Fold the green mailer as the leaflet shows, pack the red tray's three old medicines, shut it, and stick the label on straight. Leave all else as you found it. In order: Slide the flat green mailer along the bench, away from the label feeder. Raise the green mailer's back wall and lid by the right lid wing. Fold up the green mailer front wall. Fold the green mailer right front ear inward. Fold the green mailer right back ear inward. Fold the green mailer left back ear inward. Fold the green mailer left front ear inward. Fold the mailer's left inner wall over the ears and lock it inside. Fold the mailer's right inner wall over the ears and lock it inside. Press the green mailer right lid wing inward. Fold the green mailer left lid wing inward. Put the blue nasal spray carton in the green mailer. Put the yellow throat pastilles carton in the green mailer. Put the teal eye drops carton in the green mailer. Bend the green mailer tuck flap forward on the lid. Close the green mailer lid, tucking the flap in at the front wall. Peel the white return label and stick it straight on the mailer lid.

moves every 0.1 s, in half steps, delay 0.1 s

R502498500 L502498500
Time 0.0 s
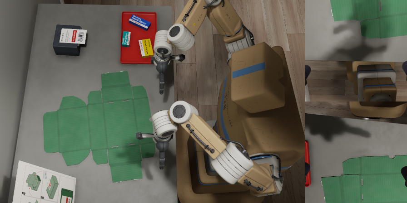C566 R515830427500600500507500400126t500426646i500574647e553754469 L514824350500600500493500600126t500575646i500426647e562753317

B499496504
B497484514
B495470528
B493458539
B492450546
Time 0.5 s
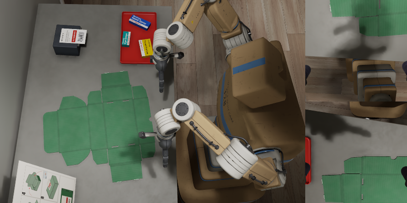C566 R514830432500600500514500401126t500426646i500574647e548754477 L519824354500600500486500599126t500575646i500426647e569753326

B492446549
B492449547
B493457540
B495468530
R504496494 B497481517
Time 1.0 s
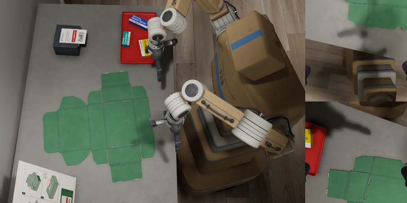C566 R509830442500600500530500405126t500426646i500574647e536754491 L526824366500600500470500595126t500575646i500426647e580753345

hold
hold
hold
hold
hold
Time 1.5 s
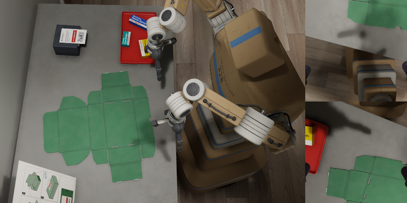C566 R509830442500600500531500405126t500426646i500574647e535754492 L527824366500600500469500595126t500575646i500426647e581753346

hold
L504498498
hold
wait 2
R502496500 L502496500
R502488500e490500498 L504488500e498492504
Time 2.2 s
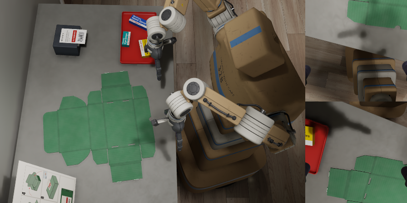C566 R509830442500600500531500405126t500426646i500574647e535754492 L527824367500600500469500595126t500575646i500426647e581753346

R504478500e484494498 L504478500e498482504
R504468500e486484498 L504470500e498472504
R502462500e488476496 L502462500e498466506
R502454500e490470494 L502454500e500460508
R504446500e494466492 L502446500e502456512
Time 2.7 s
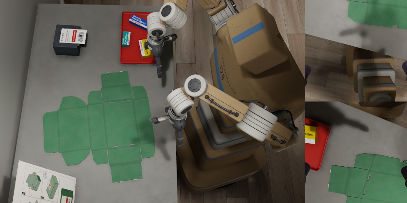C566 R509822442500600500531500405126t500426646i500574647e532749492 L527816367500600500469500595126t500575646i500426647e582744347

R504448500e494466492 L504448500e502458512
R502450500e496464492 L504450500e502458510
R502454500e496464494 L502454500e500460508
R502456500e498462494 L502456500e498462506
R502456500e500460496 L502456500e498460504
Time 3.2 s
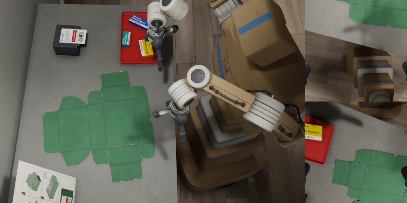C566 R509808442500600500531500405126t500426646i500574647e532738491 L527803367500600500469500595126t500575646i500426647e583732349

R504456500e500460496 L504456500e498460504
R504454500e502458496 L504454500e500458506
R502458500e500460496 L504458500e498462504
R502456498e500460494 L502456500e498462504
R502454498e502460494 L502456498e498460506
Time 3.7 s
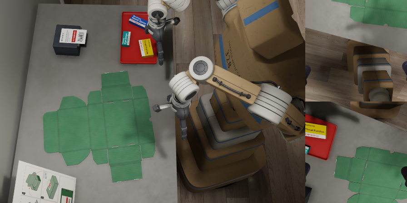C566 R509797442500600500531500405126t500426646i500574647e532726490 L527791367500600500469500595126t500575646i500426647e584721350

R504458500e500460496 L502458498e498462504
R504458500e500460498 L502458500e498462504
R502458500e500460496 L502458500e498460504
R502458500e498462496 L504460500e498462502
R504456500e500460496 L504456500e498462504
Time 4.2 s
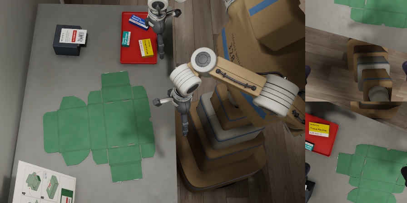C566 R508786442500600500531500405126t500426646i500574647e533715490 L527780367500600500469500595126t500575646i500426647e584709351

R504456500e500460496 L504456500e498462504
R502458500e500462496 L504460500e496462504
R502456500e500460496 L502458500e498462504
R504460500e498462496 L502460500e498462504
R504462500e496462496 L504460500e496462500
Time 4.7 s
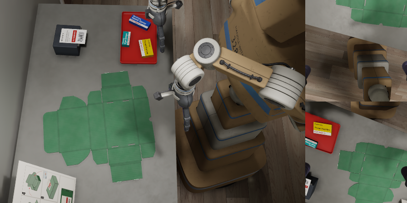C566 R508774442500600500531500405126t500426646i500574647e533704490 L526769367500600500469500595126t500575646i500426647e585698351

R502470500e494466498 L504468500e494464496
R502478500e494476498 L502478498e496474498
R504488500 L502488498
hold
hold
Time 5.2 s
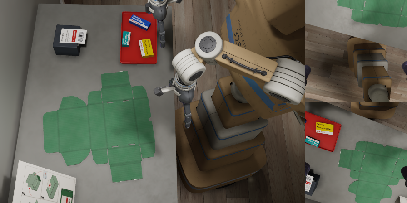C566 R508769442500600500531500405126t500426646i500574647e532699491 L526764366500600500469500595126t500575646i500426647e584692351

hold
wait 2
L502500502
L498506506
L490518514502502502500
L482532524506504504500
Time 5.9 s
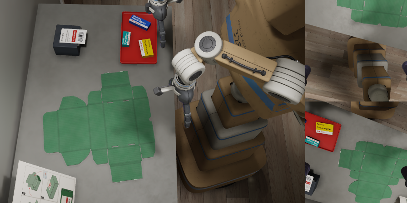C566 R509769442500600500531500405126t500426646i500574647e533699491 L526765367500600500469500595126t500575646i500426647e583693351

L474546534510506506500
L468558548514506508500
L463566564518504510500
L459570580524500510500e442564480
L459572596532496512500e438580476
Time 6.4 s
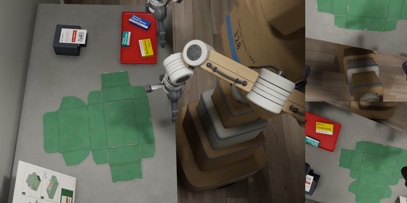C566 R508769442500600500531500405126t500426646i500574647e532698491 L516780381494599512474487596126t500575646i500426647e571705346

L459568604538490514500e444588474
L461560614546482514500e448598474
L459546618552472510500e454608474
L457532612556462508500e462616476
L451522598562452504500e472624474
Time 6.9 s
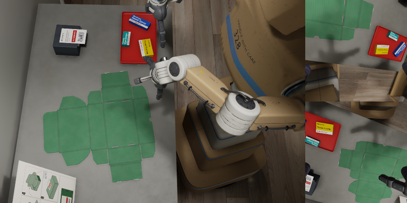C566 R508769442500600500531500405126t500426646i500574647e532698491 L503797412480586547462449577126t500575646i500426647e558731341

L443512576564442499500e482632476
L436506551564432493500e492638488
L430506523562424486500e504634496
L426512499560416478500e512626510
L426526475558408470500e520624524
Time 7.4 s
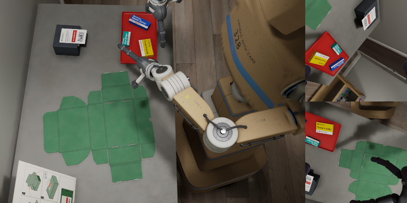C566 R508769442500600500531500405126t500426646i500574647e533699491 L485800427448556565431428506126t500575646i500426647e557765339

L438546450552406464500e528616532
L459570432546408458500e536604534
L481592418540412454500e540592534
L503608414534416452500e542582534
L525612418526426454500e542568532
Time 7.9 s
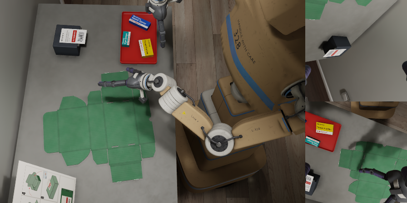C566 R508769442500600500531500405126t500426646i500574647e532699491 L472818410426558533443470423126t500575646i500426647e566792348

L541608428520436456500e538556528
L546594440514446462500e532542526
L546576456510456468500
L538554470506468476500
L526532482504482486500
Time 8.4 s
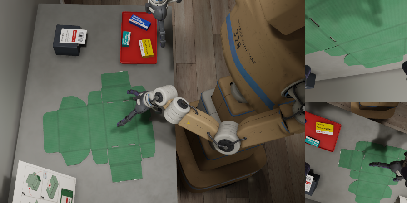C566 R508769442500600500531500405126t500426646i500574647e532698491 L483844393440579509484498401126t500575646i500426647e575803353

L512512492502492494500
hold
hold
hold
hold
L504494498
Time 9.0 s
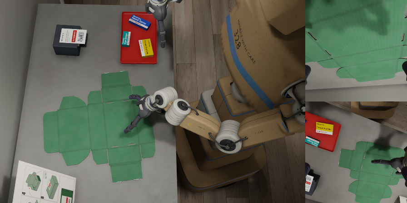C566 R508769442500600500531500405126t500426646i500574647e532698491 L485847392443582506489500401126t500575646i500426647e575804354

L506492498
hold
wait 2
R502498498
R502502492498498500500
R500510482494494500500
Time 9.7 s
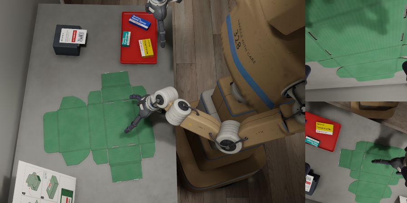C566 R508769442500600500531500405126t500426646i500574647e532699490 L485847392443582506489500401126t500575646i500426647e575804354

R496518470488492500500
R494524458482492500500e468536504
R494528444476490500500e460548506
R493528434472490500500e458554508
R491526426464494500500e456562514
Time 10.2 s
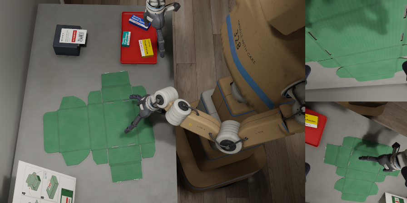C566 R506775430502599485538485409126t500426646i500574647e524708492 L485847392443582506489500401126t500575646i500426647e575804354

R491522416458498500500e454574520
R485514412450504500500e456584522
R477502414446512498500e462592528
R465490420442522496500e466602532
R447478432438532496500e474608538
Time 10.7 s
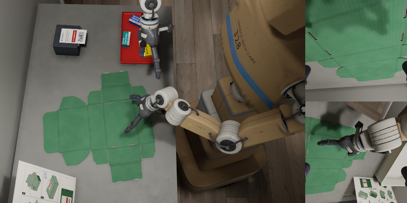C566 R501779406502584445534448422126t500426646i500574647e513731497 L485847392443582506489500401126t500575646i500426647e576804354

R426470453438542494500e484612542
R408470475438554490500e492618540
R398478497446564484500e502618526
R398496509452570474500e508618506
R408526509460574460500e514620480
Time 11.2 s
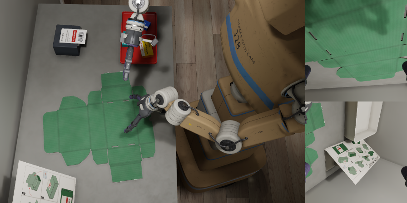C566 R477773397474547416494412453126t500426646i500574647e512761504 L485847392443582506489500401126t500575646i500426647e576804354

R432562503466574444500e522624448
R462592498471570430500e535626424
R490614498471568418500e551622416
R510622502465568408500e565614419
R520612508455568406500e573600433
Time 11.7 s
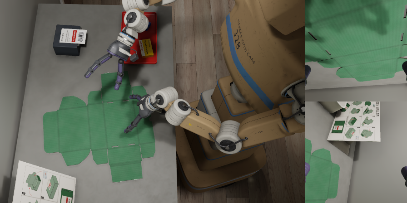C566 R463795398452550428425433504126t500426646i500574647e523792487 L485847392443582506489500401126t500575646i500426647e576804354

R520596518447568406500e574584449
R514584532441570406500e574570463
R506570542439570414500
R502566550441570420500
R500560554449564430500
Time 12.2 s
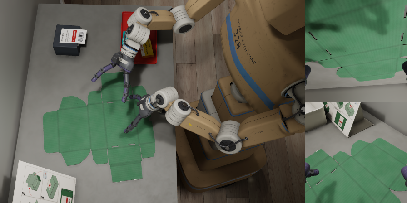C566 R466820407454555430431527567126t500426646i500574647e542811478 L485847392443582506489500401126t500575646i500426647e575804354

R500558554454558440500
R504554552462552450500
R506544544472540460500
R508534534480530470500e524512502
R506524524486520482500
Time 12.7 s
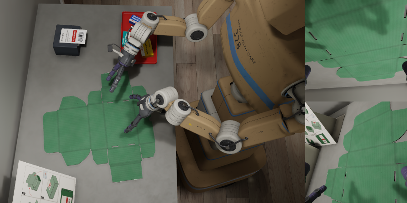C566 R466835420450555433491573567126t500426646i500574647e554817477 L485847392443582506489500401126t500575646i500426647e575804354

R504510512494512490500
hold
hold
R502496500500498502500
hold
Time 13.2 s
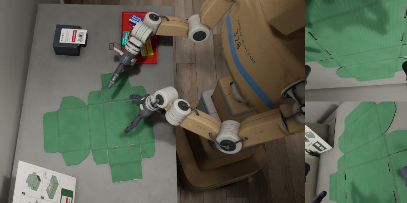C566 R466837423448556435501577564126t500426646i500574647e555818477 L485847392443582506489500401126t500575646i500426647e575804354

Lt500501499i500499499
Lt500508496i500492496
Lt500517489i500482490
Lt500524483i500476485
Lt500519485i500479486
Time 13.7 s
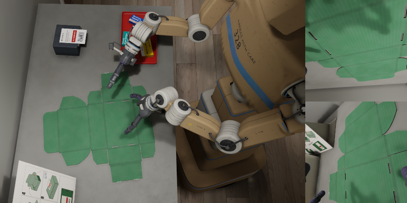C566 R466837423448555434500577564126t500426646i500574647e555818477 L485847392443582506489500401126t500587639i500414641e575804354

hold
hold
hold
hold
R510524500500500496500t500511500i500490500e510502488 L502524498t500489509i500512507
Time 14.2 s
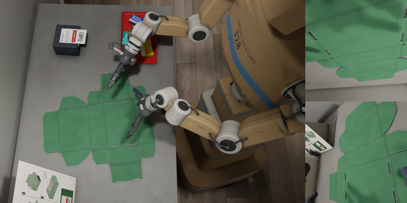C566 R466837423448555434500577564126t500426646i500574647e555818477 L485847392443582506489500401126t500602626i500398629e575804354

R516552502500500492500t500512500i500488500e518504488 L504552498t500488510i500513508
R518564504498500492500t500511499i500489499 L504562496t500492507
R518560504498500494500t500507499i500490499 L504564496t500496503i500500499
R512536504500500496500t500506500i500489500 L504564498t500497502i500503502
Rt500505500i500488500 L506556498
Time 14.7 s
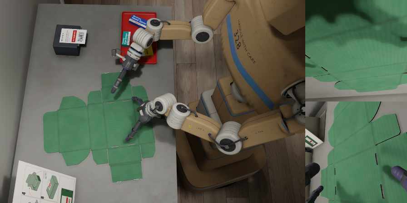C566 R470852424452557434505577563097t500442646i500556646e559819477 L485864391443582506489500401126t500590636i500409636e576805354

Rt500506500i500488500 L504532498i500503502
Rt500507500i500488500
Rt500508500i500488500 L504496500498500500500
Rt500508500i500488500
Rt500508500i500489500
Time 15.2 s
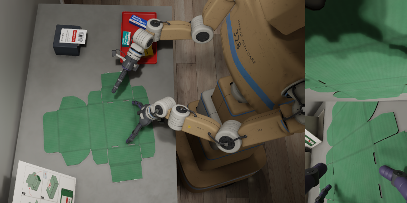C566 R470852424452558434505577564068t500453646i500537647e559819477 L486868391443582506489499401126t500589637i500412638e576805355

Rt500508500i500495500
Rt500508500i500496500
R504496500t500511500
R504494500t500507499i500487497
Rt500505500i500499500
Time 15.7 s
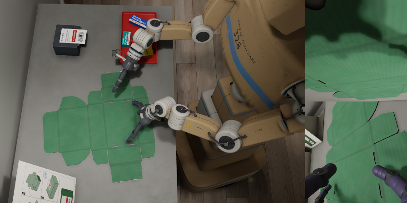C566 R470852424452558434505577564044t500467646i500528646e559819477 L486868391443582506489499401126t500589637i500412638e576805355

Rt500507499i500491498
Rt500502500i500505501
hold
Rt500498501 L502502498
L502514496
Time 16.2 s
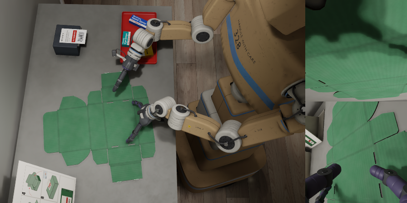C566 R470852424452558434505577564042t500470646i500529646e559819477 L486869391443582506489499401126t500589637i500412638e576805355

L504524496
L504526496
R504496498 L504524496
L506522494500500500500
L506518494
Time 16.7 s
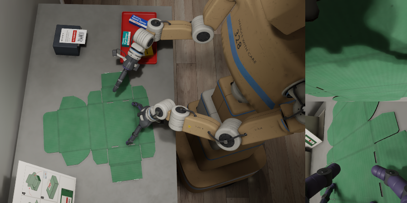C566 R470851424452558434505577564043t500469646i500530646e559819476 L485872391442581506489500401126t500591636i500411637e576804356

L506514492t500497502
Li500502502
L506512494t500496502i500503502
hold
Lt500496502i500504502
L508510494i500505503
Lt500497502i500506504
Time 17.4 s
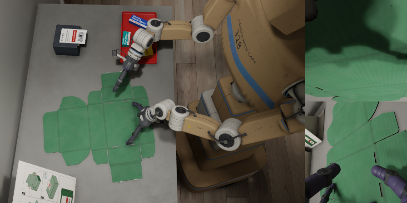C566 R470852423452558434505577564043t500469646i500530646e559819476 L485872391442581506489500401126t500590636i500410636e576804356

Lt500495503i500511506
Lt500491505i500517508
hold
L514512494t500492504i500514507
L530512496500498498500
L544512496498496498500
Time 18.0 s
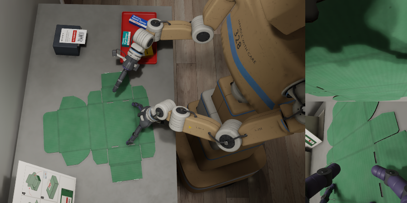C566 R470852423452558434505577564043t500469646i500530646e559819476 L487872391442581506490501401126t500587637i500414639e578806354

L550514496t500497502i500509504
L552514498498498498500i500507503
L552512498
L550512496496498498500t500497502
L548514496496498498500i500506503
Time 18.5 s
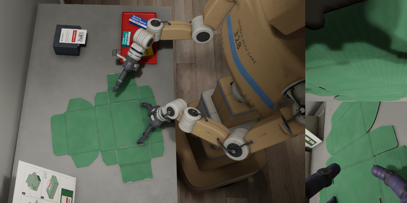C566 R470851423452558434505577564043t500469646i500530646e559819476 L498872391442581505493501400126t500587638i500415639e586812349

L548514498496498498500
L550514498496496496500
L550512498
L550512496496498498500i500505503
L550514498
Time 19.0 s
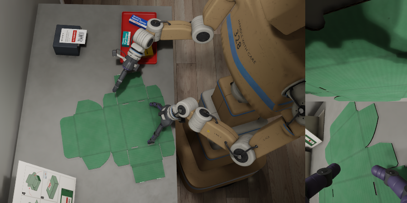C566 R470851423452558434505577564043t500469646i500530646e559819476 L509872392442581503496501400126t500587638i500415639e592815344

L548512498496498498500t500498501
L550512498496496498500i500503502
L550512498t500499500i500502501
L548512498496498498500i500501501
L548512498t500500501
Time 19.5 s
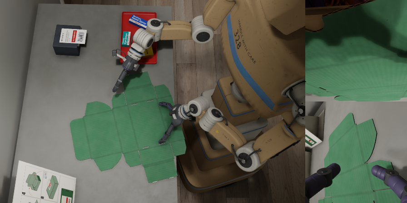C566 R470851423452558434505577564043t500469646i500530646e559819476 L520872392442581501499501400126t500587637i500414639e596815339

L548512498496498498500t500498502i500505503
L550512498498496498500t500497502i500508504
L548512496i500505502
L548512498496498498500t500498501i500503501
L542510498t500499501i500502501
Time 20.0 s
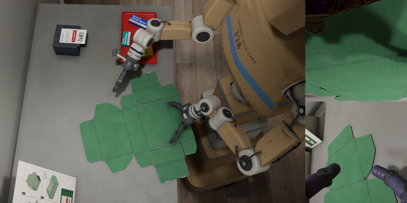C566 R470851423452558434505577564043t500469646i500530646e559819476 L530872393442581500502501400126t500587638i500414638e596814335

L526510496
L512510496498500496500t500498501i500504502
Li500504502
Lt500499500i500503501
L510510498498500500500t500499501i500504502
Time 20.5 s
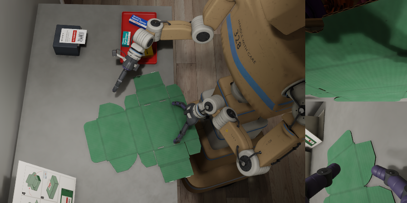C566 R470851423452558434505577564043t500469646i500530646e559819476 L532872393443582499502501400126t500587638i500413638e596814334

Lt500496502i500508504
Lt500493504i500513506
L508510496t500492504i500514507
R502494500 L508506496
R502480500e498482500 L508494496i500513507e502484500
R502464500e498464500 L506476498t500495503i500511505e498464500
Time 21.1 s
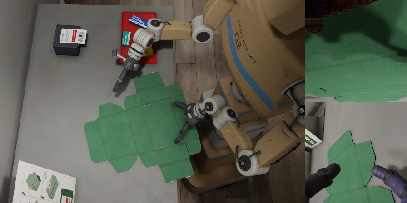C566 R470851424452558434505577564043t500469646i500530646e559818476 L533872393442582499502500400126t500585639i500415639e596812334

R502452500e498456500 L502458500t500499501i500506503e496454500
R502450500e496456500 L502450500t500508496i500489495e498456498
R502496500e498494500 L502498500e502498502
Re498516500 Le504520502
hold
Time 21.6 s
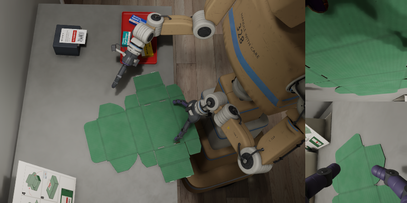C566 R470845423452558434505577564043t500469646i500530646e559813476 L533868392443582498502499400126t500588638i500414639e595807334

Li500499499
hold
hold
R502492502 L502492502
R502478502e498480500 L502478502e496480498
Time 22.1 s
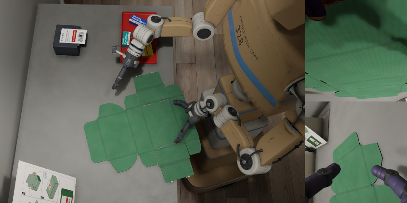C566 R470844424452558434505577564043t500469646i500530646e559813476 L533867393443582499502500400126t500589637i500412638e595807333

R502464500e498464502 L502464500e496460498
R502462498e498460502 L502462498e498458498
R504472500e498470502 L504472500e498470498
Re498486500 Le498486500
hold
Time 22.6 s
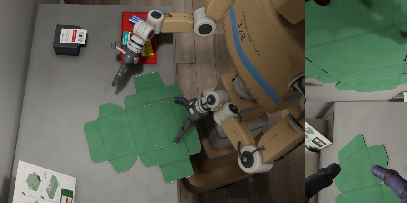C566 R470837423452558434505577564043t500469646i500530646e559805476 L533860392443582498502500400126t500589637i500412638e593798333

hold
hold
R500500500 L500498500i500499499
R496520494 L490508498t500502498i500498498
R490542488 L480520496
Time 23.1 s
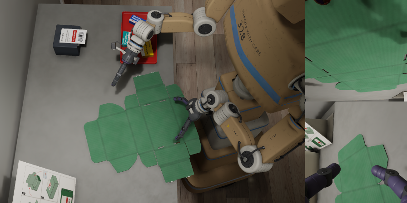C566 R469839423452558434505577564043t500469646i500530646e559805476 L532861392443582498502500400126t500589637i500412637e594798333

R486552484 L476524494502498500500t500501499
R486552484 L480522496
R488556484500500500500 L506520506500498506500
R488552486 L540514516500500512500
R488554486 L570508523500500516500
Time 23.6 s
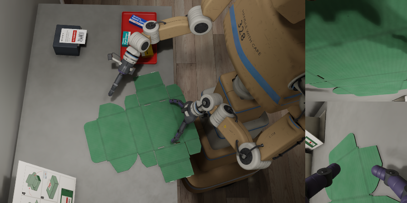C566 R465855418453558433505577563043t500469646i500530646e553803477 L532867393439580498503500400126t500590636i500410636e592798336

R488548486 L584506523500500516500
R494530492502498500500 L562520512498500510500
L526534504498498504500
L512530502
L508518500500500500500
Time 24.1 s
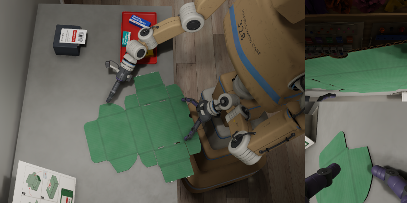C566 R463862416453558433504577564043t500469646i500530646e546799477 L543873397433574497504500400126t500591636i500410636e587798343

R502496498 L504510498
hold
hold
Li500500501
R504496498
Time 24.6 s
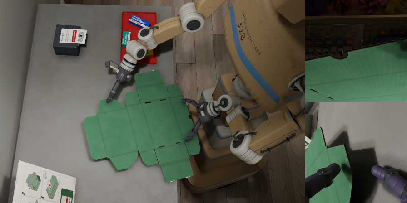C566 R463862416453558433504577564043t500469646i500530646e546799476 L544874396433574497504500400126t500590636i500409636e588798343

R508496484 Li500499500
R512496470 Lt500501499i500499499
R514496464 Lt500502499
R512496464
R514496462 Lt500502499i500499499
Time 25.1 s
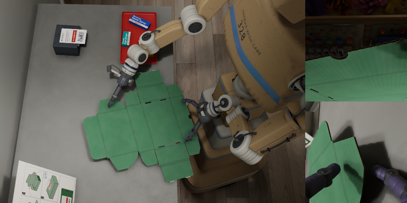C566 R465862409453558433504577564043t500469646i500530646e547799472 L544874396433574497504500400126t500592635i500409635e588798343

R514496464 Lt500501499i500499499
R514496464
R512496468500498502500 L502494500i500499499
R514496478506492508500 L500478500500500504500
R514496494512484512500 L492462500500500508500
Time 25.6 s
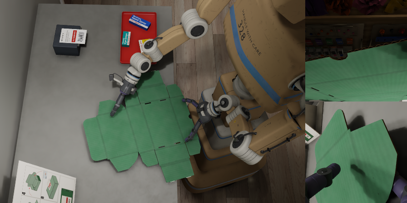C566 R468862400454558433501576565044t500469646i500530646e548798468 L544873396433574498504500400126t500593634i500408634e587797342

R516496500514480516500 L468464492500500510500
R512496502512480516500 L442476484500500512500
R514498502512478516500 L424488475500498514500
R514496500512480516500 L422500475500500514500
R510496502508488510500 L450518484500500510500
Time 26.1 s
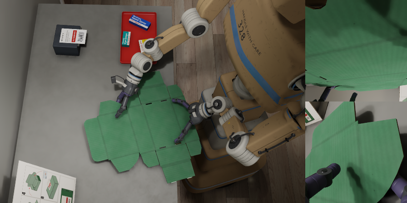C566 R472862400458559431477566572044t500469646i500530646e549799470 L527868392425566497504500400126t500593634i500408634e584795340

L482532494
L500530502
R502496500 L504520500
L506516500t500498501
Li500500501
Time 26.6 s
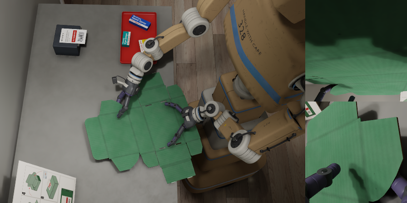C566 R472863400458560431474565572046t500469646i500532646e549799471 L524873391423564497504500400126t500594633i500408635e586797343

Ri500498500 Lt500497502
Ri500497500 Lt500499501i500501501
R502494500502498502500 Lt500496503i500506504
R510488498508488510500 Lt500493505i500513507
R518482496514478518500i500496500 L506512498t500489506i500517508
R522478496516474522500 Lt500491506i500513507
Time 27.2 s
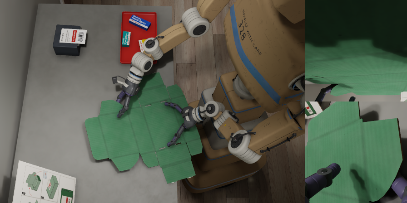C566 R474862400459560431467561572046t500469646i500532647e550800472 L524873391423564497504501400126t500595632i500409635e586797343

R524478498516472524500i500495500e510512524 Lt500493505i500509505
R526478498516472524500i500494500 Lt500493504
R526480500514472524500i500492499 Lt500494504i500507504
R524482502514472522500 Lt500495503i500505503
R524482504514472522500i500490498 Li500506503
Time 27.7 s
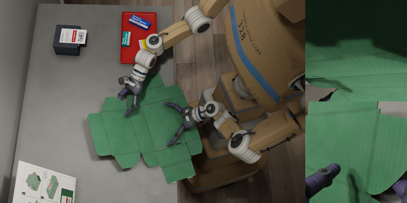C566 R479857400463561430438540567048t500469646i500534648e553803478 L524873391423564497504501400126t500595632i500409635e586797343

R526482506514470522500i500489498 Lt500494504
R528484506514470522500i500489498 Lt500493504i500508504
R528484508514472522500i500488498 Lt500492505i500510506
R530484510514472524500 Li500511506
R532486510512470522500i500488498 Lt500490506i500514507
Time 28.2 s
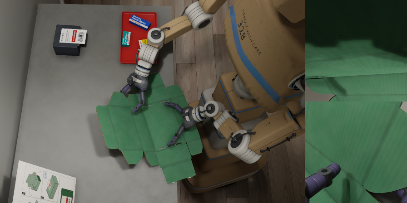C566 R486853403468563429416516552046t500469646i500532647e555805485 L524873391423564497504501400126t500595632i500409635e586797343

R534486510512470522500i500489497 Lt500489507i500515508
R538486512512470522500
R540488514512468522500
R542492514512468520500i500490498
R546494516510468520500 Lt500490506i500513507
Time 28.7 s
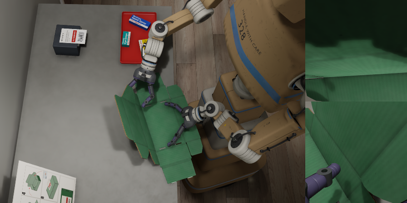C566 R494850407475564427404492527043t500469646i500529646e556806494 L524873391423564497504501400126t500595632i500409635e586797343

R550498520510468520500
R554502524510468522500 Lt500491506i500512507
R554508528510472524500
R556516532510474526500i500495499 Li500512506
R554522532508474526500 Lt500492505i500511506
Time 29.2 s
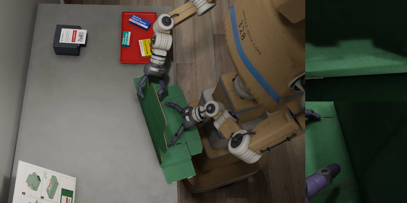C566 R508851414481566427405470498039t500469646i500525646e562806506 L524873391423564497504501400126t500595632i500409635e586797343

R552528530508476526500i500498500 Lt500493505i500509505
R546530526506480522500i500499500 Lt500493504i500508504
R538528520504484518500i500499500
R522518512504490512500i500499500 Lt500494504i500507504
R508506504502496504500i500499500 Lt500493505i500508505
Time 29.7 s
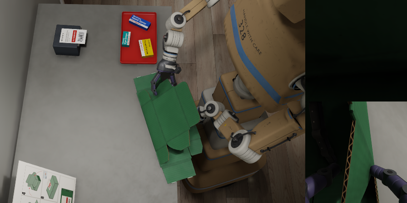C566 R519858421481566427415452479041t500469646i500527646e570806514 L524873391423564497504501400126t500595632i500409635e586797343

Ri500499500 Lt500491506i500511507
Ri500499500 Li500511506
Lt500492505i500510506
Ri500499500 Lt500494504i500508504
Li500507504
Ri500500499 Lt500495503i500506503
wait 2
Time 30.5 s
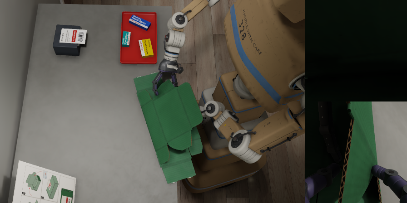C566 R520859422481566427416451478043t500469646i500530646e570806514 L524873391423564497504501400126t500595632i500409635e586797343

Ri500499500 Lt500493505i500508505
Lt500492505i500511506
Lt500491505
Lt500492505
Li500510506
Lt500490506i500513507
Li500514507
hold
Ri500498501
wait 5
Ri500498499
hold
Ri500498499
hold
hold
hold
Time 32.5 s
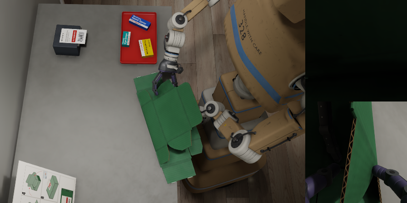C566 R519859422481566427416451478044t500469646i500530646e570806514 L524873391423564497504501400126t500595632i500409635e586797343

hold
R502500498
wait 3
L502498500500500500500
hold
Lt500492505i500512506
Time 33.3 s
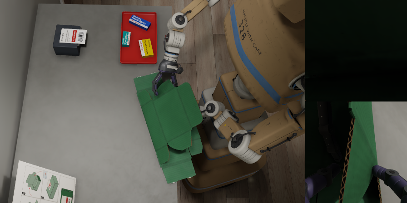C566 R519859421481566427416451478043t500469646i500530646e570806514 L524872391423564497504501400126t500591635i500414638e586797342

hold
L502498500
Ri500499501
Lt500495503
Lt500495503i500506503
hold
L502498500
hold
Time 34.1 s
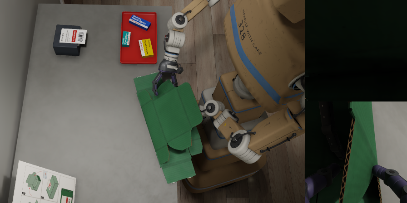C566 R519859422481566427416451478044t500469646i500530647e570806514 L524872391423564497504501400126t500587638i500419640e585796343

hold
Ri500498499
Rt500498500i500500499
R488484492498508492500t500492500i500508499 Lt500499500i500501500
R466466482494518482500i500509500 Lt500505497i500493497
R456454502494520476500i500509500 Lt500509494i500486493
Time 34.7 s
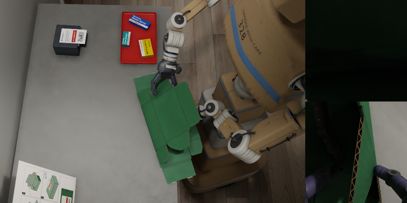C566 R516855420481565427411457485056t500463646i500536646e567806512 L524872392423564497504501400126t500586638i500419641e585796343

R458450538494520476500 Lt500510494i500485492
R459448568494518480500i500501500 L508492496t500506496
R467452580494514484500i500498500 L516482490i500496497
R480466558496510488500 L512466486498498492500i500499499
R492486526 L502446490500498480500
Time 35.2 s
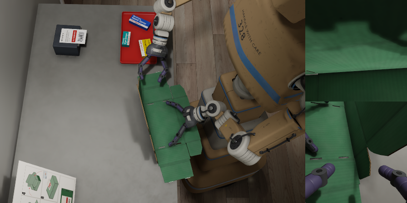C566 R506844435481566427404473500061t500462646i500539646e561801520 L526868390425566496505500400126t500596632i500405633e585795339

L498452494500500482500
L498474496
hold
hold
hold
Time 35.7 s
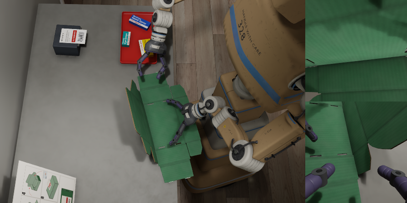C566 R505844435481566427404473501060t500462646i500539647e560801521 L525862389431572496505500400126t500596632i500405633e585793334

hold
R502496498 L502498498
hold
L502500498
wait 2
L494496494502494488500t500497503i500503502
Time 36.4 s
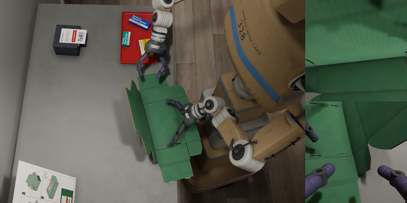C566 R505844435481566427404473501060t500462646i500539647e560801521 L525863389431572496505500400126t500596632i500405633e585793334

R506500498502500502500 L486494488504490478500t500487510i500512509
R526506490510494510500 L484492482504488474500t500487510i500512509
R548510480518488518500 L484492482504488474500t500486509i500510507
R556512478524488522500 L484494480504488474500t500487506i500515507
R558516478524486522500 L484496480504488474500t500489504i500515505
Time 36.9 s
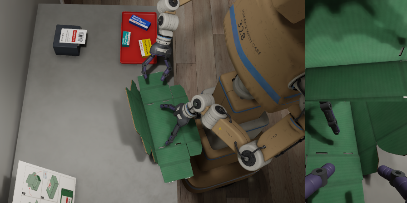C566 R513846433478572434408463490060t500462646i500539647e565803520 L521862385450586493516501401126t500577644i500420643e596802339

R558516476524486522500 L484498484502488474500t500493502i500513504
R554516476524486522500 L486500486502490478500i500508501
R554516478524486522500 L492504490502492482500t500497500i500506500
R556514478522488522500 L496506494502494486500t500495500i500505500
R554514478522488522500 L498506496502496490500t500497500
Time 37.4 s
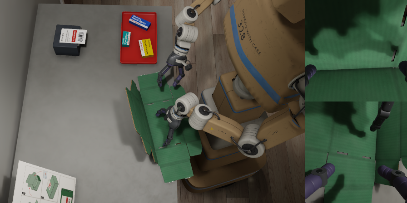C566 R528852427470579447420449469060t500462646i500539647e577806516 L518864382469595492524500403115t500568646i500436647e594803352

R550512480520488520500 L500506498t500497500
R548514480520488518500 L498506498500500496500
R546516482520490518500 L498506498t500496501i500509502
R544524484520490518500 L500504498502500498500t500499500i500501500
R542544482518492518500 L502504498502500498500t500495501i500509501
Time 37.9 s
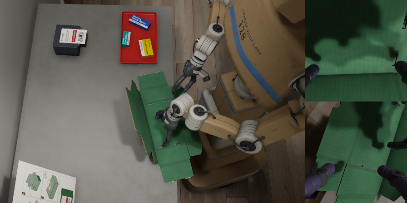C566 R541857422462582457433444451060t500462646i500539647e576808511 L518866381472596493524500403105t500563647i500441648e593803354

R536560478516494516500 L502506500500500496500t500500499i500496499
R520564476 L502508500500500496500t500501499
R502562478 L502508502502500496500
R482536482500500500500 L500510500
R472512486e482500490 L500514500500500498500
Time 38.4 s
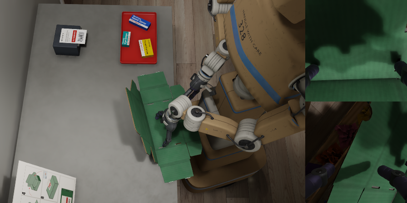C566 R544872417457582462439443445060t500462646i500539647e578810501 L518869382476597494524500403109t500563646i500438647e591802355

R482500492 L502516498
L504518498
R500496500 L504520498
hold
hold
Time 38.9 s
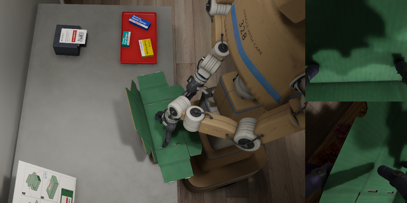C566 R541872415457582462439443445061t500461646i500539647e576810500 L518870382476597495524501403110t500565645i500438646e590801355

Lt500498501i500498501
hold
Li500497501
R496498500
Lt500497501
Rt500501499
Li500496500
hold
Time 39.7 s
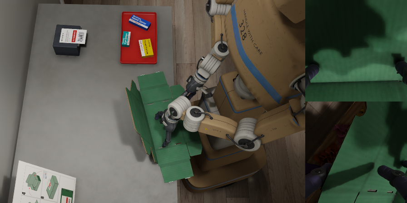C566 R541872415457582462439443445061t500461646i500539647e576810500 L518870382476597495524501403110t500564646i500438647e590802355

R498494500 Lt500497502
R498476500t500501500
R494460500 Li500496500
R490454498504500496500t500502501 Lt500497501
R488452496506500492500
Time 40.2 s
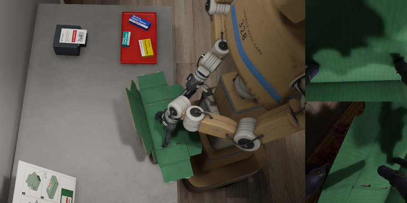C566 R540866416458583463438444445062t500460646i500539647e574810500 L518870382476597494524500403109t500564646i500438647e590801355

R480456492508500490500 Lt500496501i500495500
R472460490510502488500t500504500
R464464488512506488500t500505499
R458472488512510486500t500506499 L504520498i500495499
R454480490510512486500 Lt500497500
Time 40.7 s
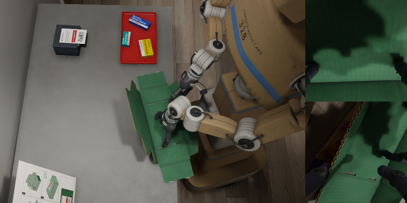C566 R533857414466590472431456443064t500458646i500539647e568810492 L518870382476597494525500403109t500563646i500437647e590801355

R452486490510514488500t500507499
R452494490510516488500t500508499
R454500490508516488500t500509499
R458506492506514492500t500509499 Lt500497501i500497500
R462510492504512496500t500509499
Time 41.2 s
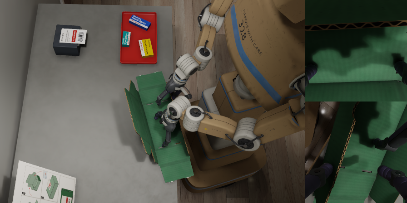C566 R521857412473595483419468450063t500459646i500539647e566808479 L517870381476597494525500403111t500563646i500436646e590801355

R466512494502510498500t500509499 Li500498500
R474512496500508500500t500509499
R484508498
R494502500500502502500 Lt500498502
R496500500t500507500 Li500499501
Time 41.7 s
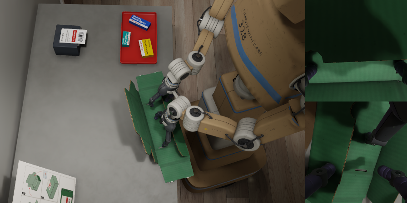C566 R517859411474595486416470455059t500462646i500539647e566807474 L517870381476597494525500403111t500563646i500436646e590801355

hold
Rt500506500
Li500499500
Li500501500
Rt500505499 Lt500495501i500507502
Lt500491501i500513502
Lt500492501i500511502
Lt500493501i500509502
Rt500505500 Lt500495501i500507501
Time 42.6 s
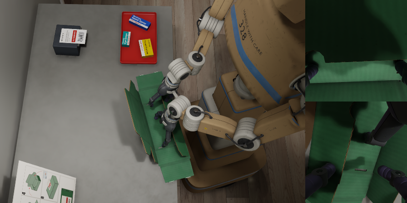C566 R516859411474595486416470455060t500462646i500539647e566807474 L517870382476597494525500403111t500564646i500437646e590801355

Lt500496501i500505501
Li500504501
Lt500497501i500503501
Rt500504499
Li500502501
Lt500498501
hold
hold
Rt500504500
hold
Li500501501
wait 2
R522490504498492504500t500496500i500507500
R548478510496482508500t500482500i500519500
R566470519492478512500t500478500i500518500
R572466529490478514500t500479499
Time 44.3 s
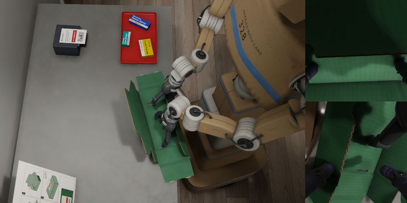C566 R522855412471594481421465449083t500450646i500550647e566809484 L517870382476597494525500403111t500564646i500437646e590801356

R558470542490494510500t500493500
R534476554492514502500t500501500
R514482556496526496500
R500488554498534492500
R496490552500536492500t500501500
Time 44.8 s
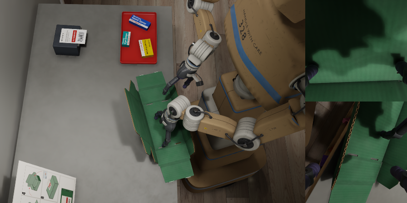C566 R532849425465591477420458458100t500441646i500557647e552803501 L517870382476597494525500403111t500565646i500437646e590801355

R494490550500536492500
R494488550498536492500
R494490550498534492500
R494492546498534492500
R492496538498534492500
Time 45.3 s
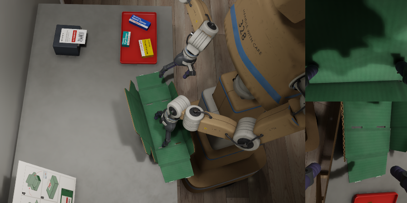C566 R530846439466593487407464488099t500441646i500557647e546798509 L517870382476597494525500403111t500565646i500437646e590801355

R492504528496534492500e500498508
R494512518494534492500
R492518510492534492500
R492520502490534492500
R492522498490534494500
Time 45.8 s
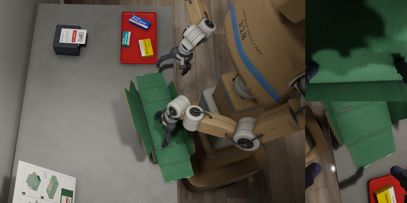C566 R527849445470595491406473520099t500441646i500557647e550801510 L517870382476597494525500403111t500565646i500437646e590801355

R492526498490532494500
R492528496490532494500
R492532494490532494500e564530469
R490542486492522496500e586534451
R494550484496514498500e601532433
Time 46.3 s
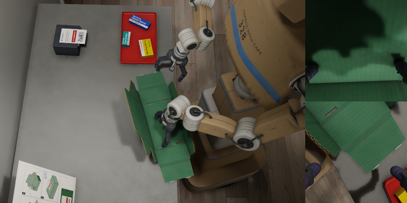C566 R525858444475596490415483550099t500441646i500557647e566808501 L517870382476597494525500403111t500565646i500437646e590801355

R498536490e566516453
hold
R500500500500500502500
hold
hold
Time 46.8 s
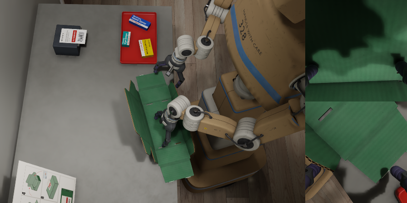C566 R524864442475596490417484554099t500441646i500557647e575811495 L517870382476597494525500403111t500565646i500437646e590801355

Re500500508
Re502498518
Re506498522
Re508498520
Re508498518
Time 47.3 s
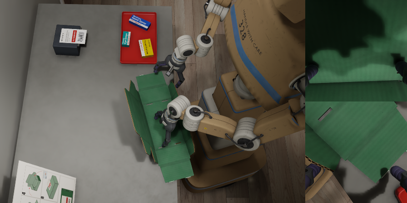C566 R524864442475596491417483554099t500441646i500557647e575810499 L517870382476597494525500403111t500565646i500437646e590801355

R494498498
R476496498502498500500e506502490
R460494496502496500500e496502476
R452492490502496500500e482502466
R456492480504498500500e470498464
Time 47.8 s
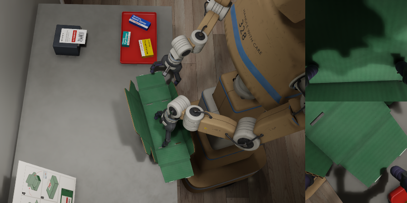C566 R518864442475596491416483552099t500441646i500557647e574811495 L517870382476597494525500403111t500565646i500437646e590801355

R458488470e460494466
R464486464504502500500e460492464
R474488458e464492460
R480492454500500498500
R490498450500498494500
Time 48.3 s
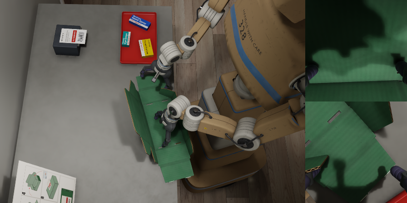C566 R509861433476597494416482551100t500441646i500557647e565809484 L517870382476597494525500403111t500565646i500437646e590801355

R500504448500498490500
R510510450500500490500
R516512458502500490500
R522514464502500492500
R526512472502500496500
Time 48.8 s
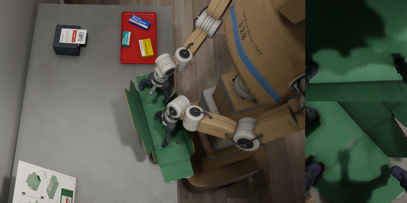C566 R510864420484599495414489550099t500442646i500557647e563806472 L517870382476597494525500403111t500565646i500437646e590801356

R526508482
R524504486
R516502492
hold
Rt500499500
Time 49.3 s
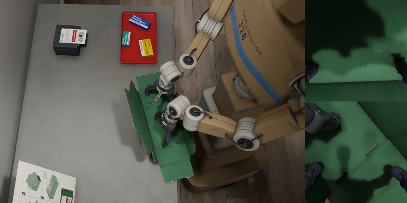C566 R516866416485599496414489550099t500442646i500557647e565806470 L517870382476597494525500403111t500565646i500437646e590801356

hold
hold
Rt500499500
hold
hold
Rt500498500
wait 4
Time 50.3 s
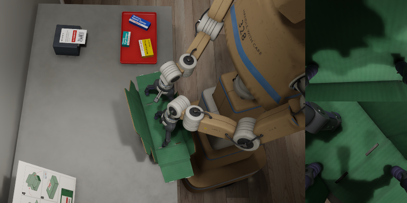C566 R515866416485599496414489550100t500441646i500557647e565806470 L517870382476597494525500403111t500565646i500437646e590801356

hold
hold
R502498500
R504498500t500500499
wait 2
R480490516
R462480536498500504500t500499500
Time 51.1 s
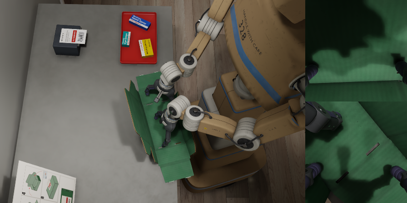C566 R514865418485599496414489550099t500441645i500557647e564806471 L517870382476597494525500403111t500564646i500437646e590801356

R462478554496500506500
R467480566498498508500t500500501
R472484562502490506500
R474488550506480504500
R478494534508470502500
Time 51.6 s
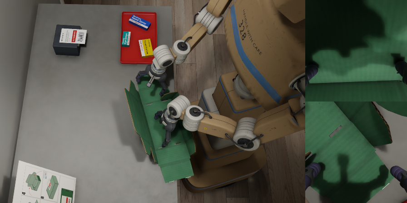C566 R504861432481598494411485543100t500441646i500557647e564808481 L517870382476597494525500403111t500565646i500437646e590801355

R482500520510466500500
R486502512510464498500
R486500508510466498500
R486500506510466498500
R486502506510466498500
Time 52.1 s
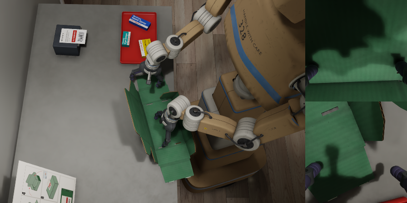C566 R500861436483599497402484511100t500441646i500557647e561807480 L517870382476597494525500403111t500565646i500437646e590801355

R486502506510466498500
R486500506508466500500
R488500506508466500500
R488502506510466498500
R486502506510466498500
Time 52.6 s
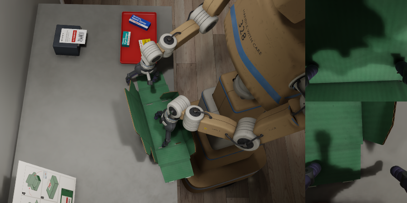C566 R496863438485599501404486477100t500441646i500557647e558806479 L517870382476597494525500403111t500565646i500437646e590801355

R486500506508464498500
R488502504508466498500
R490502502508466498500
R490502502506464496500
R492504500502464496500
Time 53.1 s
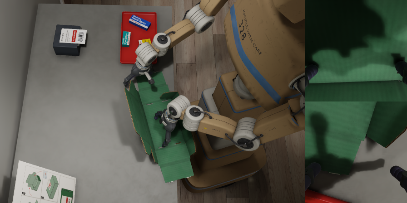C566 R492864439487599503417491445100t500441646i500557647e554804478 L517870382476597494525500403111t500565646i500437646e590801355

R494504496500466496500
R496506496500466494500
R496508492496466490500
R498506488494466490500e480486486
R500506488492466490500
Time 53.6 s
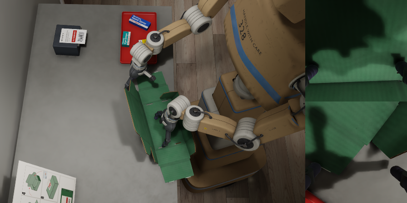C566 R491866437493600498439494421100t500441646i500557647e550801475 L517870382476597494525500403111t500565646i500437646e590801355

R506506490492470490500
R524502492496482494500
R542496496502494500500
R550494500504500502500
R550492504504500504500
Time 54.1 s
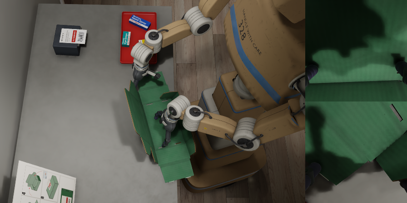C566 R498867436498600495451495413100t500441646i500558647e555803475 L517870382476597494525500403111t500565646i500437646e590801355

R550490500506492508500
R550488494510484512500
R546488482512480514500
R540488472510478516500i500501500
R534492458508478512500
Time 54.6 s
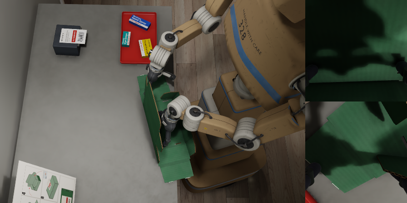C566 R510864434486599502463497407098t500441646i500556647e563807481 L517870382476597494524500403111t500565646i500437646e590801355

R526496452508482510500
R514504450508490510500
R506512454506496512500i500503500
R498512460504498510500
R494510466502498506500i500503499
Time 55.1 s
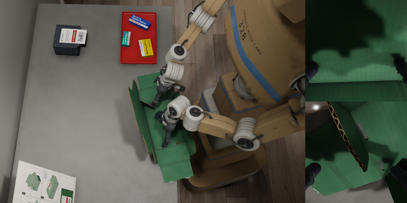C566 R513866422475597507471500404100t500441646i500558647e556804478 L517870382476597494524500403111t500565646i500437646e590801355

R490508470i500502499
R488506476
R492502486
hold
hold
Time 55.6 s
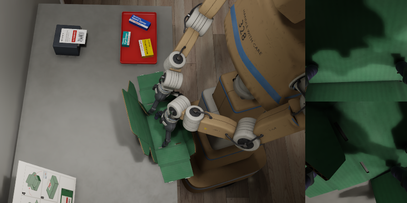C566 R511868417474596507472500404100t500441646i500558646e553802473 L517870382476597494524500403111t500565646i500437646e590801355

hold
hold
Ri500501500
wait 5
R502496504
R510490520500502498500
R516484540498502494500
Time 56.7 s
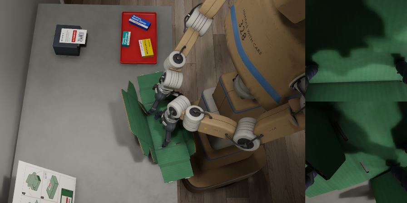C566 R511867418475596507472500404101t500441646i500559646e554803475 L517870382476597494524500403111t500565646i500437646e590801355

R512482556498500492500i500500501
R503482566498500492500i500499500
R495482572498502492500i500499500
R491484568498502492500
R494490542
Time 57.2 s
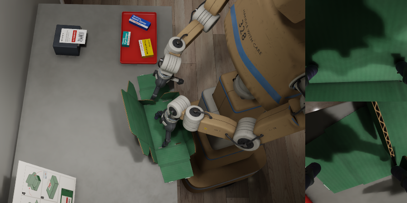C566 R512863434482598504471499404100t500441646i500558647e564808484 L517870382476597494524500403111t500565646i500437646e590801355

R498496514
hold
hold
hold
hold
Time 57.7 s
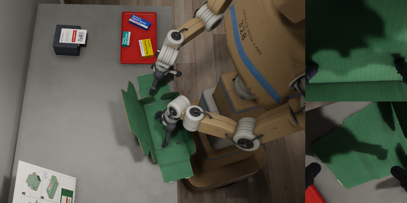C566 R511862438483598504471499404100t500441646i500558647e565808484 L517870382476597494524500403111t500565646i500437646e590801355

R502488500496514508500t500511500i500488500 L510476498496492510500
R504476502492528516500 L516436496490484518500t500499501i500500501
R508472504490532520500t500509500i500495500 L518412488492478520500t500501500
R508472504490532520500t500502500i500499500 L524420470496474514500i500499500
R506474502490530520500i500489500 L524450442500470502500
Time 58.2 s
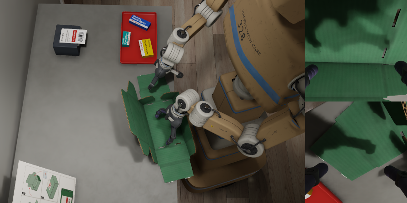C566 R512857438471596503451487414080t500452647i500549647e564809493 L521855378466593485539499408111t500564646i500437647e596804349

R504474502490530518500t500498500i500497500 L523480420504468492500
R504474500490532518500t500500499i500499500 L523492410508468488500
R504476498488532518500t500502500i500503500 L525496406510468488500
R504476494486532516500 L525496406510468488500
R506478490486532512500 L525498408508470486500
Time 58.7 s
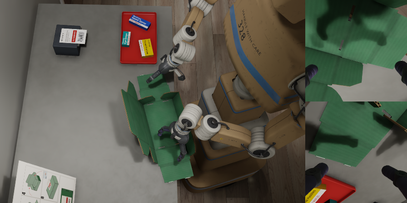C566 R512850438456590504431469434076t500453646i500545647e555805500 L527852354480597485564501424111t500564646i500437647e604807350

R506482486484532510500t500501500 L521500412506470486500
R506484482480532508500 L511506414508468488500
R508486476478530506500 L485528430506470492500
R508490470476530504500 L462548450504474494500
R506494468476528500500 L450554476506480496500
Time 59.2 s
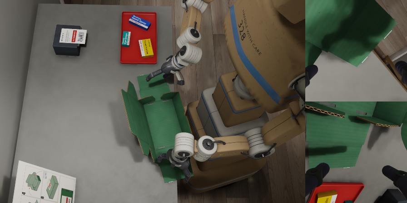C566 R513847432451587501419454464075t500454646i500546647e550803498 L526859334494599489583499444111t500564646i500437647e597804348

R508496464472526498500 L448552502512486498500
R510496464472526498500 L464534532520494500500
R510496464472526500500 L482514548524498500500
R510496464472526500500 L496502536516500502500
R510496462472524498500 L500498514
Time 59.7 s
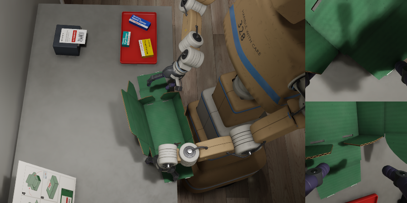C566 R515846422451587491413451498075t500454646i500546647e548802494 L518867341496600505586506450111t500564646i500437647e587799350

R510496460472526498500
R508496462472526498500
R508496464472524498500
R510498464472524498500
R510502464470524498500
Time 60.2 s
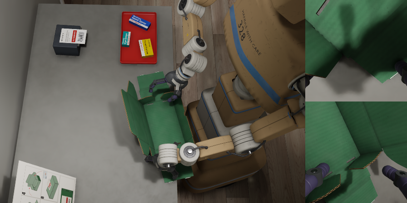C566 R517846411450584480415457532075t500454646i500546647e546801490 L518867341495600505586506450111t500564646i500437647e587799351

R508508464470520494500
R506522468468512488500
R506536474468502486500e556530518
R502548484472490484500e574534521
R498558492474482480500e578530515
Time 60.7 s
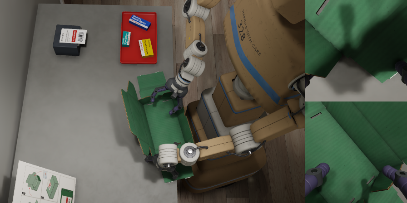C566 R519854402458582461414479547075t500454646i500546647e556806491 L518867341495600505586506450111t500564646i500437647e587799351

R498562498476478480500
R500562498478478480500
R502556500484484486500
R504544502490490492500
R502532502
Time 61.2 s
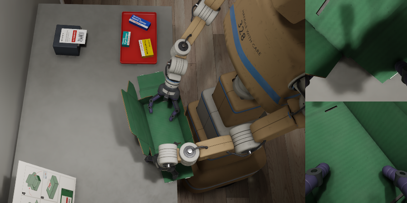C566 R519869400478579443407500535075t500454646i500546647e563808491 L518867341495600505586506450111t500564646i500437647e587799351

R502522502
R504522504
hold
hold
hold
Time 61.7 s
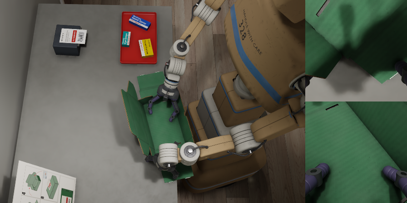C566 R518870400478577441406500535076t500453646i500546646e563808491 L518867341495600505586506450111t500564646i500437647e586798350

L522496502498500500500t500495500i500505500
L542492504496500500500
Ri500501502 L548492510496500500500t500496500
L546490514494502500500t500494501i500510502
L542488522490510504500t500485501i500525501
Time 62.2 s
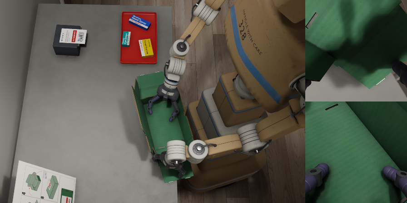C566 R518870400478578441406500535076t500453646i500546646e562808491 L527866343495600501586505449099t500558647i500442647e597804353

L534488528486518508500t500477500i500536498
L528486536484522510500t500506499i500492499
Ri500502502 L520488542484522508500t500514499i500477498
L508494548488518506500i500470497
L496498548490514504500i500480496
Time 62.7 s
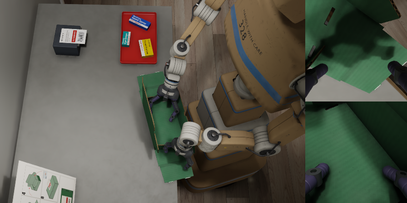C566 R518870400477578441406500535076t500453646i500546646e563808491 L533863353487598489575502434098t500557647i500443647e607808351

L488504546490508506500
L484512540490504508500i500493498
Ri500502502 L482514532494502506500i500498499
L478512524496500504500i500501500
L476508520i500503501
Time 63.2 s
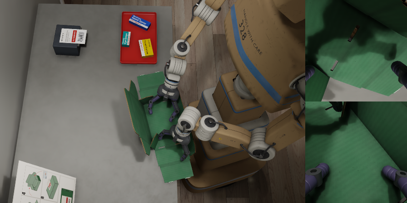C566 R518870400477577441406499535076t500453646i500546647e563808491 L528866363481596481573501431108t500559646i500434645e601806348

L480506514i500503501
L488502508i500504501
Li500504501
Ri500503501 Li500503501
Li500503501
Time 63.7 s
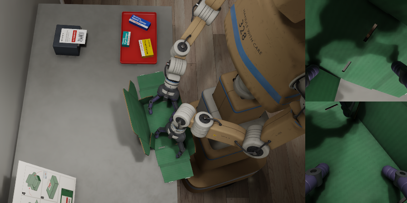C566 R518870400477577441407499536076t500453646i500545647e563808491 L525867365481596481573501431102t500559646i500440646e598805350

hold
Li500502500
hold
Rt500501501
Ri500503501
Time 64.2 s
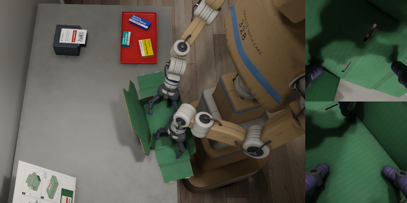C566 R518870400477577441406500535076t500453646i500546647e563808491 L525867365481596481573501431099t500559646i500443647e598805350

hold
Ri500503501
Li500499500
hold
Li500498500
Ri500503501
hold
Li500498499
hold
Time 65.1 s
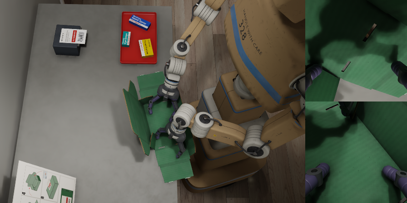C566 R519870400478577441406500535075t500454646i500546646e563808491 L525867365481596481573501431099t500559646i500443647e598805350

Rt500500499 L498500502
hold
hold
Rt500500501 Li500498500
hold
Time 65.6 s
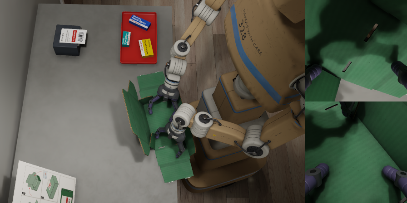C566 R518870400477577441407499536076t500453645i500546646e563808491 L525867365481596481573501431100t500559646i500442646e598805350

hold
hold
hold
Ri500504502 L520488482502500498500
L538480462506500496500
L540478442508500494500
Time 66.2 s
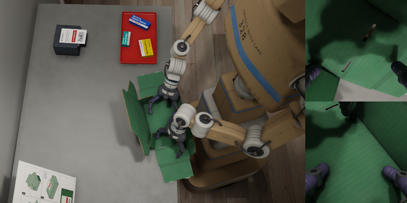C566 R518870400477577441406500535076t500453646i500545646e563808491 L528866362482597482573501431101t500558646i500441646e603806349

L535480432508496494500i500500501
L530484438508486496500
Ri500504501 L526490452508474498500i500501500
L520496470510466502500
L516498482510464504500
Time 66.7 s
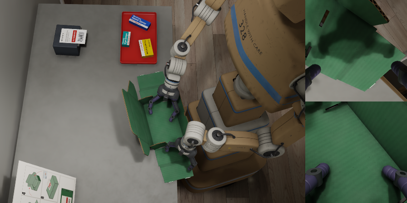C566 R518870400477577441406499535076t500454646i500546647e563808491 L537862348486598489581505442100t500559646i500441647e612809351

L516498488508464504500
L516498490508464504500
L516500492508464504500
L514500494508464504500
L514500496508464504500
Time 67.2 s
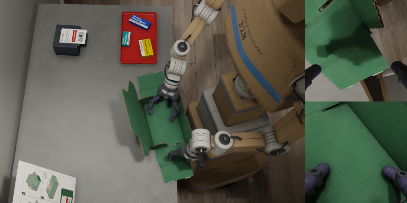C566 R519870400477577441406500535076t500454646i500546647e563808491 L541862345485599493596512473100t500559646i500442646e617810354

L514500496508464506500
L516500494508464506500
L514500494508464504500
L514500496508466504500
Rt500499500 L514500494508466504500
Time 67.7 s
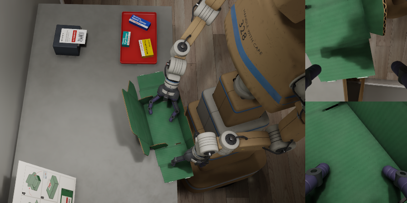C566 R519870400477577441406500535076t500454646i500546647e563808491 L545862344483598495598518508100t500559646i500442646e622811356

L514500494508464504500
L512500496508464504500
Ri500505501 L512500498508464504500
L512500498508464506500
L512502500508466506500
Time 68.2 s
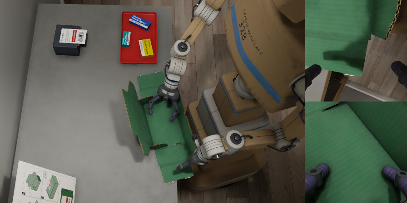C566 R519870400477577441407499535076t500454646i500546647e563808491 L548862343479598497588520542100t500559646i500442646e627811359

Rt500499501 L510502502508466504500
Ri500504500 L508502504508464504500
L506502506508464504500
L502502510508466504500
Ri500504501 L502502512508466504500
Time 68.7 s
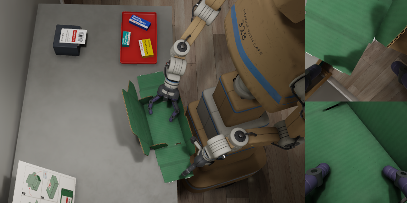C566 R519870400478577441406500535076t500454646i500546646e562808491 L551863344476597497568519571100t500559646i500442646e630811360

L502502514508464506500
Rt500498500 L498502514508466506500
L478500508504478502500
L458496502
L450492498496500498500
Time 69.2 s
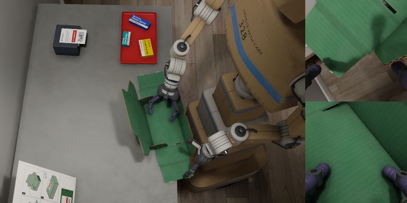C566 R519870400478577441406500535076t500454646i500546646e562808491 L548864347473596495546517587100t500559646i500442646e627811358

L450490500
Rt500498501i500504502 L452486506498500498500
L452484516498500498500
L456486522498500498500
L462490528500500498500t500500499
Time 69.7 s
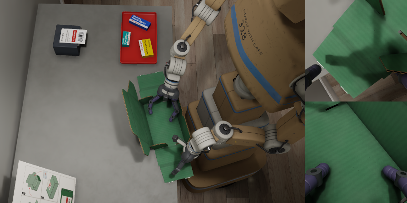C566 R518870400478577441406500535076t500453646i500546647e563808491 L534861349476597493547519586100t500559646i500442646e613810354

L468496538504500494500
L474502544506502492500
L484510546504502490500
Rt500498500 L492514544502500490500
Ri500505501 L500514540502500492500t500501500
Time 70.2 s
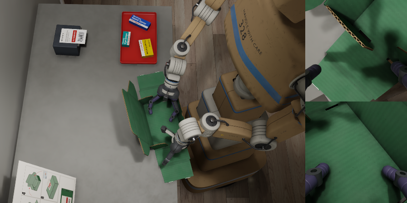C566 R518870400477577441406500535076t500453646i500545647e563808491 L527862359482598495549513586100t500558646i500442646e603807358

L508514536502500494500
L512510530
L514508524
Ri500506501 L510504512
Rt500499500
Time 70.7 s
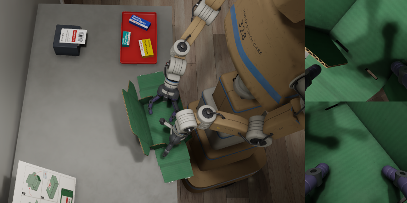C566 R518870400477577441406499535076t500453646i500545647e563808491 L529866368486599496549511586100t500558646i500442646e603807360

L502500500t500501501
hold
hold
Lt500501500
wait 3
Rt500499501i500506501
Lt500501499
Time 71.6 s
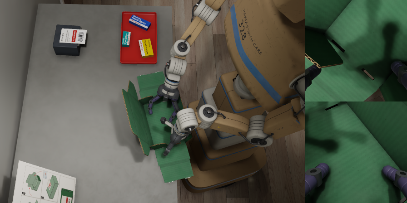C566 R518870400477577441406499535076t500453646i500546647e563808491 L530866368486599496549510586100t500559647i500442646e603807361

L500496496
Ri500506500 L492490478500500502500
L486482458500500504500
L490478442500500506500
L499480436498500508500
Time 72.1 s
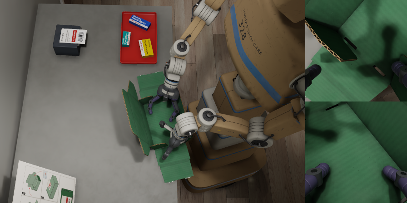C566 R518870400478577441406500535076t500454646i500546646e562808491 L528863360483598496549512586101t500559646i500442646e603807358

Ri500506501 L509480432498500508500t500499500
Rt500499500 L513482434498498506500
L508490458
L502496486
hold
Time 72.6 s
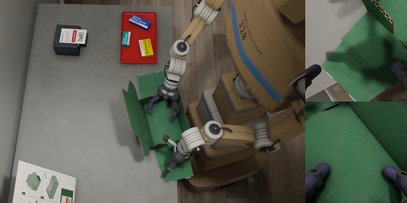C566 R519870400478578441406500535076t500454646i500546646e562808491 L529859347479598495548515587100t500559646i500442646e607808355

Ri500506502 L500498500
hold
hold
hold
Ri500506501
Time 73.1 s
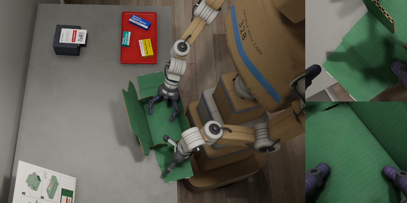C566 R519870400477577441406499535076t500454646i500546647e563808491 L529859347479598495548515587100t500559646i500442646e607808355

Le510504498
hold
R500522504 L506500498500498502500t500493500i500508500
R494522504504500498500 L518500490500486508500t500488500i500512500
R486522502504502498500 L532502480500474514500i500512500
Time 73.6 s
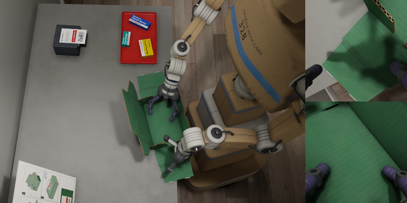C566 R518870400477578441407499535076t500452646i500545646e563808491 L531859346477597493543517589087t500552646i500448646e611809354

R480522502 L540502476500470516500t500493500i500512500
R480520502504504496500t500502501 L540502476500468516500i500512500
R486520504t500504501i500510501 L536504478502470518500t500496500i500505500e566502479
Rt500505501i500512502 L536508482504472518500t500494500i500505500e568500491
Rt500506501i500514502 L534510484508474520500t500492500i500504500
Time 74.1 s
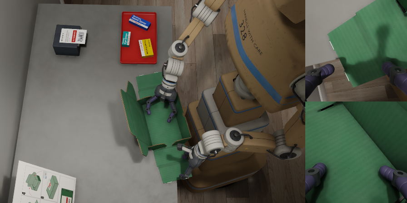C566 R516870399477578442407500537075t500449646i500541646e561808490 L542860340464592486513520597065t500543646i500461646e629811350

R494522504502500498500t500507500i500515501 L530512484510474522500t500498500i500509499
Rt500507500i500516501 L530514486510476524500t500489499i500522496
R494522506t500507500 L530514488510478524500t500495500i500506500e553488566
Rt500507500i500516501 L528516488512480524500t500499500i500493501
Rt500507500 L526522488514480524500
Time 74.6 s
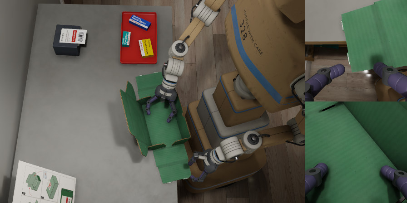C566 R516870399476577441407500537075t500452646i500544647e561808489 L550864337447584486488509599045t500534646i500472646e644808367

Rt500507500i500516500 L522532492512482522500
Ri500516500 L518540494510486518500
L508546496506492512500
Rt500506500 L500544498
Ri500516500 L496526500
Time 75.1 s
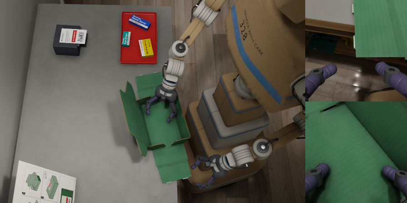C566 R516870399476577441407499537075t500453646i500545647e561808489 L554875335437577485477500597054t500536646i500465646e648807370

hold
hold
hold
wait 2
Rt500504501 L494500500
hold
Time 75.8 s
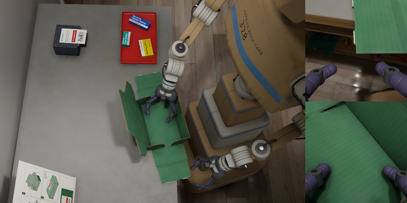C566 R516870399476577441407499537075t500455646i500546647e561808489 L554876335438577485477500597054t500536646i500465646e647807370

hold
Rt500503500i500514499 L494498500
L482496498
L470492496504500500500
Rt500502500 L470472502512506504500
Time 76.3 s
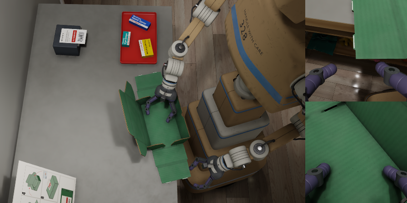C566 R516870399477577441407500537075t500455646i500547646e561808489 L550875335438577486477499597054t500536646i500465646e645808369

L478448510520516506500
Ri500512500 L484440518524520506500
L482442524524520504500t500502501
Rt500500501 L474446530522516500500
Ri500510501 L466448532518512498500
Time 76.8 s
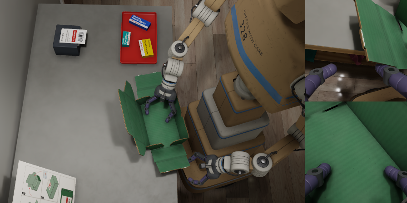C566 R515870399476577441407500537077t500456646i500549646e561808489 L545861340434574511492479598054t500536646i500465646e641810358

Rt500499501i500509501 L462452532512510498500
Rt500498500i500508500 L458454536508508498500
Ri500508500 L458460536506504498500
Rt500498500 L456462538
Ri500507501 L456466542
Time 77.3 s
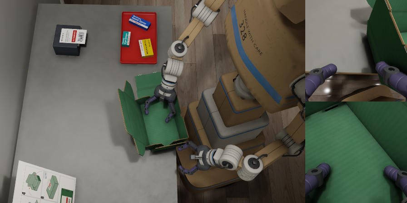C566 R515870399476577441407500538077t500455646i500548646e561808489 L535850349436574519497473596055t500536646i500465646e629811355

Rt500498500 L456470544
Ri500507501 L456482546498498502500
Ri500507501 L458496550494496504500
Ri500507501 L460510554492494508500e520500520
L464522552490492510500e524500502
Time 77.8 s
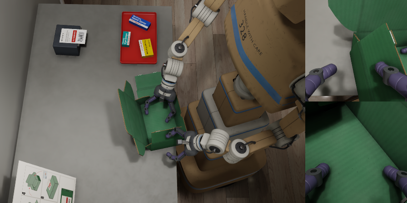C566 R514870399476577441407500538077t500454646i500547646e561808489 L522847362433573515496475597053t500534646i500465646e625811362

Ri500506501 L474534538492486510500
L480542524496480508500t500503500
Rt500499501 L488544514502474506500t500503500
L492540508506472504500t500503500
L498528502504480502500
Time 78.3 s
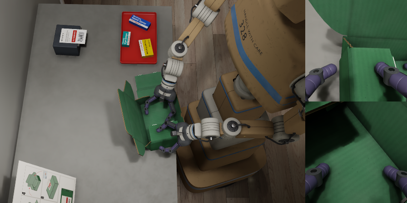C566 R515870399476577441407500538077t500454646i500548647e561807489 L517855368427568503480474594055t500537645i500465646e627811366

Rt500501500i500498500 L500518500
Rt500505500i500490500
Rt500509499i500484499 L500512496t500500501
Ri500485500 L504504482
Rt500507500i500488500 L508494464t500499501
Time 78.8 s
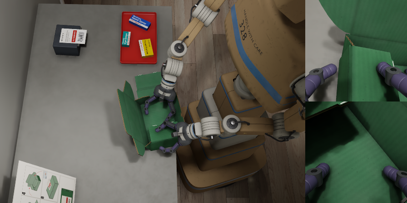C566 R514870399476577441407500538074t500455646i500546646e561807489 L517855367426567502477472593059t500540646i500465646e628811366

Rt500504500i500492500 L510484452t500496501
Rt500502501i500494501 L512478450t500495500
Rt500501500i500496501 L514478450t500495500e510502472
Ri500497501 L514478452
L512476454t500497500
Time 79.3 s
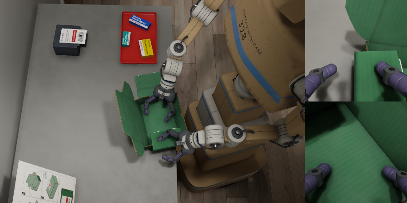C566 R514870399476577441407500537074t500455646i500546646e561808489 L520850354427568500476474593054t500536647i500465646e630811360

Rt500500501i500498501 L510478460
L506484474
Ri500499501 Lt500501499
Rt500499500 Lt500502499
Lt500502500
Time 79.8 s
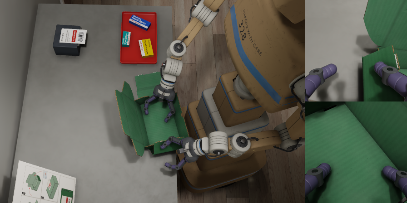C566 R514870399476577441407500537074t500455646i500546646e561808489 L521847349427568500476474594053t500534646i500465646e631811358

hold
hold
L502498502t500501500
L504498502
hold
hold
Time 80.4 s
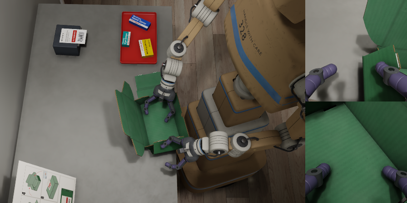C566 R514870399476577441407500537074t500455645i500546646e561808489 L522847349427568500476474594055t500536646i500465646e631811358

hold
R510476506504498498500t500498501i500501501
R514432508504494498500t500491501i500507501e496498516
R504404524500486506500t500485501i500514501
R496408550498478514500t500484500i500515500
R489428566498472516500
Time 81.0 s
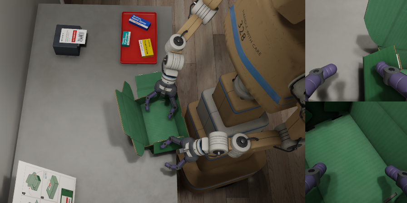C566 R515856403478577440405497531096t500443647i500555647e560807496 L522847349427568500476474594055t500536646i500465646e631811358

R485446574498468514500
R483476568498466506500
R484500562500464498500t500500499i500501500
R486516556504462492500t500501500
R486524554504462490500
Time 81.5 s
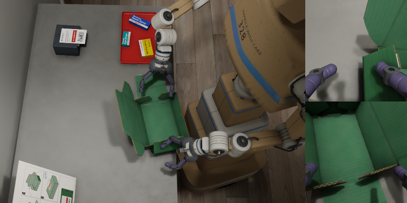C566 R511848420493575434400492501110t500436646i500563647e549800508 L522847349427568500476474594055t500536646i500465646e631811358

R488526550504464488500e434456503
R488524546504468490500e434452499
R492514530504480494500e456466496
hold
R504498502
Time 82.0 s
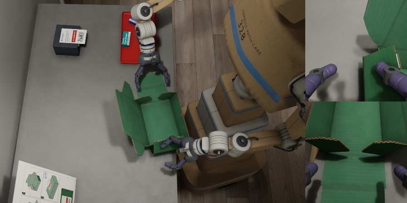C566 R508855431516576438403500475109t500437646i500563647e537792508 L521847349427568500476474594055t500536646i500465646e631811358

R504496500500500500500
hold
Rt500499500
Rt500493498i500507498
Rt500480493i500520494
Rt500471487i500532487
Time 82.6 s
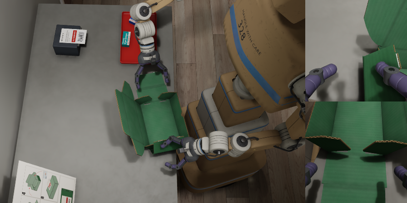C566 R508854431516576438403500475118t500432645i500567646e537792508 L522847349427568500476474594055t500536646i500465646e631811358

Rt500473485i500531484
Rt500482487i500520487
Rt500491492i500510493
hold
R502498500
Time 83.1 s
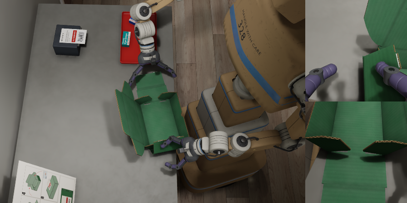C566 R508854431516576438403500475126t500399627i500602629e537792508 L522847349427568500476474594055t500536646i500465646e631811358

R504502496
R508526472498502500500
R512548450494504498500
R514548442490504498500
R514540442488502498500
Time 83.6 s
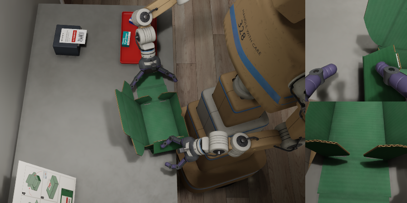C566 R510862424516574435403501476126t500399626i500603629e538795501 L522847349427568500476474594055t500536646i500465646e631811358

R512528448486502500500
R512520454486500500500
R508510472
R504500490498502500500
Ri500499500
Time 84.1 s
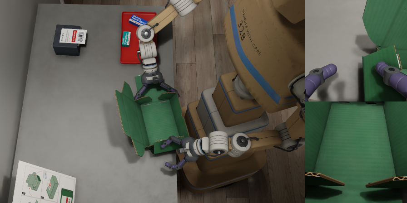C566 R512868412517567428403500477126t500399626i500603628e539796493 L522847349427568500476474594055t500536646i500465646e631811358

R502498502500500500500
hold
hold
R502496502t500506505i500493504
R502494502t500512510i500487508
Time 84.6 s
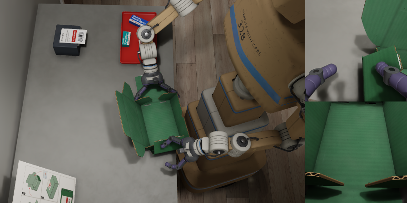C566 R512868412517567428403500477126t500400628i500599631e538796493 L522847349427568500476474594055t500536646i500465646e631811358

R504494502t500512510i500487509
R502494502t500500499i500499501
R502494502t500499499i500497502
R502494502t500503501i500491504
R502494504t500514509i500481509
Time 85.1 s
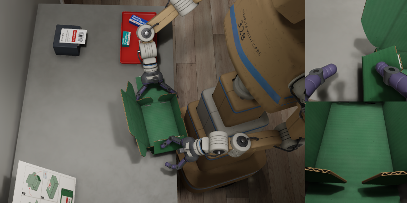C566 R512867413517567428403500477126t500407634i500588637e539796494 L522847349427568500476474594055t500536646i500465646e631811358

hold
Ri500489505
Rt500507503i500492503
Rt500515508i500484507
Ri500484507
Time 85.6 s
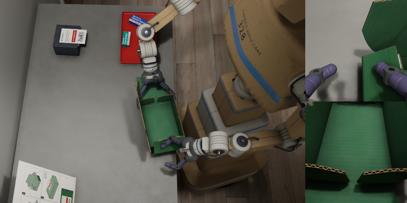C566 R512867414517567428403500477126t500420642i500574645e539796494 L522847349427568500476474594055t500536646i500465646e631811358

R502498500t500513506i500484506
R502498500t500512505i500485505
Ri500484505
R502498500
hold
R502498502
R502496502
R502496504
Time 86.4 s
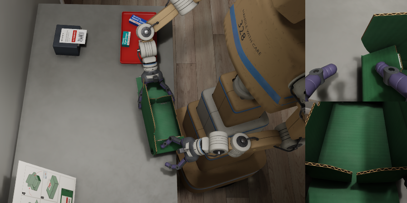C566 R513866414517567428403500477126t500424645i500571647e539796494 L522847349427568500476474594054t500536646i500465646e631811358

R502494504
hold
R502494502
R502494504
R502494504
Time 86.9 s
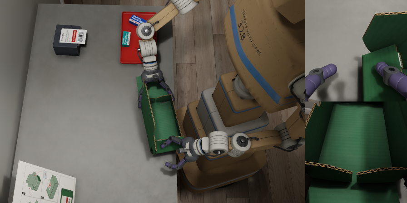C566 R512866414517567428403500477126t500424645i500571647e539796496 L522847349427568500476474594055t500536646i500465646e631811358

hold
R502494502t500511504i500482505
hold
hold
hold
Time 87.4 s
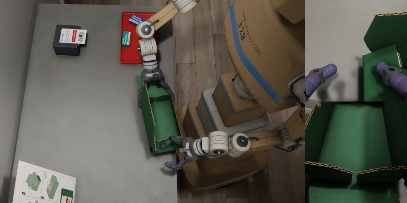C566 R512865415517567428403500477126t500424645i500571647e539796496 L522847349427568500476474594055t500536646i500465646e631811358

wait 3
L496498514500502500500
L490500528t500495499i500507499
L488502532500504500500t500488498i500517497
L488502532t500482496i500526493
L488504532500504500500t500504501i500496501
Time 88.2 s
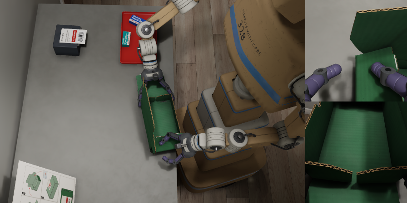C566 R512865415517567428403500478126t500424645i500571647e539796496 L519848355427568502478474594026t500523644i500480643e629811361

L490508532t500512503i500487503
L492514530t500517504
Rt500510503i500481505 L496518530t500511502
L498520528t500508501
L498522524t500504500
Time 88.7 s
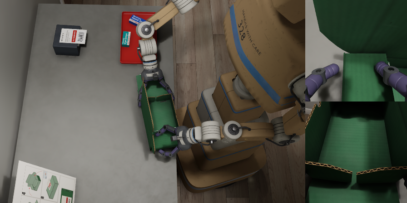C566 R512865415517567428403500478126t500423645i500571647e539796496 L516852363427568503479474594054t500538647i500468646e627811364

L498526520t500501500
L500528516t500500499i500503500
L500516510t500490498i500514497
Lt500482496i500525493
L502500502t500479495i500530491
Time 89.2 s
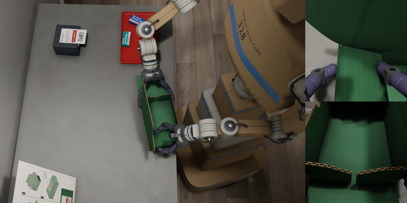C566 R512865415517567428403500478126t500423644i500571647e539796496 L515857367427568503479474594045t500532645i500470646e626811365

Lt500489497i500521494
Lt500495500i500515497
Lt500500501i500509499
Lt500501501
L506502502496500502500t500499500i500511497
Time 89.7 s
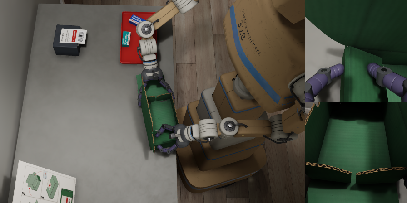C566 R512865416517567428403500478126t500423644i500571647e539796497 L515857367427568503479474594031t500524644i500476646e626811365

L510508502492500504500
L512512500492500502500t500496500i500513497
L514514500492500502500
L514516500490500502500t500496499
L512518502490500502500t500496499i500509498
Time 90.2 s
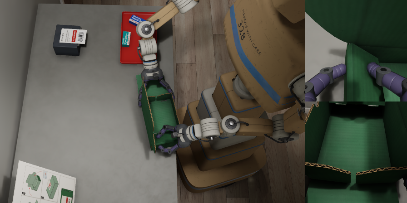C566 R512865416517567428403500477126t500422644i500570648e539796497 L517860366425566497479481596025t500523645i500481645e628811366

L510518500490500502500
L508518498486500502500t500495499i500510498e498500498
L506516496482500500500t500495499i500510498e492500500
L504514494482500500500t500495499
L500512494484500500500t500495499i500509498
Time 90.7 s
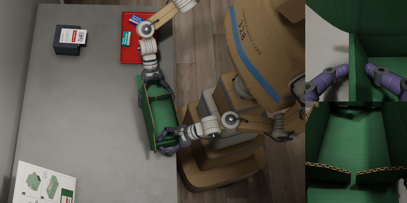C566 R512865416517567428403500477126t500422644i500570648e539796496 L518864365424564488479494598016t500519644i500485645e628810366

L496512492488498502500
L492510494492498506500t500496499i500508498
L490506496496500506500t500496499
L494502496498500504500i500507498
L498496496500500502500
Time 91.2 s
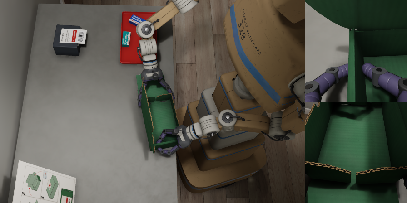C566 R512865415516567428402500478126t500423644i500571648e539796496 L516866364422560483479500598011t500516643i500488644e625810367

Li500507498
hold
Lt500496500
Li500507498
Rt500508503i500485504 Lt500495499i500508498
Rt500503501i500495502
Rt500499500i500501500
Rt500497499i500503499 Lt500494498i500509497
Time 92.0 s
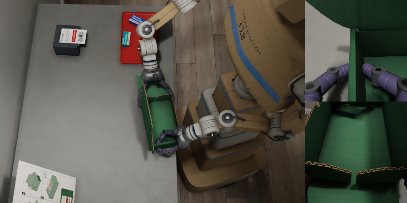C566 R512865415516567428402500478126t500422644i500572647e539796496 L516866363422560483479500598010t500516644i500489645e626810367

Rt500495498i500503498 Lt500495499i500507498
Lt500498500i500504499
Rt500498499i500502499 Lt500499500i500502500
Rt500502500i500502499 Li500502499
Rt500503501i500502499
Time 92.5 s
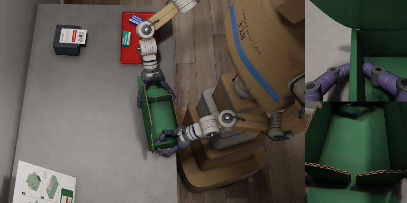C566 R512865415517567428403500477126t500418642i500576645e539796496 L516866363422560483479500598012t500517645i500488646e625810367

Ri500502499 Lt500497499i500504499
hold
R504498498t500501501
R504498494
L502504500
L502510500
L502514498t500496499i500505498
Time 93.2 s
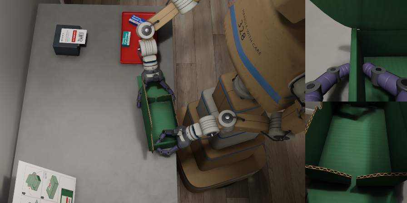C566 R513865414517567428403500477126t500421644i500578644e539796496 L516866364422560483479500598011t500516645i500488646e625810367

L502516498i500507498
L502520498t500496499i500508497
L502524498t500496498i500510496
L502528498t500496498i500511495
L502530498t500496499
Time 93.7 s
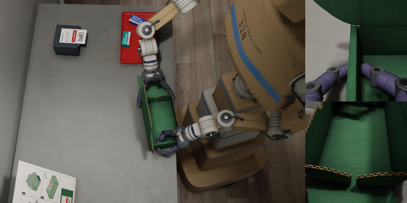C566 R513865415517567428403500477126t500421644i500578644e539796495 L516868364424562483478500598008t500513644i500488646e623810367

L504528498
Rt500501500 L504524496i500511496
L502512496
Rt500502500 L502500496
L502498498
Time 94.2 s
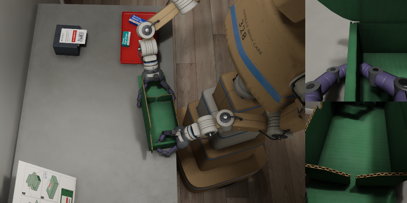C566 R513865414517567428403500477126t500420643i500578644e539796495 L516868364425564483478500598007t500512644i500488646e624810368

Rt500502501 L502500498
Lt500496498i500513495
hold
Rt500502501
L502508498t500496499
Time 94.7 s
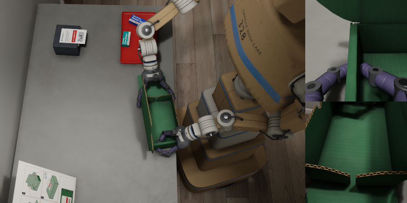C566 R513865415517567428403500477126t500420643i500578644e539796496 L516868363423562482478501598006t500512644i500489646e624810368

L502514498
Rt500503501 L502520498
L502524498
L504530498
Rt500502501 L504532498
L504534496
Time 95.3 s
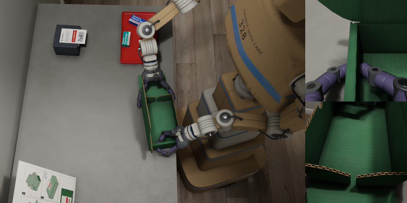C566 R513865415517567428403500477126t500422643i500578644e539796495 L516869364425564483478500597006t500511644i500489646e623810368

L504532496
hold
hold
Rt500503502i500495502 Lt500496498i500516493
Rt500503502i500489502 Lt500494497i500519491
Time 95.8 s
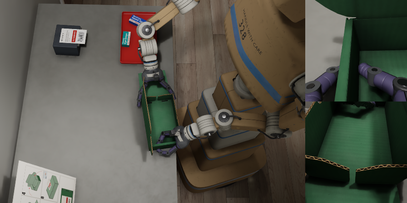C566 R513865415517567428403500477126t500420643i500578644e539796495 L516870364426565482477501597006t500510644i500488646e622810368

Li500520491
Ri500493501
Rt500508503i500496502
Rt500514505i500488504
Rt500519507i500478505
Ri500476504
Rt500518506i500477504
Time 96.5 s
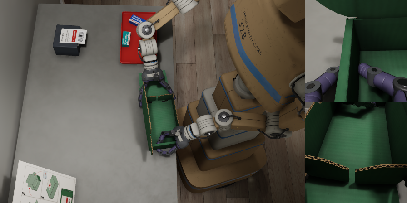C566 R513865415517567428403500477126t500421644i500568647e539796495 L516870364426565482477501597005t500510643i500488646e622810368

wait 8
L504514494
L504506494
L504496496
L504490496
L502490498
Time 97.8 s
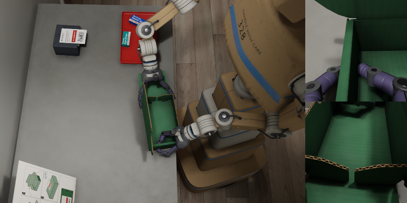C566 R512865414517567428403500477126t500421644i500568647e539796495 L516869363425563481477501597004t500509643i500488646e623810369

hold
hold
hold
R500502500498502498500
R498506500 L500496500
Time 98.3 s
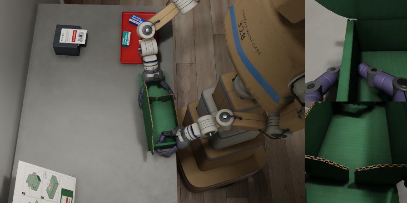C566 R513865414516566427403498477126t500421644i500568647e540796496 L516869363424562481477501597004t500509643i500488646e623810369

R498506500498500496500
R496506500496500496500 L500496500e502502482
R498508502496502496500 L500496500i500521490
R498508502498502496500 L500496500
R498506502498500496500 L500496500
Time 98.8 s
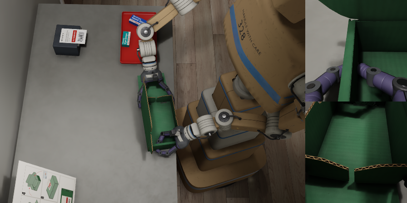C566 R512868414517563424403498477126t500421644i500568647e538795494 L515869363424562480476502597004t500508643i500487647e622810368

R496506502498500496500 L498496500t500497499
hold
hold
Li500522489
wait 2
R502502502 L502500500
R504502502 L502504500
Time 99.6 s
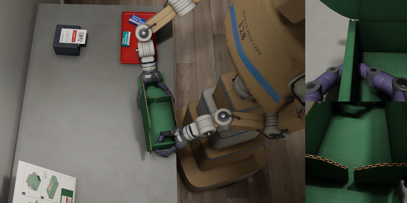C566 R511868414518562423403499477126t500421644i500568647e537794491 L515869363424562480476502597004t500508643i500487647e621810368

R506502502 L502508500
R508500502 L502512500
R508500502 L504514498
R508500502 L504518498t500496498i500520491
L504522498
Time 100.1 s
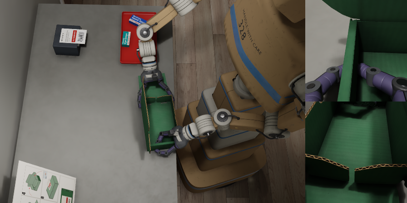C566 R512868415517562424402500478126t500422644i500569647e538795493 L514870364425563481476501597004t500508643i500488647e621810368

L506526498
L506530496
R500498498500500500500 L500498498500500500500
hold
hold
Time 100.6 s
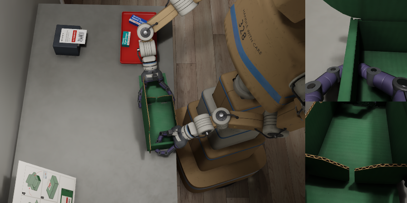C566 R512868415517562423402500479126t500422644i500569647e538795493 L514870363428566480476502597004t500509643i500489646e619810369

Lt500494497
hold
hold
R508498498500502500500t500511504i500485503 Lt500496499i500512495
R510496498500506500500t500503501i500497501 Lt500499500i500503499
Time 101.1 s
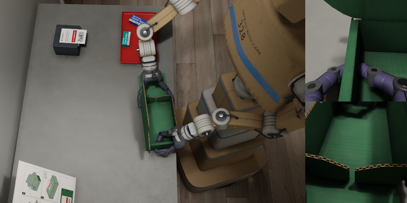C566 R512868415516562423402500479126t500422644i500569646e539796494 L514870363426565481476502597004t500509643i500489647e620810369

R510496498500506500500t500498499i500501500 L502496500502504506500t500502500i500499500
R508496498500506500500t500497498i500503500 L500494498502508508500t500503500i500497500
R506496500t500496498i500507499 L498492496500510508500t500503500
R504496500t500498499 L496490496500508506500i500499499
Rt500501500 L496490498500508506500t500499500
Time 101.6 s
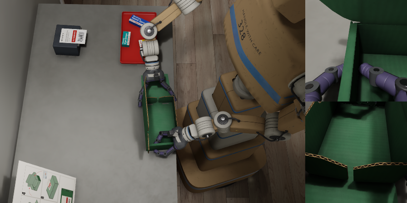C566 R513868415513562423401500483126t500417642i500577645e542798497 L513868363423562485481500598012t500513644i500485647e621810366

Rt500503501 L496490498500508506500
L496490498502508506500
L496490498502508506500
Rt500501501 L498492498
hold
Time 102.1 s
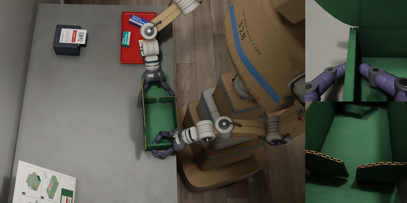C566 R513868415514562423401500483126t500420643i500578645e542798497 L511866363420559490488499599010t500512643i500484646e622811362

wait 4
L504498498
hold
Lt500501500i500498500
Lt500504501
Lt500505502
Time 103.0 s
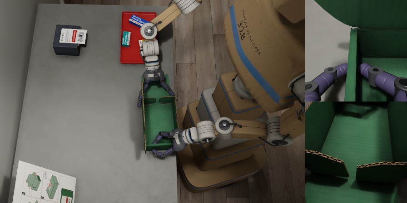C566 R513868415514562423401500483126t500420643i500578645e542798497 L511866363420559490488499599012t500512644i500484646e623811362

Lt500500502i500504500
L498498498500504500500
L496500496500506500500t500497501i500504500
L494504496500508500500t500496500i500505500
L494506496500508500500t500495500i500499500
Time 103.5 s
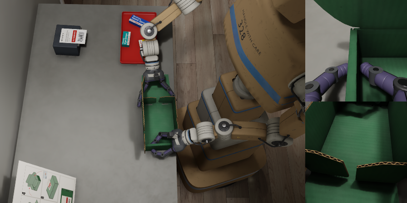C566 R513868415514562423401500483126t500420643i500578645e542798497 L511867362419559493491499600010t500513646i500486647e622811360

L498508496t500495500i500499500
Rt500502501 L500514498t500498499i500505498
L500518496t500496497i500511496
Rt500502501 L502522496t500493496i500514494
L502526496
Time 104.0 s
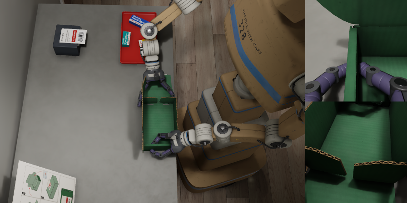C566 R514868415514562423401500483126t500422644i500578645e542798496 L510868363420560495493500600005t500509645i500487646e620811360

L502532496i500513495
L502536496
L502540496
hold
hold
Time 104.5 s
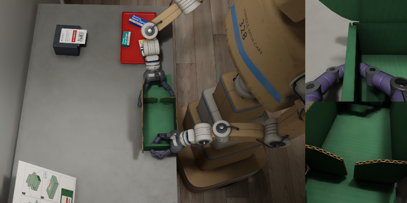C566 R514868415514562423401500483126t500422644i500578645e542798496 L510870363422562494492500600004t500507644i500486646e618810360

L504512494
L504502494
L504490494
L504482496
L504482498
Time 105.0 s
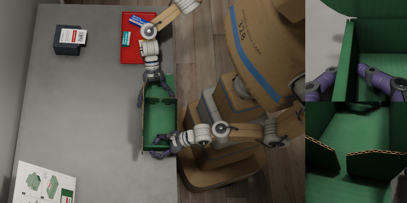C566 R513868415514562423401501483126t500422644i500578645e542798497 L509869362421561494492500600004t500508645i500487646e620811360

hold
hold
hold
hold
Le496500490
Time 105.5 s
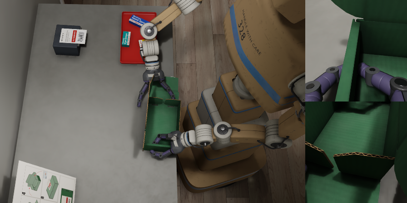C566 R513868415514562423401500483126t500422644i500578645e542798497 L510868362419559495493500600004t500508645i500487647e621811360

Le494500480
Le492498474
R502496502t500507502i500492502 L500498500t500496498i500510496e490498474
R504484514t500513502i500486502 L500502500t500499499i500503499e492498484
R506474530i500488501 L502506500t500501500i500499500
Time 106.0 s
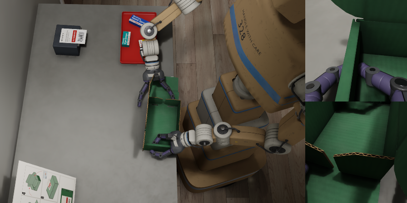C566 R513867416514562423401501483124t500429646i500570647e543798498 L510868362419559495493499600005t500509645i500487647e620811354

R506468538t500510500i500489500 Lt500503500i500497500
R510468536500502500500t500508500i500489500 L504496500t500505500i500495500
R522470532506508500500t500506500i500489500 L512478500t500518501i500483500
R538474528514516500500t500505500i500489500 L522460498t500529501i500474500
R546474528518520502500t500506500i500489500 L534448496t500527501i500476500
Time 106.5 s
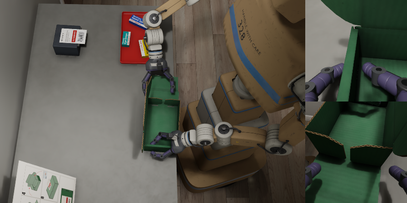C566 R518860426508567426401501490093t500443646i500552647e551800512 L512865362419559495494499600040t500528646i500471647e623811354

R546474530518520502500t500507500i500489500 L542440494
R544476528516520500500t500508500i500489500 L546438494t500507500
R540478526514520500500t500508500i500490500 L546440500500502500500
R522486528510526498500t500508500i500495500 L530458518498512496500
R502498528504534498500t500508500i500496500 L508478538496524490500e490498476
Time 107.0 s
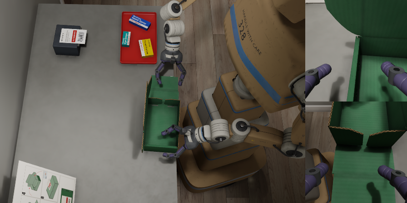C566 R527855435493577436401501511066t500455646i500537647e564801522 L523850363420560498497500600071t500544646i500456647e635810350

R492504526500536496500t500508500 L496486546496530486500
R490504528500536496500t500499499i500496499 L496488548496530484500
R492504528500538498500t500502499i500491498 L498486548496530486500
R494504528500538498500t500502500i500498500 L498486550498530486500
R494502526500536498500t500507500i500495500 L500486548498530486500
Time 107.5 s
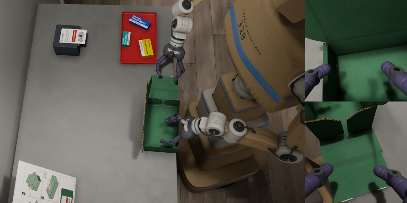C566 R524856443475578442411504545053t500461646i500531646e578802526 L521847377431570516525502597071t500544646i500456647e627810347

R494502526500536498500t500503500i500505501 L498486548496530486500
R492504528502538496500t500501500 L496488548496532484500e440498532
R492504526502538496500 L498488548498532484500
R492504526500538498500 L498488548498530484500
R494504526500538498500 L498488548496528486500
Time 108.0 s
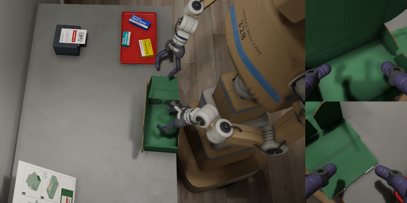C566 R520858450459579454432507573054t500464646i500535647e590803524 L520844390448580531551500586071t500544646i500456647e611809356

R492502526502536498500 L500492530498518492500
R492502526502538498500 L502496512500508496500
R492502524502538498500
R492502524502538496500e524508470
R492504526500538496500
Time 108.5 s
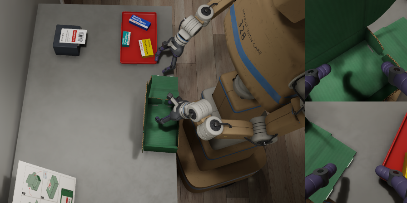C566 R517860458449581471461508592055t500464646i500535647e600804517 L520844394454582534558499581071t500544646i500456647e606808361

R492504524500534498500
R496502514502520500500
R500498504502508500500
hold
R500496500
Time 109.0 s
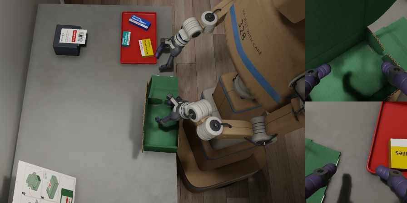C566 R516860461446582480477508597055t500464646i500535647e602805512 L520844394454582534558499581071t500544646i500456647e606808361

R500498500
Le502494492
Re498486500 Le504486484
Re498478500 Le508480480
Re498478498 Le508480482
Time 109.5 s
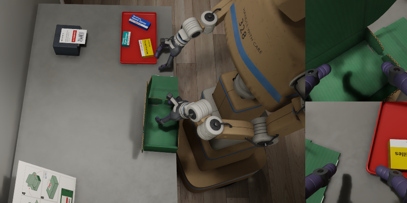C566 R516861462446582481477508597055t500464646i500535647e601802512 L520844394454582534558499581071t500544646i500456647e607805359

R502496500
hold
hold
hold
hold
B500504496
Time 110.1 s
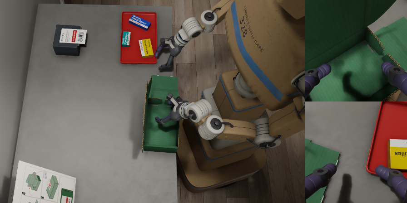C566 R516860462446582481477508597055t500464646i500535647e601801512 L520844394454582534558499581071t500544646i500456647e607804358

R502498498 B498515487
B497529475
B496541464
B496548458
B496553454
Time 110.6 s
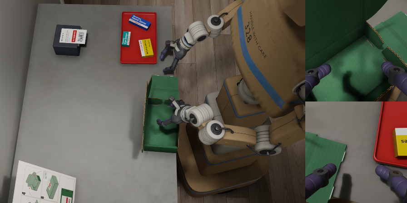C566 R525860456445582485485508599055t500464646i500535647e617801496 L524844389457582538565499576071t500544646i500456647e607804342

B496552455
B496545461
B497536468
B498523479
hold
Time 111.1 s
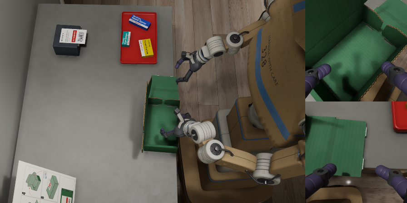C566 R538860445443582494500508600055t500464646i500535647e634801475 L527844379463582544575499566071t500544646i500456647e603804323

hold
R504502506500500502500 L498502506 B500500500
R524520508506504508500 L482528510
R544540512514510514500 L464556512498498500500
R540548512514508512500 L456572512496498500500
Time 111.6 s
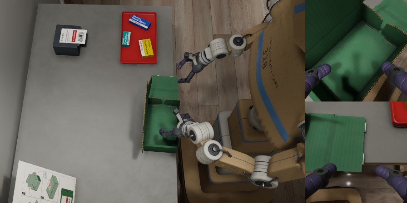C566 R542864447440580497503506600055t500464646i500535647e638800472 L524848381464582544576499565071t500544646i500456647e599803321

R522546508508504508500 L456574512
R508544504 L466570508498498502500
R502538502 L482562502
R500520500 L494546498
R502504498 L500528498
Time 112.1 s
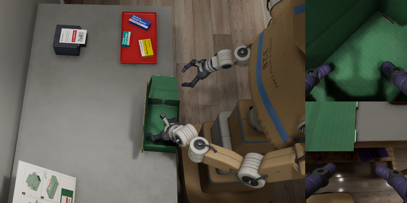C566 R545876449436577503506501600055t500464646i500535647e638801470 L515868383463583542575500566071t500544646i500456647e591799324

L502518498
R502498500 L504514500
L504516500
hold
hold
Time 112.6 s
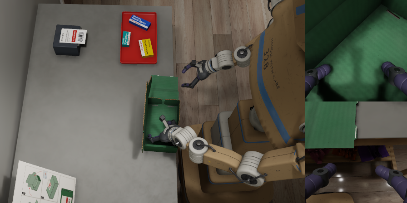C566 R546876449436577503506501600055t500464646i500535647e638801470 L515870383462582542575500566072t500544646i500456646e590799324

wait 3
R498498500
hold
Lt500500501
hold
hold
R484498502
R470498504
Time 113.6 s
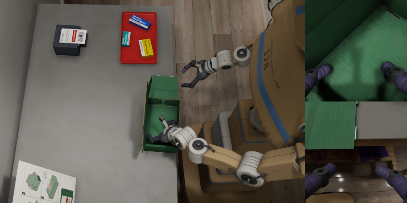C566 R544876449436577503506501600055t500464646i500535647e637801470 L515870383462582543575500566071t500544646i500456646e590799324

R466490502498498500500 Li500499502
R472480498492494500500e484500526
R478462492484486502500
R482446486478482504500
R484442478476480502500 L506516498
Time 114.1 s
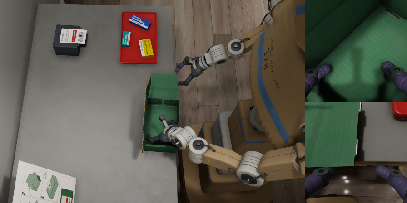C566 R538869448435576490497511599054t500465646i500535647e634800478 L515870383462582542575501566072t500544646i500455647e590799324

R482442470476482498500
R478446466482486498500
R472450464486490498500t500498501 Lt500501500i500501500
R468454460490492496500
R464456460492496498500 Lt500501500
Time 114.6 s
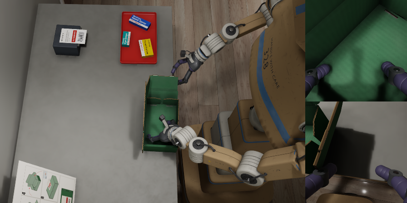C566 R532855438440574471485525596055t500464646i500535647e627800484 L515870383461582542574501567073t500544646i500455647e590799325

R464458458494498498500t500499500 Lt500498500i500504500
R464460454e454514484 Lt500494500i500510500
R462462446
R462468442t500494500 Lt500503501i500508500
R466482442502502502500t500495500 Lt500505501i500506500
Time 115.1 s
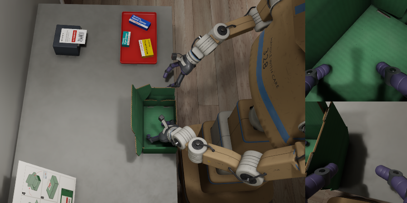C566 R522846426440574468484528595054t500465646i500535647e615804478 L514870383461582542574501567065t500537645i500455646e590799324

R470496442506504506500 Li500505500
R474510442508508508500t500496500 Lt500505501i500504501
R476524442508510510500 Lt500506501i500503501
R478536454506514510500t500490501e468504458
R482542466504520510500t500489502e476504454 Li500503500
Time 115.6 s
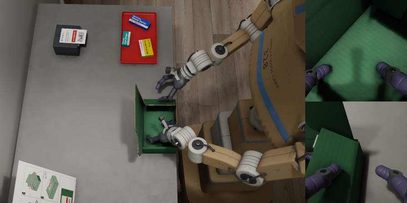C566 R515850413434571476490523597053t500466645i500535647e608806467 L514870383461582542574501567065t500537645i500455646e590799324

R488540480498526506500t500492501
R496532490492528502500
R500518496494518502500 Lt500506501
R502506500t500501500
R502500500500502500500t500503500 Li500502501
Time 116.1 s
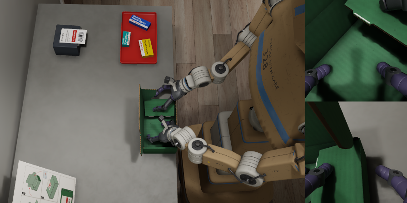C566 R512857410428568485505526596061t500458646i500535647e607806458 L514870383461582543575500567065t500537645i500455646e590799324

Rt500504500
Rt500505500
hold
Rt500504500
Rt500504500
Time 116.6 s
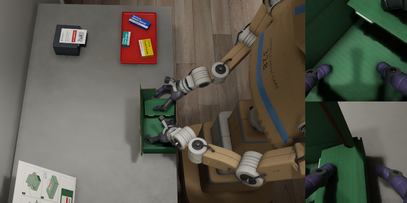C566 R513857410428568486506526596057t500462646i500535647e607806458 L514870383461582542574501567065t500537645i500456646e590799324

hold
Rt500503500
hold
hold
hold
R498506500504496502500t500506500i500495500
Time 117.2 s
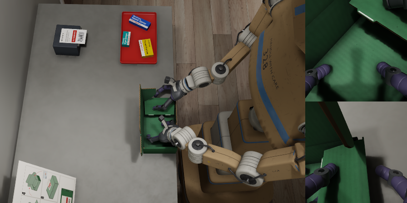C566 R513857410428568486506526596054t500465646i500535647e607806458 L514870383461582542574501567065t500537645i500456646e590799324

R496512500508494504500
R496516500512494506500i500495500
R496518500512494506500t500501500i500495500
R496518500514494506500i500495500
R496518500516496506500i500495500
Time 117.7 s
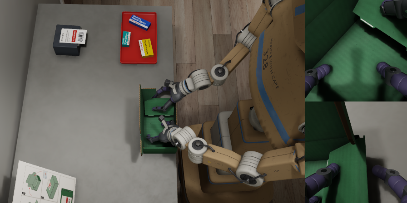C566 R512861410426566487500519598044t500468646i500529647e605806457 L514870383461582542574501567065t500537645i500455646e590799324

R496516502518498506500i500495500
R498514506518500504500i500495500
R498512506516500504500i500495500
R494512508516502506500i500495500
R490510506510502506500i500495500
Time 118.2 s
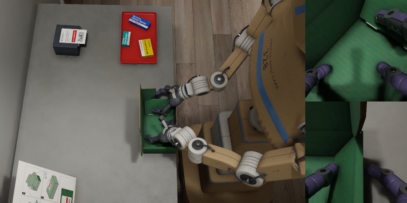C566 R510865411423563496498504600038t500467647i500522647e602806452 L514870383461582542574501567065t500537645i500456646e590799324

R490506504504500508500i500495500
R494502504i500495500
Ri500494500
R500496502i500494500
Ri500494500
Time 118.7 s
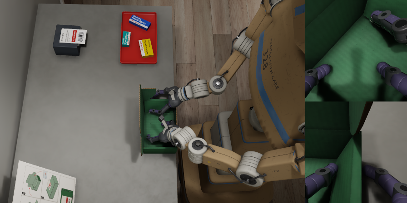C566 R508867412420560498498500600031t500466647i500514647e601805451 L514870383461582542574501567065t500537645i500456646e590799324

R500496502i500494500
R500494502i500494499
R500492502t500507498i500492496
Rt500519495i500478488
R500492500t500528490i500467478
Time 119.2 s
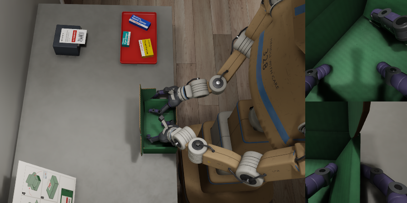C566 R508866412420560498498500600024t500468646i500508646e601805451 L514870383461582542574501567065t500537645i500456646e590799324

Rt500526490i500465475
Rt500525491i500464475
Rt500524491i500464475
hold
R504490490t500517493i500465475
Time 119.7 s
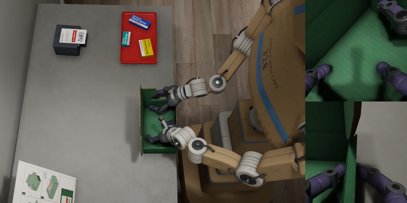C566 R508866413420560499499500600003t500482643i500502644e601805451 L514870383462582542575501567065t500537645i500456646e590799324

Rt500515494i500469480
R502496490t500510497i500475485
R502502488t500507498i500479488
R502506488t500505499i500481490
R502512488t500503499i500483491
R502518488t500502499i500485492
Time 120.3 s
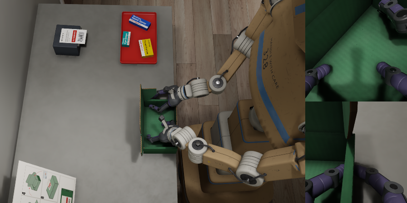C566 R508866413420560499499500600004t500481644i500502645e601805450 L514870383462582542575501567065t500537645i500455647e590799324

R502522490t500503499i500486493
R504522490i500487493
R504524490t500502499i500487494
R504530490i500488495
R504532490t500502500
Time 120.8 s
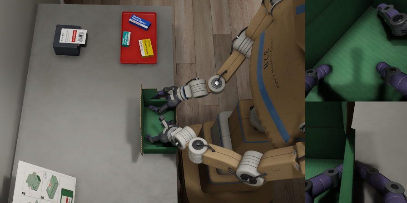C566 R508869413421561498498501600005t500481644i500503645e600805450 L514870383461582542575501567065t500537645i500455647e590799324

R504532490t500501500
R502528492e488496480
R502518492
R502508492
R502498492
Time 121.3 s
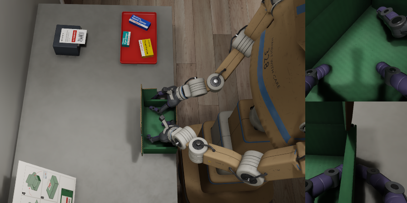C566 R508869413423564497497502600006t500482644i500504646e599805452 L515870383461582542575501567065t500537645i500455647e590799324

R502490492
hold
R502494490
R502494490i500487494
hold
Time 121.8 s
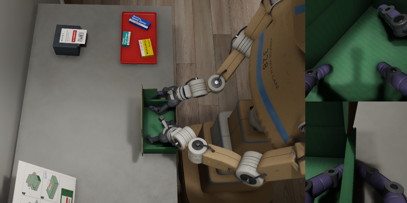C566 R508868413421562498498501600006t500481644i500504647e600805451 L514870383462582542575501567065t500538645i500456646e590799324

R502498498500500500500
hold
Rt500504499i500486493
Ri500487494
R502498500500500500500
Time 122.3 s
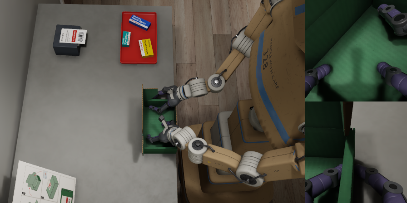C566 R508868413422562498498501600005t500481644i500503646e600805452 L514870383462582542575501567065t500538645i500456646e590799324

hold
hold
Ri500488494
R502498500
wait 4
Rt500503499i500493497
Rt500501500i500499500
Rt500498500i500502500
Rt500496500i500504499
Rt500490500i500514499
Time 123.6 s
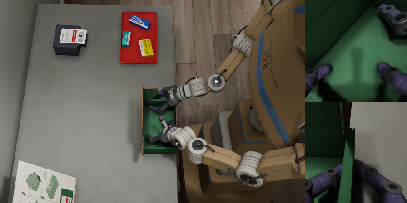C566 R508868413422562498498501600008t500479645i500504647e600805452 L514870383462582542575501566065t500538645i500456646e590799324

Rt500485501i500524499
Rt500491501i500519500
Rt500499501
Rt500506501
Rt500507500
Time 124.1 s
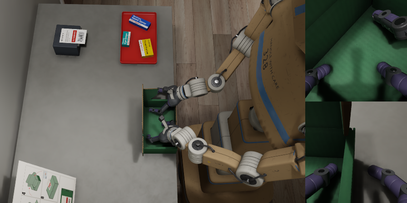C566 R508868413422562498498501600041t500468646i500526646e600805452 L514870383462582542575501566065t500538645i500456646e590799324

R506488498500500502500
R514468490500500506500t500502500
R526452490
R536444494
R544440500
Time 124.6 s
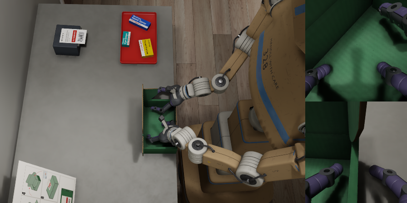C566 R512861412420560498497501600036t500473646i500526646e606806454 L514870383462582542575501566065t500538645i500456646e590799324

R548438502e532502514
R544446502504496500500e524502520
R526466506510482500500
R510480508514470500500
R504484510516466500500
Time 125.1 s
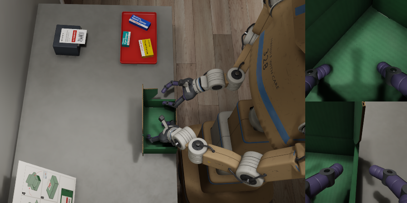C566 R522848413421561493488496599036t500473646i500526646e611806463 L514870383461582543575501566065t500538645i500456646e590799324

R504484510516466500500
R504484508514464500500
R504484508514464500500
R504484510516466500500
R504484508516466500500e473476564
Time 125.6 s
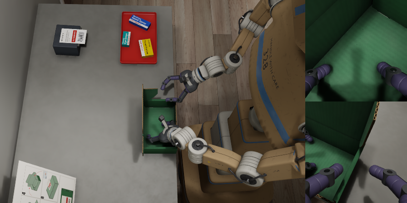C566 R523845415426563477457482588036t500473646i500526646e607803480 L514870383462582542575501566065t500538645i500456646e590799324

R504484506514466500500
R506484508514464498500
R504484508514464498500
R504484506514466498500
R504484506514466498500
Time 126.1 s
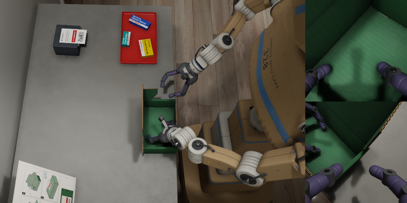C566 R523841417436568464432470567036t500473646i500526646e599796494 L514870383462582542575501566065t500538645i500456646e590799324

R504482506514464500500
R504484506514464498500
R500486506516464498500
R496490506516466498500
R486500506514470498500
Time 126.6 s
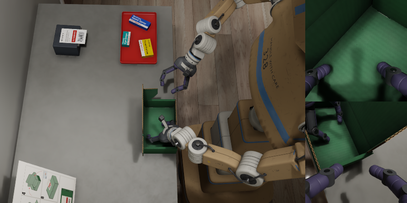C566 R524837418449574455414463536036t500473646i500526646e587788500 L514870383462582542575501566065t500538645i500456646e590799324

R468516504508478498500
R460526498504488498500
R466530488
R480522476500500502500e484510476
R498508464496502504500
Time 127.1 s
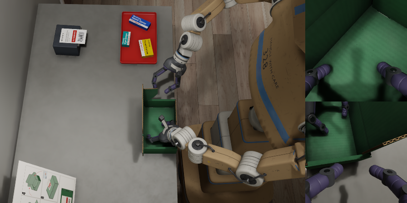C566 R516844418456577453410462522036t500473646i500526646e580788495 L514870383462582542575501566065t500538645i500456646e590799324

R508500454494504506500
R508496450494504506500
R498494452492504506500
R490496456494504506500
R486496462494502506500i500499501
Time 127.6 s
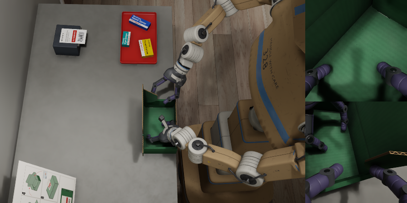C566 R516844406451572450413459527036t500473646i500526646e581793488 L514870383462582542575501566065t500538645i500456646e590799324

R482496470496502504500
R480496478498502502500
R482498482498502502500
R486498484i500501500
Ri500502500
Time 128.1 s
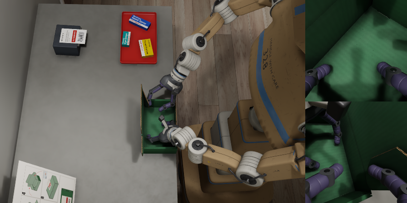C566 R511844399448569449414458530034t500473646i500524647e579794482 L514870383462582542575501567065t500538645i500456646e590799324

R498498498
Ri500503500
hold
hold
Ri500504501
hold
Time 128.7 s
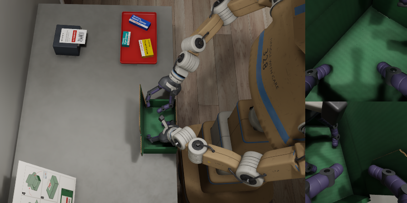C566 R510844398448569449414458530035t500473646i500525646e579794482 L514870383462582542575501567065t500538645i500456646e590799324

hold
Ri500504501
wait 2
R510498508
R528498526502498498500
R536498542506496496500
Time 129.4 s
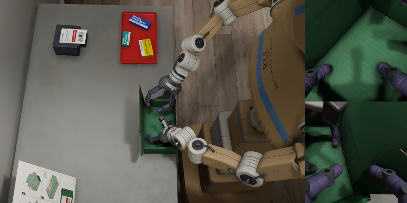C566 R511844399449569449414458529037t500473646i500527647e581794485 L514870383462582542575501566065t500538645i500456646e590799324

R532496556508496494500
R523488564508496492500e500470552
R515470574510494492500i500499500
R509464564508494494500i500498499
R506480532504498496500
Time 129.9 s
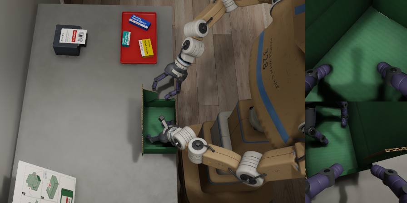C566 R518840416454575453411460523038t500473646i500528647e581786498 L514870383462582542575501566065t500538645i500456646e590799324

R502492508
Ri500499500
hold
hold
hold
R504498496
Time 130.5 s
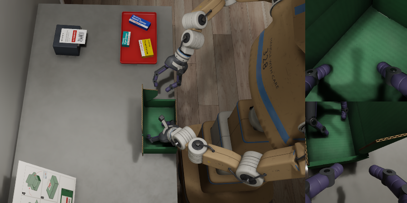C566 R518838419456576453410461522036t500473646i500526647e581786499 L514870383462582542575501567065t500538645i500456646e590799324

hold
hold
hold
R506496484496510492500t500489500i500511500 L510486496498496496500
R512494470492522484500t500482500i500518500 L510458492498490496500
R516492466490528482500 L510430490500490500500i500501500
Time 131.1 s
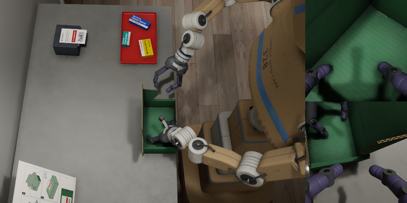C566 R519838417456577454410466527047t500467646i500531647e580787496 L515868382462583541573500568069t500542646i500457647e593800324

R518492462490528482500 L520420486500492500500
R516492462490528482500 L534420488500494500500
R514494464490528482500 L542424486498498502500
R514494466490528482500 L528446470490508510500
R514494466490528482500 L510472452480516518500
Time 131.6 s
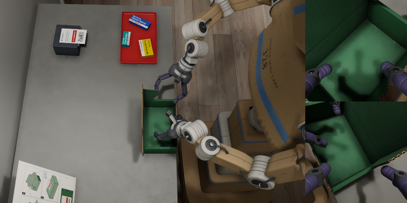C566 R523837407458581458417485553071t500456646i500544647e577792485 L522848379459583538570502571069t500543646i500457647e603804321

R514494464490526482500 L500484444476518520500e494498440
R510500462490526482500 L500486442476518520500
R492532462494516488500e510520458 L502486444476520522500
R472568462e512516470 L502488450478518520500
R462586466e496504476 L502492470486510512500
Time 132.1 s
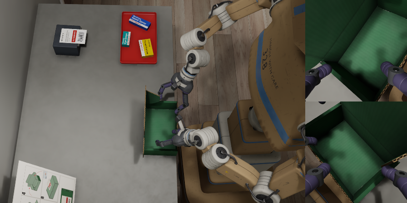C566 R523842397462583459428501570072t500456646i500544646e578796473 L522844363448581527578531554069t500543646i500457647e603802303

R458588470e486498470 L500496490
R462590480e486498466
R472586492500500504500e488498466
R484566498
R494542502
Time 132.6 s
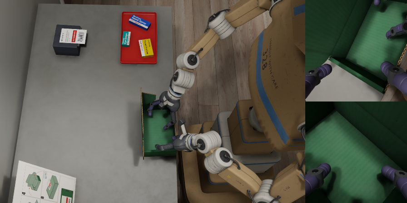C566 R514866390462583460428501570072t500456646i500544646e574796464 L522843361447581525578536551069t500543646i500457647e603802301

R502528504
R502516502
R504516504
hold
Ri500499501 L500498500
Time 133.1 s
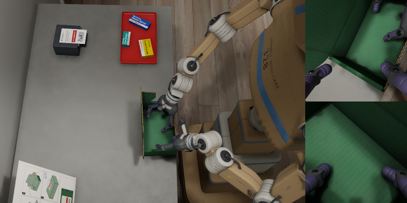C566 R513870390461582459428500570072t500456646i500545646e575796463 L522843361446581525578536551069t500543646i500457647e602801302

hold
R502516506 L498496500500502500500t500494500i500506500
R496516518500494498500i500499502 L476486498500506500500t500488500i500512500
R488516534500490498500t500500501 L454476496500510500500t500488500i500512500
R482516546502488498500 L446472498500510500500t500489500i500512500
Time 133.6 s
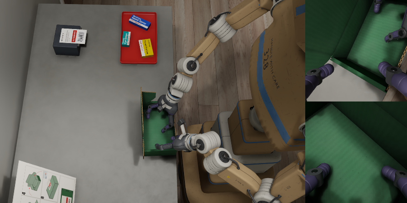C566 R512870391461582458426500568072t500454646i500543646e574795464 L519842360447581527580536549053t500535646i500465647e599801305

R480516552500488496500 L448472500500510500500t500496499i500506499
R482516554500488496500i500503501 L468482502t500497500i500504500
R484516552500488496500t500504500 Lt500496499i500505499
R484516552500488496500i500504500 Lt500500501i500501500
R486516550500488496500t500505500i500505500 L502496502t500499500
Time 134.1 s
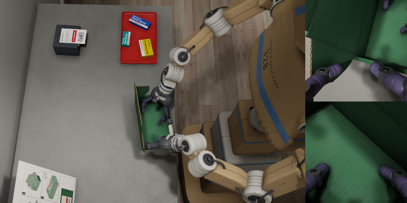C566 R507870401466582454419499559071t500453646i500541647e569792469 L510838360449581530582536544034t500526646i500475646e593800309

R484516552502488496500i500506500 Lt500501500
R486516550502488496500t500505500
R492516538i500506500
R500516524t500505500
Rt500505500i500506500
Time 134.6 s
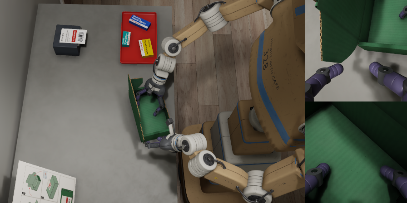C566 R503870408470582451415500552071t500454646i500542646e565789470 L510837360449581530582536544036t500527646i500474646e593800309

Rt500505500
Rt500505500i500506500
Rt500505500i500507501
R504516516502500498500 L500498504
Rt500505500
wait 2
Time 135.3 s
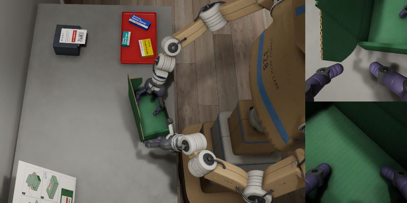C566 R503870408470582451414500552071t500455646i500543646e565789470 L510837360449581530582536544036t500527646i500474646e593800309

Ri500508501 L476506488498502500500
L456514480498504500500
Rt500505501 L464520498
L482524524
Ri500509501 L494522536
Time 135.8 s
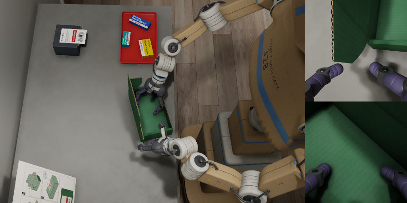C566 R503870408470582451414500551070t500456646i500543647e565789471 L503842359450581530583536543036t500527646i500474646e587797309

L502516532
Rt500504500 L522508524502500502500
L544502520
Ri500509500 L550498524502498504500
Ri500510500 L544496534504496508500i500502500
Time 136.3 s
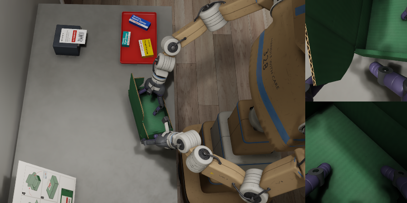C566 R503870408471582451414500551070t500456646i500543647e565788471 L509845366448580531582537544040t500527646i500471647e593800309

L536496546506496508500e518508490
Rt500504499 L526496556506498508500i500506499
Rt500503500 L510494558506498510500i500507499
Rt500502500 L500492558506496510500i500507498
Rt500501500 L488492554506496510500i500507498
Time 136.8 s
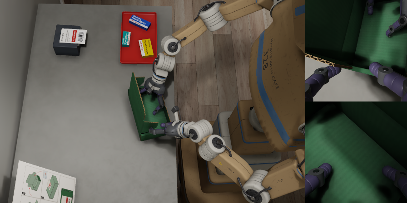C566 R503870409470582451414500551071t500457646i500545646e565789471 L514844379441574532577540549038t500527646i500472647e594801311

Ri500507501 L476494548506498510500i500506498
L472496538504498506500
Rt500501500 L472496526504498504500i500501500
Rt500500501i500507501 L472496520502498504500i500499501
L474496514
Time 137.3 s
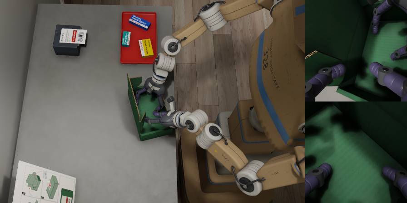C566 R502870409470582451414500552071t500457646i500545646e565789471 L506844388436569534574543552032t500527646i500478645e589799318

Ri500507501 L486496510502500502500i500497502
L496498502i500497502
Rt500499500 Li500496501
Li500496501
Li500495501
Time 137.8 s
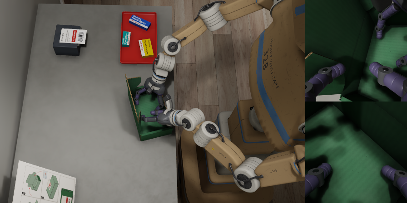C566 R502870409470582451414500552071t500456646i500544647e565789471 L504843389436568534573543553034t500527646i500477646e588798319

Ri500507501
hold
R506516510502500496500 Li500496500
Li500496500
Rt500499501 Li500496500
Ri500507500
L504498500i500496501
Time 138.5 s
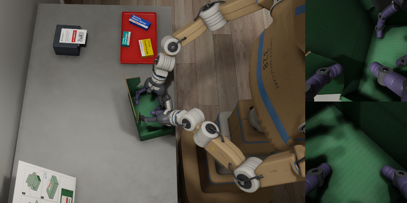C566 R502870409470582451414500551071t500456646i500544647e565789471 L504843389436568534573543553036t500527646i500474646e588798319

L524498488498502498500
Rt500498500i500507500 L544500474496502496500
L546500458494504492500i500498500e526510456
L540494448494504490500i500499500e524506454
L535478436492504490500
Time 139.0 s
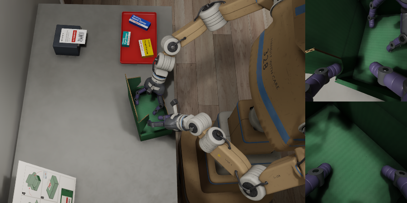C566 R502870409470582451414500551071t500456646i500544647e565788471 L513843381440573533577541549039t500527646i500471647e594800311

L531464434492506490500i500502500
Rt500497500 L518472456
L506490484i500503499
hold
Li500501500
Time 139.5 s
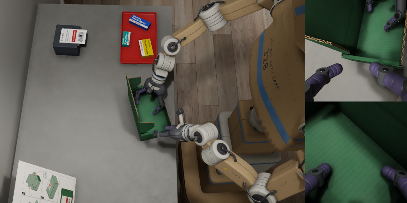C566 R502870409470582451414500551071t500456646i500544646e565788471 L518838371444576532580539546036t500527646i500474646e599802307

L502498502
R506510508t500491501i500513500 L504496502
R506486502502498496500t500482500i500521499 L514490504
R508454496502496498500t500480499i500524498e492488522 L524484506
R514422492498496500500t500491499i500511499e496484538 L520486504500498500500
R526412500t500502500i500497500e504486546 L510492502
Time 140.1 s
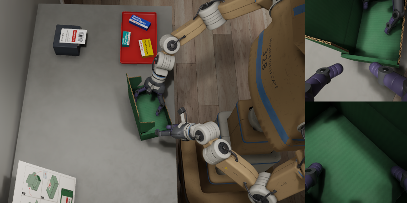C566 R503863408472583452413500550109t500438646i500564646e565787476 L520837372444576532580539546036t500527646i500474647e601802307

R534414520t500506501i500492501
R538418540498504502500t500504500i500493501
R532426562496510504500t500502500
R521436578494514504500i500498500
R513440586494516504500
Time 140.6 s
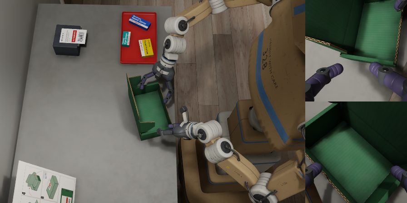C566 R511842419467581451416499555097t500443646i500557647e573783495 L521836372444576532579539547036t500527646i500474647e601802307

R507442586494516504500
R499442588494514506500
R491446586494514506500
R479450586496514504500
R471454584496514504500e514454542
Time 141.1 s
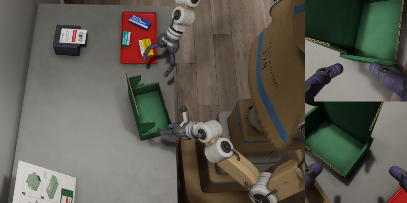C566 R510827443457577452425499566096t500444646i500556646e582773512 L521836372444576532579539547036t500527646i500474647e601802307

R467454584496514504500
R465454584496514506500
R465454582496514506500 L504498498
R465454582496512504500
R465452584496512504500
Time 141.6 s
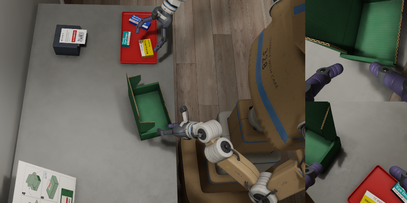C566 R499815466448573456434499575096t500444646i500556646e586762520 L521836372444576532579539547036t500527646i500474647e601802307

R465454584496514506500
R465454584496514506500
R465454584496514506500
R465454584496514506500
R469456576496514504500
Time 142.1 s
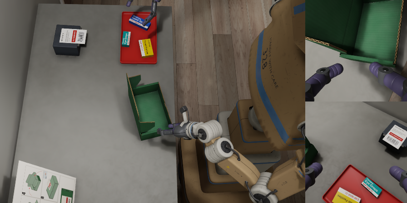C566 R489803490439568459444500583096t500444646i500556646e585756523 L521836372444576532579539547036t500527646i500474647e601802307

R484472544
R496488514
hold
hold
hold
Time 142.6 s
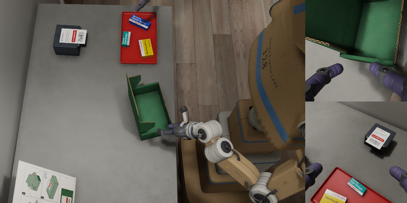C566 R485799498437567461448501585096t500444646i500556646e583754523 L521836372444576532579539547036t500527646i500474647e601802307

hold
L502498496
hold
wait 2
R506522506520482502500t500511500i500488500
R508548514538464502500
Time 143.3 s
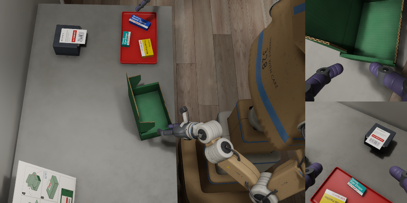C566 R485800498437568461446499584095t500444646i500556646e583754522 L521836372444576532579539547036t500527646i500474647e601803307

R510554518544458500500t500509500i500488500
R510556516546456500500t500505500i500495500
R512554516546456500500t500504500i500496500
R512554516548456500500t500495500i500496500
R512554516548456500500t500499500i500490499
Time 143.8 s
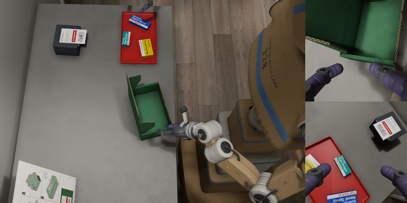C566 R487816504451582470419469549069t500457646i500542646e575754518 L521836372444576532579539547036t500527646i500474647e601803307

R512556516546458500500t500502500i500497500
R512556516546458502500t500508500i500495500
R510554516546456502500t500503500i500505501
R512554516546456500500
R512554514544458500500
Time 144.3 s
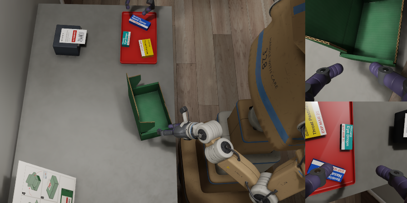C566 R490833510458590489410457495062t500459646i500538647e572757515 L521836372444576532579539547036t500527646i500474647e601803307

R512554514544458502500
R512556516548456502500
R512552516546458500500
R512550514546458500500
R514548514546456502500
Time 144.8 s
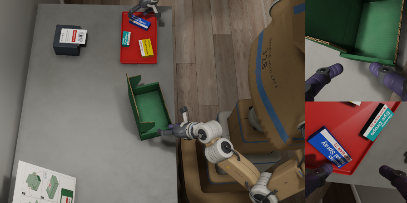C566 R492849515458590510423470444066t500458646i500541647e572762513 L521836372444576532579539547036t500527646i500474647e601803307

R514544516546456502500e502516492
R514542518546458502500
R512536514542460502500
R510522508528474500500
hold
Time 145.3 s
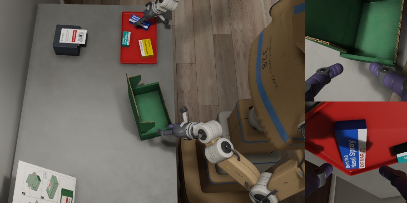C566 R495861520449582527452499412066t500458646i500541647e573766511 L521836372444576532579539547036t500527646i500474647e601802307

R502498498
hold
R502498498t500505500i500495500
R502508496
R502518496500498500500t500505500i500495500
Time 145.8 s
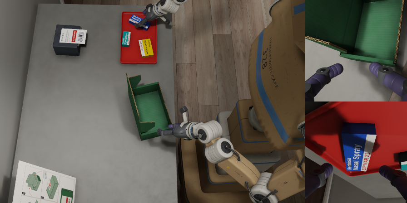C566 R494862521449581528453500412061t500461646i500539647e573767510 L521836372444576532579539547036t500527646i500474647e601802307

R500522496t500505500i500495500
R502520498500500502500t500505500i500495500
R504518498t500505500i500494500
R502512500t500505500i500494500
Rt500505500i500494500
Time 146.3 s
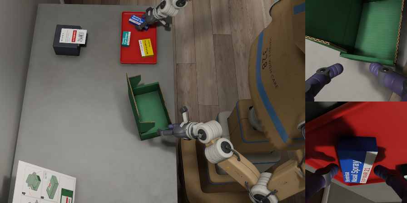C566 R494869520448581527454500411046t500469646i500532647e572772506 L521836372444576532579539547036t500527646i500474647e601802307

Rt500506500i500494500
Rt500506500i500494500
Rt500501499i500498499
Rt500504499i500493498
Rt500507498i500488496
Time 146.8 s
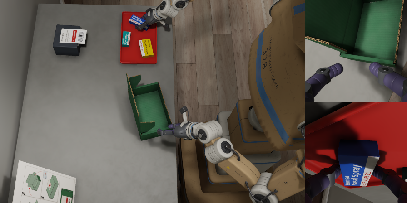C566 R494869520448581527454500411037t500473646i500527647e572772506 L521836372444576532579539547036t500527646i500474647e601802307

Rt500510498i500486496
R504492498t500509497
R504468496t500509497i500486496
R504440492
R508422478500496500500
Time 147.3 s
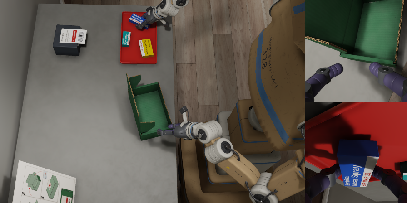C566 R494863520448581527454500411034t500474646i500526646e573768510 L521836372444576532579539547036t500527646i500474647e601802307

R510414462500492500500
R512408450500490500500
R516412442500488498500
R519426428500486498500
R521446416500484500500e496480506
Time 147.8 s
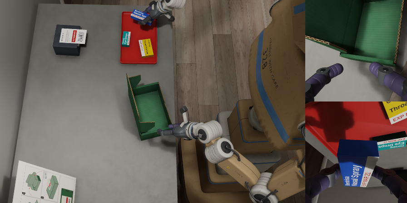C566 R498841506446581522463500407034t500474646i500526646e578756519 L521836372444576532579539547036t500527646i500474647e601802307

R523468408500482500500
R525484402500480500500
R525492398500480500500
R527494398498480498500
R527494400498480498500
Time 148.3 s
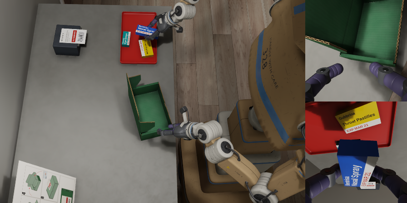C566 R505837480443581512480500402034t500475646i500526646e575758516 L521836372444576532579539547036t500527646i500474647e601802307

R527496398500480500500
R527496400500480500500e466522464
R525494402500480500500e462520460
R525494400500480500500
R525494400500480500500
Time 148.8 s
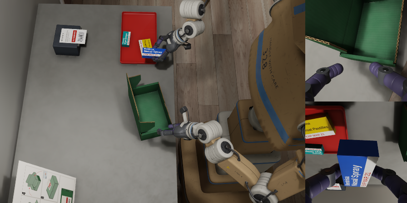C566 R511836452441581501499500400034t500475646i500526646e566765506 L521836372444576532579539547036t500527646i500474647e601802307

R527494398500480500500
R527494400500480500500
R525494402500480500500
R525494398500480500500e465522420
R527494398500480500500e469518416
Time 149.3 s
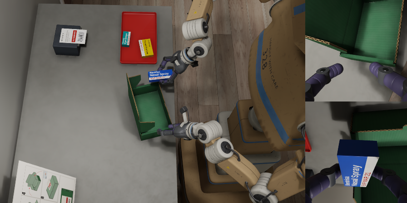C566 R518835425442581489518500402034t500475646i500526646e557773487 L521836372444576532579539547036t500527646i500474647e601803307

R525494408502482500500e477516422
R516494444
R508496482500496500500
hold
hold
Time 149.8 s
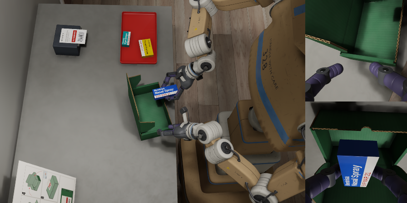C566 R522835412443581484527500404034t500475646i500526646e555775477 L521836372444576532579539547036t500527646i500474647e601802307

R474522500500500498500
R446548498
R432558499
R436562499
R452570498e492498478
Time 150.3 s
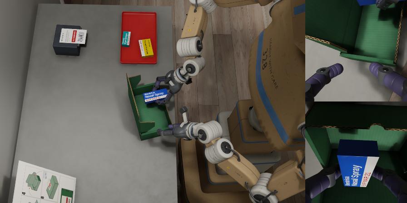C566 R509848411445582485527501404034t500475646i500526646e553773478 L521836372444576532579539547036t500527646i500474647e601802307

R472574498e498510472 L504496498
R486570498e504520470
R492566500498500502500e508524468
R496550500
R500534500
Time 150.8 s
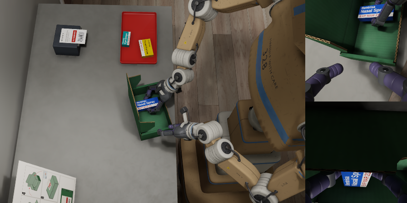C566 R504867410444581484527500404034t500475646i500526646e554777470 L521836372444576532579539547036t500527646i500474647e601802307

R502516500
L502498500
R502498502500500502500
hold
hold
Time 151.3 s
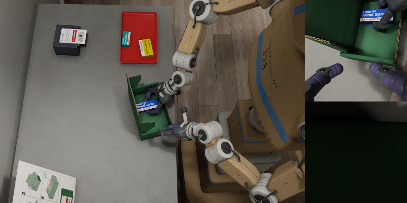C566 R504869411443581484527500404034t500475646i500526646e555778469 L521836372444576532579539547036t500527646i500474647e601802307

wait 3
R504496500
hold
R502498502
hold
hold
R504496498t500505499i500491498
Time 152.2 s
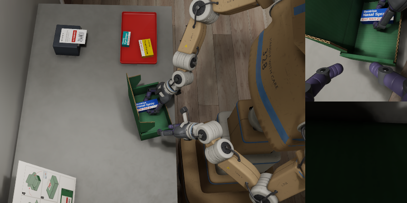C566 R504869411443581484527500404034t500475646i500526646e555778469 L521836372444576532579539547036t500527646i500474647e601802307

R504496494t500501500i500498500
Rt500498500i500502500
R502492500t500496500i500504500
R502470500t500494500i500506500
R504442500
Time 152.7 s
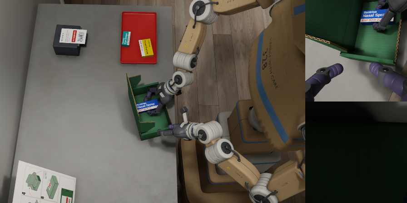C566 R504867410443581484527500404043t500470646i500530647e555778470 L521836372444576532579539547036t500527646i500474647e601802307

R512420502i500503500
R524410504e490472538
R542410506500500498500e496478534
R556414506
R562426504
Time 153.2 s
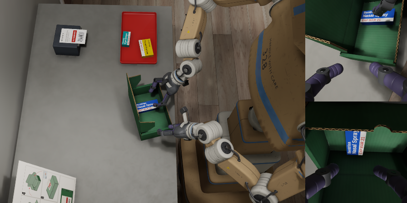C566 R513844412444581484527499404049t500467646i500532647e554772480 L521836372444576532579539547036t500527646i500474647e601802307

R566436503e510524484
R546456502e502518474
R516482502e498506482
R504494498
hold
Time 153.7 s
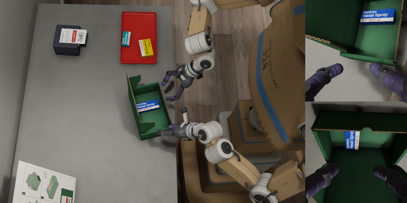C566 R522835412444581484527500404049t500467646i500533647e555775478 L521836372444576532579539547036t500527646i500474647e601803307

R502498500
hold
Rt500498500i500502500
R496496530t500486500i500514500
R485496570500502502500t500474500i500526500
R479496594500504502500t500472500i500530500
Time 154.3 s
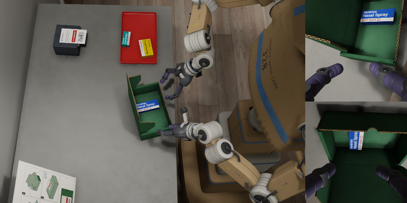C566 R520835419443581485526500403075t500453647i500545647e557773486 L521836372444576532579539547036t500527646i500474647e601803307

R479496598500504500500
R477496598t500490499i500510499
R477496598500502500500
R477496598t500498500
R477496596500504500500e544458560
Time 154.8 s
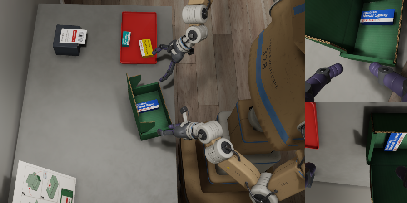C566 R513835447443581487523500403116t500433646i500566647e569763510 L521836372444576532579539547036t500527646i500474647e601803307

R479496594t500501500
R477498594500504502500t500501500
R479504594
R479510592500504500500
R483528574
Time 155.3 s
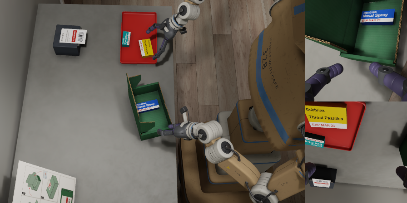C566 R506836473443581488520500402115t500434646i500566647e579755520 L521836372444576532579539547036t500527646i500474647e601802307

R488552558
R492568540500502502500
R496572524
R500576516
R500578514
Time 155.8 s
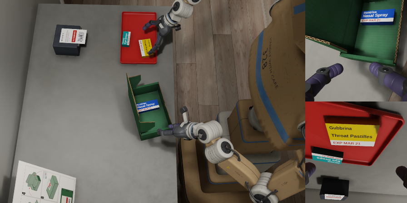C566 R503855484442581489519500402115t500434646i500566647e580762517 L521836372444576532579539547036t500527646i500474647e601802307

R502554508
R504520500
R502500496
hold
Rt500502500i500498500
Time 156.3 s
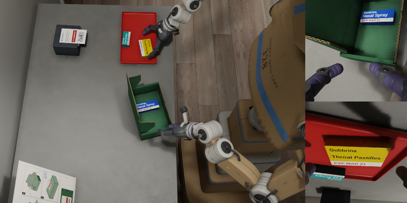C566 R502862485442581489519500402115t500434646i500566647e579767515 L521836372444576532579539547036t500527646i500474647e601802307

R504504498t500505500i500495500
R504512498e490506492
R504518500t500503500i500496500
R502520498t500502500i500496500
R504520496t500502500i500496500
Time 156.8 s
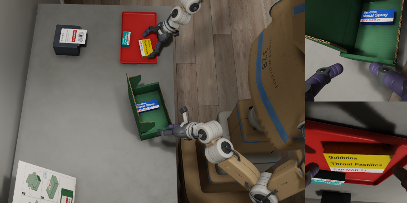C566 R503867485442581489519500402104t500439646i500560647e578769513 L521836372444576532579539547036t500527646i500474647e601803307

R502512498t500502500i500496500
R502506498t500503500i500496500
Rt500503500i500495500
Rt500503500i500495500
Rt500503500i500495500
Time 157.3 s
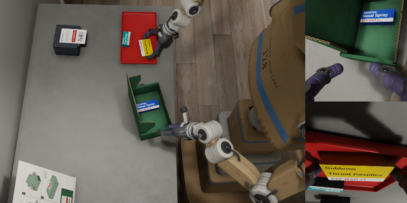C566 R503869485442581489519500402093t500444646i500553647e577770511 L521836372444576532579539547036t500527646i500474647e601803307

Rt500503500i500495500
Rt500503500i500495500
Rt500499500i500499500
Rt500503500i500495500
Rt500507500i500489500
Rt500510501i500486500
hold
Rt500511500i500485499
Ri500485499
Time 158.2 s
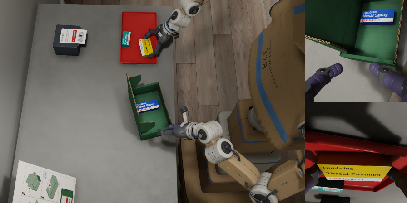C566 R503869485442581489519500402084t500447646i500548647e577770511 L521836372444576532579539547036t500527646i500474647e601803307

hold
R504476498
R504448496
R504424488
R506412476500498500500
R510406462
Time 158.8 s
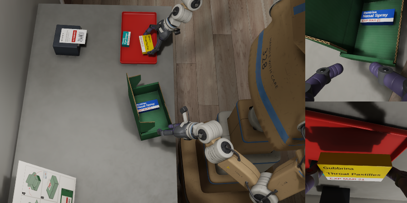C566 R504855483442581489519500402084t500448646i500548647e580762518 L521836372444576532579539547036t500527646i500474647e601803307

R512404452
R516420438500498500500
R519442420
R523464406500496500500e466508478
R525482402e458518468
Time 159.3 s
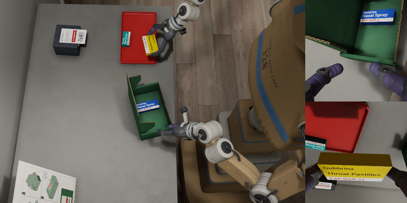C566 R508837465442581488521500402084t500448646i500548647e577757518 L521836372444576532579539547036t500527646i500474647e601803307

R525492398500496500500
R527494398
R527492398500496498500
R527492398
R527494400500496500500
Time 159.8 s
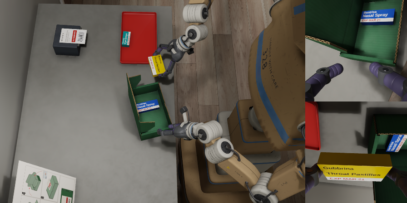C566 R515836437443581486524500403084t500448646i500548647e564767503 L521836372444576532579539547036t500527646i500474647e601803307

R527494400
R527494398500498500500
R525492400500498500500e465534386
R521494430
R510496472
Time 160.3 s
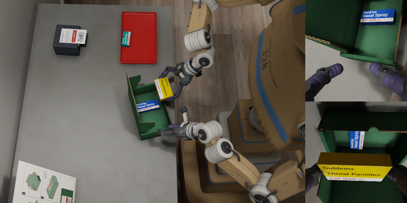C566 R521835412443581484526500404084t500448646i500548647e556776478 L521836372444576532579539547036t500527646i500474647e601802307

hold
hold
hold
hold
R482524498
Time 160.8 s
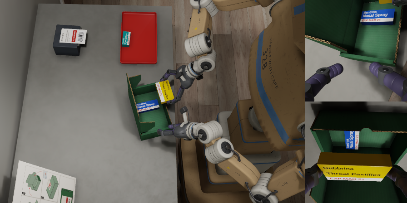C566 R522835412443581485526500403084t500448646i500548647e556777476 L521836372444576532579539547036t500527646i500474647e601802307

R460552498
R454564500
R462568500
R472574498
R484574498
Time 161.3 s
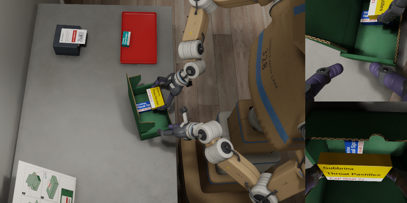C566 R512853411444581485526500403084t500448646i500548647e554774477 L521836372444576532579539547036t500527646i500474647e601802307

R492562500
R498540500
R502520500
hold
hold
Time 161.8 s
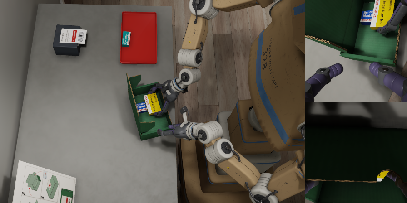C566 R510864411443581485526500403084t500448646i500548647e555777474 L521836372444576532579539547036t500527646i500474647e601802307

R502498500
hold
R502498498t500505500i500492500
R502496496t500499500i500500501
R504496496t500498500i500502500
Rt500496500i500504500
R502482500t500494500i500507500e492490502
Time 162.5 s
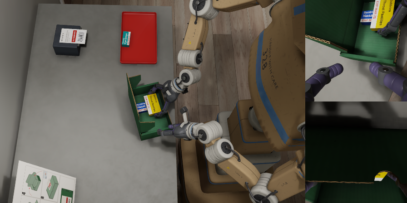C566 R511864410443581485526500403089t500445646i500551647e555777473 L521836372444576532579539547036t500527646i500474647e601802307

R504452500t500496500i500507500
R514426502t500499500i500504500
R532410504t500502500
R542410504
R544420502e514516502
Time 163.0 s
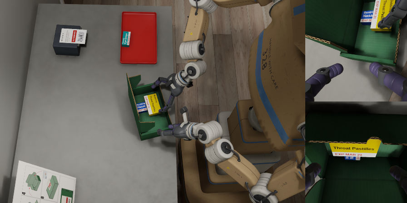C566 R516845411443581484526499404097t500442646i500557647e555775480 L521836372444576532579539547036t500527646i500474647e601803307

R542432500e510526476
R530450498e506522464
R512474500
hold
hold
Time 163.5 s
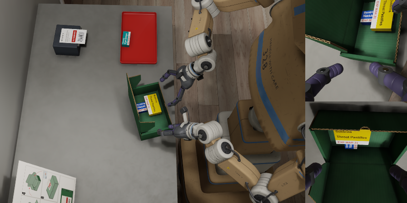C566 R522835411443581484526500404097t500443646i500557647e557779476 L521836372444576532579539547036t500527646i500474647e601802307

hold
R484498540502504500500t500498500i500502499
R463498582500510500500
R455496600500512500500
R455494598500510500500i500501500
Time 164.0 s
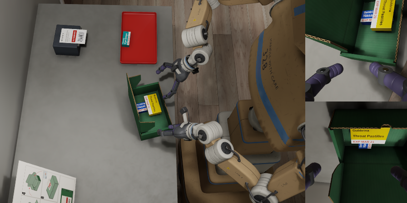C566 R515835425443581488520500402100t500441646i500558646e559773489 L521836372444576532579539547036t500527646i500474647e601802307

R453494598500510500500
R453496596500512502500
R455496594500512502500
R455496598500512500500
R455496598498510500500
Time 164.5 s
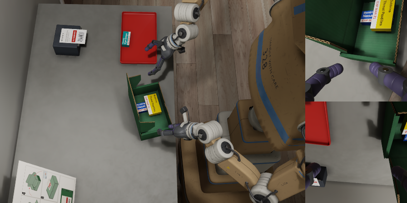C566 R501835452442581495510500400101t500441646i500559646e566765506 L521836372444576532579539547036t500527646i500474647e601802307

R455496598500510500500
R455496596500512502500e510476520
R453496594500512502500
R455500594500512500500
R459506590502510500500
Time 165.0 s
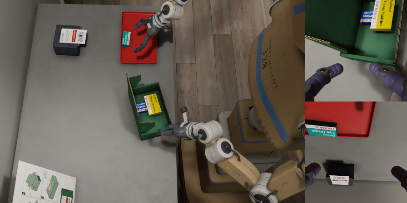C566 R488835479442581500499500400101t500441646i500559646e570759513 L521836372444576532579539547036t500527646i500474647e601802307

R463526578502510502500
R472548562500508502500
R482568542500506500500
R490580524
R494586516502502500500
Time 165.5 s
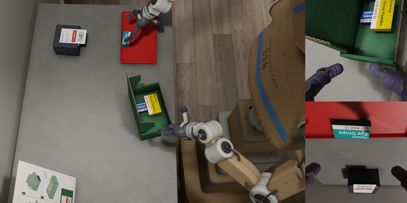C566 R480850495442581504493499400101t500441646i500559646e568765507 L521836372444576532579539547036t500527646i500474647e601802307

R498578512502502502500
R502548504
R502514498
R504500496
hold
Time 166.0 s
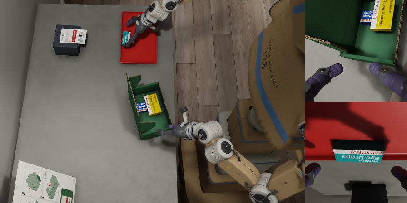C566 R479862497441581505492500400101t500441646i500559646e566771501 L521836372444576532579539547036t500527646i500474647e601802307

hold
hold
R502496496
R502496494
hold
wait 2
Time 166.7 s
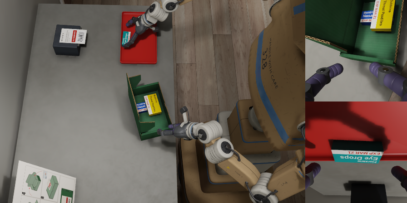C566 R479862497441581505492500400101t500441646i500559646e566771500 L521836372444576532579539547036t500527646i500474647e601802307

R504506496t500506500i500494500
R504518496
R502522496500502500500i500494500
R502522498i500494500
R502516498i500494500
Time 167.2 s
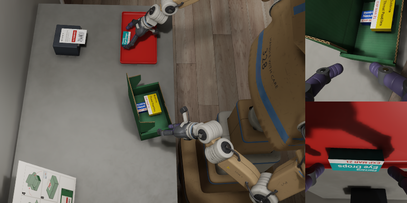C566 R479867496442581505491500400088t500447646i500552646e564775496 L521836372444576532579539547036t500527646i500474647e601802307

R504510498t500502500i500494500
Rt500503500i500494500
R504498496t500504500i500494500
Rt500504500i500495500
Rt500504500i500495500
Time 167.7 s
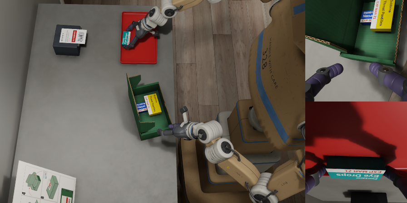C566 R479869496442581505491500400076t500451646i500543646e564776494 L521836372444576532579539547036t500527646i500474647e601802307

Rt500504500i500495500
Rt500499500i500499500
Rt500502500i500495500
Rt500506500i500490499
Rt500510500i500486499
hold
Rt500511499i500486498
Ri500486498
hold
R502490498i500485498
R502466498
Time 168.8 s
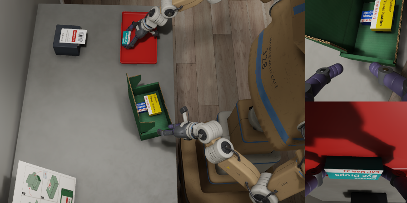C566 R479869496442581505491500400069t500454646i500539646e564776494 L521836372444576532579539547036t500527646i500474647e601802307

R504436494500498500500
R514414480e516450562
R520404464500496500500
R526404452500494500500
R528412442500492500500
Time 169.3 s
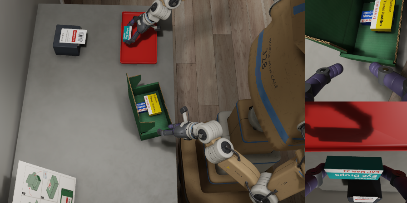C566 R482850491441581504494500400069t500454646i500539646e569764510 L521836372444576532579539547036t500527646i500474647e601803307

R535430426500490500500
R543454412498490498500
R549474404498490498500
R551488400500488500500
R551494396500488500500e482514478
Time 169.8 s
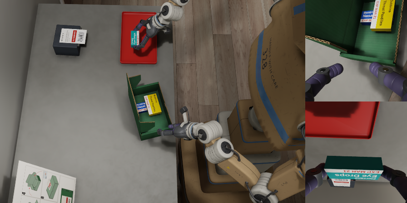C566 R493837470441581499502500400069t500454646i500539646e570762511 L521836372444576532579539547036t500527646i500474647e601803307

R549494400500488500500
R549494398500488500500
R553496398500488498500
R551494402500488498500
R549494402500488500500
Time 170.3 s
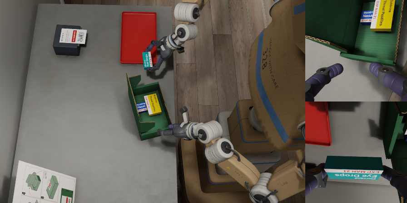C566 R506836442442581492514500401069t500454646i500539646e564769501 L521836372444576532579539547036t500527646i500474647e601802307

R549494402500488500500
R549494402500488500500e471532420
R551494400500488500500e473534408
R547494406500490500500e481534404
R530494442500494500500e493520436
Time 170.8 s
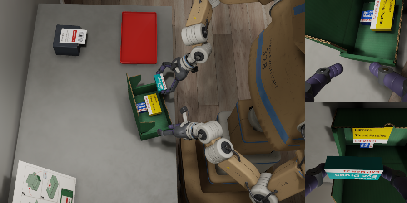C566 R520835416443581485525500403069t500454646i500539646e558778479 L521836372444576532579539547036t500527646i500474647e601803307

hold
R504498500
R502498502
R496500500500500498500
R468514494
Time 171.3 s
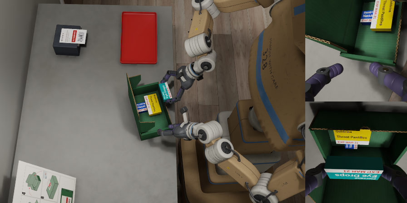C566 R522835411443581484527500404069t500454646i500539646e557779476 L521836372444576532579539547036t500527646i500474647e601802307

R434530487
R414538487
R412540487
R430550489
R448562492
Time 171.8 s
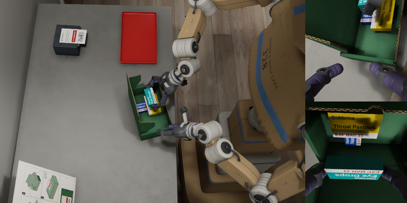C566 R503845408444582485526500403069t500454646i500539646e553774474 L521836372444576532579539547036t500527646i500474647e601802307

R470566496e498508466
R486566498
R496552500
R502534500500500502500
R502514500
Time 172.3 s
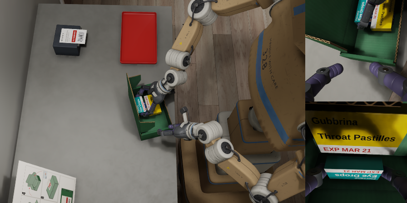C566 R497862407444581485526500404069t500454646i500539646e554778466 L521836372444576532579539547036t500527646i500474647e601802307

hold
hold
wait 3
R502498502
hold
R504498502
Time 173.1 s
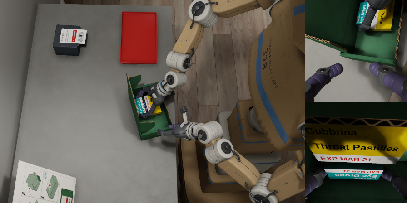C566 R496864407444581485526500404069t500454646i500539646e554778466 L521836372444576532579539547036t500527646i500474647e601802307

hold
hold
R502496498t500508500i500488499
R502496496t500503500i500495500
Rt500499500i500501500
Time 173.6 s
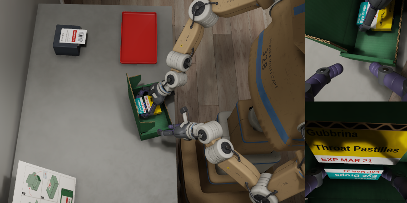C566 R497864407444581485526500404070t500454646i500540647e554778466 L521836372444576532579539547036t500527646i500474647e601802307

R504492498t500497500i500503500
R504468500t500495500i500504500
R506442502t500494500i500510500
R524426506t500497500i500508500
R546418508t500501500i500505500e496482542
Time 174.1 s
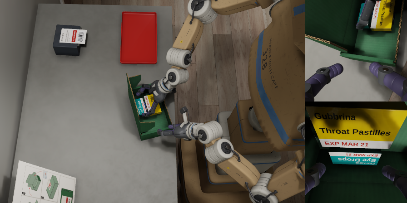C566 R499853407443581484526500404085t500447646i500549647e553775471 L521836372444576532579539547036t500527646i500474647e601802307

R568424513
R582436515t500502500
R584448513
R580454513502500498500e522530490
R556466508e510522478
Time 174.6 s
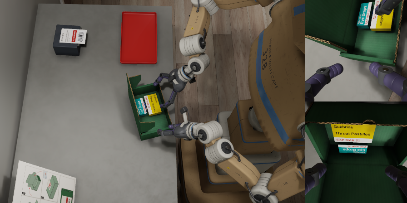C566 R519837411444581484527500404084t500449646i500550647e558778478 L521836372444576532579539547036t500527646i500474647e601802307

R522484502e500512482
R506496500502502500500e496506490
hold
hold
hold
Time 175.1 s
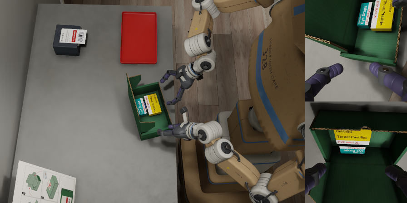C566 R522835411443581484527500404084t500449646i500550647e558780476 L521836372444576532579539547036t500527646i500474647e601802307

R502498500500500500500 B500505495
B502518481
B504533465
B506544454
B507549448
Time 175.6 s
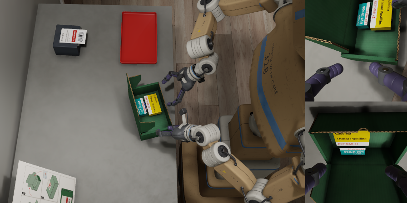C566 R523835408442581490518500402084t500449646i500550647e565780468 L519836369447576537583539539036t500527646i500474647e593802296

B507546451
B505537461
R504498508 B503523476
hold
hold
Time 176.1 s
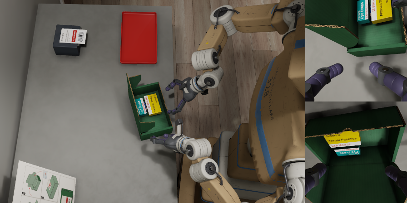C566 R525835403441581497506500400084t500449646i500550647e574780460 L516836364452576543588539529036t500527646i500474647e580802285

hold
L502498496500500500500
hold
hold
L502498500
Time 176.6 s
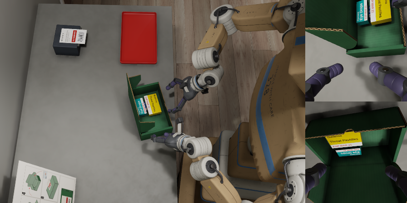C566 R525835403441581497506500400084t500449646i500550647e574780459 L516836364452577543588539529036t500527646i500474647e581802285

hold
hold
hold
R496484500488508502500t500510500i500490500 L518494496488524512500t500511500i500489500
R490472502474516504500t500511500i500489500 L534490494478550522500t500522500i500477500
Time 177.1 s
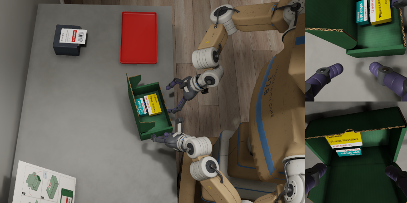C566 R524834403441581495503497400080t500452646i500548647e574779460 L517836364452576543588543521041t500530646i500472647e580802283

R490466502468518504500t500510500i500489500 L542490492474560526500t500531500i500467500
R490466502468518504500t500505500i500488500 L540492494472560528500t500535500i500463500
R488466502468520504500t500511500i500488500 L536492496472560528500t500536493i500462492e470484478
R488466502468520504500t500511500i500494500 L532492494474560526500t500535485i500462484
R490468502470518504500t500505500i500494500 L526496494476558528500t500529481i500469482
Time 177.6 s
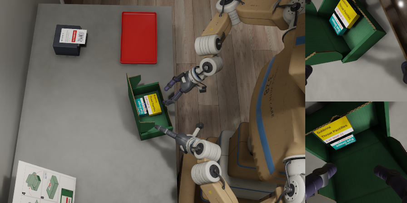C566 R521826404437576483486467407045t500469646i500531647e580777471 L527834363459577549569561461126t500584640i500417641e575799276

R488466502470518506500i500498499 L524498496476560528500
R486464500468518506500t500503499i500492498 L520498498476560528500t500507494
R486466500468520502500t500503500i500498500 L514498500478560528500t500504495
R484466498470520500500t500503500i500496500 L510502500480560530500t500501498
R482464494470520498500t500499501i500501501 L508504498480560532500
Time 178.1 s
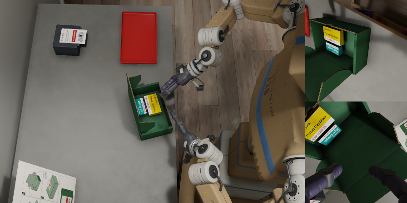C566 R516817404432568474470442424036t500472646i500526646e585777476 L532834363466578553516560422126t500601627i500398629e568794272

R478462490472522496500t500500501i500501500 L506504498482560532500
R474460486474522492500i500502500 L504508500482560532500
R468460478476520484500t500501500e438476466 L502510502484560532500
R464460472478518478500e422460453 L500510502484560534500
R460460466486516472500e408436445 L498512502486560534500
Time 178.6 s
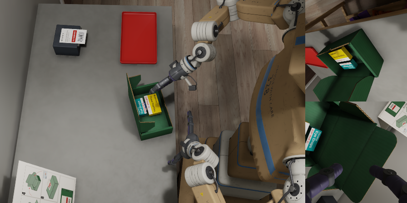C566 R508807399434570471450431447037t500473646i500527646e574772468 L532837364473578556454541421126t500601626i500398629e562789269

R460464462492512466500e406412441 L498514504486560534500
R460464462494512464500e420406443 L496514504486558534500
R464466466494510468500e440412446 L496514504488558534500
R480476480496506480500e466444462 L498514506488560534500
R494488494e488480484 L498512506488556534500
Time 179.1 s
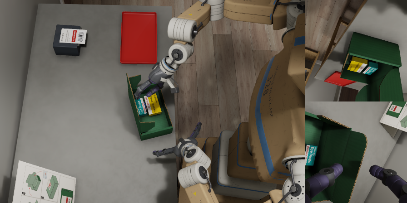C566 R498800390453584472428446457037t500473646i500527646e556751454 L531842365481578559410510458126t500601626i500398629e556784269

L500506504492534520500
L502500502498512506500
hold
hold
hold
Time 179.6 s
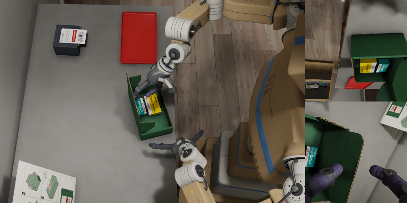C566 R498800390454584472428446457037t500473646i500527646e556751454 L531843365484579560404500473126t500601626i500398629e555783269

hold
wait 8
Re498478508
Re496458514
Re496448514
Re496446510
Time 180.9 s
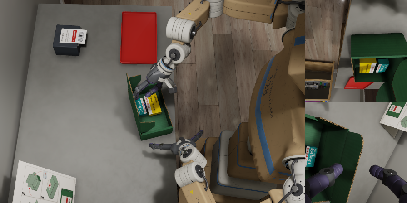C566 R498800390453584472428446457037t500473646i500527646e555743456 L531843365484579560404501473126t500601626i500398629e555783269

R504496500e496442502
Re498446500
Re498452498
hold
hold
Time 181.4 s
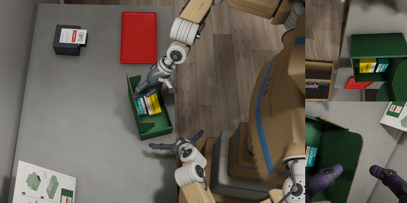C566 R498800390453584472428446457037t500473646i500527646e555731457 L531843365484579560404501473126t500601626i500398629e555783269

hold
L474518514t500496503i500504502
L446538530t500488510i500513508
L438546536t500488510i500513508
L440544534t500489509i500512508
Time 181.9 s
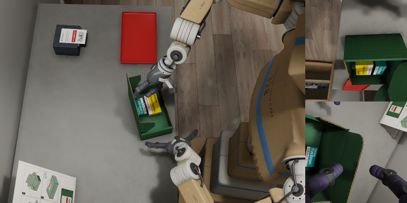C566 R498800390453584472428446457037t500473646i500527646e555731457 L523849369484579560404501473126t500594633i500406634e553784277

L454544534t500489508i500510507
L470542534t500489507i500512508
L482542534t500489507i500513508
L490538528498498502500t500490504i500513505
L496522516t500498501i500506502
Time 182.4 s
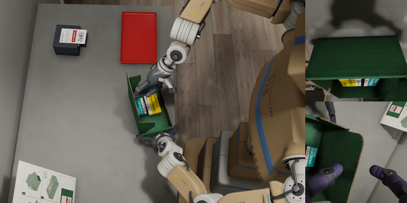C566 R498800390453584472428446457037t500473646i500527646e555731457 L513861379484579559404501473126t500578644i500421644e551785294

R500500500 Lt500500499i500508503
R490508498 Lt500498500i500510504
R480516494 L502498500t500494502i500512505
R480520494 Lt500489505i500517505
R484522496 Lt500486506i500520504
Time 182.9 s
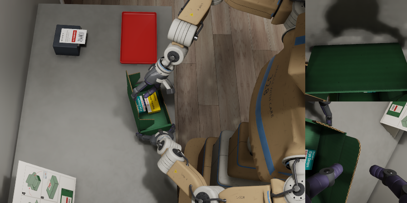C566 R495803389454584472428446457037t500473646i500527646e554733455 L513863380484579559404501473126t500577644i500426646e551785295

R492524500 Lt500485506i500521505
R498526500 Lt500484506i500521505
R502524500 Li500523505
R502524498 Lt500483505i500525505
R502514500
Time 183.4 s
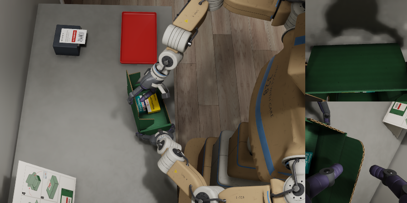C566 R493810389454584472428446457037t500473646i500527646e553738454 L512863380483579559404500472126t500576645i500427645e552785295

R504502500
hold
hold
R502496502t500506499i500495500
R502496504e500494500
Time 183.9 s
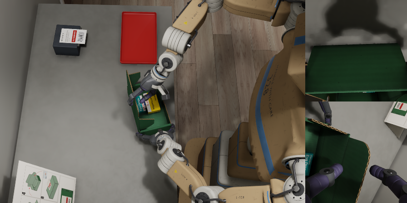C566 R493811389453584472428446457035t500474646i500526646e554739454 L512863380483579559404500472126t500576645i500427645e552785295

R502496506t500505500e500492502
R502498508500502500500t500504500i500495500
R502498508t500504500
R502496506t500505500i500495500
R502496506t500504500i500495500
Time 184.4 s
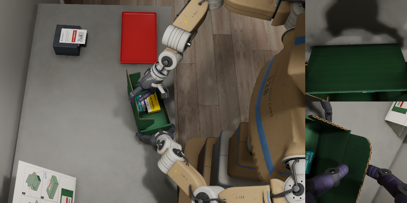C566 R493811391453584472428446457020t500482646i500519646e554738455 L512863380483579559404500472126t500576645i500428645e552785295

R502496506t500504500i500495500
Rt500505500i500495500
Ri500495500
Rt500504500i500495500
Rt500505500i500495500
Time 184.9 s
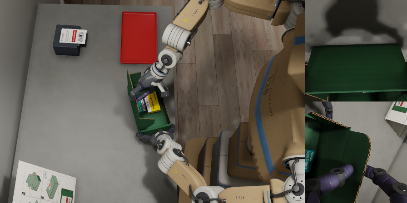C566 R493811392453584472428446457005t500489646i500511647e554737456 L512863380483579559404500472126t500576645i500428645e552785295

R504498500i500495500
R504500500500500502500t500504498i500493497
R510512502492500514500t500513493i500478488
R516524504486500526500t500522487i500466478
R518530504482500532500t500522486i500463474
R514536504482500534500t500519489i500461473
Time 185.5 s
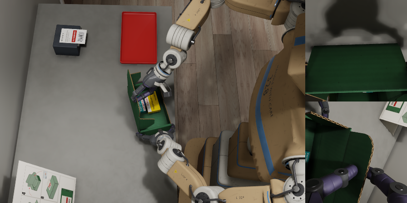C566 R494813392443575467436434462000t500496643i500511646e559745465 L512863380483579559404500472126t500576645i500428645e552785295

R512540502482500532500t500516491i500459472
R510544500482498532500t500516491i500460474
R508548500482498532500t500514492
R506548502482500532500e532576492
R504544500484500534500
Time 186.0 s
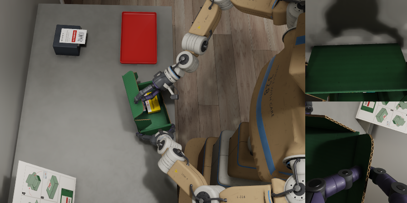C566 R495821393424547455459412477000t500500641i500513647e570764471 L512863380483579559404500472126t500576645i500428645e552785295

R500540500484500534500t500516489
R498538500484500532500
R496538500482500534500
R494538500482502534500t500518488i500461475
R494534498486502530500
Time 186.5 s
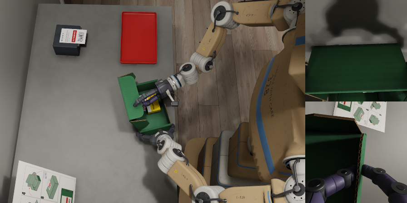C566 R493828392415512449489401494000t500498642i500512647e578785457 L512863380483579559404500472126t500576645i500428645e551785295

R500524500492500518500
R504512502498500502500
R508498504508502484500
R514486506516502472500
R520480506518500466500
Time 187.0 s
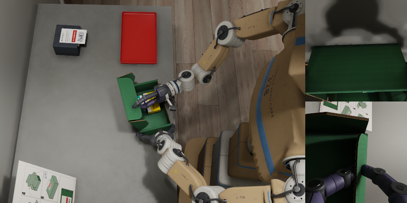C566 R492830392414506450494400497000t500498643i500512647e578785458 L512863380483579559404500472126t500576645i500428645e552785296

R520476506520500464500t500520486i500462476
R518476504520500464500
R518474502520498464500
R516470502520498464500
R512468500520498466500
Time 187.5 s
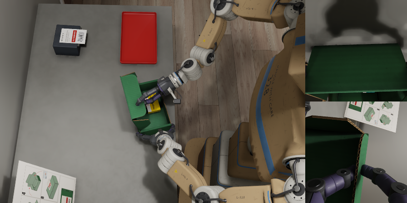C566 R497824393421541454465409480000t500498643i500512646e572766472 L512863380483579559404500472126t500576645i500428645e552785295

R508466498520498466500
R508466498520498468500
R506476500514500480500
Ri500463477
hold
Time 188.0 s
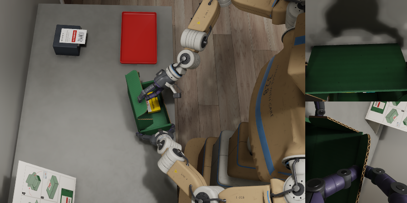C566 R498817394433564461445423468000t500499642i500511646e566753472 L512863380483579559404500472126t500576645i500428645e552785295

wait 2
Rt500515491i500471485
Rt500505497i500489496
Rt500499500i500501500
Rt500497500i500503500
Rt500495500i500504499
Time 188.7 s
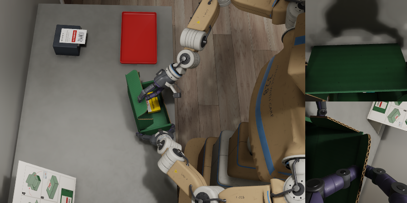C566 R498817394433564462445423468001t500497642i500514647e565753471 L512863380483579559404500472126t500576645i500428645e552785295

Rt500483502i500511499
Rt500482503i500509499
Rt500487503i500506500
hold
Rt500498501
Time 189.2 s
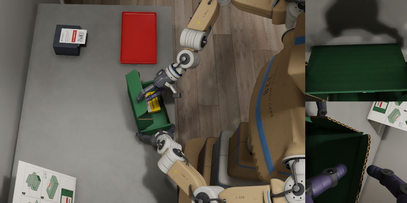C566 R498817394434564462445423467029t500477646i500523646e565753471 L512863380483579559404500472126t500576645i500428645e552785295

R504496500
R518488504500500498500
R534478508
R542472508502500496500
R538474506504500490500
R524476504504498480500
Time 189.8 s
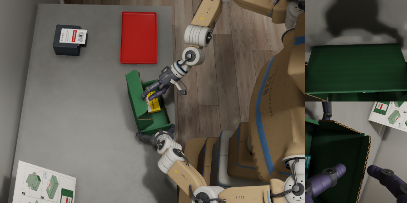C566 R505813396435566462443425467030t500477646i500523646e567749475 L512863380483579559404500472126t500576645i500428645e552785295

R508478500500498472500
R490484496496498466500
R476488492494498464500
R472488490494496466500
R472488490492496466500
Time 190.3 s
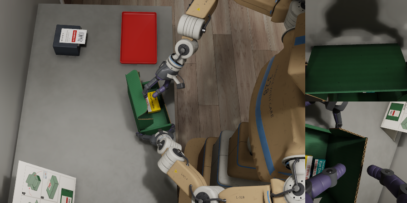C566 R504810395457581459425443467030t500477646i500523646e561740469 L512863380483579559404500472126t500576645i500428645e552785295

R470488490490498466500
R470490490492498464500
R472490490492496464500
R474490490492498468500
R484490494494500482500
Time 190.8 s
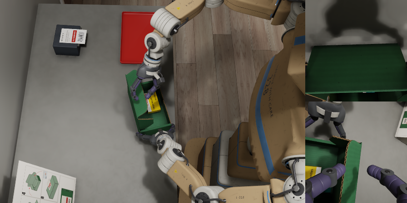C566 R496808392487587452411468468030t500477646i500523646e552735450 L512863380483579559404500472126t500576645i500428645e552785295

hold
hold
hold
hold
hold
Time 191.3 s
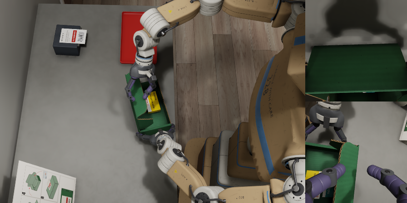C566 R495807392491586450409472468030t500477646i500523646e552735448 L512863380483579559404500472126t500576645i500428645e552785295

R482516494502500496500
R466530492
R484522494502500498500
R518516502502500498500
R540516512
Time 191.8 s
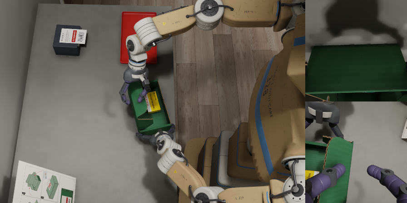C566 R491813391494587452409476468030t500477646i500523646e550737436 L512863380483579559404500472126t500576645i500428645e552785295

R544516514500502498500
R542518512
R542522508502500498500t500499500
R534528506502500496500
R526534504t500498501
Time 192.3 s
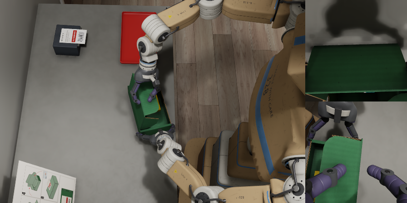C566 R501819394495588452408478468028t500478645i500523646e553743450 L512863380483579559404500472126t500576645i500428645e552785295

R520540502500498496500t500497501
R518540502502498494500
R520542502500500500500t500497501e506520504
R524540504498500510500t500497501
R528538508496500516500i500498500
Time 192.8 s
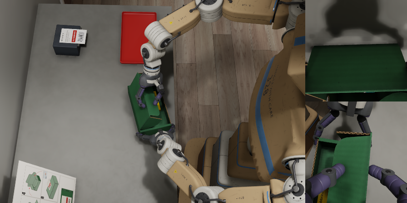C566 R506830395496588452408478467033t500475646i500525647e555749453 L512863380483579559404500472126t500576645i500428645e552785295

R530538508494500520500t500503499i500496499
R530538508492500520500t500507498i500489497
R532542508492500520500i500485496
R528542506494500522500t500507498i500485496
R526542506492500522500t500508498
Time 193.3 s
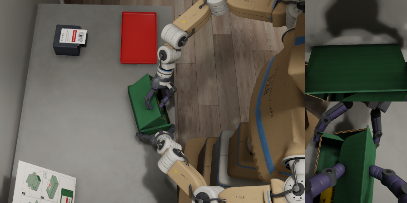C566 R513840397480582446414459469029t500476646i500522645e565760468 L512863380483579559404500472126t500576645i500428645e552785295

R528542508492500526500t500510497
R530538508492502526500i500492499
R534530508i500491499
R536520508t500506498i500489497
R538516506502500496500t500505499
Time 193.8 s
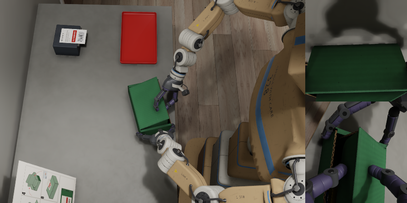C566 R520849399467575442421444473027t500481645i500524647e577768475 L512863380483579559404500472126t500576645i500428645e552785295

R534518506502500494500t500500501i500492498
R524526502t500499500i500496499
R514530502t500494502i500505502
R510528500t500495501i500504502
R506524498i500503501
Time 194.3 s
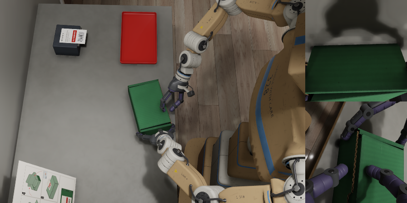C566 R526856401469576443420447473030t500478646i500524647e580772475 L512863380483579559404500472126t500576645i500427645e551785295

R500512496
hold
R500502496502500498500i500499501
Ri500498501
hold
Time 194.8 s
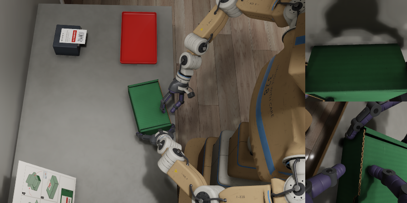C566 R526857401469576443420447473032t500477646i500525647e579772475 L512863380483579559404500472126t500576645i500427645e551785295

R500498498i500497501 Lt500487505i500518505
R500480500e490484504 Lt500496502i500506502
R496460504i500497500e490472512 Lt500501500i500499500
R486446518i500499499 Lt500503499i500497500
R478442532 L504496498t500504498i500496500
R474440542 L504482494500502500500t500513491i500487493
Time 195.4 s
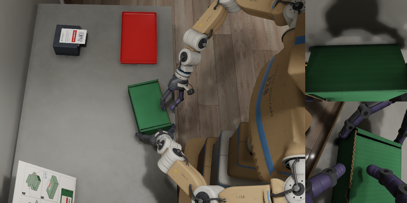C566 R524849404469576443420447472029t500477646i500522647e579765479 L512863380483579559404500472126t500579644i500423644e552785295

R476446538 L502466490i500489493
R486466522 L502454486502502500500t500504497i500493496
L502446486t500498501i500499499
R500496498 L504434486500502500500
L506430488
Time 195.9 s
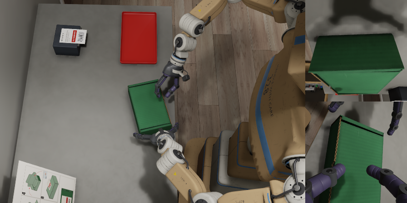C566 R519840410470576443420447472029t500477646i500522647e579761482 L513853378484579559404500474126t500588638i500413639e549782287

L504456492
hold
hold
hold
hold
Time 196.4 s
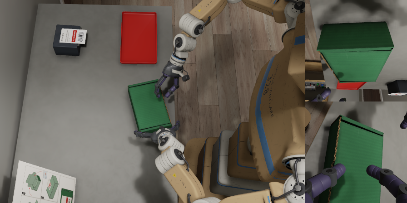C566 R519840410470576443420447472029t500477646i500522647e579761482 L513845376484579559403500474126t500587638i500414639e548780285

B499495506
B498487515
B496478526
B495470535
B494462544
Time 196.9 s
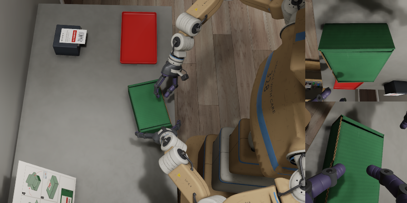C566 R518840411474577441422447466029t500477646i500522647e573761488 L515845377480579558405500467126t500587638i500414639e556780289

B493454554
B492450559
B492445565
B492441568
B492440569
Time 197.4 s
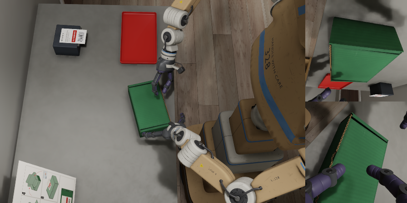C566 R515840415488576437432447449029t500477646i500522647e551761502 L520845381467579552416500446126t500587638i500414639e580780305

B491441569
B492443567
B492444565
B493449559
B493456551
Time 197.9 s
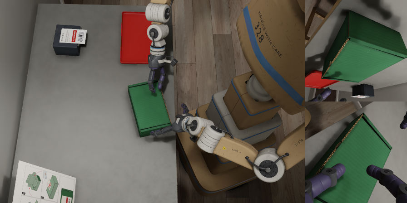C566 R511840419504576436446447434029t500477646i500522647e524761511 L524845387455579542431500427126t500587638i500414639e602780327

B494462544
B495470535
B496480525
B498488515
hold
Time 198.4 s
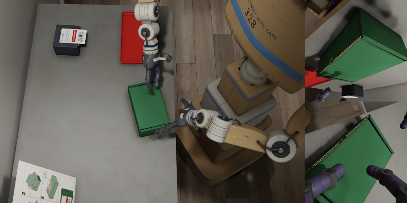C566 R509840420512576437455447428029t500477646i500522647e511761512 L526845390451579536441500419126t500587638i500414639e610780339

hold
hold
hold
hold
hold
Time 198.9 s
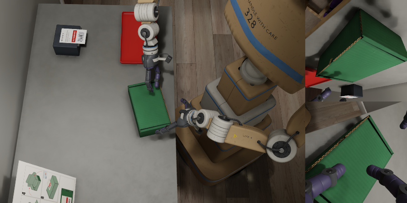C566 R509840420512576437455447428029t500477646i500522647e511761513 L526845389451579536441500419126t500587638i500414639e610780340

hold
hold
R486494524500514506500 L516486484520478502500t500495503i500505503
R470492548502528514500 L530476468540458504500
R468490558502532516500 L536472462546450506500t500496503i500504503
R466490558500532516500 L536472462546450506500t500497502i500504502
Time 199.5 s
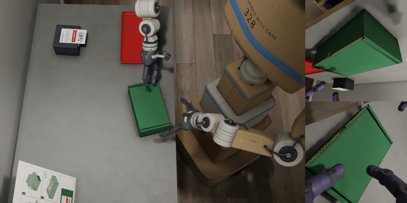C566 R504840426499577437449445434029t500477646i500522647e513760522 L529842386442571539458515411126t500583641i500418641e624785335

R462492558500532516500 L532472460548450504500t500497502i500504503
R460492556502532516500 L528472462550450502500t500497502i500504503
R462492556502532516500 L522474464550452498500t500497502i500504502
R464494554502532516500e514496530 L516476466550454492500t500496502i500506503
R462496556502534516500e514498524 L510478468554456488500t500496502i500506502
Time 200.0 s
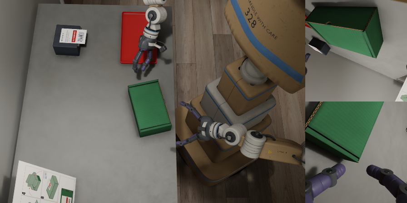C566 R492838442469575442440437450029t500477646i500522647e518759534 L536835376424554536499555416126t500578644i500423645e645791334

R460496556500534516500e514500522 L506478470554460486500t500496502
R460498556500532518500 L502478474554462484500t500496501i500506500
R458502556502532518500 L500480474556464482500t500496500i500505500
R458502556502532516500 L498478474556464480500t500497500i500505500
R458504554502532516500 L498480476552464478500t500495500i500505500
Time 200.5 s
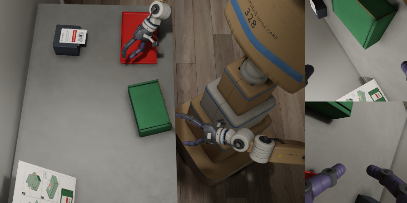C566 R480838457442569457438428469029t500477646i500523647e522760539 L537829368418548532534585461122t500572646i500432647e649792336

R458504554502534516500 L496482478552464476500t500495500i500505500
R458504554500532516500 L494482480552464476500t500496500i500504500
R456506554500532518500 L492482480550462474500t500497500i500504500
R456506554502534518500e500524480 L492482482548462470500t500497500i500504500
R458504552502532516500e496522476 L492484484548464470500t500497500i500504500
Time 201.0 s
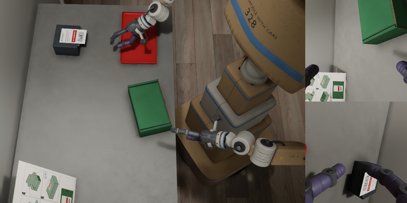C566 R466840473423559478442420487029t500477646i500523647e524766537 L535825362419552528557580519109t500565646i500439647e646793337

R456504554502532516500e498524474 L492484482548462468500t500496500i500505500
R456506554502534516500e500528470 L492484484548462466500t500496500i500505500
R458504550502532516500e500528470 L490484486546462466500t500496500i500505500
R476502530500520510500e498518480 L490486486546464466500t500497500i500505500
R494498510500506504500 L490486484546464464500t500497500i500505500
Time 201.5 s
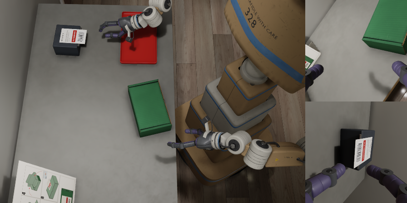C566 R454842487412548503452412501029t500477646i500523647e524771531 L532822358427563526560541569096t500559646i500446647e635790336

L490486486546464464500t500497500i500505500
L492486486542466466500t500496500i500505500
L496490492526478478500t500496500i500505500
Lt500496500i500505500
L504498500502498500500t500496500i500505500
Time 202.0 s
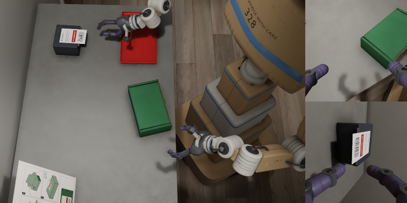C566 R453842488412547504453412502029t500477646i500523647e524771531 L529820355437571531543500590083t500553646i500454647e625786335

Lt500496500i500505500
Lt500496500i500505500
Lt500496500i500505500
Lt500496500i500505500
L502496500t500496500i500505500
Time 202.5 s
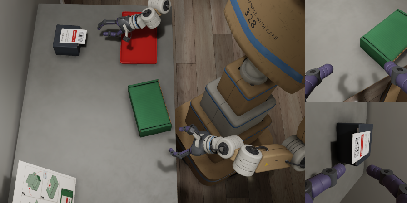C566 R453842488412547504453412502029t500477646i500523647e524771531 L530820355436571531543500590069t500547646i500461647e625786335

Lt500496500i500505500
Lt500495500i500505500
Lt500495500i500505500
Lt500495500i500505500
Lt500495500i500505500
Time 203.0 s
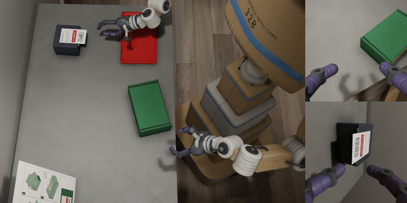C566 R453842488412547504453412502029t500477646i500523647e524771531 L530820355436571531543500590055t500540646i500468647e625786335

Lt500495500i500505500
Lt500495500i500505500
Lt500495500i500505500
Lt500495500i500505500
Lt500495500i500505500
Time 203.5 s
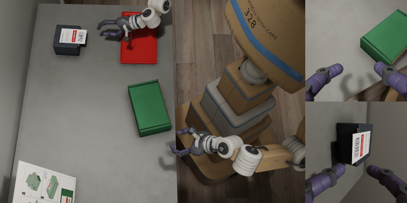C566 R453842488412547504453412502029t500477646i500523647e524771531 L530820355436571531543500590040t500532646i500475647e625786335

Lt500495500i500505500
Lt500495500i500505500
Lt500495500i500505500
Lt500495500i500505500
Lt500495500i500505500
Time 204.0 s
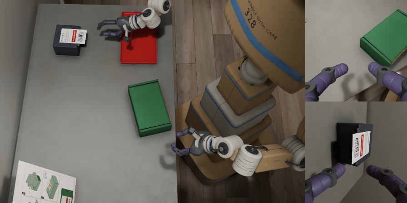C566 R453842488412547504453412502029t500477646i500523647e524771531 L530820355436571531543500590025t500524646i500482647e625786335

Lt500495500i500505500
Lt500495500i500505500
Lt500495500i500505500
Lt500495500i500505500
Lt500495500i500505500
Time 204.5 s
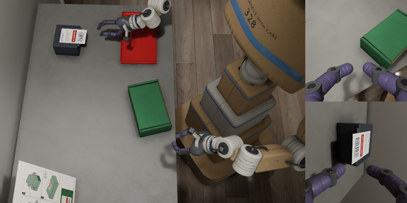C566 R453842488412547504453412502029t500477646i500523647e524771531 L530820355436571531543500590010t500516646i500490647e625786335

Lt500495500i500506500
R502498500 Lt500495500
R484510500 Lt500495500
R464522500 Lt500495500
R456528502 Lt500497499i500504498
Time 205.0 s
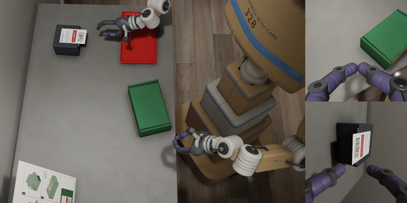C566 R450844488412547504453412502029t500477646i500523647e524773529 L530820355436571531543500590000t500509647i500495647e625786335

R456528502 Lt500496498i500507497
R456526502 Li500506497
R456524502 Li500506497
R460518500
R462512502
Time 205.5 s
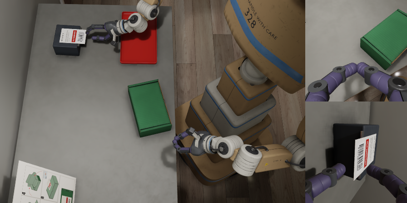C566 R437852488412547504453412502029t500477646i500523647e524779519 L529820355436571531543500590000t500508646i500495647e625786335

R466506502
R470502502500502500500
R482500500 Lt500497498
Li500505497
Li500505498
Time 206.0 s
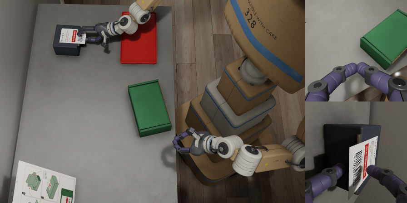C566 R429855488412547505453412502029t500477646i500523647e523781512 L529820355436571531543500590000t500508646i500495647e625786335

R504494502
Rt500505500i500495500 Lt500497499i500504498
R506492500
R508490498t500505500i500495500
R508490500t500505500i500495500
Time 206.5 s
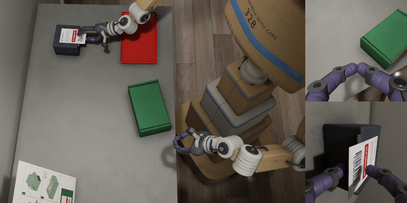C566 R429854488412547505453412502021t500481646i500519647e523780513 L530820355436571531543500590000t500508646i500495646e625786335

R508490498t500505500i500495500
R506488500t500505500i500495500
R504488500t500505500i500495500 Lt500498498
R504488498t500505500i500495500
R506490500t500505500i500495500 Lt500498499
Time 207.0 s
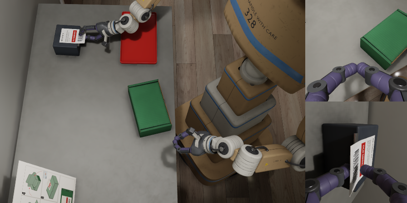C566 R430853488412547505453412502006t500489646i500512647e523779515 L530820355436571531543500590000t500509645i500495646e625786335

Rt500505500i500495500
Rt500504500i500495500
Rt500503498i500494497
R502494500t500509495i500486492
R508484500t500514492i500478488
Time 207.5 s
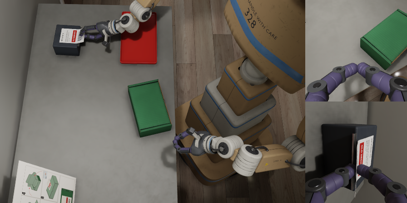C566 R431852488412547504453412502000t500493646i500507647e523779516 L530820355436571531543500590000t500509646i500495646e625786335

R516472500t500515492i500478488e494480522
R522462498e492474530
R524452498i500479489e494472536
R528442496e496468542
R530432492500498500500e496464544
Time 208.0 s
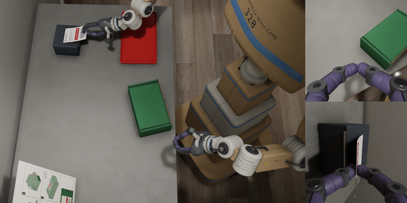C566 R435843488412547505453412502000t500494645i500506646e521771526 L530820355436571531543500590000t500509646i500495646e625786335

R540436472500494500500e496470532
R552450446500488500500e496482512
R559470426502486498500e494494494 Li500503499
R561482414502482498500e490504478
R563486410500480498500e488508470 Lt500498499
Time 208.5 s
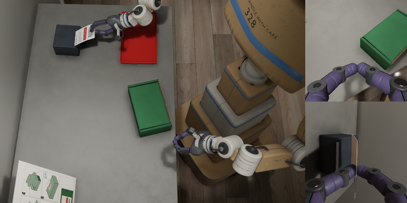C566 R448831475413549497451413497000t500494645i500506646e520767529 L530820355436571531543500590000t500509646i500495646e625786335

R565486411500482498500
R563488412502482498500
R561488412502482498500
R563488412500480498500
R563488414500480498500e486504448
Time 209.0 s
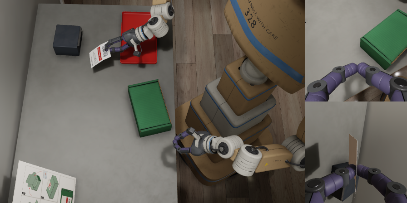C566 R465828451416551482450414487000t500494645i500506646e517769519 L530820355436571531543500590000t500509645i500495646e625786335

R565488413500482496500e486504442
R561488414502482496500 Li500504498
R540492446
R516494482500496500500
hold
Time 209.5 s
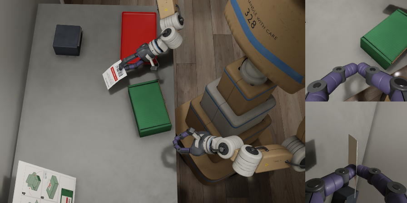C566 R478826431420553471451415480000t500494645i500506646e515770507 L530820354436571531543500590000t500509645i500496646e625786335

hold
R504498504
hold
B500501497
B499504488
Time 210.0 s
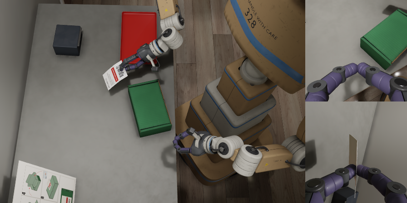C566 R478826432421553471451415480000t500494645i500506646e515770508 L530820354436571531543500590000t500509645i500496646e625786335

B499508474
B499513460
B498517448
B498520438
B498522432
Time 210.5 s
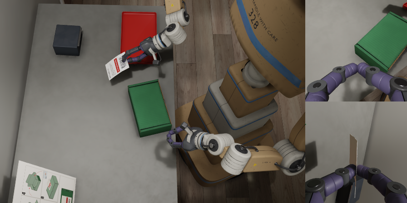C566 R482826446417553482448415487000t500494645i500506646e532770518 L522820363441571539555500583000t500509645i500496646e612786329

B498524428
Li500503499 B498523428
B498522431
B498520440
B498517447
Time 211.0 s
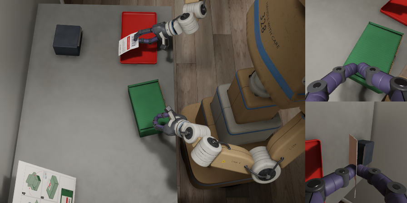C566 R494826471416553504447415501000t500494645i500506646e560770527 L511820380454571553575500566000t500509645i500495646e589786324

B498513460
B499509473
B499504488
hold
hold
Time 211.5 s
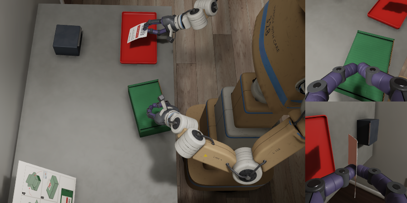C566 R501826480416553514447415506000t500494645i500506646e571770528 L508820387460571558582500557000t500509645i500495646e581786324

hold
hold
R508500456500492500500 L490532504
R513502412500484498500 L478568510
R511502396500482496500 L474582510
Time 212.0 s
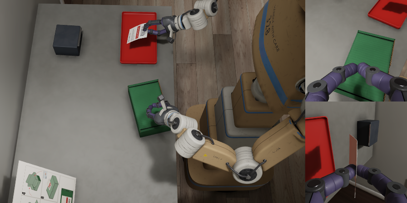C566 R502827474416554510447416504000t500494645i500506646e568772523 L506825388460571558582499557000t500509645i500495646e582787326

R511502396498482496500 L476576510
R515502398498482498500 L486546506
R515502398500482498500
R513500398500482498500
R513502396498482498500e502524442
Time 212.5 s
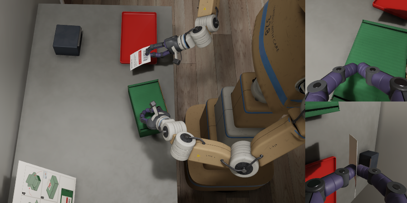C566 R504828445417556496444417495000t500494645i500506646e566778507 L502838390460571558582499557000t500509645i500495646e581788330

R513502400498482496500e504522442 Li500504498
R513502398498480496500
R513502398498480496500 L502498502
R511500408498482498500
R508500444 L502496502
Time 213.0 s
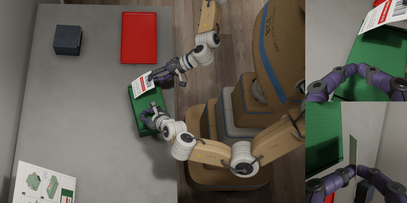C566 R507830416421559481443419486000t500494645i500506646e568783490 L502838390459571558582500557000t500509645i500496646e581788330

R506498480500496500500
hold
hold
hold
hold
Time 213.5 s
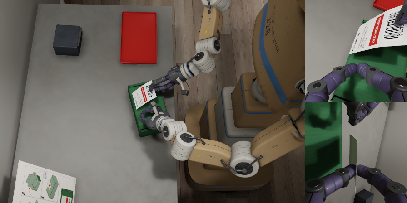C566 R508830411422559479443419485000t500494645i500506646e568784488 L501838390459571558582500557000t500509645i500496646e581788330

R502498504 L504496502
R500496506 L504496504
L502496504
L502496504i500503499
hold
hold
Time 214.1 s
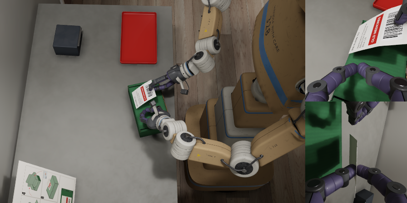C566 R508830412422559479443419484000t500494645i500506646e568784489 L502838390459571558582500557000t500509645i500495646e581788330

R494520500
R488542498
R500538500
R516524504498498500500 L502498504
R526522508 L496510512
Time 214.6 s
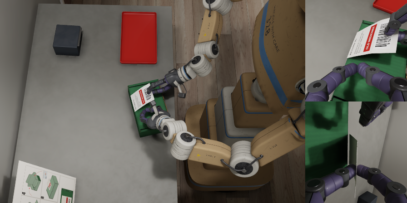C566 R507838411422559479443419484000t500494645i500506646e571786487 L501838390459571558582500557000t500509645i500495646e581788330

R528520510 L490522522
R524520508 L486526524
R522524506 L486526524
R520526504e504504494 L490526524
R518526504 L494524524
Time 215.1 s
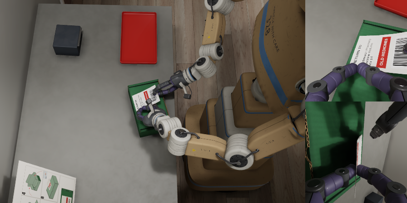C566 R513845413422559478443419485000t500494645i500506646e572788487 L497846396460570558582499557000t500509645i500495646e577787337

R514528504 L496522524
R512528504 L496520522
R506516504 L498520518
L500520512
L502518508i500504498
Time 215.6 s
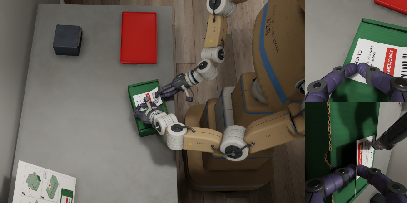C566 R515851414422559478443419485000t500494645i500506646e574789486 L496853401460570558582499557000t500509645i500495646e574786344

L502516506t500497499
L504516502498498500500t500493497i500510495
Lt500488495i500517491
Lt500488495i500518491
Lt500488495
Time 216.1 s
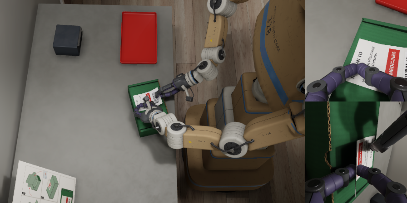C566 R515851414422559478443419485000t500494645i500506646e574789486 L495853402458570559582500558000t500507644i500496645e574785345

Rt500511494i500485492
R500496500t500504498i500495498 L506512498
R500494500t500499500i500501500 Lt500487495i500518491
R498492500t500497500i500503500
R498492500t500495500i500505500
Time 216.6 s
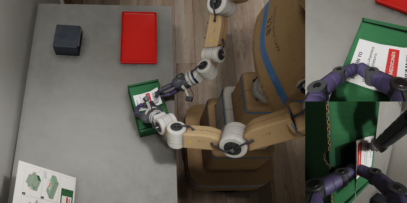C566 R515850414422559478443419485000t500493645i500507646e574789486 L495853402459570559582500558000t500507645i500496645e574785345

R498492500t500490500i500509500 Li500519491
R498494500t500490501
R498494500t500491501
R500494500
R504494502
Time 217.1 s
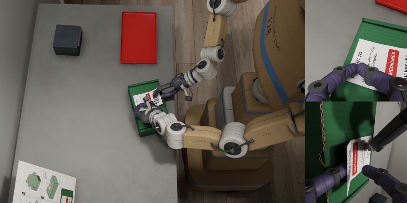C566 R514849413422559478443419485019t500480646i500516646e574789486 L495853402459570559582500558000t500507645i500497646e574785345

R508496502
R508498502t500501500
R510498504t500502500
R510498504t500502500
R510498504t500502499
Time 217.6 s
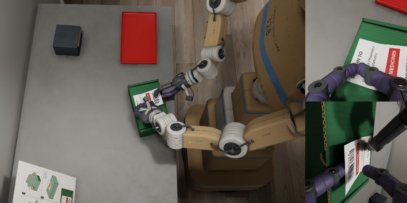C566 R515849414422558478444419485019t500481647i500516646e574789486 L495853402459570559582500558000t500508645i500497646e574786345

R510498504t500502499
R510498504t500503499
R512498504
hold
R510498504t500502499
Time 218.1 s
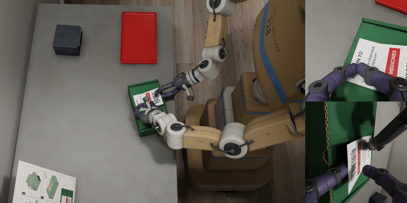C566 R516849414422558478444419485017t500483647i500516646e574789486 L495853402459570559582500558000t500508645i500497646e574786345

R512496504
hold
R510498504
R510498504
R510498504
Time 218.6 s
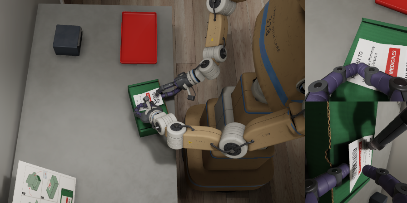C566 R517849414422558478444419485016t500484646i500516646e574789487 L495853402459570559582500558000t500508645i500497646e574786345

Rt500501498
hold
R508496502t500500499
Rt500499501
Rt500492501i500507500
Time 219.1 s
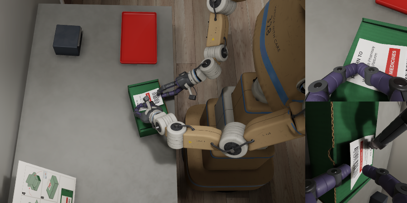C566 R518849414422559478443419485016t500484645i500516646e574789487 L495853402458570559582500558000t500508645i500497646e574785345

R506498502
R514498504
R526496508
R536492514 L506510498
R544478530e480482522 L510496498
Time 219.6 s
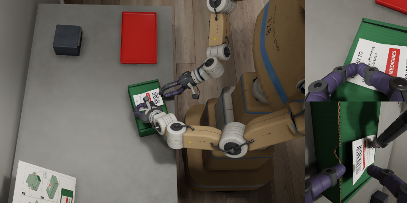C566 R523848416422559478443419485030t500477646i500523646e574789489 L495853402459570559582500558000t500508645i500497646e574785345

R550462546 L514482502
R554454552 L530476516498502500500
R552458548 L544484526
R536472532 L546494524
R512490512 L526500514
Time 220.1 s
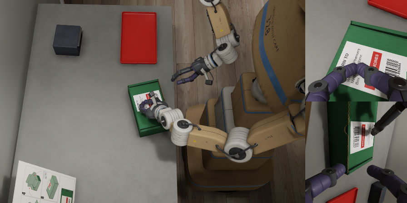C566 R534839428422559477443419485030t500477646i500523646e562776489 L503850406459571558582500557000t500507645i500496646e581791342

hold
hold
Lt500489495i500518491
Lt500496498i500508496
L508508504t500499499i500503498
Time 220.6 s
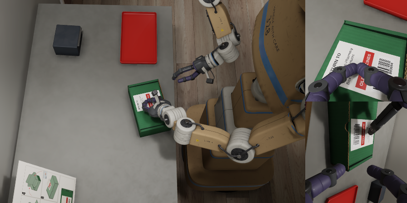C566 R534839428422559478443419485030t500477646i500523646e562776488 L503851407459571558582500557000t500508646i500496646e582792342

R506496502 L516522508
L514520508
Lt500497499i500505498
L508496502t500493497i500511495
L510482502t500488495i500518491
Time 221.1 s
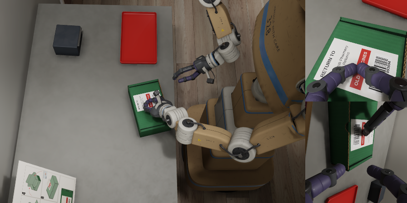C566 R535839428422559478443419485030t500477646i500523646e562776488 L506853408459571558582500557000t500508645i500495646e583793343

L520476506
L536482510
L544494512t500488494i500519490
L540502512
L526512508
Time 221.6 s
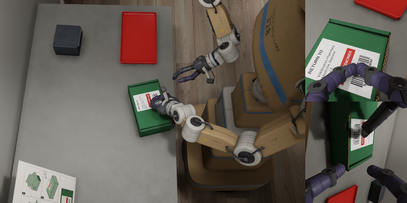C566 R535839428422559478443419485030t500477646i500523646e562776488 L514851411459571558582500557000t500507645i500496646e590797341

L512520504
L506516502t500489495i500517491
Lt500496498i500508497
hold
Lt500490496i500515493
Lt500487494i500518490
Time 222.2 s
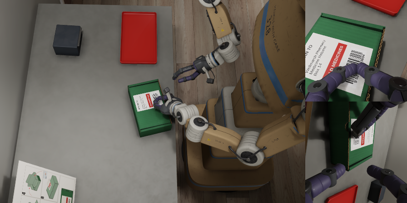C566 R535839428422559478443419485030t500477646i500523646e562776488 L515854411459571558582500557000t500507645i500496646e592798342

hold
Li500519490
hold
R504496500
R504496498
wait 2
L502506500
L502508500
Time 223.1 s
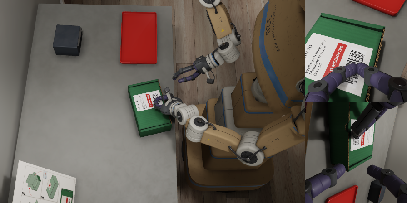C566 R535839428422559478443419485030t500477646i500523646e562776488 L515854411459570558582500557000t500507645i500496646e592798342

hold
L502508500
R502498502
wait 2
L502488498t500491496i500514493
L504468494t500507500i500495499
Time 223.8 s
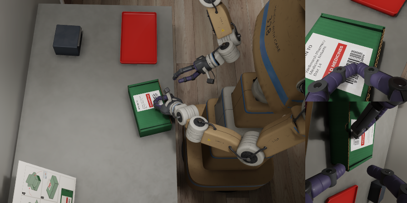C566 R535839428422559478443419485030t500477646i500523646e562776488 L515854411459570558582500557000t500507645i500496646e592798341

L506444482t500520501i500474501
L512436464t500525501i500467501
L516434450t500523500i500472501e500490454
L518432438
L519432434t500506500
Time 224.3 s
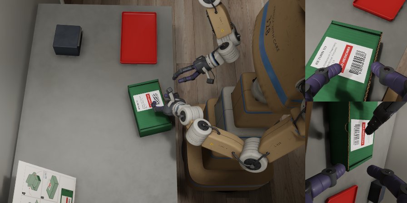C566 R535839428422559478443419485030t500477646i500523646e562776488 L518839402459571558582501558052t500535646i500466647e593796331

L516438440
L512462464
L506484488
hold
hold
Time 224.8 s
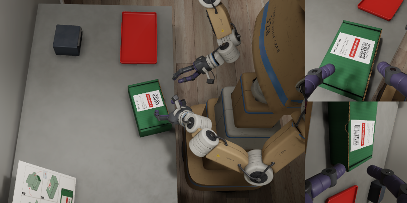C566 R535839428422559478443419485030t500477646i500523646e562776488 L520829392459571558582501557060t500538646i500462647e593794325

L502498502
hold
hold
hold
hold
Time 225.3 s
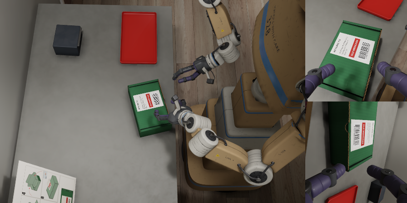C566 R535839428422559478443419485030t500477646i500523646e562776488 L520829392459571558582500557060t500538646i500462647e593794325

hold
hold
hold
hold
hold
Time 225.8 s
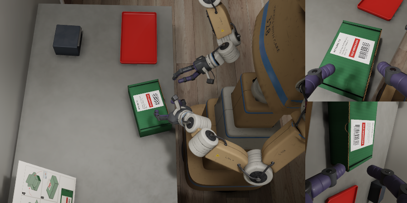C566 R535839428422559478443419485030t500477646i500523646e562776488 L520829392459571558582500557060t500538646i500462647e593794325

done
